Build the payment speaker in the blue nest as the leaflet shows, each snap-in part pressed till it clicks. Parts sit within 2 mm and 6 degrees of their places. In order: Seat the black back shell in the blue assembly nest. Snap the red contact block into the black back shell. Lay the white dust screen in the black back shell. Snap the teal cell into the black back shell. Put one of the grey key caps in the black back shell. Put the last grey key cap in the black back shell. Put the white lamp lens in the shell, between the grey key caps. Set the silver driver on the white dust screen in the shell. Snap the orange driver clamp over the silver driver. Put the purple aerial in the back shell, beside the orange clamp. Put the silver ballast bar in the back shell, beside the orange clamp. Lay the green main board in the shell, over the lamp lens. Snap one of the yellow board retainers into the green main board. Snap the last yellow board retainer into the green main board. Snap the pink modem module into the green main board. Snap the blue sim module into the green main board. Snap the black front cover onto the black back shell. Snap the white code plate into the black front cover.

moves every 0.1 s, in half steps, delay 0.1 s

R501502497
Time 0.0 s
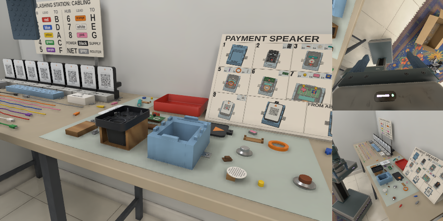C518 R468501289500600500524500403110e392404304

R501502497 B505500501
B517500505
B533500511
B546501515
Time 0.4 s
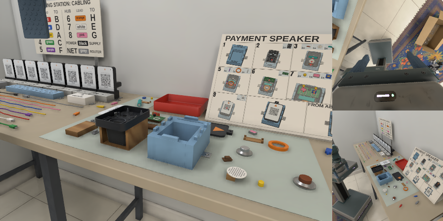C518 R474501291501600500525500403110e399404306

B554501518
B555501518
B551501516
B540501514
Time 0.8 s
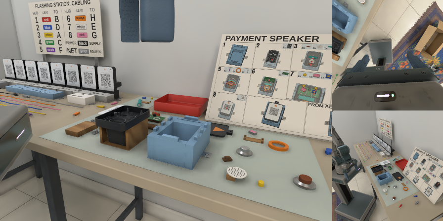C518 R498501303500600500530500405110e420404314

B525500508
hold
hold
hold
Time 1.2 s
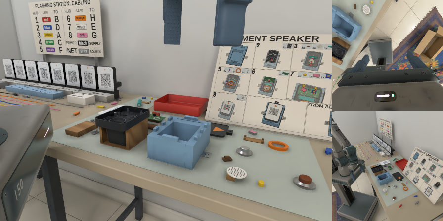C518 R503501307500600500531499405110e422403316

hold
hold
hold
hold
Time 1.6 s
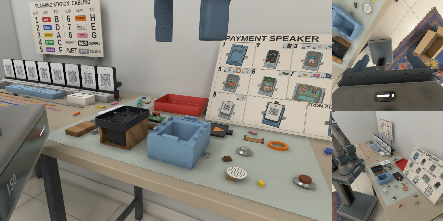C518 R503501306500600500531500405110e426404316

hold
hold
hold
R484510517499496498500
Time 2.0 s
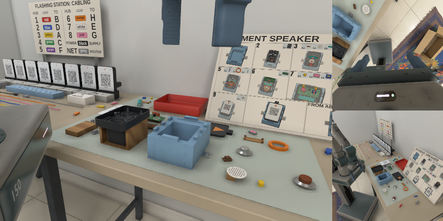C518 R504501306500600500531500405110e423403316

R483528529500492500500
R478542551500484500500
R471548572501478502500
R465552587501474502500
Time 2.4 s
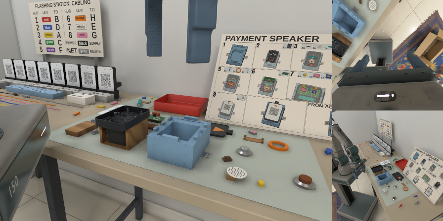C518 R498508318500600499541499409110e423403317

R460556595502470499500
R459558598502470499500
R457558599501470502500
R455556603501470502500
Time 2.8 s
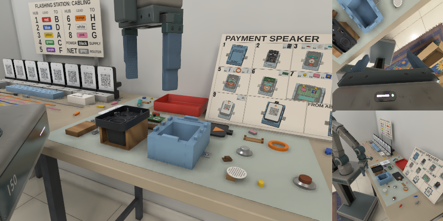C518 R490520339500600499560499420110e425404320

R455558603502470499497
R455556603502470499500
R455556603502470499500
R456554604503470501500
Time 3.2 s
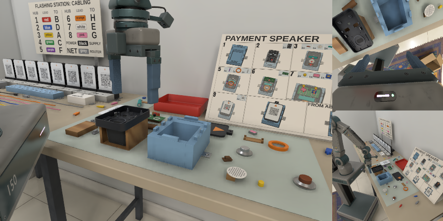C518 R480531361501600499576499434107e433405327

R455552603501470502500
R457548597500472500500
R461542588502474499500
R472532565503480501500
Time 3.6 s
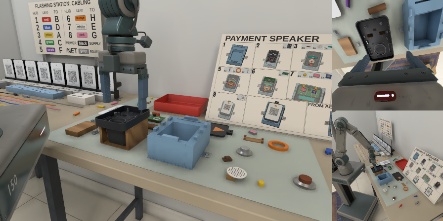C518 R471541382501600499587499451107e442410340

R483524542503488501500
R493514517502494499500
R497504504
hold
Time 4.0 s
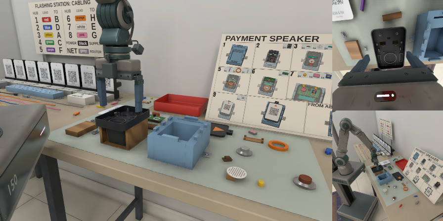C518 R469545388501600500590499457107e444412344

R503500496
hold
hold
R502502495
hold
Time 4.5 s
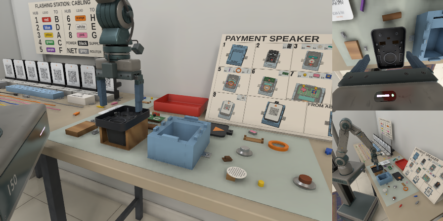C518 R469544388501600500590499456107e444412344

hold
hold
R506504499
R512508501
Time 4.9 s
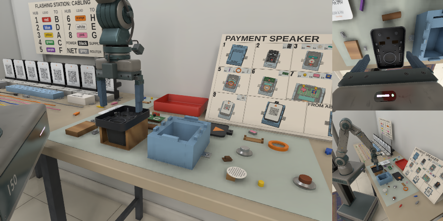C518 R469545388501600500590499456107e445412344

R511518499
R504526498
R499526498
R499518498
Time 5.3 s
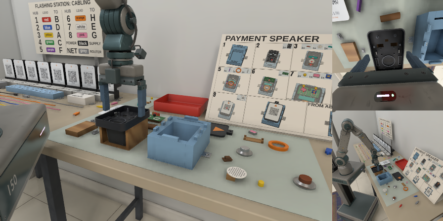C518 R471549388501600500590499456107e448414347

R501510497
hold
hold
R501500497500502500460
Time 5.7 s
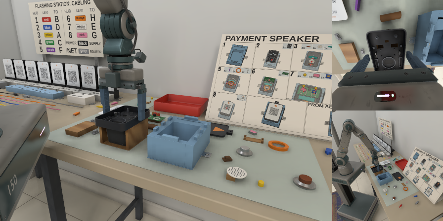C518 R471550388501600500590499456107e449415348

R501500497500502500460
R499502498500500500460
R501500497500500500490
R501500497500500500490
R501500497500500500490
hold
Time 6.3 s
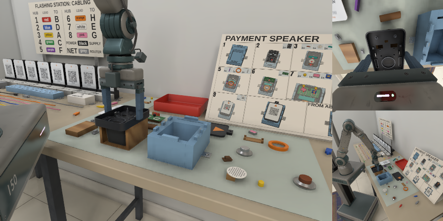C518 R471550388501600499590499456095e449415348

hold
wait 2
R501474497
R501444497
R499424498
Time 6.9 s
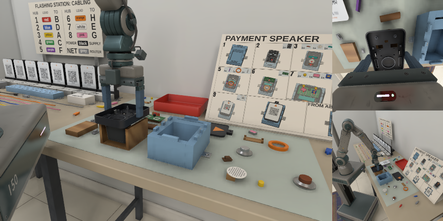C518 R471545388501600499590499456095e445412344

R501424497
R514440493
R531456487
R558472478
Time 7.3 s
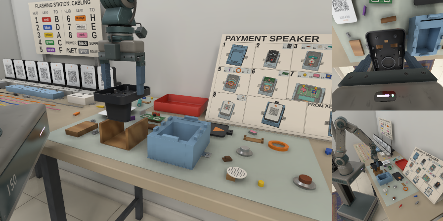C518 R473531388501600500590499456095e438408336

R582482468
R602492463
R612498460
R609502459
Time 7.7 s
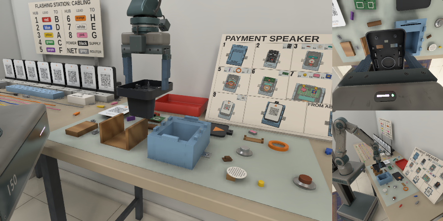C518 R493529381500600500590499456095e445410335

R598508463
R573516471
R547524481499500498500
R521536492
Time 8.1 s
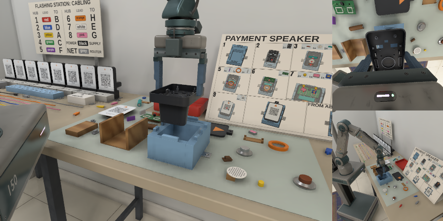C518 R509531375501600499590499456095e455414334

R505548497
R499556498
R498554496
R498544496
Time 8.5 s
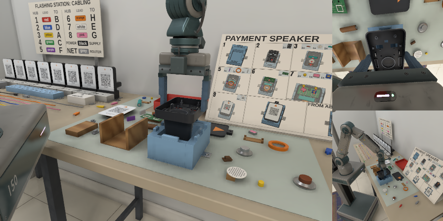C518 R510542375501600499590499456095e462418338

R498534496
R500520496
hold
hold
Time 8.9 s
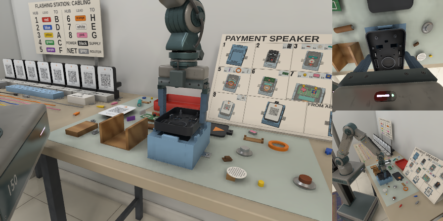C518 R510547374501600499590498456095e465420339

R499500498
hold
hold
hold
R499500498
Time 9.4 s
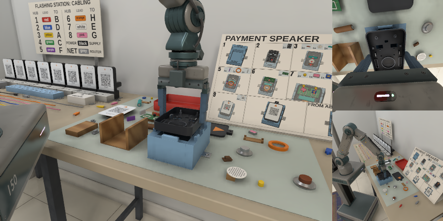C518 R510547374501600499590498456095e464420339

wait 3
R501504497
R501506497
R501510497
R501514497
R501516497
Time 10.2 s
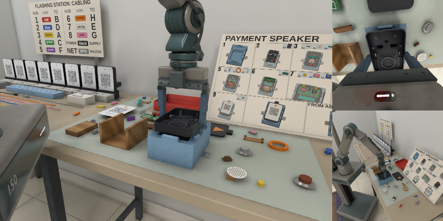C518 R510548374501600499590498456095e465421339

R499516498
hold
R499504498
hold
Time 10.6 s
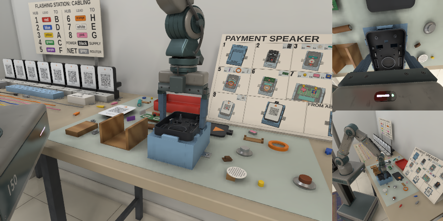C518 R510550374501600499590499456095e466422340

hold
R499514498
R499522498
hold
R499522498
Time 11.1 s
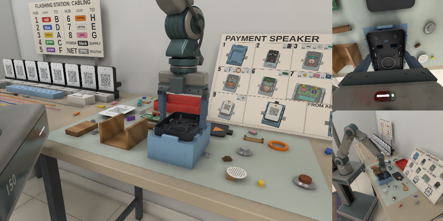C518 R510550374501600499590499456095e467422340

hold
hold
R499510498
R499502498500500500510
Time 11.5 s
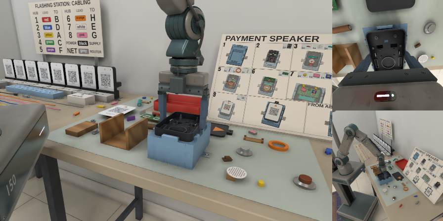C518 R510550374501600499590499456095e467422340

R499502498500500500506
R499500498
hold
R500498496
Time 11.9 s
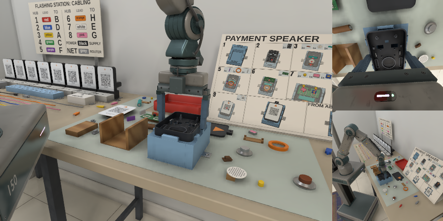C518 R510550375501600499590499456101e467422340

R500490496
R500480500
R496478515500502500500
R490480534500504500489
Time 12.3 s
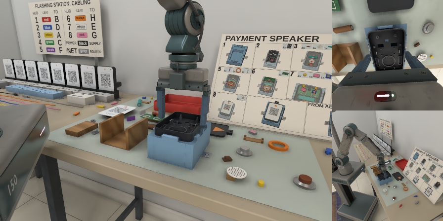C518 R510547376501600499590499456101e464420339

R483484564500508500500
R475488590500510500488
R471494613500512500500
R467502623501512502489
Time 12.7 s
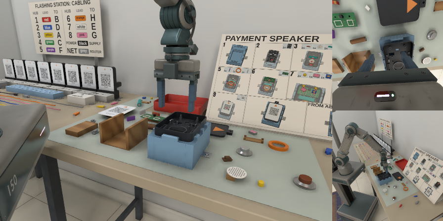C518 R505544394501600499586498449078e462422348

R467516623501512502500
R467530619502512499489
R469544618502512499500
R468552616502512499488
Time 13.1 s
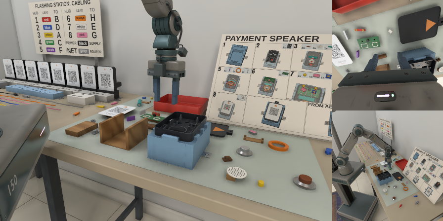C518 R498549420501600499582499442056e461430364

R473556607501512502500
R475552595502510499500
R482544571502508499500
R487532546
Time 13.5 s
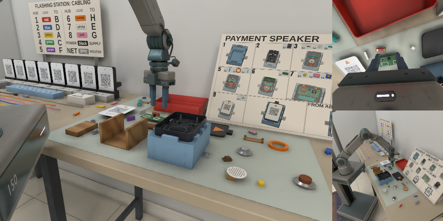C518 R493560440501600499577499436044e461443379

R496518520
hold
hold
hold
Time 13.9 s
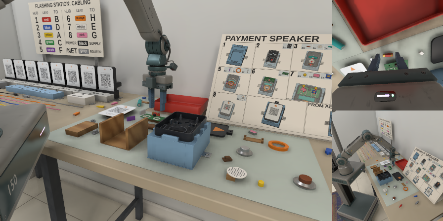C518 R493562443501600499577499436044e461445382

R501514497
R501528497
R501528497
R501518497
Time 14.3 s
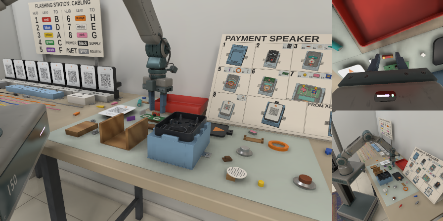C518 R493566443500600499577499436044e462447383

R499508498
hold
hold
R501500497500500500460
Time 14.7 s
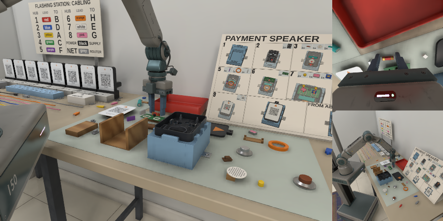C518 R493567443501600499577499436044e462448383

R501500497500500500460
R501502497500500500490
R501502497500500500490
R501500497502500499490
hold
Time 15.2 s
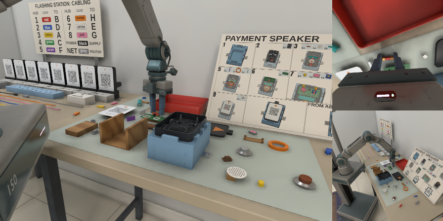C518 R493567443501600500577499436033e462448383

hold
hold
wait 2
R499478498
R500454496
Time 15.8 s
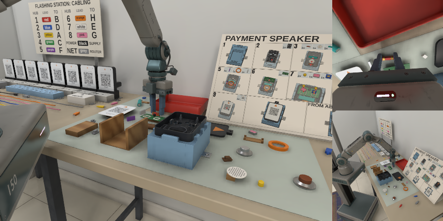C518 R493565443501600500577499436033e461447383

R502444481
R505452464499498503500
R508456436499494503500
R512458412500492500500
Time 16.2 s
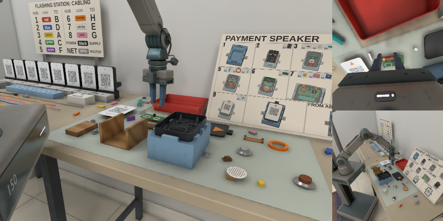C518 R494554436500600500578500437033e460438375

R516460392500490500500
R518464382500490500500
R519468379498490501500
R517470380498490501500
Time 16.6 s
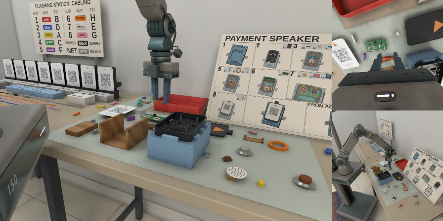C518 R497546413501600500582499443033e460426359

R516478378498490501500
R519486375500490500500
R520494372500488500500
R520500374498488501500
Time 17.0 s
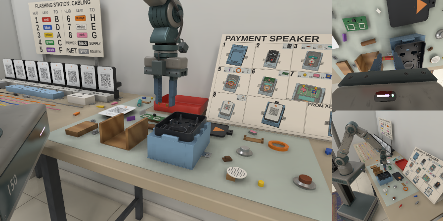C518 R501543387501600500586499450033e458418344

R518506382498490501500
R515510395498492501500
R512514420500494500500
R507516447500496500500
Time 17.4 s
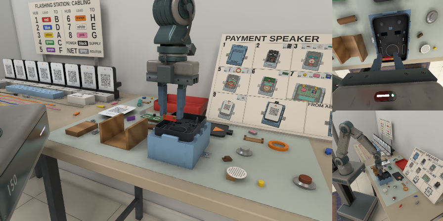C518 R504544366501600500589499455033e459416334

R503514474
R500510491
R499506498
hold
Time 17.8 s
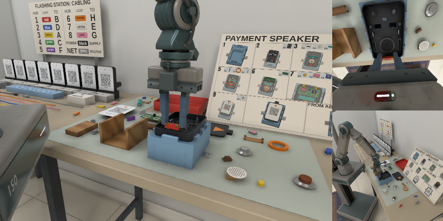C518 R504546363500600499590499456033e460416333

hold
hold
R499510498
R501518497500498500500
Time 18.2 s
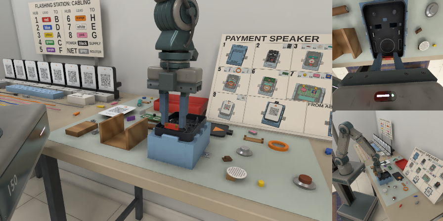C518 R504547363501600499590499456033e461417333

R502518495
R502512495500500500500
R500512496
R499514498
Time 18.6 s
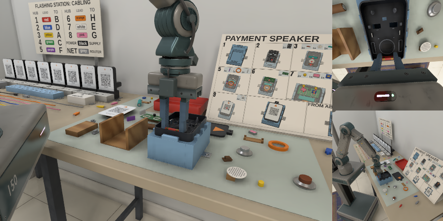C518 R504550363501600499590499456033e463418334

R499512498
hold
R499504498
hold
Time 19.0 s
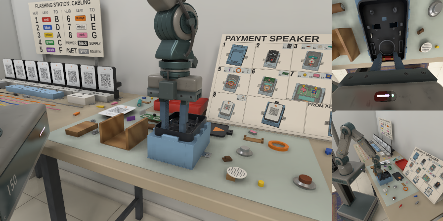C518 R504551363501600499590499456033e464419335

R499506498
R499514498
R499522498
hold
R499522498
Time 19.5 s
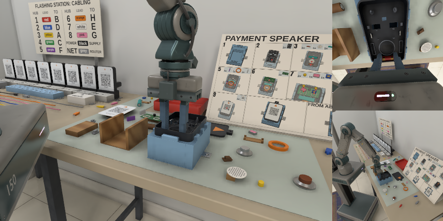C518 R504551363501600499590499456033e464419335

hold
hold
R499512498
R499502498500500500510
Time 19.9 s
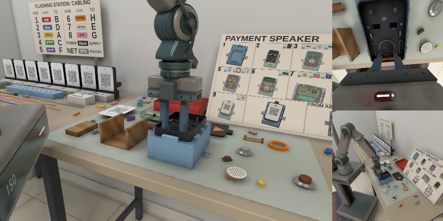C518 R504551363501600499590499456033e464419335

R497502499500500500504
R496500497
R498486496
R503472496
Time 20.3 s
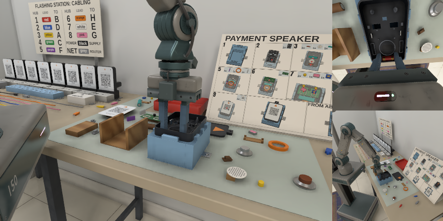C518 R504550363501600499590499456037e463418334

R515466490
R531470480500500500504
R560476464
R584486449501500502505
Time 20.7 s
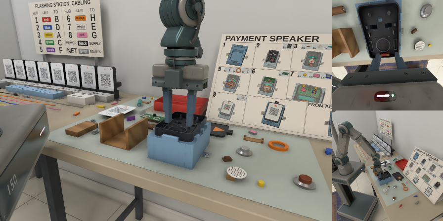C518 R510543359501600499590499457041e462417330

R597506443
R597528443500500500504
R583556452
R564576462502500499500
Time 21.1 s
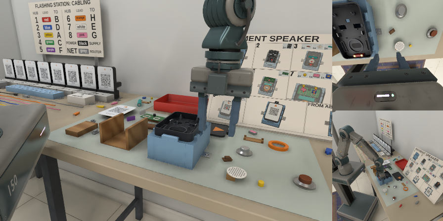C518 R530548348500600499590500456050e474425325

R541576475
R523562484
R504532496
R494508505
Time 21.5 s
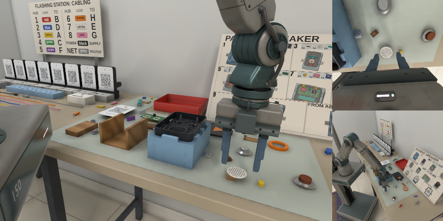C518 R537562343500600500590500456050e483433325

hold
hold
hold
hold
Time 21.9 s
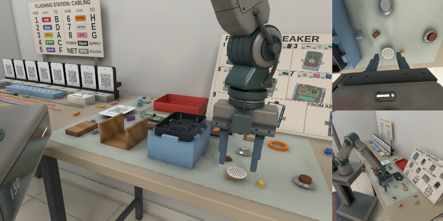C518 R537561344500600500590500457050e483433326

R497512499
R496520500
R499522498
R498516496
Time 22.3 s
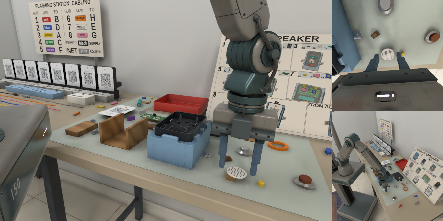C518 R537564344500600500590500457050e485435326

hold
R497504499
hold
R499500498500500500486
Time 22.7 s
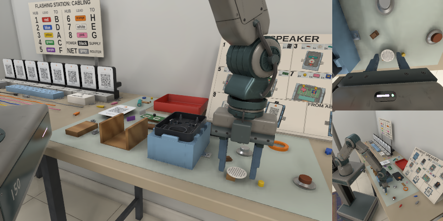C518 R537566344500600500590500457050e485435326

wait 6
R497502499
hold
hold
R497500499
hold
hold
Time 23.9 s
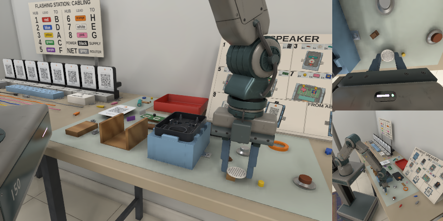C518 R537565344500600500590500457039e485435326

R497480499
R496458500
R489440505
R479434512
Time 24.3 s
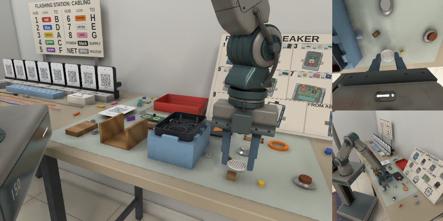C518 R536558344500600500590500456039e481430326

R464434527
R448440539
R428456553
R413472563
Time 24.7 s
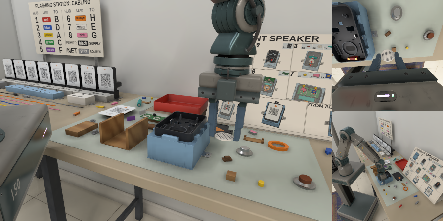C518 R526545353501600500590499456039e469421328

R408490567
R414504565
R435514550502500499500
R457518530
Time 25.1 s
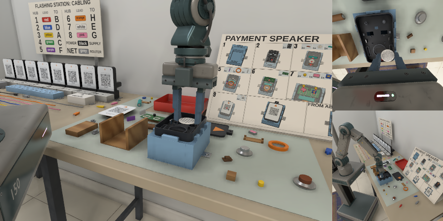C518 R509545366501600500590499456039e461417335

R481518512
R497516499
hold
hold
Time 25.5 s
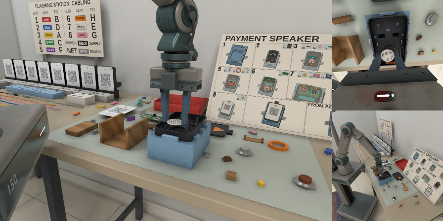C518 R506547369501600500590499457039e463418336

hold
hold
R496500500500500500500
hold
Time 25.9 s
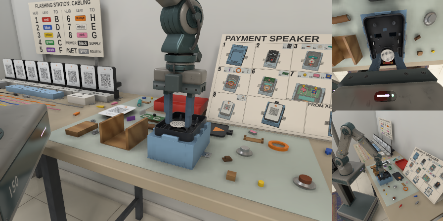C518 R507548368501600501590500456039e463418336

R492498502
R492498502
hold
R496500500
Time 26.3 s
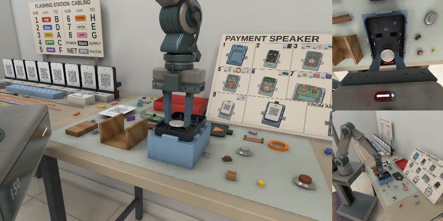C518 R507547368501600501590500456039e461418336

hold
hold
R497510499
R499518498
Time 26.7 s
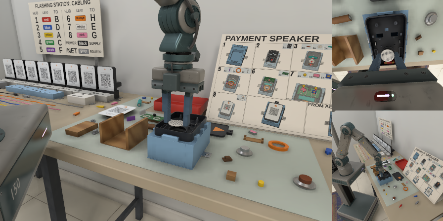C518 R506548368501600500590499456039e462418337

R501518497
R502510495
R502508495
R502508495502500499504
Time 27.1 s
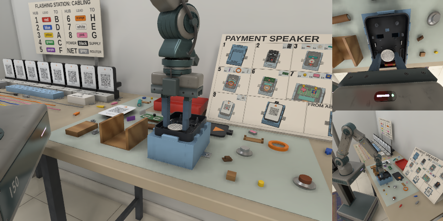C518 R506550369501600500590499456039e464419337

hold
hold
hold
hold
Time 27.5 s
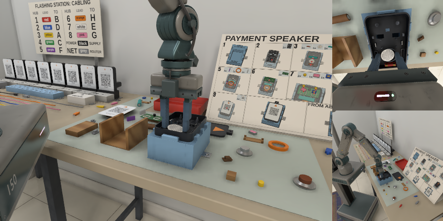C518 R506551368501600501590499456043e465420336

hold
hold
hold
hold
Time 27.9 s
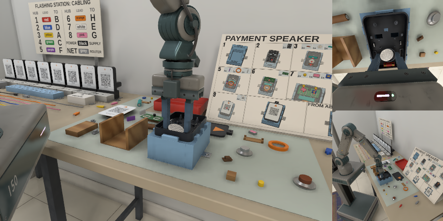C518 R506551368501600501590499456043e465420337

hold
R503502496
hold
hold
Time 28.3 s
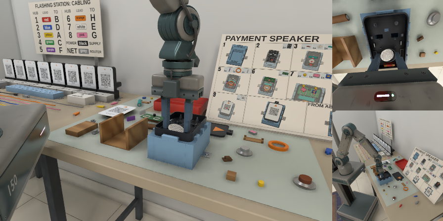C518 R506551368501600501590499456043e465420336

R502502495
hold
hold
hold
R499492498
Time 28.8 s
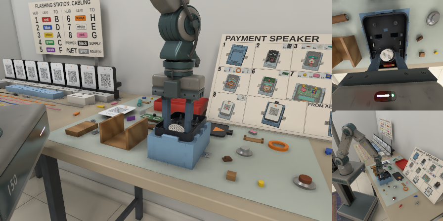C518 R507551368501600501590499456043e465420336

R499484498500500500477
R499484503498500501500
R498492510499500503487
R497502513499500503500
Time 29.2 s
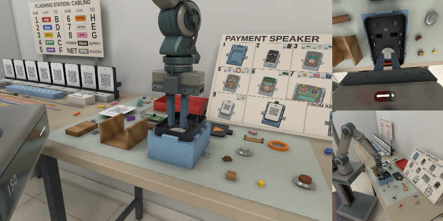C518 R506548369501600500590499456012e463419336

R495508509
R497510504
R500510500
R501512497
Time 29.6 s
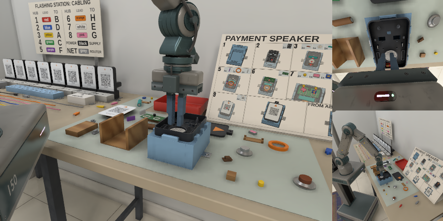C518 R506549371500600500590500456012e464420338

R500512496
R501508493
R503502492
R503492492
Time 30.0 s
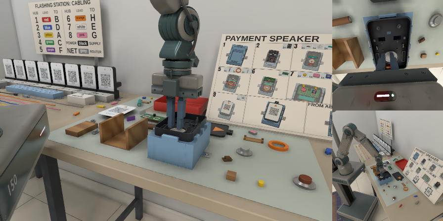C518 R506551370500600500590500456012e465420338

R502486495500500500531
R503484492
R503488487
R503494487
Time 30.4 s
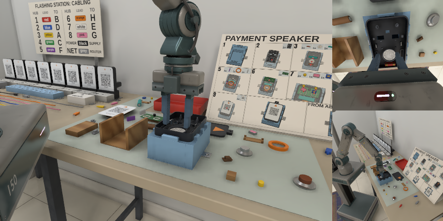C518 R507548369500600500590500456043e464419336

hold
hold
hold
hold
hold
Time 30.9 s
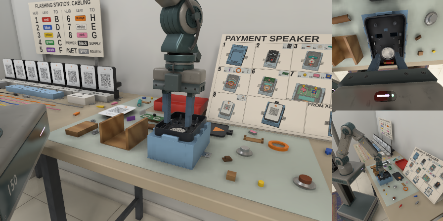C518 R507548368500600500590500456043e463419335

R503502496
hold
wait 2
R499498498
R500492500
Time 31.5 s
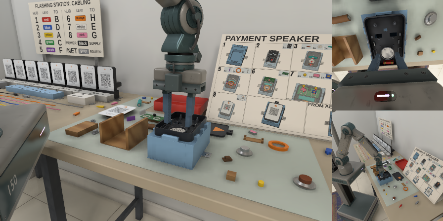C518 R507548368500600500590500456043e463419335

R495490513500498500500
R489490532500496500497
R478490564500492500500
R469492591500488500500
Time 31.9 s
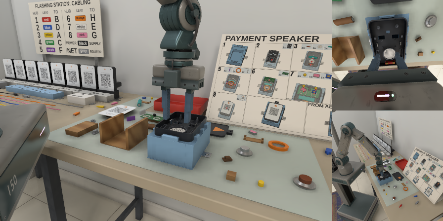C518 R506545373500600500591500458040e461418338

R462496612500484500500
R460502622500482500497
R457508626502482499500
R457512626502484499500
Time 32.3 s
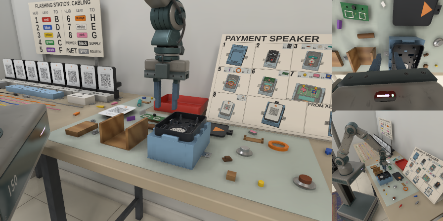C518 R498545397500600499595500469037e460422351

R460518622502484499500
R462524621500482500496
R461528624500482500500
R459530625502484499500
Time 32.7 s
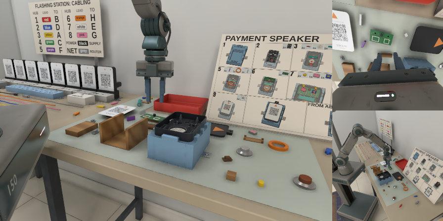C518 R490549424500600499598499481033e461431366

R458530623503484501500
R460530622503482501497
R461532624502482499500
R460530622502484499500
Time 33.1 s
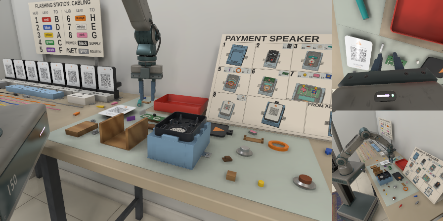C518 R481555451500600500600500493030e459445383

R461528615500484500500
R468524603500486500500
R477520576502490499500
R485514547502494499497
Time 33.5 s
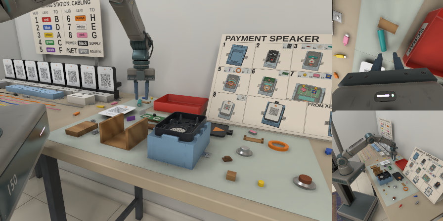C518 R474560474500600499600500504030e454463397

R492506520
hold
R501500497
hold
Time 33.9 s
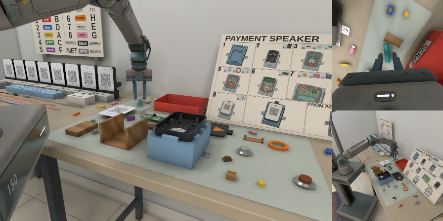C518 R472562479500600499600500506027e453466398

hold
hold
hold
R498516496
R499528498
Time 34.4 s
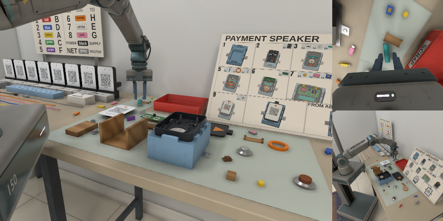C518 R472563479500600500600500506027e453466399

R499530498
R498520496
hold
hold
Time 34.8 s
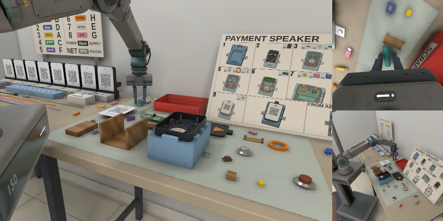C518 R472567479500600499600500506027e454469399

R501500497
R501500497502500499473
hold
hold
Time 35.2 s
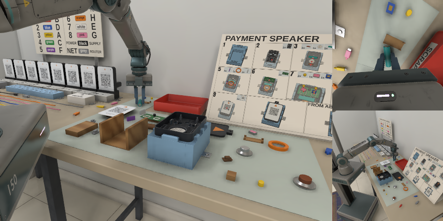C518 R472567479501600500600499506017e453469399

hold
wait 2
R500476496
R499454494500498500500
R505446482500494500500
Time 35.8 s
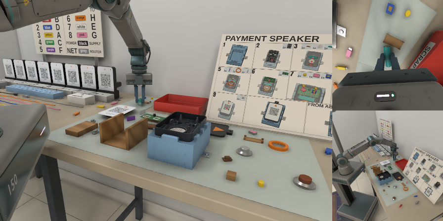C518 R472562479501600500600499506017e453466398

R511458463500490500500
R524464435500484500500
R534468410501476502500
R543472392499470503500
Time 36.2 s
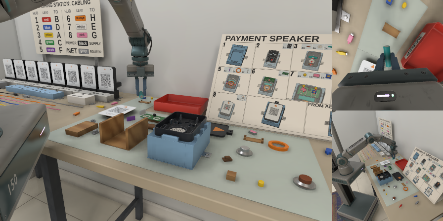C518 R476554467501600501598499518017e457452389

R545476384498466501500
R544476380500464500500
R544476380500466500500
R545478380498466501500
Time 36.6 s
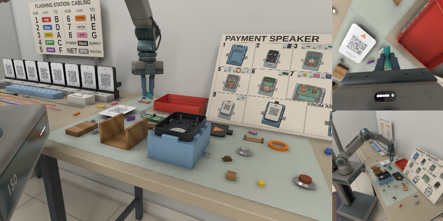C518 R486549443501600501591499542017e464438372

R544482382498466501500
R545482380500466500500
R545482380500466500500
R545486380500466500500
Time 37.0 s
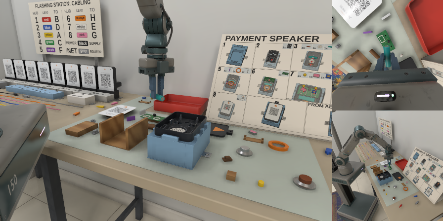C518 R495545418501600501578499563017e468428354

R545490380498466501500
R545492380498464501500
R545496380500464500500
R543502388500468500500
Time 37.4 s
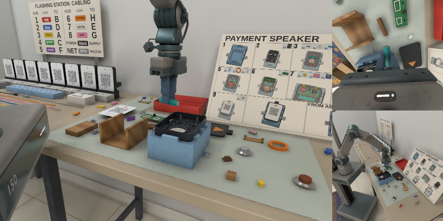C518 R504543393500600500559499581017e470423337

R538508401500472500500
R528512426500478500500
R518514451500486500500
R508514476
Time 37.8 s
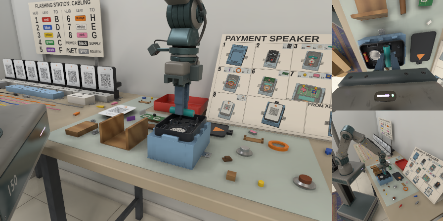C518 R511545377500600501546499589017e472423327

R500512491
hold
hold
R491498504499498498500
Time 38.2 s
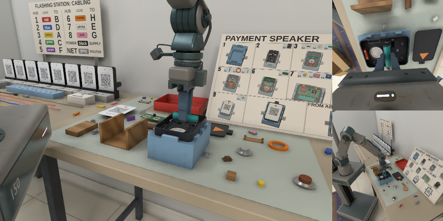C518 R512547376500600501545499589017e472423328

hold
R496500500500500500500
hold
R502506495
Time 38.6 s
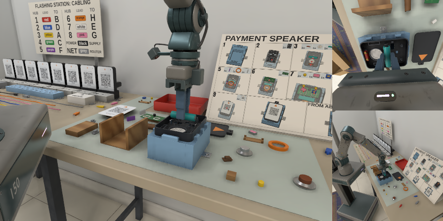C518 R510546377500600500545500590017e472423328

R502512495
R502514495
R502514495500498500500
R502514495
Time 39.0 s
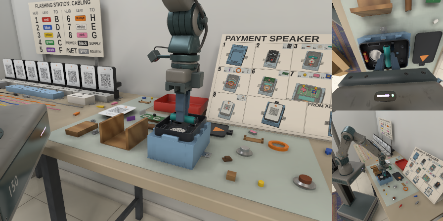C518 R511548377500600500544500590017e474424328

R500518496
R500514496
R499516498
R499518498
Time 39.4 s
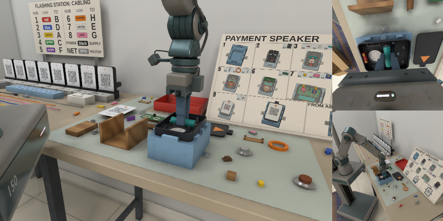C518 R511551376500600500544500590017e475426328

R499518498
hold
R499518498503500501500
hold
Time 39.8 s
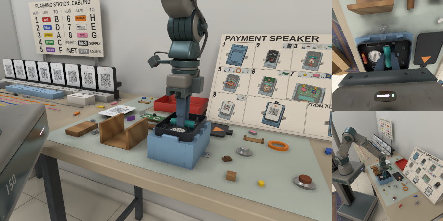C518 R511551376500600499544500590017e476426328

hold
R499510498
R499502498503500501510
R499502498502500499506
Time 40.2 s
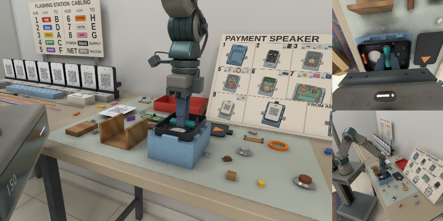C518 R511551377500600500544500590027e476426328

R498502496
hold
R500500500
R500486500
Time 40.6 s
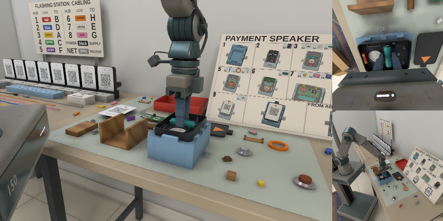C518 R511551376500600500544500590023e475426328

R497474499
R485470505
R468476516500498500500
R437484535500494500500
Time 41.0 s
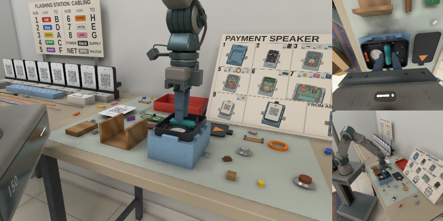C518 R508546378500600500544499590023e471422328

R411492550500492500500
R391498563500490500500
R381502570500488500500
R375508573500488500500
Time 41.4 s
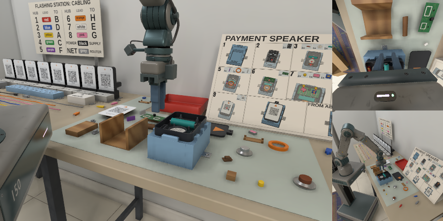C518 R488545390500600501537499593023e463419337

R382514567500490500497
R386520563500490500500
R391526560501490502500
R398534555501488502500
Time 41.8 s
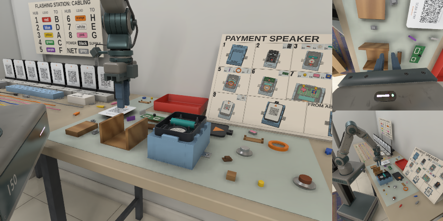C518 R462549406501600500530500595020e457420350

R401542553501490502500
R400546556500490500500
R408544552500492500500
R432538538501494502500
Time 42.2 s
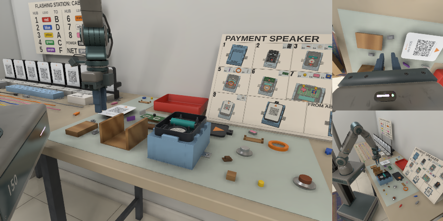C518 R442558418501600499523501597020e451425367

R460528522501496502500
R482516509
hold
hold
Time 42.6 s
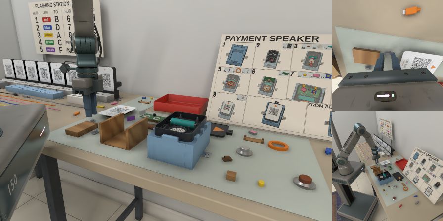C518 R437562421500600499521501598020e449428372

hold
hold
R499514498
R501526497502498499500
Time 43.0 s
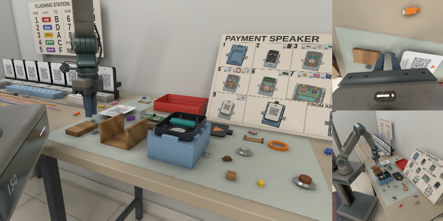C518 R437562421500600500521500598020e450429373

R501528497
R501518497
R499508498
R501504497
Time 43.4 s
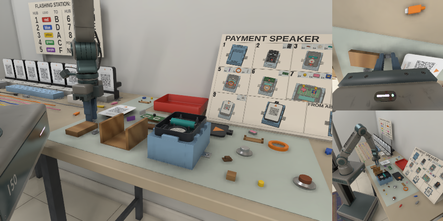C518 R437566421500600500520500598020e449431375

hold
hold
R501500497500500500489
hold
hold
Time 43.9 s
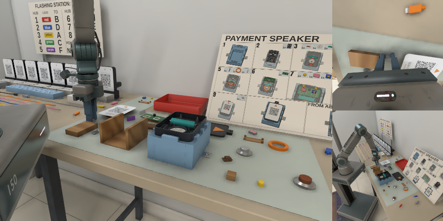C518 R437566421500600500520500598011e449431375

hold
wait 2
R499478498
R501454497500502500500
R513446491500510500500
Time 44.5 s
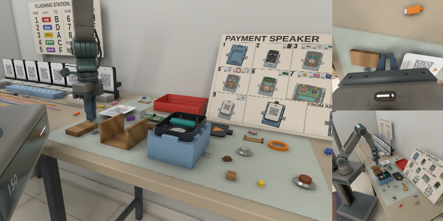C518 R437562421500600500521500598011e449428372

R529452481500520500500
R555460471500538500500
R577462458500556500500
R593466450500568500500
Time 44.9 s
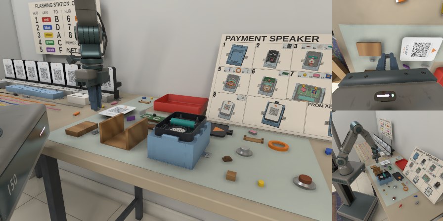C518 R447552416501600500546500589011e450422361

R600468446500572500500
R606474443500576500500
R611476441500580500500
R613480440500580500500
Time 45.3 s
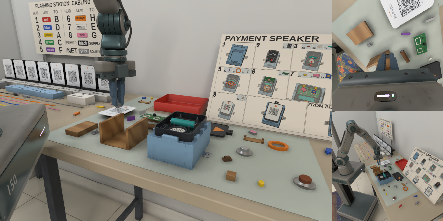C518 R469546404500600500586500552011e453417350

R613482440500580500500
R612486438500580500500
R611490441500580500500
R604496444500576500500
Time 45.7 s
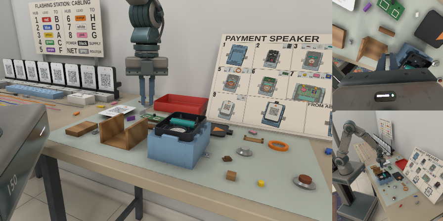C518 R492543392500600500600500496011e457417343

R593504450500568500500
R570514461500550500500
R545520473499532498500
R521522488499516498500
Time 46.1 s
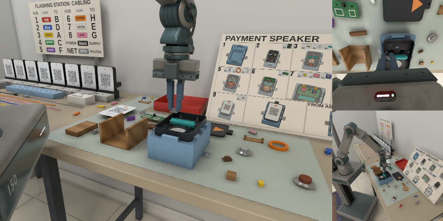C518 R508545383500600500591500458011e463420343

R504522496
R499514498
R499506498
hold
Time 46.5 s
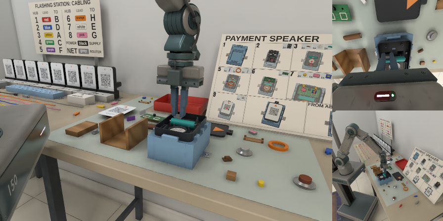C518 R508547383500600500590499456011e465422344

hold
R501508497
R499514498
R499514498
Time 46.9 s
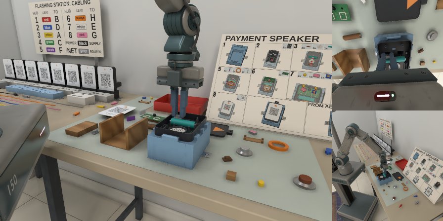C518 R509549383500600500590499456011e466422344

R501510497
R501508497
R501508497500500500504
hold
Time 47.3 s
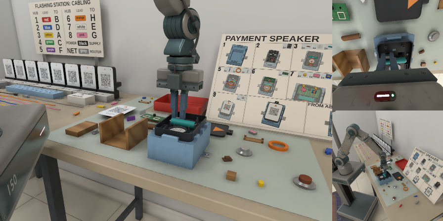C518 R509550383500600499590499456013e466423345

hold
R499502498
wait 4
R501490497
R497478499500498500500
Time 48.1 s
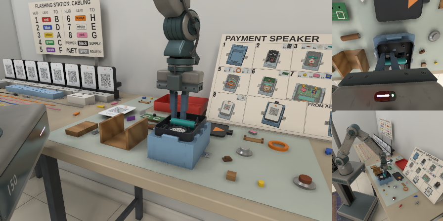C518 R508550383500600499590499456015e466423345

R485474501500490500500
R467478505501476502500
R439484512501454502500
R411490519500436500503
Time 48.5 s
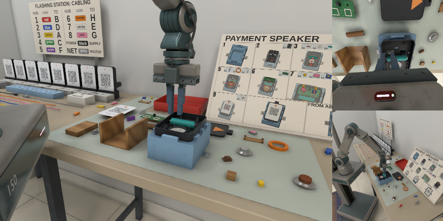C518 R504545384500600500595500468015e461419342

R389494524500422500500
R379498526500414500500
R377506527500412500500
R379512526501412502500
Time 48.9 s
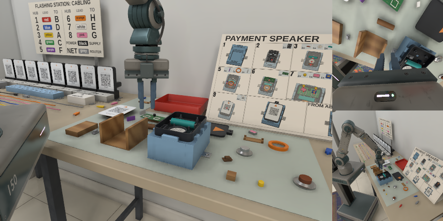C518 R481544390501600499597499525018e452415343

R379520526501412502500
R381530525501414502504
R399548521501428502500
R426560517501446502500
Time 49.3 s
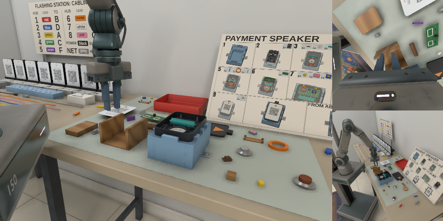C518 R455549396500600500564500577022e449416350

R453562508500466500500
R470554503500480500500
R485532501500490500500
hold
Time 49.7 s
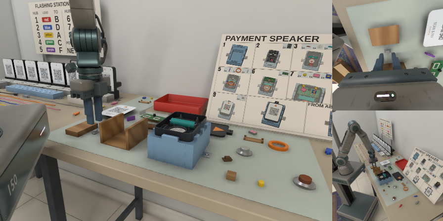C518 R446561399500600499544500590022e449421362

hold
hold
R501502497
hold
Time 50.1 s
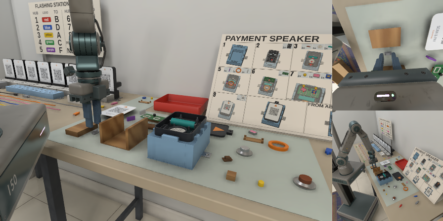C518 R446561399500600500544500590022e449421362

R501508497
R502520499
R502528499
R502524499
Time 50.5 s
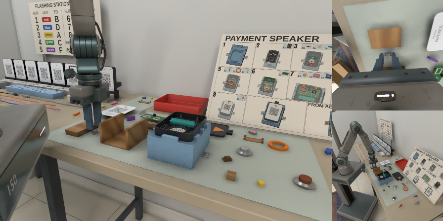C518 R446565399500600499544500590022e449423365

R501512497
hold
R499502498
R499502498500500500486
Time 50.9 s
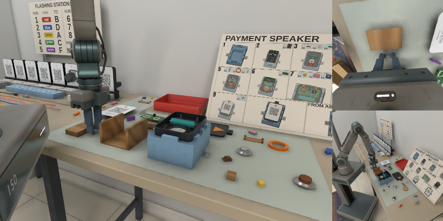C518 R446566399500600500544500590022e449424367

hold
hold
hold
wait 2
R501478497
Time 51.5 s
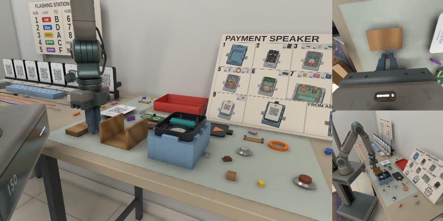C518 R446566399500600499544500590011e449424367

R504452498
R511438495502506499500
R521440492500512500500
R534442488501522502500
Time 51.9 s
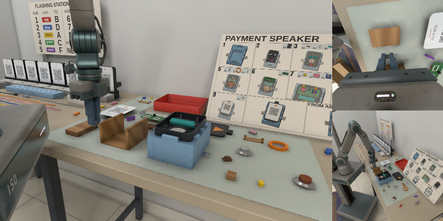C518 R447556398501600500547500588011e449418355

R554448482501534502500
R583458475500550500500
R606468470500564500500
R618478468500572500500
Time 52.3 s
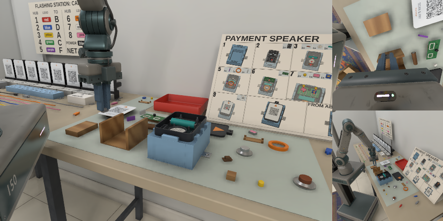C518 R461546395501600500570500572011e450414343

R619484466500574500500
R619490466500574500500
R619492466500574500500
R619496466500574500500
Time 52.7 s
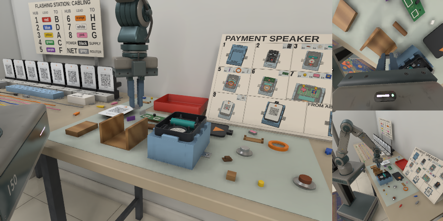C518 R486543388500600500597500525011e456415339

R616500465500574500500
R611504468500568500500
R599508471500560500500
R573516477500546500500
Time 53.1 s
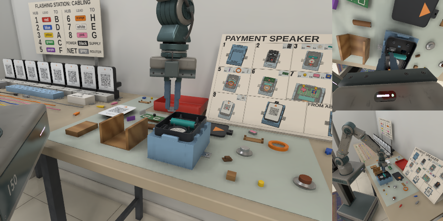C518 R509543381499600500597501474011e465421339

R547520486499530498500
R522522494499514498500
R505520497
hold
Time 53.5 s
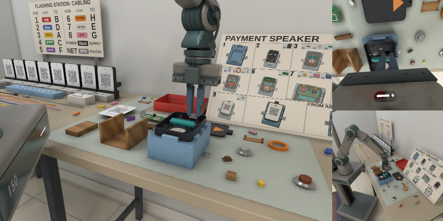C518 R519547378499600500590501456011e470424341

R493504499
hold
R496500500
hold
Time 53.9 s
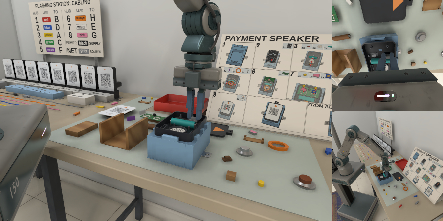C518 R518548378499600500590500457011e469424341

hold
R494500501
R494498501
R494498501
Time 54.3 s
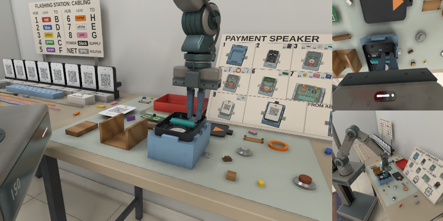C518 R518548379499600500590500457011e468424342

hold
hold
hold
R502508495
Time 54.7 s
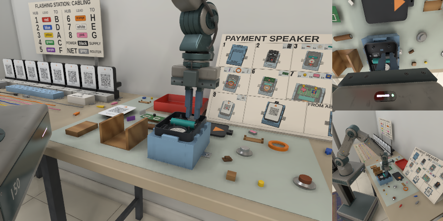C518 R517547379500600500590500457011e468423342

R502516495
R502516495
R502512495
R502508495
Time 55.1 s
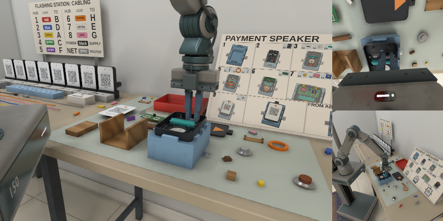C518 R517550379500600499590500457011e470425342

R503506496500500500504
hold
R502504495
hold
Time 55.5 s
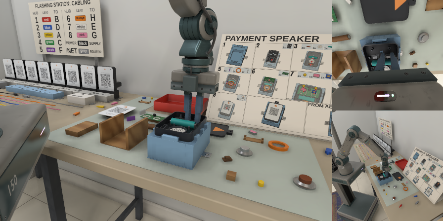C518 R517550379500600499590500457015e471426342

hold
hold
hold
hold
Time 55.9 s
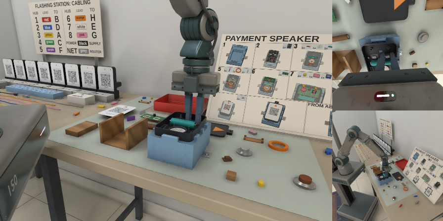C518 R518551379500600499590500457015e471426342

hold
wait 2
R503502496
hold
hold
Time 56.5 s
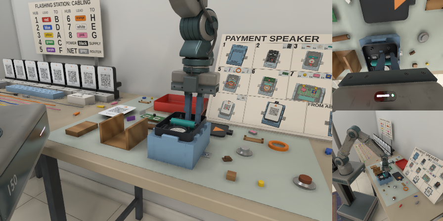C518 R518551379500600499590500457015e471426342

hold
R500490496
R499478498501502502500
R498472510500508500500
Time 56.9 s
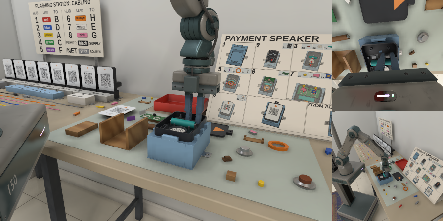C518 R518549378500600499590500457015e470425341

R496476529500518500503
R493482557500534500500
R490488579500548500500
R485500597500556500500
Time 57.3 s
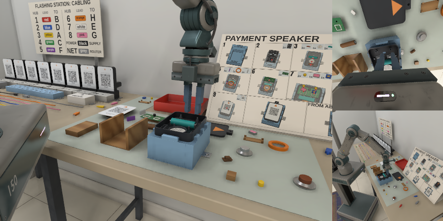C518 R517544387499600500581500441018e467425347

R483512602499560498503
R484532599501558497500
R487548591501554497500
R490560579502550499500
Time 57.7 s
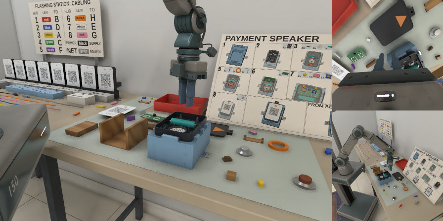C518 R514548408500600499550499413021e466432363

R492562569502546499500
R495552549502534499500
R494538534502520499500
R498520514502510499500
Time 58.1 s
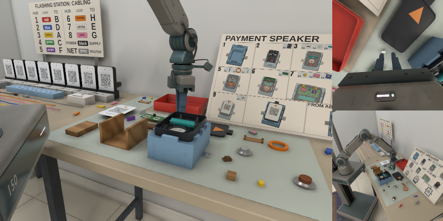C518 R513560422500600499523499403021e466442374

R501508502
hold
hold
hold
hold
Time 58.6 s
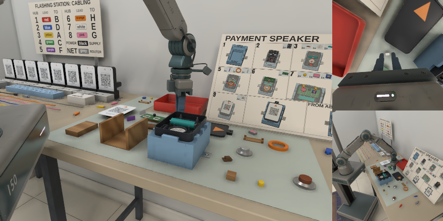C518 R513561423501600500520500402021e467443375

hold
R501502497
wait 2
R501500497
hold
R501510497
R499524498
R499532498
R499526498
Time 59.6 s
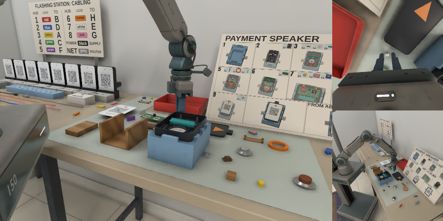C518 R513564423501600500520500402021e468445376

R499516498
hold
hold
R501500497500500500479
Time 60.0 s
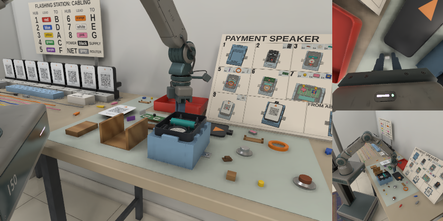C518 R513567423501600500521500402021e468446376

hold
hold
hold
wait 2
R499478498
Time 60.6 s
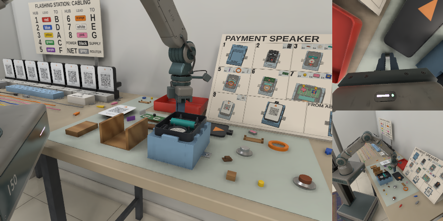C518 R513567423501600500521500402012e468446376

R500454496
R501438484500492500500
R502440468500480500500
R503442443501464502500
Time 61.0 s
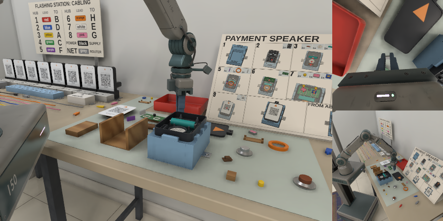C518 R513557421501600500524500403012e466438371

R503442420501448502500
R506448403500438500500
R506460394500432500500
R507478392498430501500
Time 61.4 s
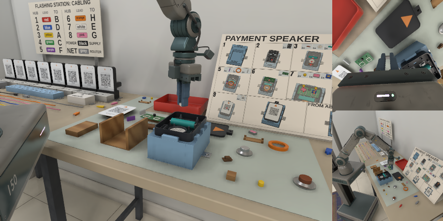C518 R514546405501600501559500419012e465427355

R506494394498432501500
R505510420500446500500
R503518447500464500500
R503520474
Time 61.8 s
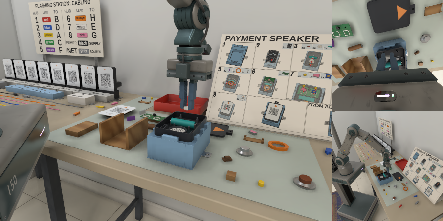C518 R515545386501600501588500452012e467423343

R499516489
R499510498500500500500
hold
hold
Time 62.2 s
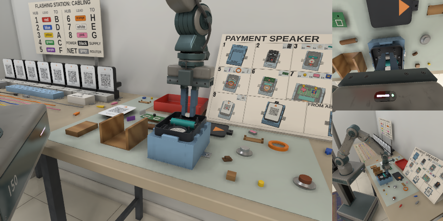C518 R515548384500600500589500455012e469424344

hold
R498510496500498500500
R500520496
R501522497
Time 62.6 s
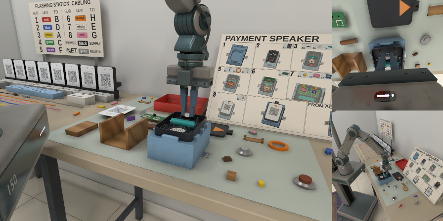C518 R515549384500600500590500456012e469425344

R499514498
R499508498
R499508498
R501510497
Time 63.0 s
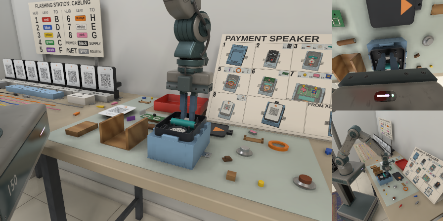C518 R515551384500600500590500456012e471426345

R501510497
hold
hold
R500504496500500500510
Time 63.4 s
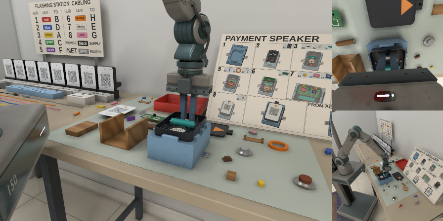C518 R515552384501600500590500456012e471427345

R500504496500500500504
hold
hold
R501500497
R501482497
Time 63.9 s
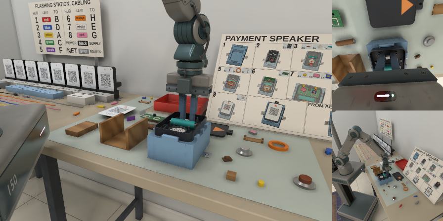C518 R515553384500600500590500456016e471427345

R503462496
R516456492
R533464486500500500505
R564476475
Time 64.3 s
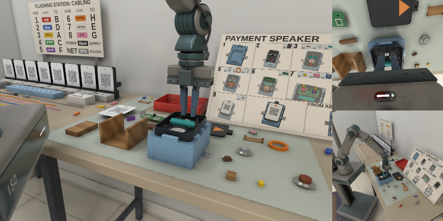C518 R517545383501600500590499456017e469424342

R590490465500500500505
R602514459
R602536459500500500505
R593560463
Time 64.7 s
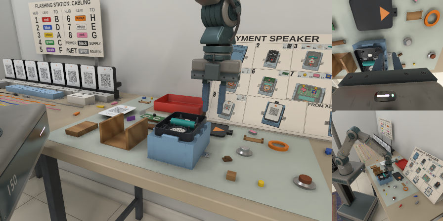C518 R535545376500600500590500456031e479432338

R576574469500500500500
R552572479
R531556487
R509530496
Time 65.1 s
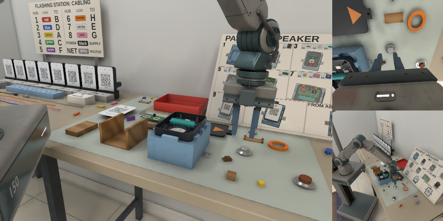C518 R551559370499600500590501456031e490444339

hold
hold
hold
hold
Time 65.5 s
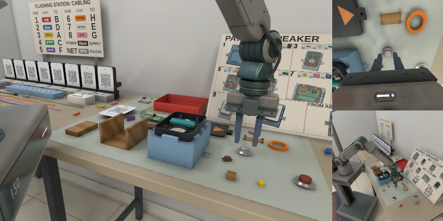C518 R551561370500600500590499456031e490444339

hold
R500502496
R498502496
hold
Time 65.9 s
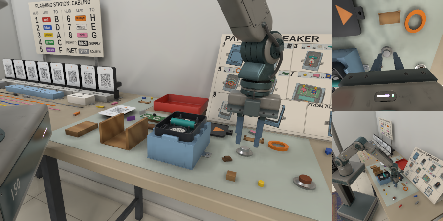C518 R552562369500600500590500456031e490444339

hold
hold
R499512498
R498524501
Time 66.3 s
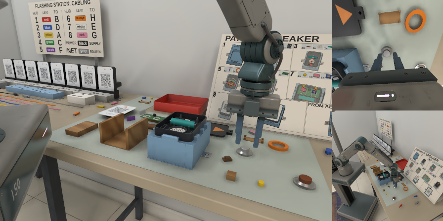C518 R551562370500600500590500456031e490445339

R498524501
R497516499
hold
hold
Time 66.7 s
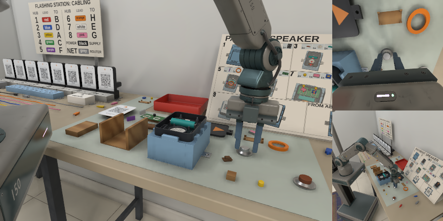C518 R551566370500600500590500456031e491447340

hold
R499500498500500500469
hold
hold
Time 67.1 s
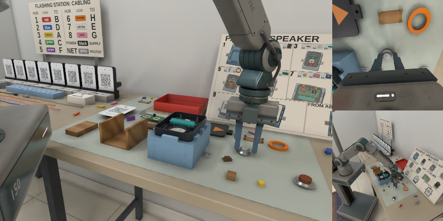C518 R551566370500600500590500456021e491447340

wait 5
R496500500
R494500501
hold
R497500499
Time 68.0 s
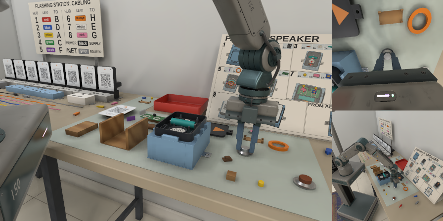C518 R551566370500600500590500456020e491447340

hold
hold
R497486499
R497462499
R492442497
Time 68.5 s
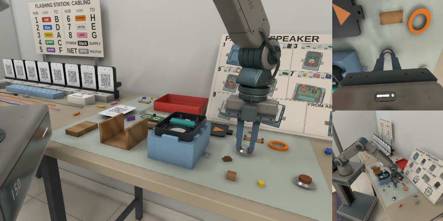C518 R551562370500600500590500456020e490444340

R480436496
R461440497
R442442495
R426446494
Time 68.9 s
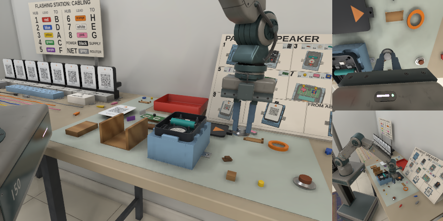C518 R544549370500600500590500456020e481434338

R416452492
R407466492
R397482490
R395496491
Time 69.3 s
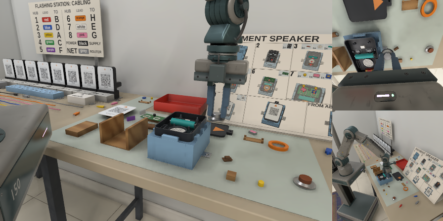C518 R525542369501600500590499456020e468421335

R400506491
R419512493
R444518494
R471522496
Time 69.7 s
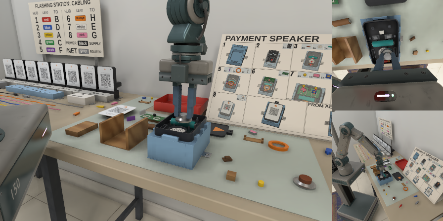C518 R508544368500600500590499456020e460417335

R491526495
R501522493
hold
hold
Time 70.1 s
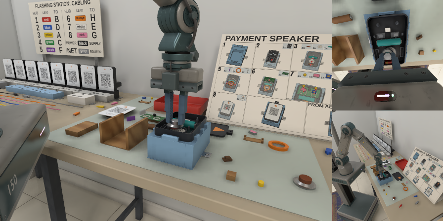C518 R506547368500600499590499456020e463418336

hold
hold
hold
hold
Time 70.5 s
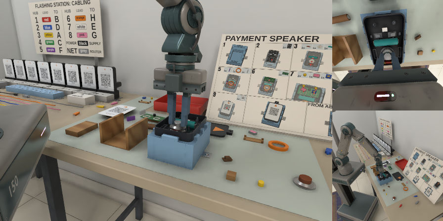C518 R507548368500600500590500456020e463418336

R495500503
hold
R496498500
hold
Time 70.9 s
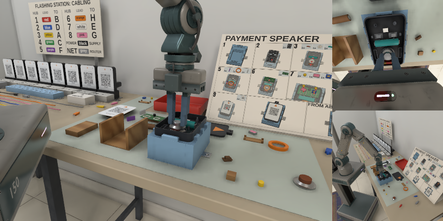C518 R507548368500600500590500456020e462418336

hold
R499504498
R498506496498500501500
R500508496
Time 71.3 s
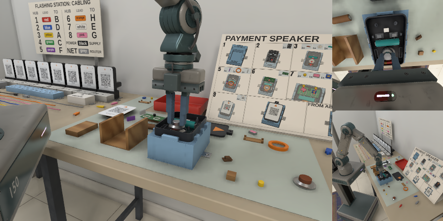C518 R506548368500600499590500456020e463418337

R500510496
R502512495
R502510495
R502510495
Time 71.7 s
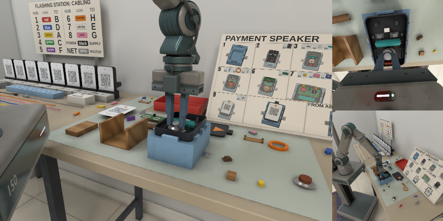C518 R506549368500600499590499456020e464419337

hold
hold
R502502495
R502494495
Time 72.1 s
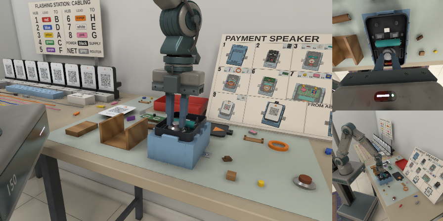C518 R506549368499600499590500456020e464419336

R501492497
hold
hold
hold
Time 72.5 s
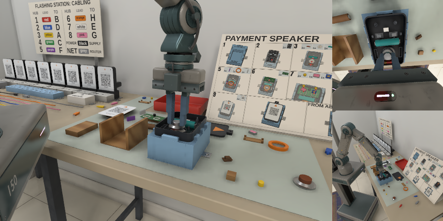C518 R506548368500600499590500456020e463419336

hold
hold
R502502495
R504502494
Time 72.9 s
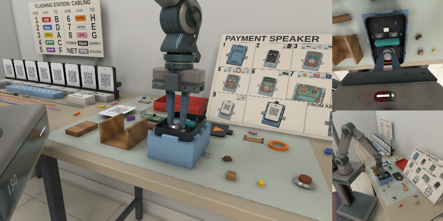C518 R506548368500600499590500456020e463419336

hold
R503502496
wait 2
R501504497
R501504497498500501500
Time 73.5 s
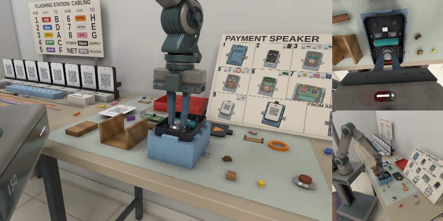C518 R507548368500600499590500456020e464419336

R501508497
R499510498
R499510498
R501508497
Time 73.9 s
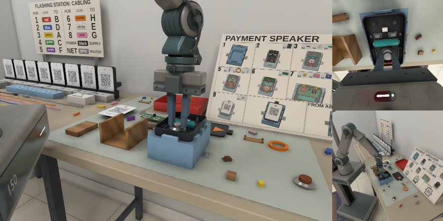C518 R507549368499600498590500456020e465420337

R501506497
R501504497
hold
hold
R501504497500500500510
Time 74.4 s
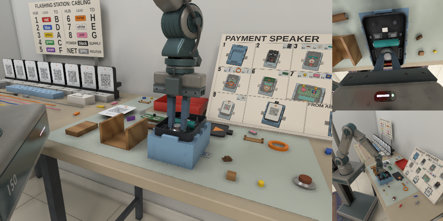C518 R507550368499600498590500456020e465420337

R501504497500500500506
hold
hold
R499496498
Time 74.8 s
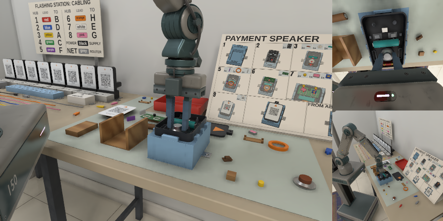C518 R507550368499600498590500456026e465420337

R499486498
R508478498
R525478501500498500500
R553482507500494500506
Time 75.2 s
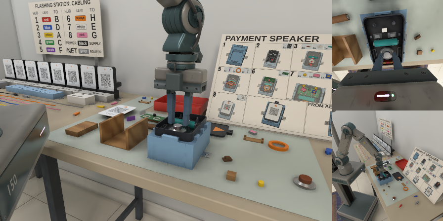C518 R509546368500600498590499457026e464419336

R584488512500490500500
R611492517502488499506
R625500519503486501500
R630512520502486499506
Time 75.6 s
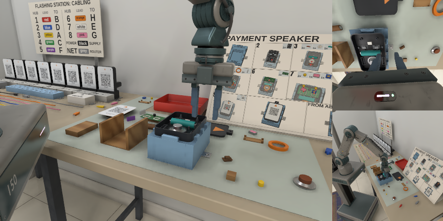C518 R530544371499600498593500464039e475427336

R628526520502486499500
R623538519502486499506
R622548520501488497500
R615550521501488497506
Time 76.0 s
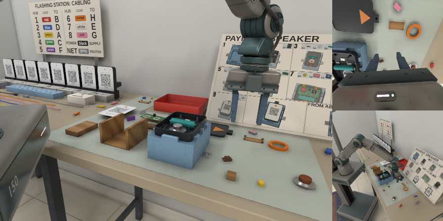C518 R557551375499600499596501474051e491446339

R605548522501488497500
R581540520501490497500
R553532516501492497500
R532522506
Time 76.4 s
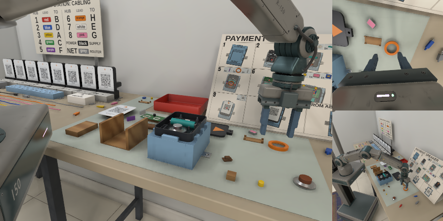C518 R576560379499600499598501481057e501468343

hold
R500502500501500497500
hold
R496502497
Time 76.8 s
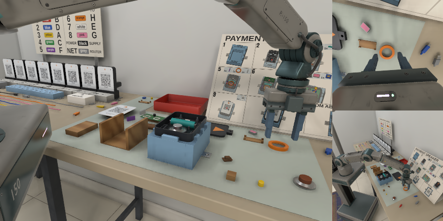C518 R578562379500600500598500481057e501470344

R496510497
R496524497
R497532499
R497526499
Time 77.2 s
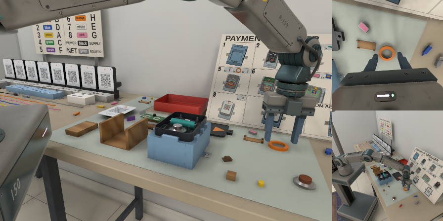C518 R578566379500600500598500481057e502473344

R496514500
R495506498
hold
hold
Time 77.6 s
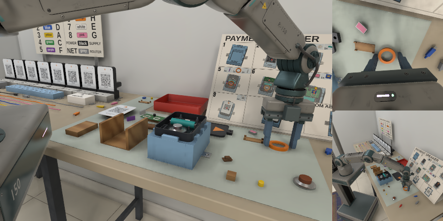C518 R578567379500600500598500481057e502474344

R496500497500500500460
R497500499500500500460
R497502499500500500490
R496500497500500500490
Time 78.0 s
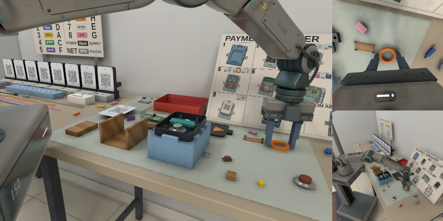C518 R578568379500600500598500481049e502474344

R496500497500500500490
hold
hold
hold
hold
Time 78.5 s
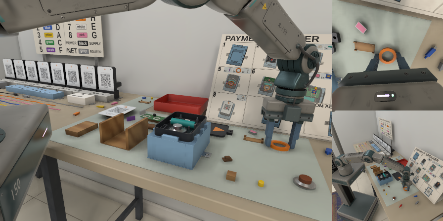C518 R578568379500600500598500481049e502474344

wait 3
R493498499
hold
hold
R495502498
hold
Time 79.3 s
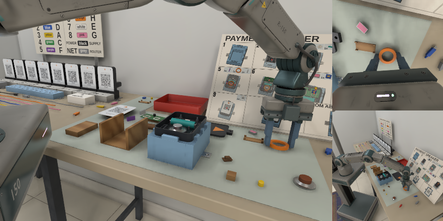C518 R578567379500600500598500481049e502473344

R496498497
R496480497
R496458497
R483446497
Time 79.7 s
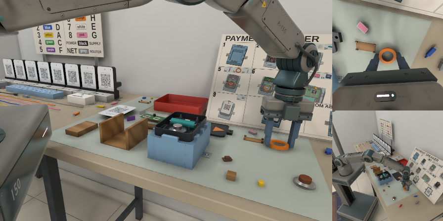C518 R577565379500600500598500481049e501470344

R466446494502502499500
R438450488500506500500
R411454482500510500500
R387458480500512500500
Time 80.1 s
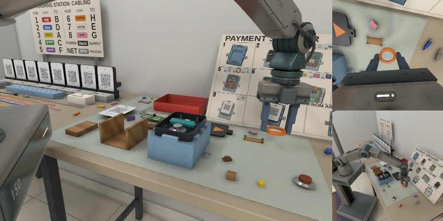C518 R569554378500600500598500478049e494452341

R378460478500512500500
R373464478499514503500
R373470478499514503500
R371480479499514503500
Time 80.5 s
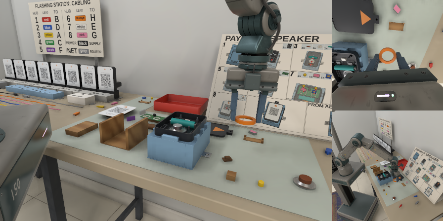C518 R544546374501600500595499469049e479431337

R369488478501514502500
R373498478501512502500
R382504478500512500500
R409512482498510501500
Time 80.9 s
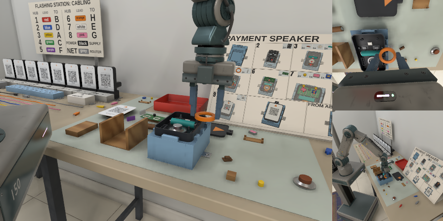C518 R517544370500600500592500460048e464419335

R439516490
R471518494501502502500
R490516494
R503512492
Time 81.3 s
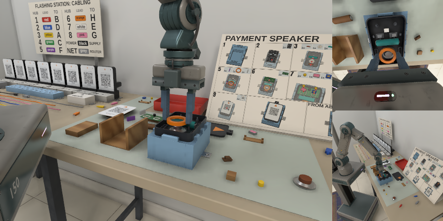C518 R506546369500600500590500456048e462418336

hold
hold
hold
hold
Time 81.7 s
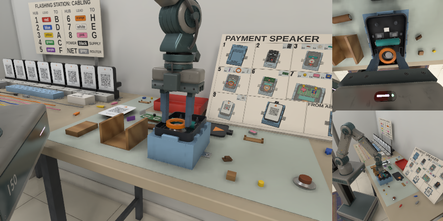C518 R507548368500600500590500456048e463418335

hold
hold
R495500503
hold
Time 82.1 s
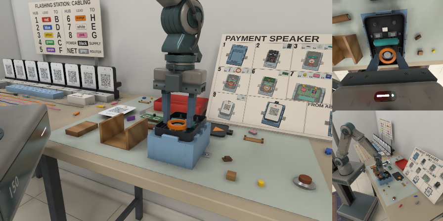C518 R507548368500600500590500456048e463418336

hold
hold
hold
R499508498
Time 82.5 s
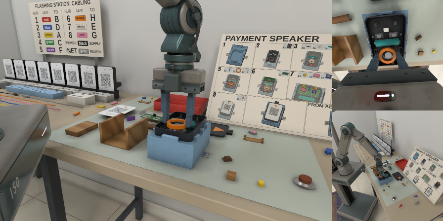C518 R506548368500600500590500457048e462418336

R501516497498500501500
R501518497
R501516497
hold
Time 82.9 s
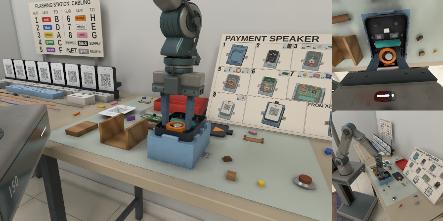C518 R506550369500600499590500457048e465420337

R502506495
hold
hold
R502500495
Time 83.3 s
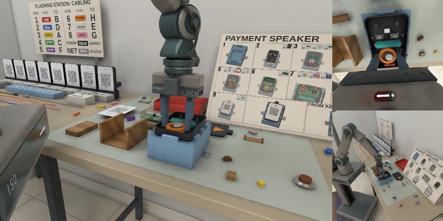C518 R506550369500600499590500457048e465420337

R502494495
R500492496
hold
hold
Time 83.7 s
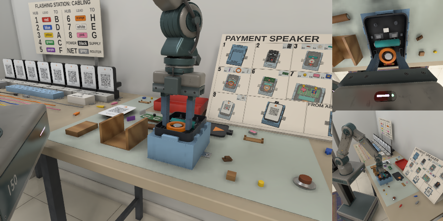C518 R506549368500600499590500456048e464419336

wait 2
R501502497
R504502496
hold
R503502496
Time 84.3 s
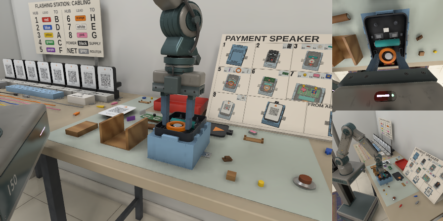C518 R507549368500600499590500456048e465419336

hold
hold
R501504497
R501506497503500501500
R502510499
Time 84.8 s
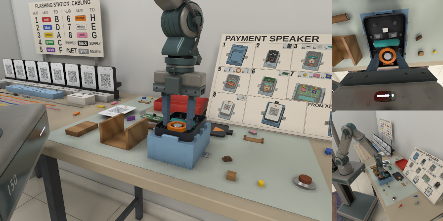C518 R507550368500600499590500457048e465420336

R499512498
R499510498
hold
hold
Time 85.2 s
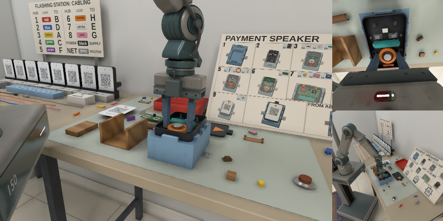C518 R507551368499600500590501456048e466420336

R501514497
R499522498
R499524498
hold
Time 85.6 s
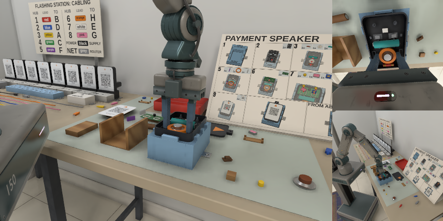C518 R507551368500600500590500457048e466421336

hold
R499512498
R499504498501500502510
R499502498501500502507
R501498497
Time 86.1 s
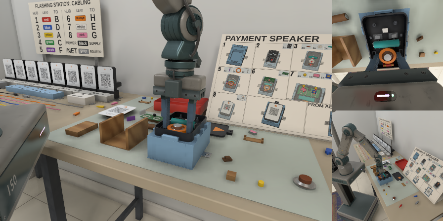C518 R507551368500600500590501457058e466421336

R501486497
R500474500
R492472511500494500500
R480478528500484500497
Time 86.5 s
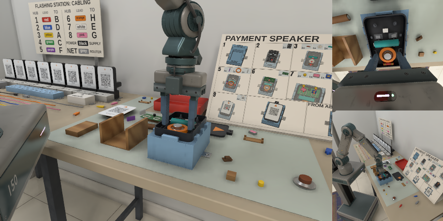C518 R507547368499600500590501457055e463418335

R461486557500470500500
R445490583500456500497
R433498600499446498500
R427506610501442497500
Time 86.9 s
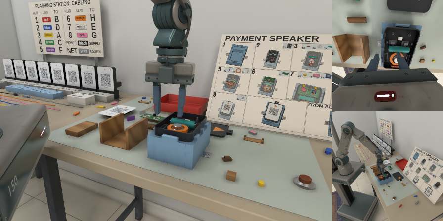C518 R499544382499600500598501481049e459418341

R424514613502442499500
R427520610500442500495
R431530605500442500500
R434538602503446501497
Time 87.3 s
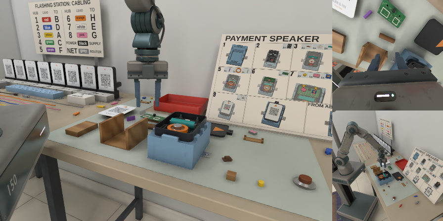C518 R483548406500600499597500523044e459423354

R439548593503450501500
R445554583500456500500
R460550560500468500500
R476540537502480499500
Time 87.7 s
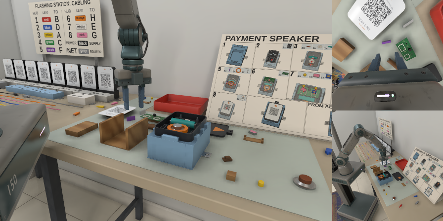C518 R471558426500600499584501555041e461432368

R489522514502490499500
R497508504
hold
hold
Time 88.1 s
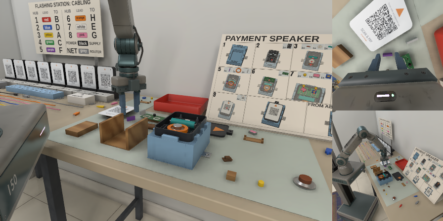C518 R469562429500600500580500560041e461434371

hold
R501512497
R501522497
R501522497
R501514497
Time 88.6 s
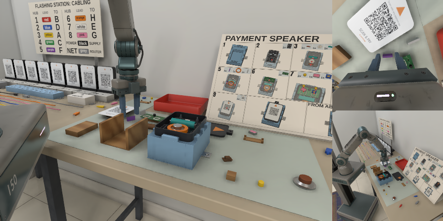C518 R469565429500600500580500560041e462436372

hold
R499504498
R499502498500500500460
hold
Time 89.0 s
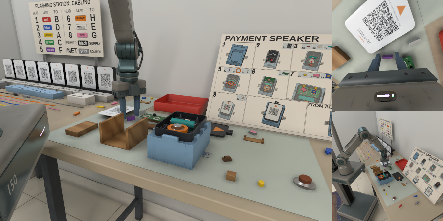C518 R469566429500600500580500560033e462437373

hold
hold
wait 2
R501476497
R500454496501502502500
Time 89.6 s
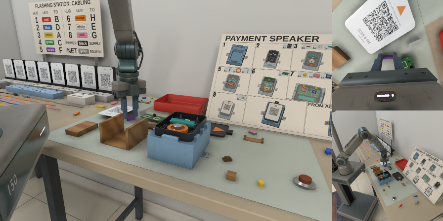C518 R469564429500600500580500560030e462436372

R505448488501512502500
R513458476500528500500
R523466460500552500500
R530470443500574500500
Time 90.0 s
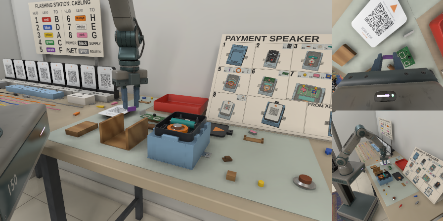C518 R471554425500600500590500543030e459429365

R537472430500590500500
R539474425500596500500
R541476424500598500500
R541478424501600502500
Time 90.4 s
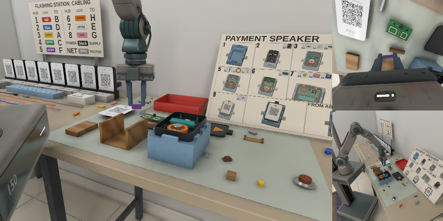C518 R479548410500600500597500476030e454421357

R541480424499600503500
R540482422498600501500
R541482424498600501500
R541484424500598500500
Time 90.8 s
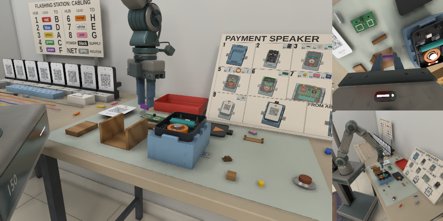C518 R487544394500600500556500417030e450417351

R542488423500598500500
R541492424500598500500
R538498428499594503500
R533506435499584503500
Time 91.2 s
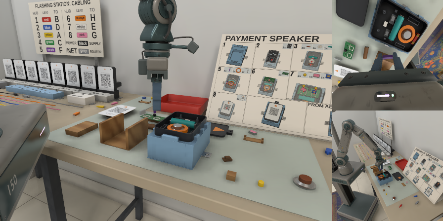C518 R496542379499600501489501401030e449415347

R527514451500562500500
R517520467499540498500
R507524483500520500500
R502526495500506500500
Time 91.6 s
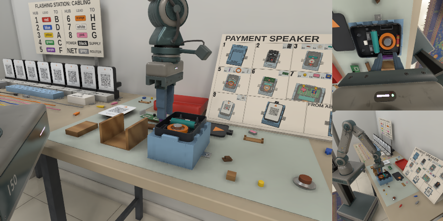C518 R499545372499600501456500410030e452416347

R501518497
R499508498
R499502498500500500500
R501502497
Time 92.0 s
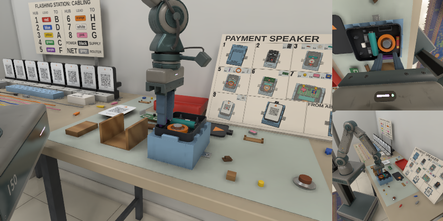C518 R499547372499600501456500410030e453417348

hold
R501504497
R501506497
R501508497
R501510497
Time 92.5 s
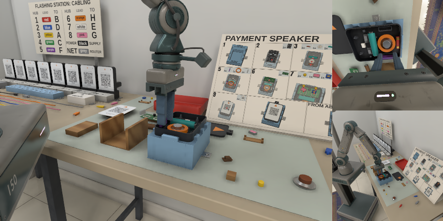C518 R500548372499600500456500410030e454417348

R499512498
R499512498
R501508497
hold
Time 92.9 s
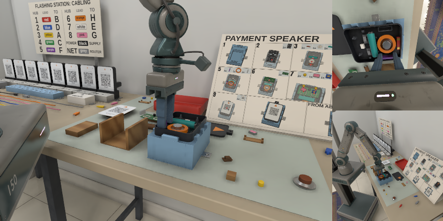C518 R500550372499600500456500410030e455418349

hold
R501502497500500500510
R501502497500500500504
hold
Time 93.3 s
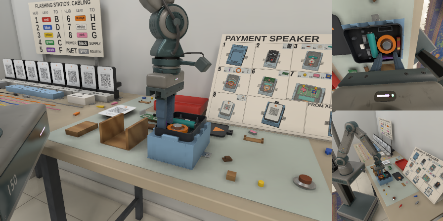C518 R499550372499600500456500410035e455418349

hold
hold
R499492498
R500480500
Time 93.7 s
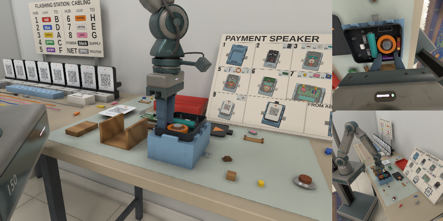C518 R500550372499600500456500410034e455418349

R495476512
R490478529
R482488558500502500500
R476498583500504500503
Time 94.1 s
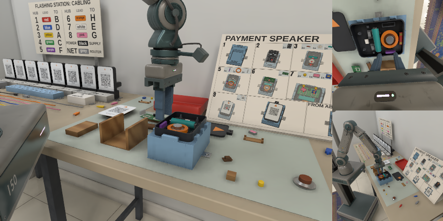C518 R498545378500600500456500410034e451416350

R469510600500504500500
R466518608500506500500
R466526613
R466530613502504499500
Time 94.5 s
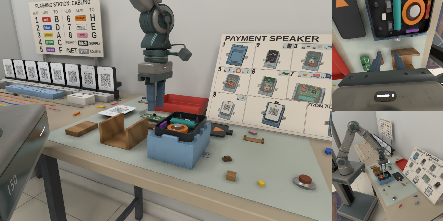C518 R491548401500600500453500412037e448421363

R465534611502504499500
R465534611500506500503
R466534613500506500500
R467534610502504499503
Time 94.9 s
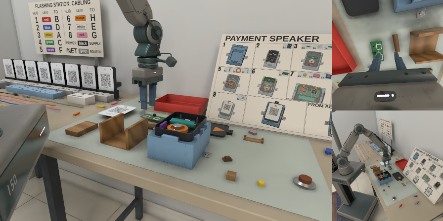C518 R484555425500600499449499414040e445431378

R468532603502504499500
R472528592
R481522570502502499500
R488516544502502499500
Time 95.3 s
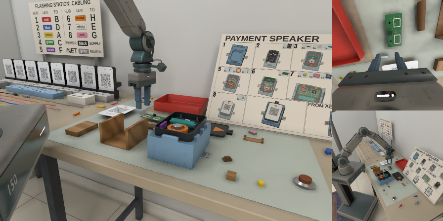C518 R478560445500600500447500415041e441441389

R494508519
hold
hold
hold
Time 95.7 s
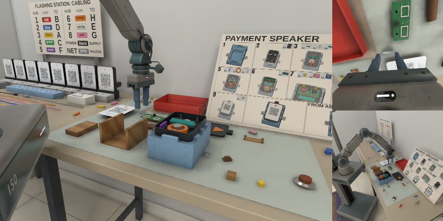C518 R477561448500600500447500415041e441443391

hold
R501512497
R501522497
R501524497
R501516497
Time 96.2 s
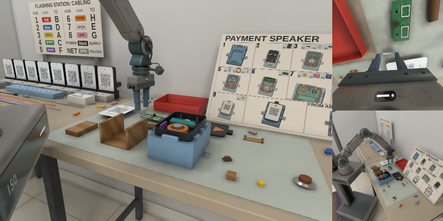C518 R477564448500600500447500415041e441445392

hold
hold
R499502498500500500460
hold
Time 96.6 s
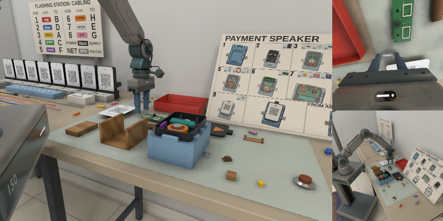C518 R478565448500600500447500415039e442445392

R501502497
hold
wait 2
R501476497
R502452495
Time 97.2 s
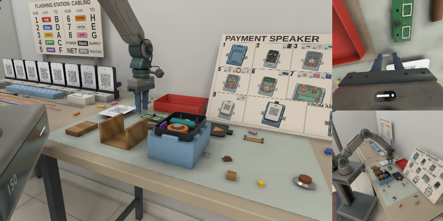C518 R478564448500600500447500415030e441444391

R505444484
R513454467
R527462442500498500500
R537464417500496500500
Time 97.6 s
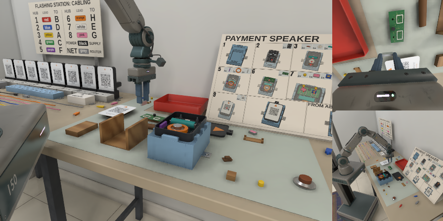C518 R480553441501600500447501415030e441436385

R543466401501496502500
R546470395499496503500
R549474391498496501500
R549474391500496500500
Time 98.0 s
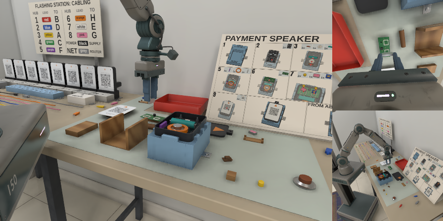C518 R490547420500600500450500413030e445426372

R549476391500496500500
R551480390500496500500
R551486390498496501500
R550490388498496501500
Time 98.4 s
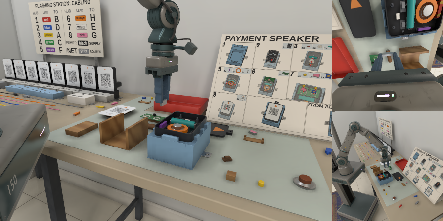C518 R500542397500600501453500412030e450420359

R550494388500496500500
R550498388500496500500
R546506395500496500500
R543512405500496500500
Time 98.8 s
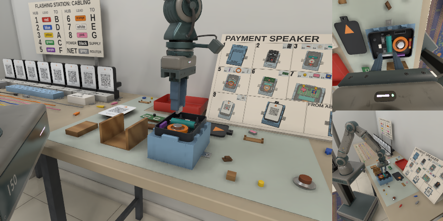C518 R510541375500600501455500411030e455418349

R532516429
R520520454
R509524478
R503526492
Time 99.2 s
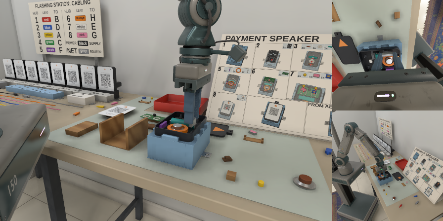C518 R515545364499600501456500410030e460420346

R499516498
hold
R497500499500498500500
hold
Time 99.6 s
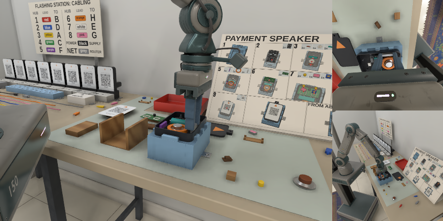C518 R515547364500600500457500410030e461421346

R497502499500500500500
R498502496
hold
hold
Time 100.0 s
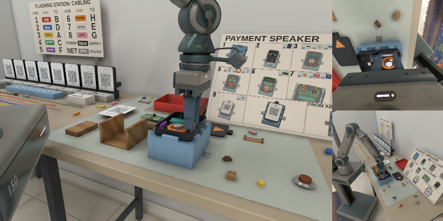C518 R515547364500600500457500410030e461421346

hold
R504502494
hold
hold
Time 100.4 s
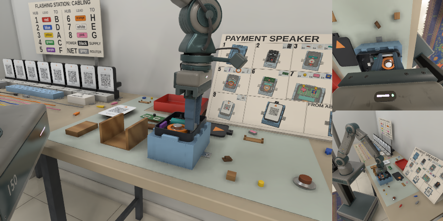C518 R515547364500600500457500410030e462421346

hold
hold
R499504498
R499508498
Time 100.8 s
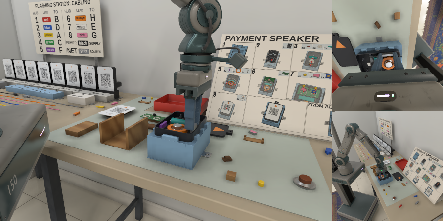C518 R515547364500600500457500410030e462421346

R499512498
R499512498
R501514497
R501516497501500502500
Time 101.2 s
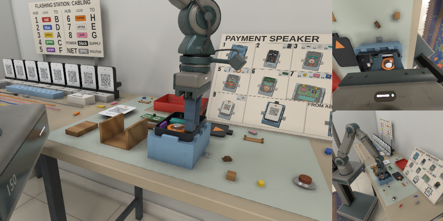C518 R515548364500600500457500410030e462421347

hold
hold
hold
R501502497500500500510
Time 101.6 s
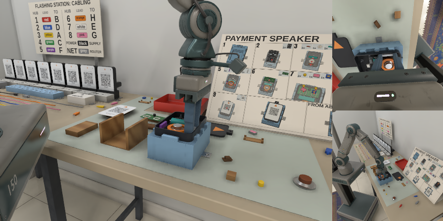C518 R515550364499600501457500410030e463422347

R501502497500500500504
hold
R501492497
R502482499500498500500
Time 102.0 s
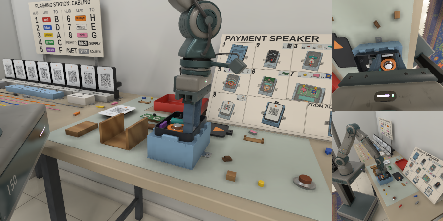C518 R515550364499600500456500410039e463422346

R504478503500486500500
R504482507500470500497
R503490514500448500500
R504494522502428499496
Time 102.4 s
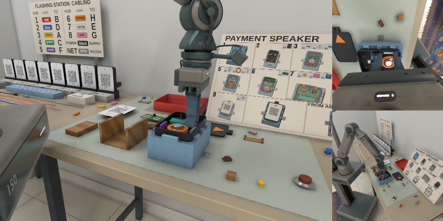C518 R515545366499600500476500403031e462420345

R506496526502412499500
R507498528500404500497
R506502530500400500500
R506504530502402499496
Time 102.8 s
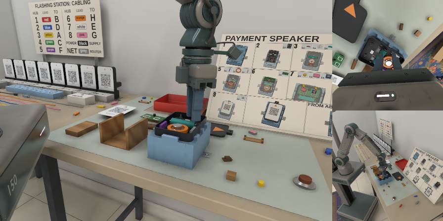C518 R517545372499600500542500409024e465421342

R507508528502408499500
R507510523499416498500
R504512518499436498500
R504512512500458500500
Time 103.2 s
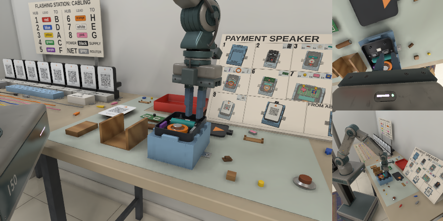C518 R518546378500600500586500449020e469424341

R500514504502480499500
R500514500
hold
hold
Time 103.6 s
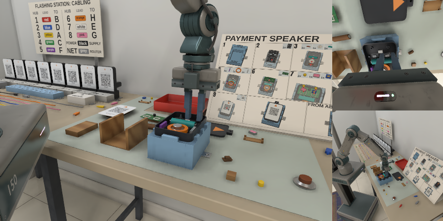C518 R518549379501600500590500456020e470425341

hold
hold
hold
R499502498
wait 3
R501508497
R501512497
R501512497
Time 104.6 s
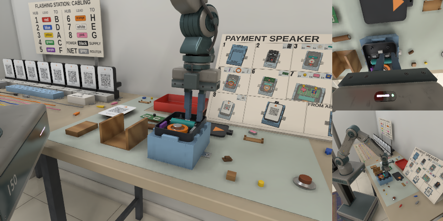C518 R518549379501600500590500456020e471425341

R501508497500500500495
R501504497
R504502498
R504502496
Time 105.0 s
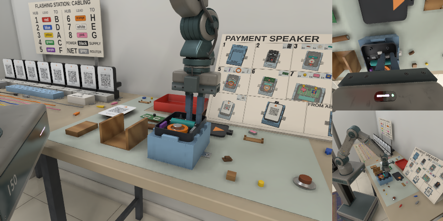C518 R518550379501600500590500456015e471426342

hold
hold
R499502498500500500504
R497500499
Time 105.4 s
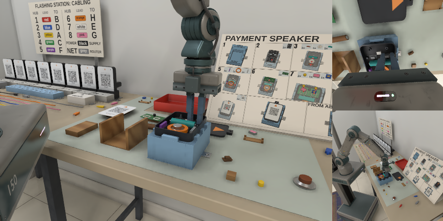C518 R519550378501600500590500456016e471426342

R496498500
R496494500
R497492499
hold
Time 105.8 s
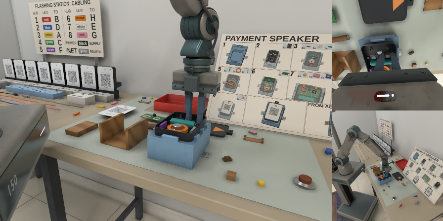C518 R518550379501600500590499456019e471425341

hold
hold
R501500497
R501492497e496494515
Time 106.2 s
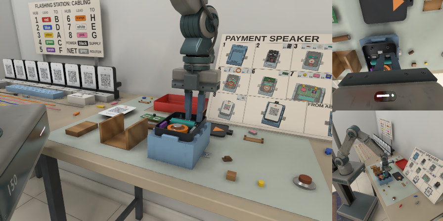C518 R518549379501600500590499456019e470425341

R501480497e496480515
R501472497e498474514
R499480498e498480514
Re498492514
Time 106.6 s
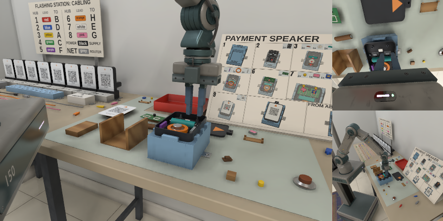C518 R518544379501600500590499456019e470420342

hold
hold
hold
R483494506501506502500
R461490519501514502500
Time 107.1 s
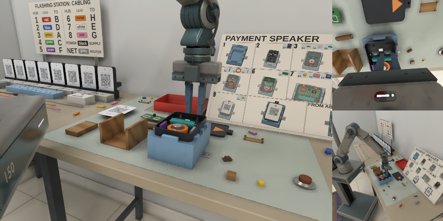C518 R518544379501600500590500456019e470420342

R427490538500524500500
R400498554500532500500
R388510562500536500500
R392526558500536500500
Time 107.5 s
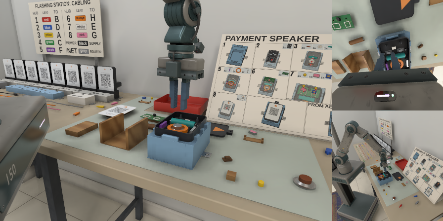C518 R503543388500600501580501440019e459415350

R418542542498526501500
R448546526498516501500
R478532506500508500500
hold
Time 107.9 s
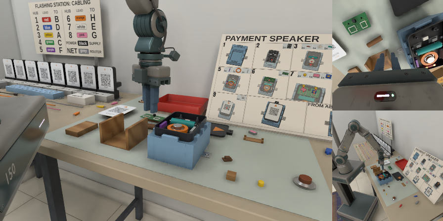C518 R487551397500600499569499427019e457418358

R510502488
hold
hold
hold
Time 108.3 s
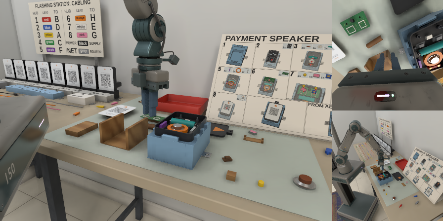C518 R488552396500600500568500427019e457418358

R496500500
R497500499
R500500496
hold
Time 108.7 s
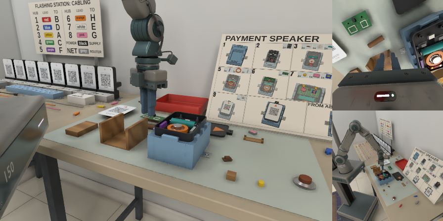C518 R487551396500600500568500427019e457418358

hold
hold
B501500502
B509500511
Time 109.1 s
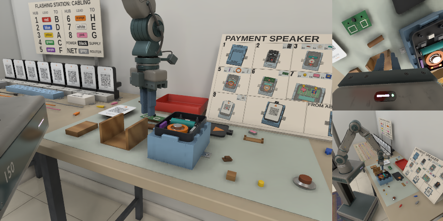C518 R487551396500600500568500427019e457418358

B523500529
R503502501 B538502550
R501504506 B548503567
B552504572
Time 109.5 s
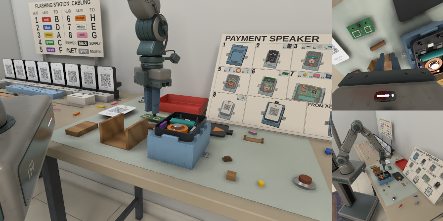C518 R491551405500600501574501432019e464418370

B550504568
B543503559
B531502541
B516502521
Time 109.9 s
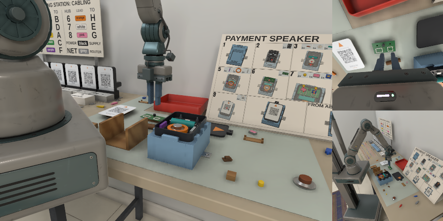C518 R491552429500600500585500447019e470419387

R498498496
R502498495
hold
hold
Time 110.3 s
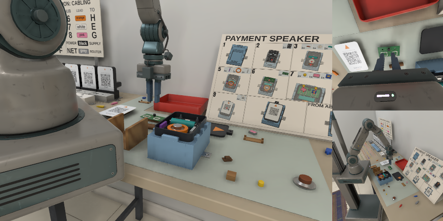C518 R490551431500600500586500449019e470419388

hold
hold
hold
hold
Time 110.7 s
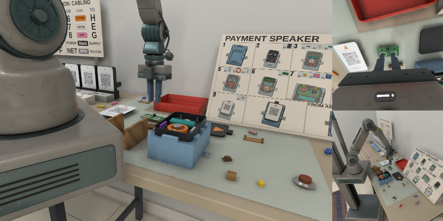C518 R490552431500600500586500448019e471419387

R500532500 B500500500
R502562499
R503562501
R501540502
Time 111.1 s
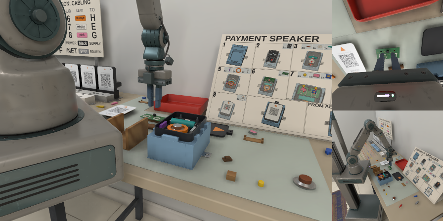C518 R491560431500600500586500448019e474424393

R500522500
R499516498
R500508500
hold
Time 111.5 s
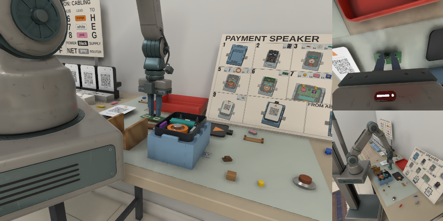C518 R491565431500600500586500448019e475427396

hold
R500500500500500500481
hold
hold
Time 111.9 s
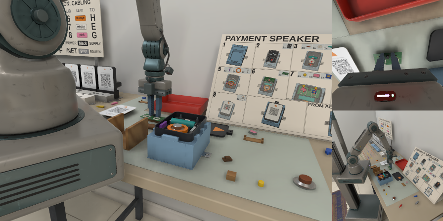C518 R491565431500600500586500448009e474427396

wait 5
R503500501
hold
R503500501
hold
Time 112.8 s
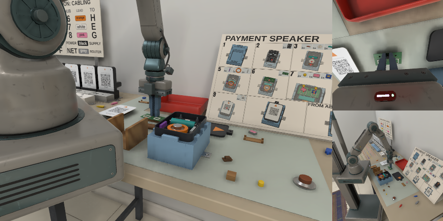C518 R491565431500600500586500448009e475427396

hold
R500482500
R501464497
R507450488
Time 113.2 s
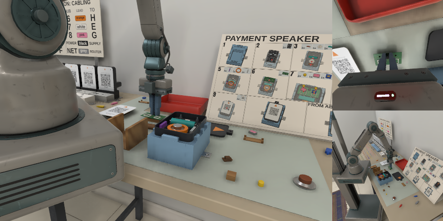C518 R491561431500600500586500448009e474425393

R514446473
R526442454500498500500
R535444436500496500500
R544450422498494501500
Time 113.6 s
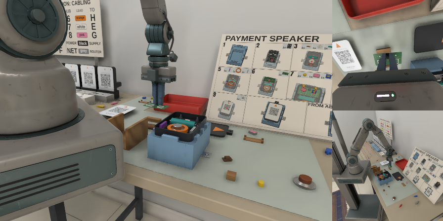C518 R496549423500600500586500450009e473416381

R551458414498494501500
R558474405498494501500
R561488397498494501500
R557502398498494501500
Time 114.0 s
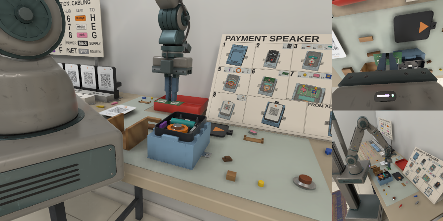C518 R507543403500600500589500454009e477410367

R551510408498494501500
R539512434
R526514458
R512512479499498498500
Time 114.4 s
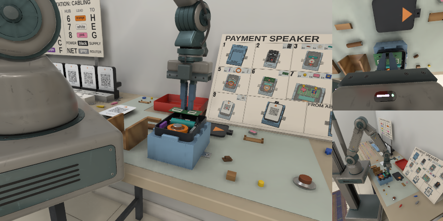C518 R516546388499600499590501456009e482411360

R504510494
hold
hold
R500500500
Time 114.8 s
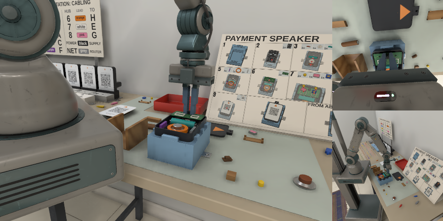C518 R516547387500600499590500457009e483411361

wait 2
R499502498
R499504498
R499508498
R499510498
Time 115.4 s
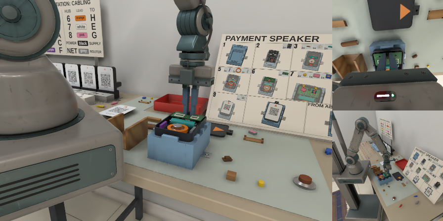C518 R516548387500600499590500457009e484412361

R500512500
R499514498
hold
hold
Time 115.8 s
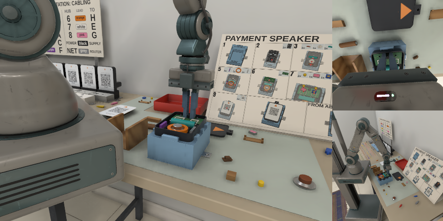C518 R516550387500600499590500457009e485413362

R499502498498502501510
R499502498498502501506
hold
hold
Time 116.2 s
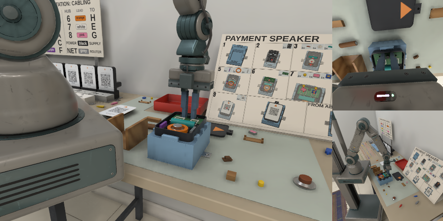C518 R516550387499600498590500456014e485413363

R500500500
R500490500
R501478502
R496474515
R492478533
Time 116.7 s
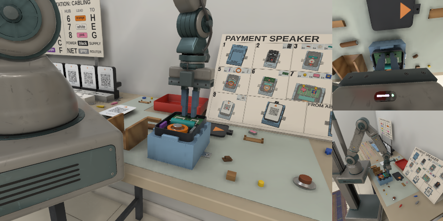C518 R516547387499600498590500456015e483411361

R484484563
R476492588
R470502606
R466508617502498499503
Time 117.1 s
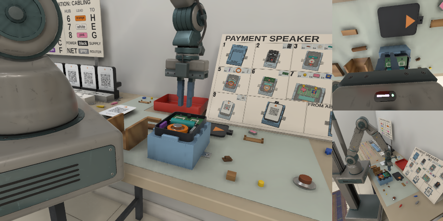C518 R512545402499600498590500456015e480412369

R466512621
R466514621
R468518621
R467520619
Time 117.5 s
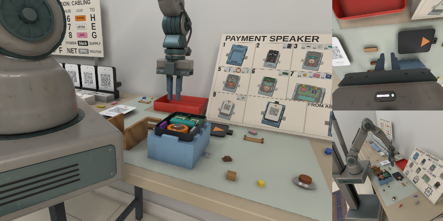C518 R505547427500600499590500457018e478419384

R467522619
R465522620
R468522621
R468520621502500499503
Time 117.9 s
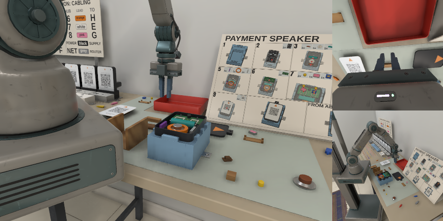C518 R498552452500600499590500457018e475430399

R468520621
R465522620
R467522619
R469520618
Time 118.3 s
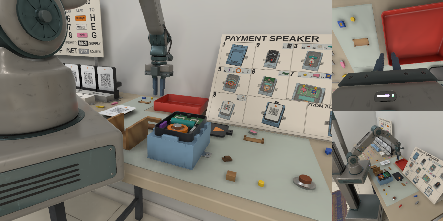C518 R491556477500600499590499457021e471446413

R471520613
R473518603
R480516577
R488512548
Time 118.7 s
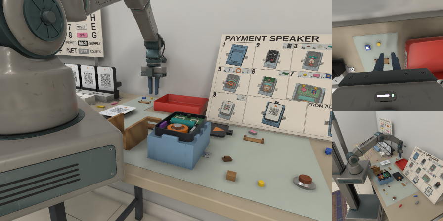C518 R485560500500600499590499457021e467466424

R495504522
R499500507
hold
R502500499502500499500
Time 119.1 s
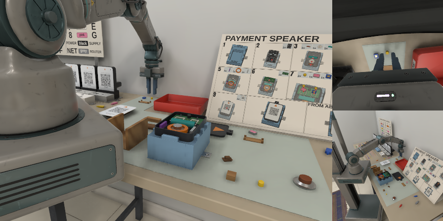C518 R484561504500600499590499457021e466470425

hold
hold
R500516500
R501530502
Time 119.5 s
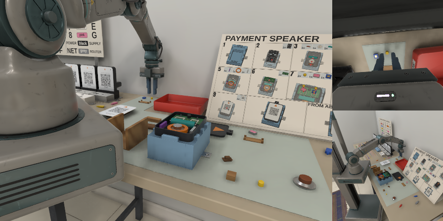C518 R484562504501600500590499457021e466470425

R500530500
R500520500
hold
hold
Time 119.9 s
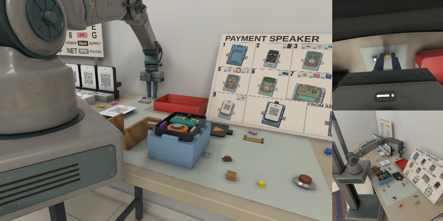C518 R484567504501600500590499457021e466473426

hold
R500500500501500502479
hold
hold
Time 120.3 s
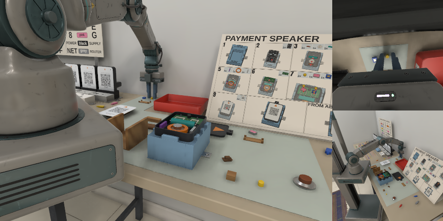C518 R484567505500600500590500457009e466473426

hold
hold
hold
R499476498
R500454496
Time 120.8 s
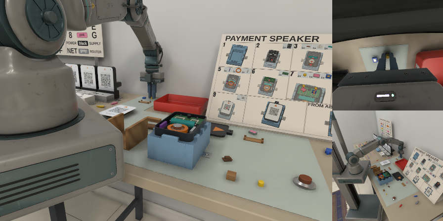C518 R484566505500600500590500457010e466472425

R505446484
R508458462
R516466432
R523470402
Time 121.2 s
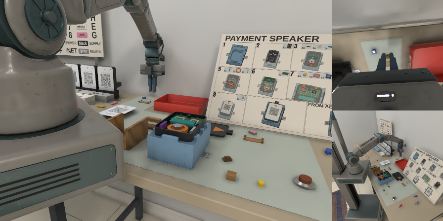C518 R486557497500600501590500457010e468458420

R530472380
R530474371
R530478367
R529480365
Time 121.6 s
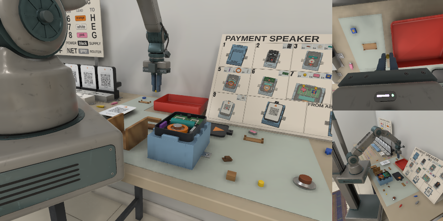C518 R492551471500600501590500456010e472436406

R529480365
R530480367
R532482366
R533482368
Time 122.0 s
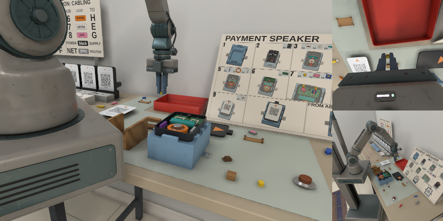C518 R498547443500600501590500456010e475422390

R531484369
R531486369
R530488367
R531490369
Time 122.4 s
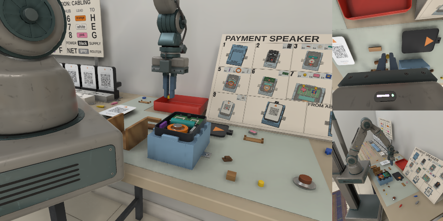C518 R505544415500600501590500456010e476413373

R528496377
R527504391
R520510419
R512514447
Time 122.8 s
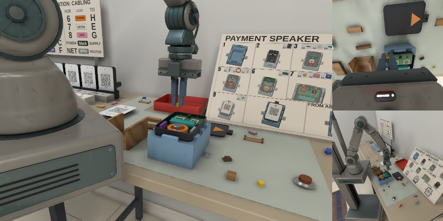C518 R510545393500600501590501456010e479409362

R506514475
R503512492
hold
R500502500
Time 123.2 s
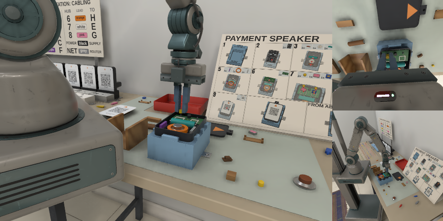C518 R511547389500600500590500456010e480410362

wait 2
R500502500
R500504500502500499500
R500506500
R500508500
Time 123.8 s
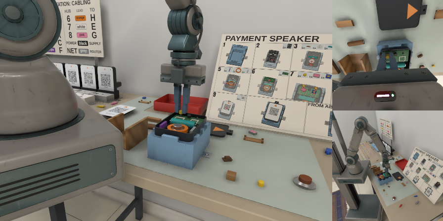C518 R511548389500600501590500456010e481410362

R500510500
R500510500
hold
hold
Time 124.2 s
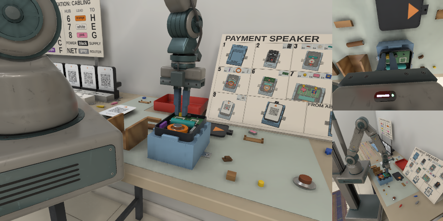C518 R511549390500600501590500456010e482411363

hold
R500512500
R500520500
R499520498
R499520498
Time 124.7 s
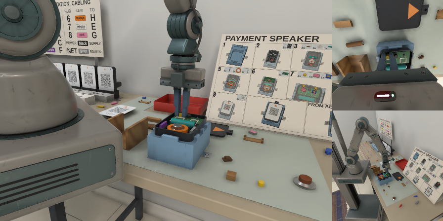C518 R511550390501600501590500456010e483412363

hold
hold
R499508498
R499502498498500501510
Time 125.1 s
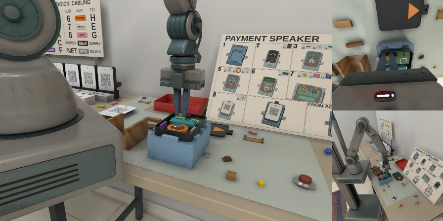C518 R511550390501600501590500456010e483412363

R499500498498500501504
hold
hold
hold
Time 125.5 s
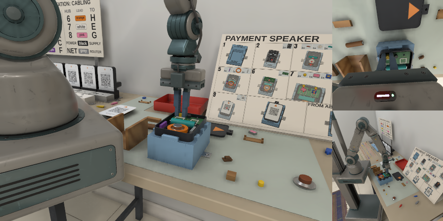C518 R511550390500600501590500456010e482412363

hold
R500498500
R501488502
R502478499
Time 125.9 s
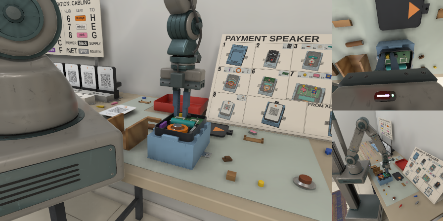C518 R511549390500600500590500456014e482411363

R509474487
R520478472
R536484451
R550488431500500500503
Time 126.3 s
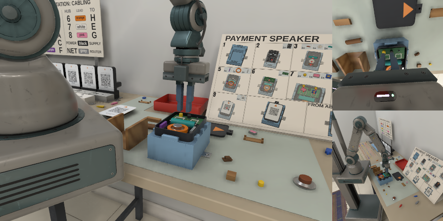C518 R515544384500600500590500457014e480409357

R561494412
R569500404
R569514404
R567528409500500500503
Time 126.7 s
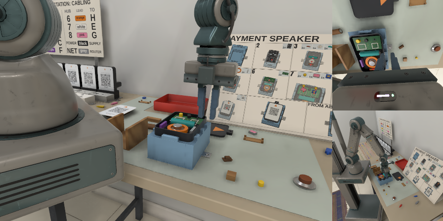C518 R528545365500600501590500457017e487410347

R566542412
R564550413
R558554418
R551550426
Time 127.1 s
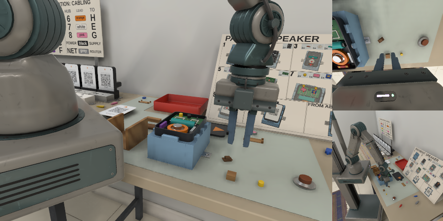C518 R541555346499600501590501457020e500418337

R540542445
R527530464
R513516485
hold
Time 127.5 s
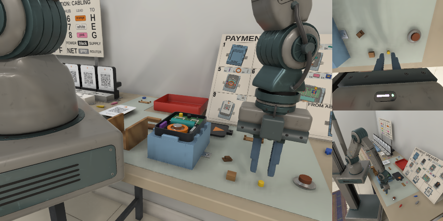C518 R547561338500600501590501457020e507424332

R500500500
hold
R500502500
R500516500
R501530502
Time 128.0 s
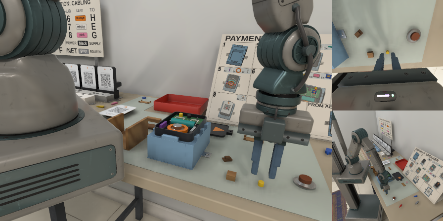C518 R547562337500600501590500457020e508425332

R501530502
R500518500
R499508498
hold
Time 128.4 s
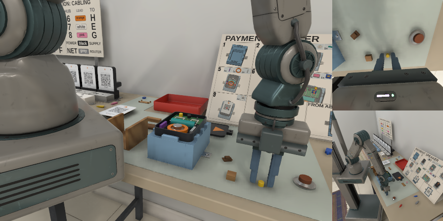C518 R547567338500600501590500457020e511428333

hold
R500500500499500498480
hold
hold
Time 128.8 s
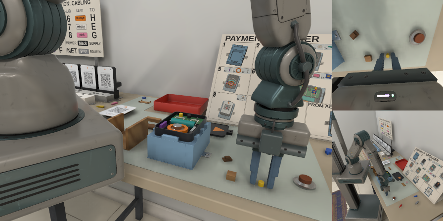C518 R547567338501600500590499457020e511428333

hold
hold
hold
hold
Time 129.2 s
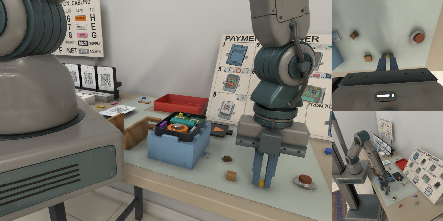C518 R547567338501600500590499457009e511428333

hold
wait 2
R500476500
R498454501
R490444512
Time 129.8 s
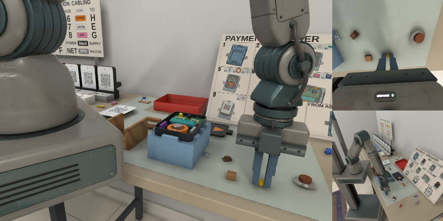C518 R547564338501600500590499457010e508425333

R483448529
R470450553
R458452574
R448456588
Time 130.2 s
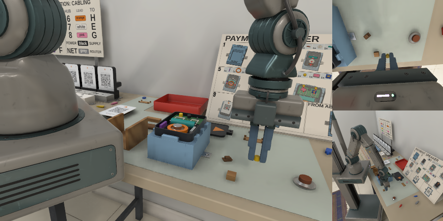C518 R542553345501600500590499456010e498416339

R445462596
R444466599
R444472599
R444484594
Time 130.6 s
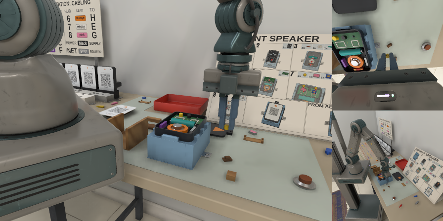C518 R531545366501600500590499457010e487411349

R449496587
R463508565
R477514543
R489516519
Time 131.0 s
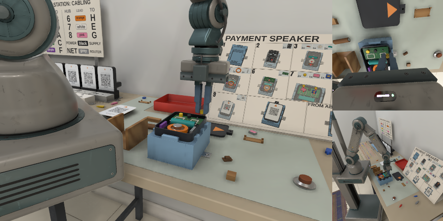C518 R522545382501600500590499457010e484411357

R496512506
R500506500
R500502500
hold
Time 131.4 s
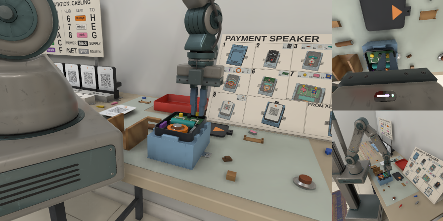C518 R521547384501600500590499457010e485412358

hold
R500502500
R500504500502500499500
R500506500
R499508498
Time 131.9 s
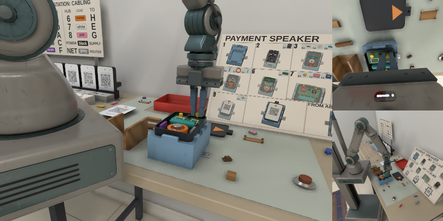C518 R521548384501600501590499456010e486412358

R499510498
R500510500
hold
hold
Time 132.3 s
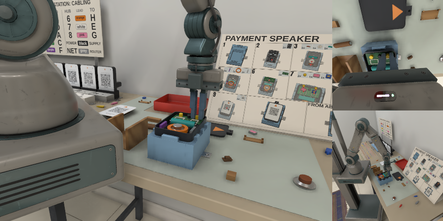C518 R521549384501600501590499457010e487413359

hold
R500512500
R500520500
R500520500
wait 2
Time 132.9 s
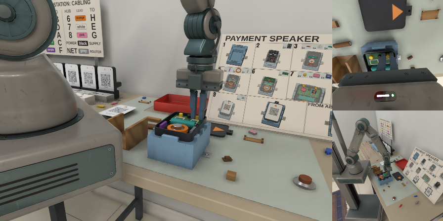C518 R521550384501600501590499457010e487413360

R499510498
R499502498500500500510
R499500498500500500504
R499498498
R500490500
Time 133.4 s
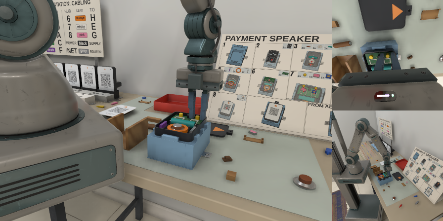C518 R521550383501600501590499457014e487413359

R504480503500502500500
R514476506500506500500
R530478512500512500504
R559486520501520502500
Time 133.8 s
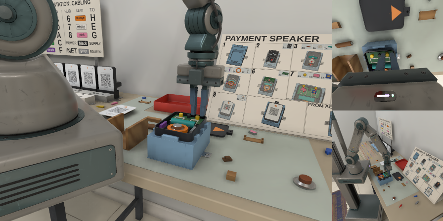C518 R523546384501600501589499454014e485411358

R582498531501528502509
R598516536500536500500
R602532539498538501505
R602542539500538500500
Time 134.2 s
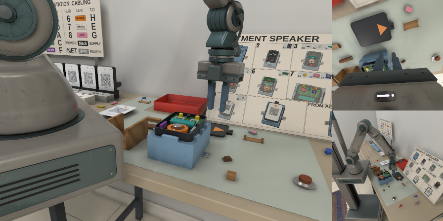C518 R540547391501600501577500436028e495420364

R604548538500536500504
R597550535500536500500
R587548533500532500500
R566538525501524497500
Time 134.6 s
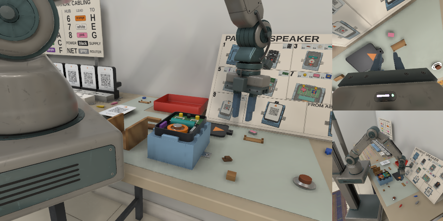C518 R561556398499600500557500418032e508436372

R542526517501516497500
R520514508
hold
hold
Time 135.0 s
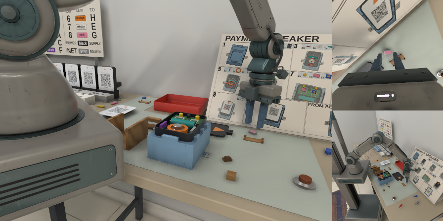C518 R569561401500600500549500413032e512441374

hold
R500516500500502500500
R500530500
R500532500500502500500
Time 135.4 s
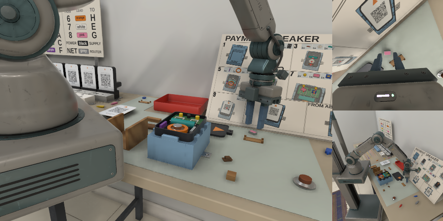C518 R569563401500600500548500412032e513443375

R502520499
hold
R500502500
hold
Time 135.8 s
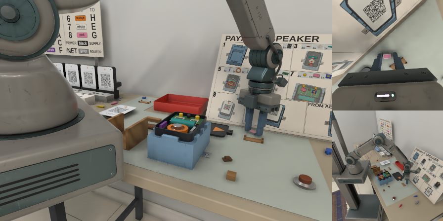C518 R569567401500600500548500412032e514445375

R498500501500500500468
hold
hold
hold
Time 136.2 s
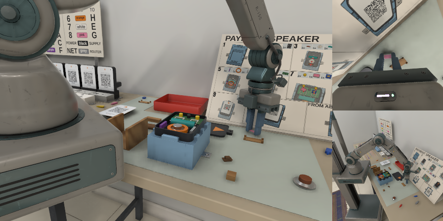C518 R569567401500600500548500412021e513445375

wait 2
R502476499
R499452498
R487442495500496500500
R470448493500490500500
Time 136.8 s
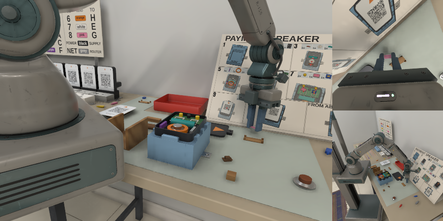C518 R569561401501600500548500412021e511439374

R444454485498484501500
R422456478498478501500
R406458473500472500500
R398460470501468502500
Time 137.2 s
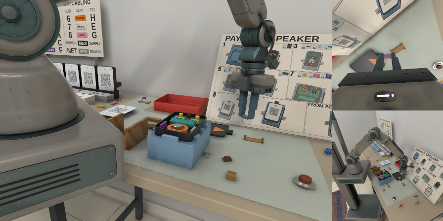C518 R556551398501600500559500419021e501426369

R396466469501468502500
R396472469498468501500
R393478468498468501500
R391486469499466503500
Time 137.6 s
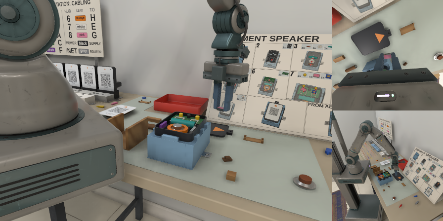C518 R534544391501600500576499435021e487414362

R396496471501468502500
R407506474500472500500
R430514481500480500500
R455518486498486501500
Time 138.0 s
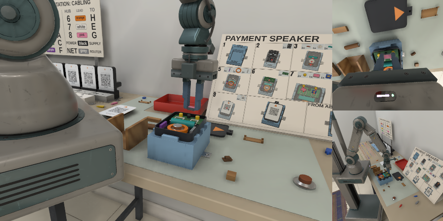C518 R513544386501600500588500453021e479408358

R481518494
R495514498
R500508500
hold
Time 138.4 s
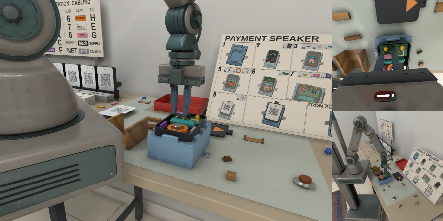C518 R509548384500600500590500457021e480409360

hold
hold
R500502500
R498504501
R498506501
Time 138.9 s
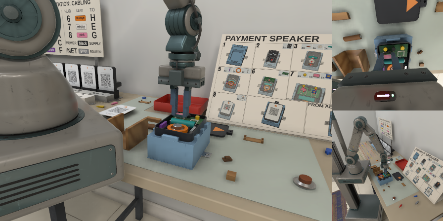C518 R509548384500600500590500457021e480410360

R500508500
R500506500
R500504500
hold
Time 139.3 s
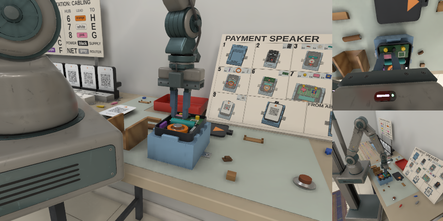C518 R509549385500600500590499457021e481410361

hold
R500512500
R500520500
R500520500
hold
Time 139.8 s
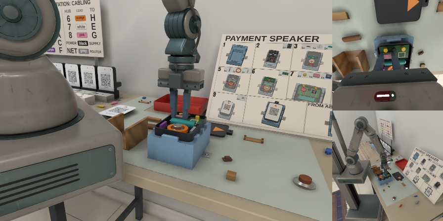C518 R509550385501600500590499457021e482410361

hold
R500510500
R500502500501500502510
R499500498500500500504
R499500498500500500500
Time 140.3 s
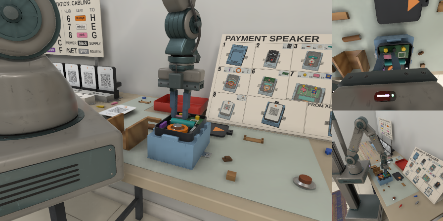C518 R509550385500600500590500457021e481410361

hold
R500498500
R500490500
R499482503
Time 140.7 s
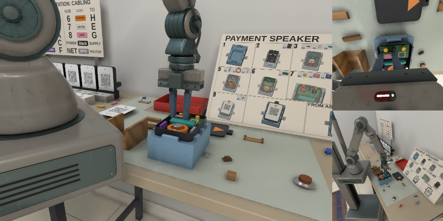C518 R509549385500600500590500457025e481410360

R496478515500506500500
R492478533500512500500
R483484564500522500500
R474492591500532500500
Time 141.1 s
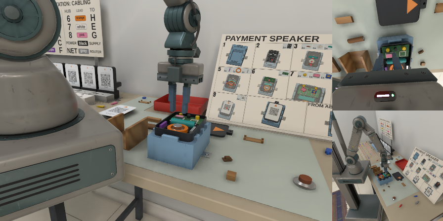C518 R508545389500600500588500452025e477409362

R468502612500538500500
R464508622500542500500
R464512625500544500500
R464514625500544500500
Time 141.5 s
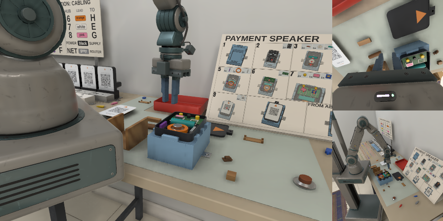C518 R501545413500600500571500429025e472413377

R464518625500544500500
R464520625502544499500
R464520625502544499500
R465520624502544499500
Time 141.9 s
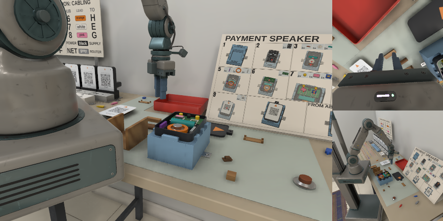C518 R494549439500600500545499411025e466422394

R465522624500544500500
R464522625500544500500
R464522625502544499500
R465522624502544499500
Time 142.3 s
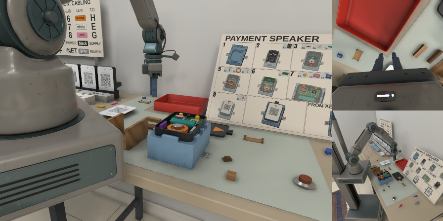C518 R486553466500600499514499401025e458436410

R465522624502544499500
R465522624503544501500
R469520618502542499500
R473520605502536499500
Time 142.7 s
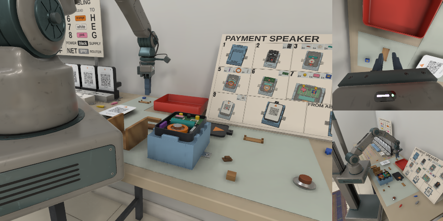C518 R479558492500600499482499402025e452456423

R478518578502526499500
R488512548502518499500
R496504524503510501500
R500502509
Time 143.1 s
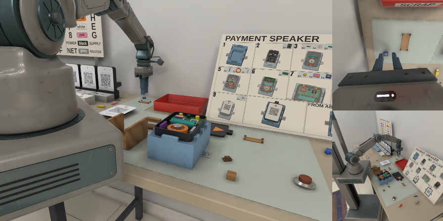C518 R474561506501600499465500406025e451470428

hold
hold
hold
hold
R502516499
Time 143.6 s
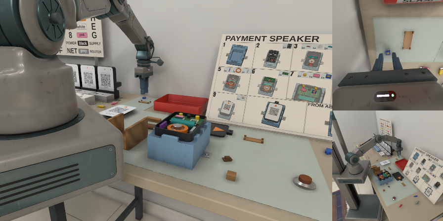C518 R475561507500600500465500406025e451471428

R500530500
R500532500
R500520500
hold
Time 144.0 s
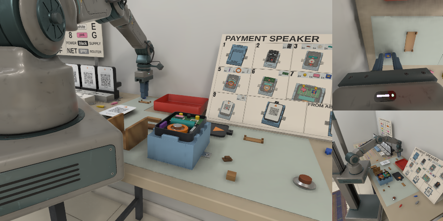C518 R475567507500600500465500406025e452474428

hold
R500500500
R500500500500500500475
hold
hold
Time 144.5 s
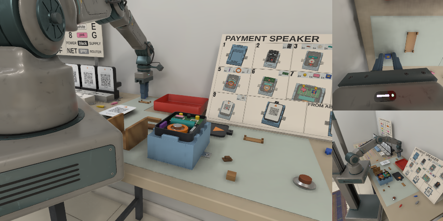C518 R475567507500600500465500406014e452474429

hold
hold
hold
R500476500
R501454497
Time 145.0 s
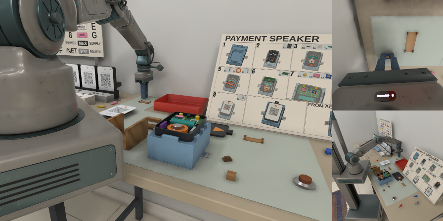C518 R475566507500600500465500406015e452473428

R505446484500496500500
R513458467500488500500
R522468440500480500500
R529472414500472500500
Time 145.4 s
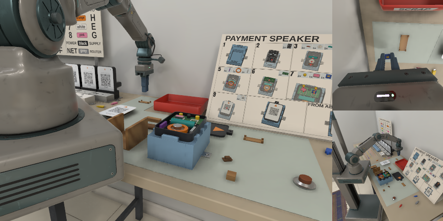C518 R477557500500600501472501404015e452460424

R537474395500466500500
R539478385497462499500
R542482381497460499500
R540482382498460501500
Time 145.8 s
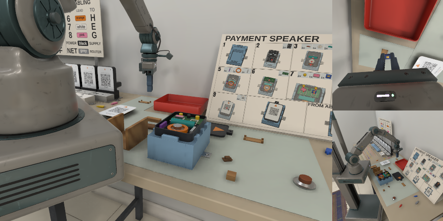C518 R485552477501600501498501400015e456439413

R542482381498460501500
R542482381498460501500
R542484381498460501500
R540484382498462501500
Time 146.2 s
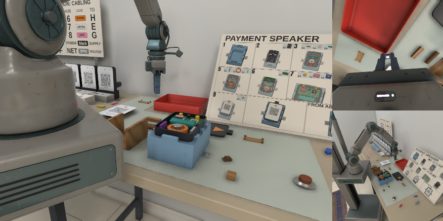C518 R494549452500600501527501404015e464426399

R542484381498462501500
R542484381497460499500
R541486384498460501500
R541488384500460500500
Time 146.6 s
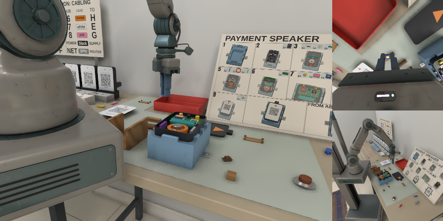C518 R502545428500600500553500415015e471417384

R543488383500462500500
R542490381498462501500
R542492381498460501500
R541496384500460500500
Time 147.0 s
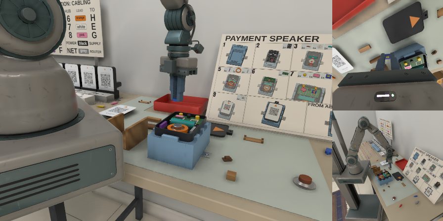C518 R511543403500600500575500434015e477411369

R540500391500464500500
R535508403498468501500
R525514429497476499500
R515518454499484498500
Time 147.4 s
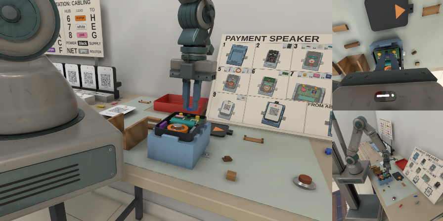C518 R518545383500600500588500453015e482410358

R507518479
R503514492500498500500
R502508499
hold
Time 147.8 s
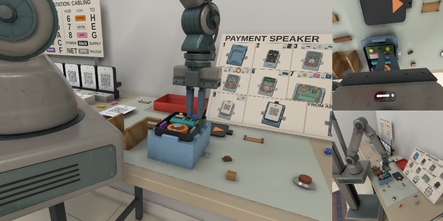C518 R519548380500600500590500456015e484411357

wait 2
R498502501
R498504501498500501500
R500508500
R501508502
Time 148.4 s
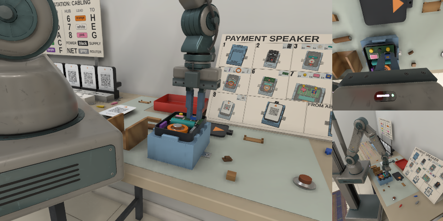C518 R519548380500600499590500456015e485411358

R500506500
hold
hold
R500512500
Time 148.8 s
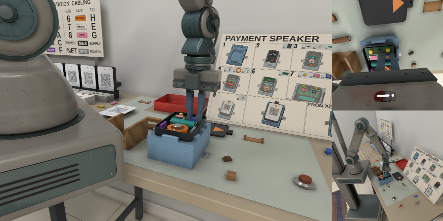C518 R519549380500600499590500456015e486412359

R500520500
R499520498
R499520498
hold
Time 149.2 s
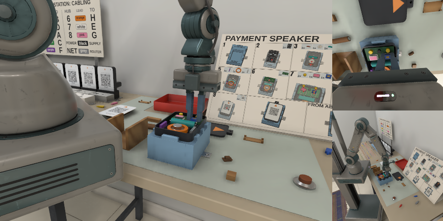C518 R519550380500600499590500456015e486412359

hold
R499510498
R499502498498500501510
R499500498500500500504
hold
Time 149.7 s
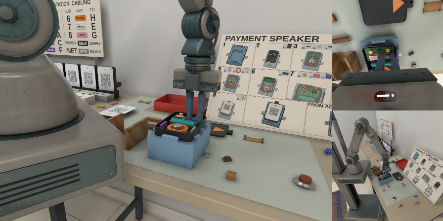C518 R519550380500600499590500456019e486412359

hold
R500498500
R500490500
R501482502500502500500
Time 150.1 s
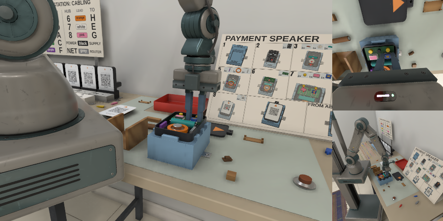C518 R519549380500600499590500456019e485411358

R504476509500512500500
R509478518500526500518
R516480532500548500500
R522482545500566500527
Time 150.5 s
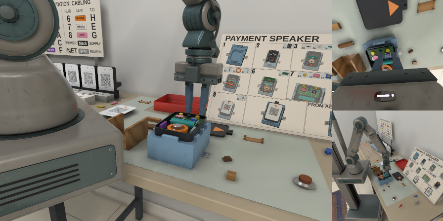C518 R520544384500600499580500440037e482410359

R527484554500582500500
R528488557500590500517
R530496561500592500500
R530504561501592497518
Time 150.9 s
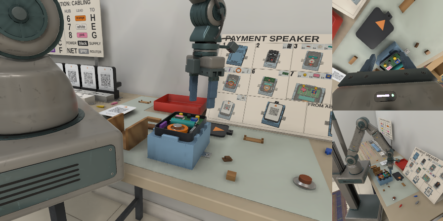C518 R526542395500600499529500404071e481413368

R529520559501590497500
R527536556500586500517
R524558544500568500500
R516574532502548499500
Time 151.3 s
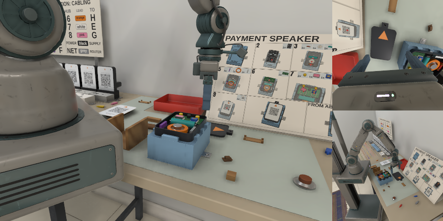C518 R532549407500600499470499404106e483421382

R509574518502528499500
R504560509502516499500
R503534505502508499500
hold
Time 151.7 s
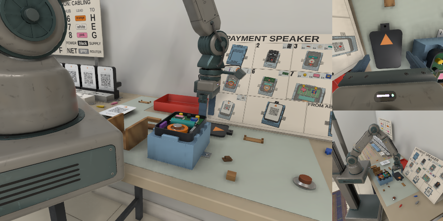C518 R534561410500600500456500410106e489429388

hold
hold
R500518500
R500532500
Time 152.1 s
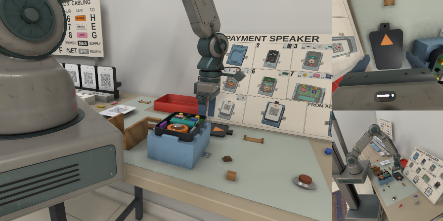C518 R533562410500600500456501410106e489430389

R500532500
R502520499
R499510498
hold
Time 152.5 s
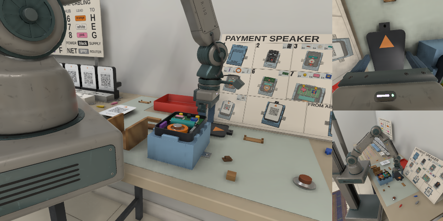C518 R534567410500600500456500410106e492433390

hold
R500500500500500500460
R500500500500500500460
R500500500500500500460
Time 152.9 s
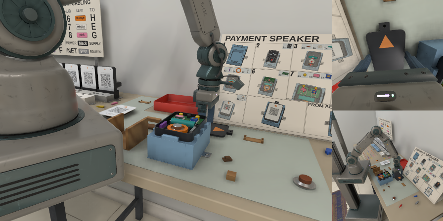C518 R533568410500600500456500410095e492433390

R500500500500500500490
R500500500500500500490
R500500500500500500490
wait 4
R500474500
R499448498
R497428495500494500500
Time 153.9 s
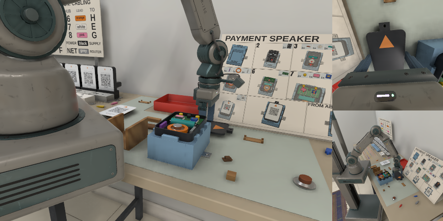C518 R533562410500600501456501410095e489430388

R495424489498488501500
R490424485500478500500
R483428475500466500500
R473444458500446500500
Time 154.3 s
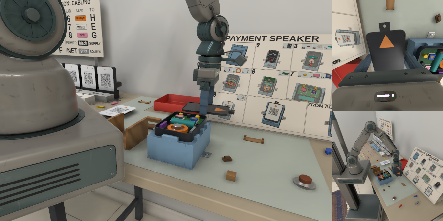C518 R531547406501600501471501404095e482419380

R463460443498428501500
R456480433498416501500
R454492429500408500500
R453502427501406502500
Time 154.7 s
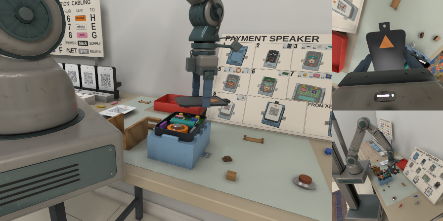C518 R522541393501600500529500404095e478411367

R453508427499406503500
R455514431498412501500
R459516440500420500500
R469514455500440500500
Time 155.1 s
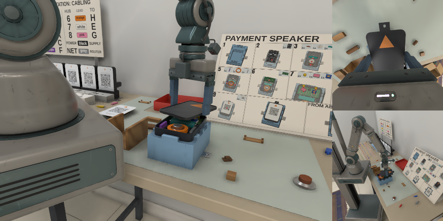C518 R513544379500600500580500440095e478407356

R479514470500460500500
R491512487500480500500
R497508495
R499504498
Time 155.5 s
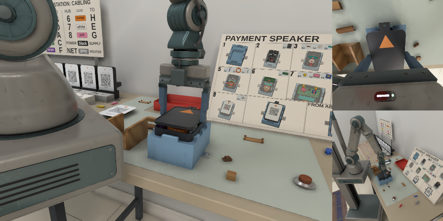C518 R510546375500600500590500457095e479408354

R500502500
hold
hold
R500502500
hold
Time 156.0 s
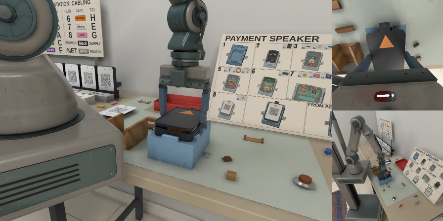C518 R510547375500600500590500456095e480408355

R500506500
R500510500
R500508500
hold
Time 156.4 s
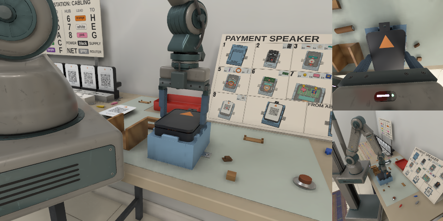C518 R510548375500600500590501456095e481408355

hold
R500512500
R500520500
R500522500
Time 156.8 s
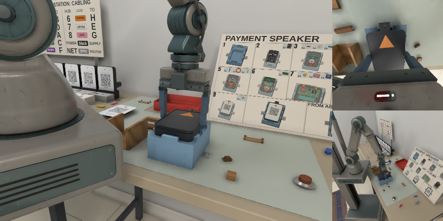C518 R510548375500600501590500456095e481409356

hold
hold
R500510500
R500502500498500501510
R500500500500500500506
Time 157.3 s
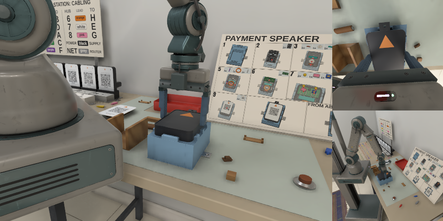C518 R510548375500600501590501456095e481409355

hold
hold
R500496500
R500490500
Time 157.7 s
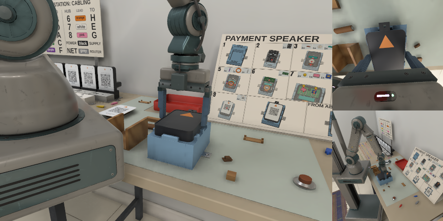C518 R510548375500600501590501456101e481409355

R498482501
R488480512
R475480530
R456484555
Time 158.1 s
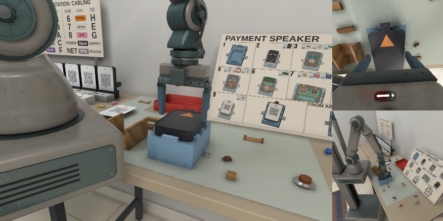C518 R509545377500600501590500456101e476406355

R436488578
R423494596
R417500603
R415512604
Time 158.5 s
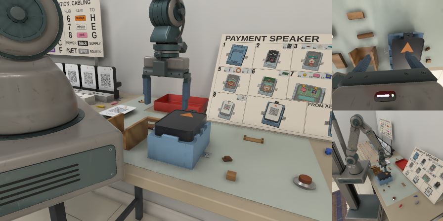C518 R495543394500600500590500456101e468406363

R414524602
R415534604500500500500
R417540603
R418544601
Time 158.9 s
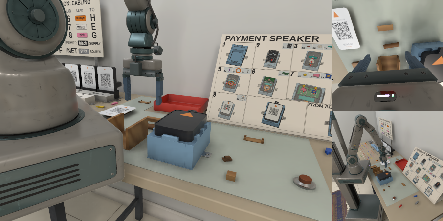C518 R477548416500600500590500456101e462412381

R420544600
R422544594
R431540585
R449532563
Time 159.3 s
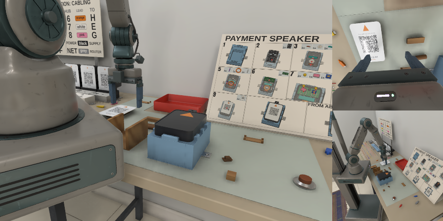C518 R461557437500600500590500456101e454422397

R468522543
R485512519
R496504506
hold
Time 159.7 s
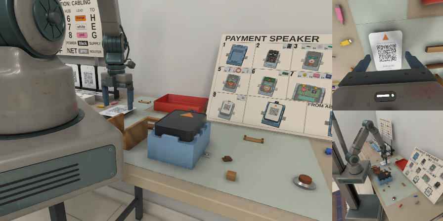C518 R455562444500600500590500456101e451425402

hold
R500508500
R500514500
R500516500
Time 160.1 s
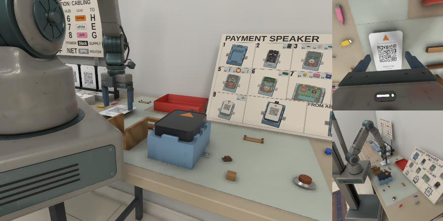C518 R455563444500600500590500456101e452426403

R500510500
hold
hold
R500500500500500500460
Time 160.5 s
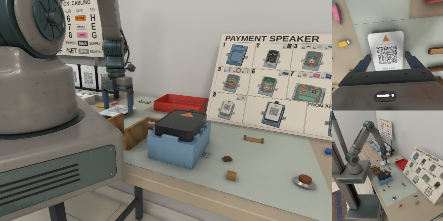C518 R455564444500600500590500456101e452427404

R500500500500500500460
R500500500500500500460
R502500499500500500490
R502500499500500500490
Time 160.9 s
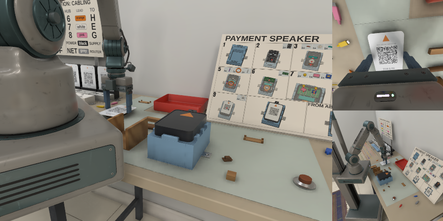C518 R455564445500600500590500456089e452427404

R499500498500500500490
hold
R500500500
hold
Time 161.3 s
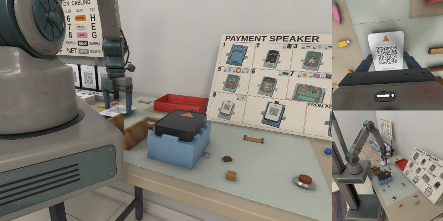C518 R455564444500600500590500456089e452427404

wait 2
R500488500
R501476497
R507466488
R519462475
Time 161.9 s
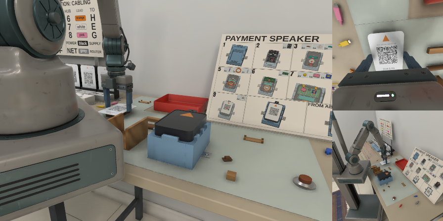C518 R455561444500600500590500456089e452424401

R535460458
R550458439
R561460425
R567462418
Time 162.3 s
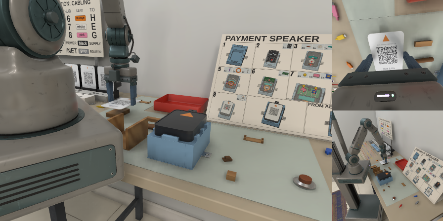C518 R463553434500600501590500456089e457416389

R571468414
R574472410
R575476407
R575478407
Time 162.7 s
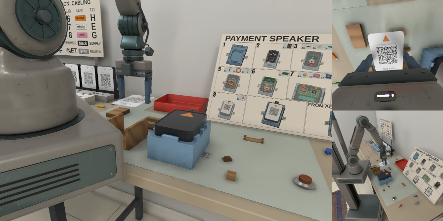C518 R478546416500600501590500456089e464409374

R573484408
R575488407
R575492407
R575496407
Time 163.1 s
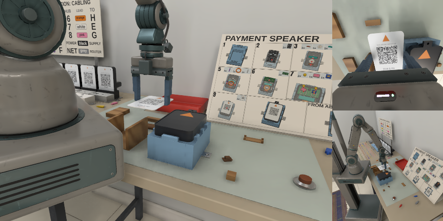C518 R494543396500600501590500456089e470406362

R571504414
R565510423
R548516443
R529516463
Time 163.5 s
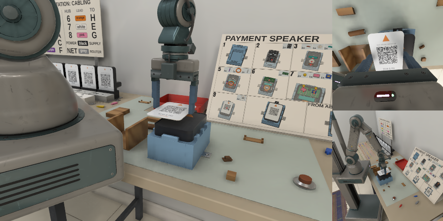C518 R508544379500600501590500456089e477407355

R514510482
hold
hold
hold
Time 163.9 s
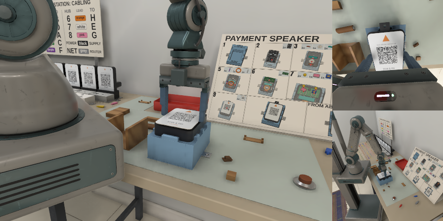C518 R510546375500600500590500456089e479407354

hold
R501502502
R501504502
R500506500500500500510
R499504498500500500504
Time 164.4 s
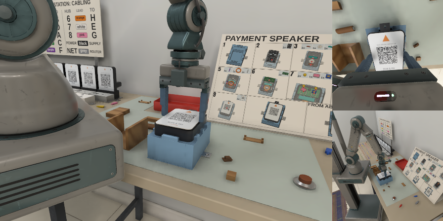C518 R510547375500600500590500456097e479408355

R499500498
R499492498
R499486498500500500490
R500488500500500500468
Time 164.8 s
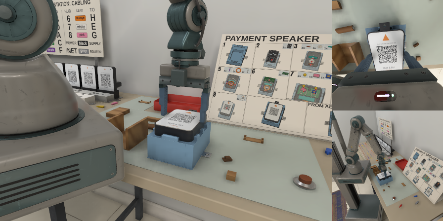C518 R510545375500600500590500456086e478407354

R500494500500500500460
R500500500500500500469
R498504501
R500510500
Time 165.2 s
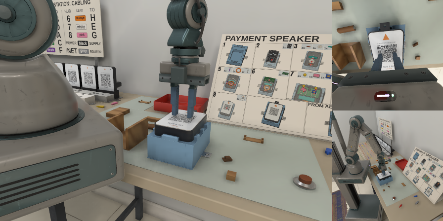C518 R510545375500600500590500456030e478407354

R500514500
R500510500
hold
hold
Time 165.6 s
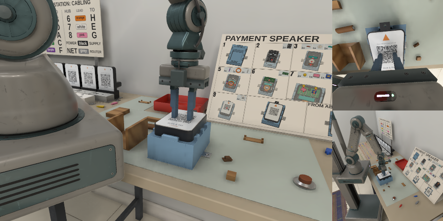C518 R510546375500600500590500456030e479408355

R500514500
R500522500
R500522500
R500522500
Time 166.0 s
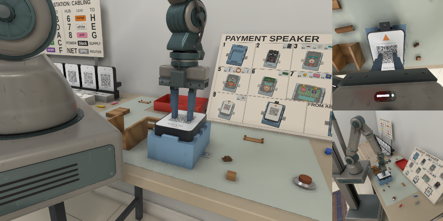C518 R510547375501600500590500456030e480408355

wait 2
R500494500
R500462500498500501540
R500422500
R499402498500500500540
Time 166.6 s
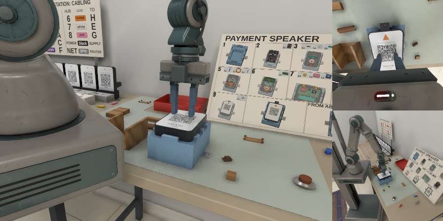C518 R510539375500600500590500456066e472404351

R500412500500500500540
R501434502500500500536
R500464500
R499486498
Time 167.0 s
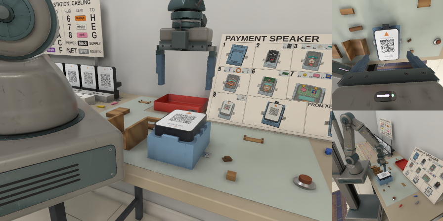C518 R510525375500600500590500456110e460400345

hold
hold
hold
hold
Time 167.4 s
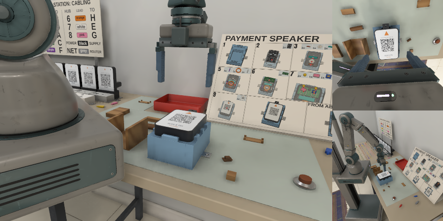C518 R510524375500600500590500456110e459400345

hold
hold
hold
hold
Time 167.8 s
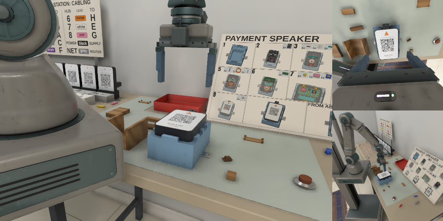C518 R510524375500600500590500456110e459400345

hold
hold
hold
hold
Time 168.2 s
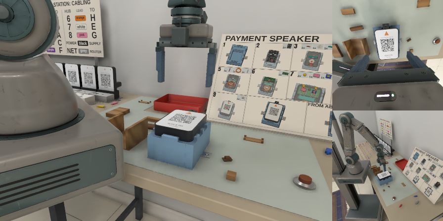C518 R510524375500600500590500456110e459400345

done
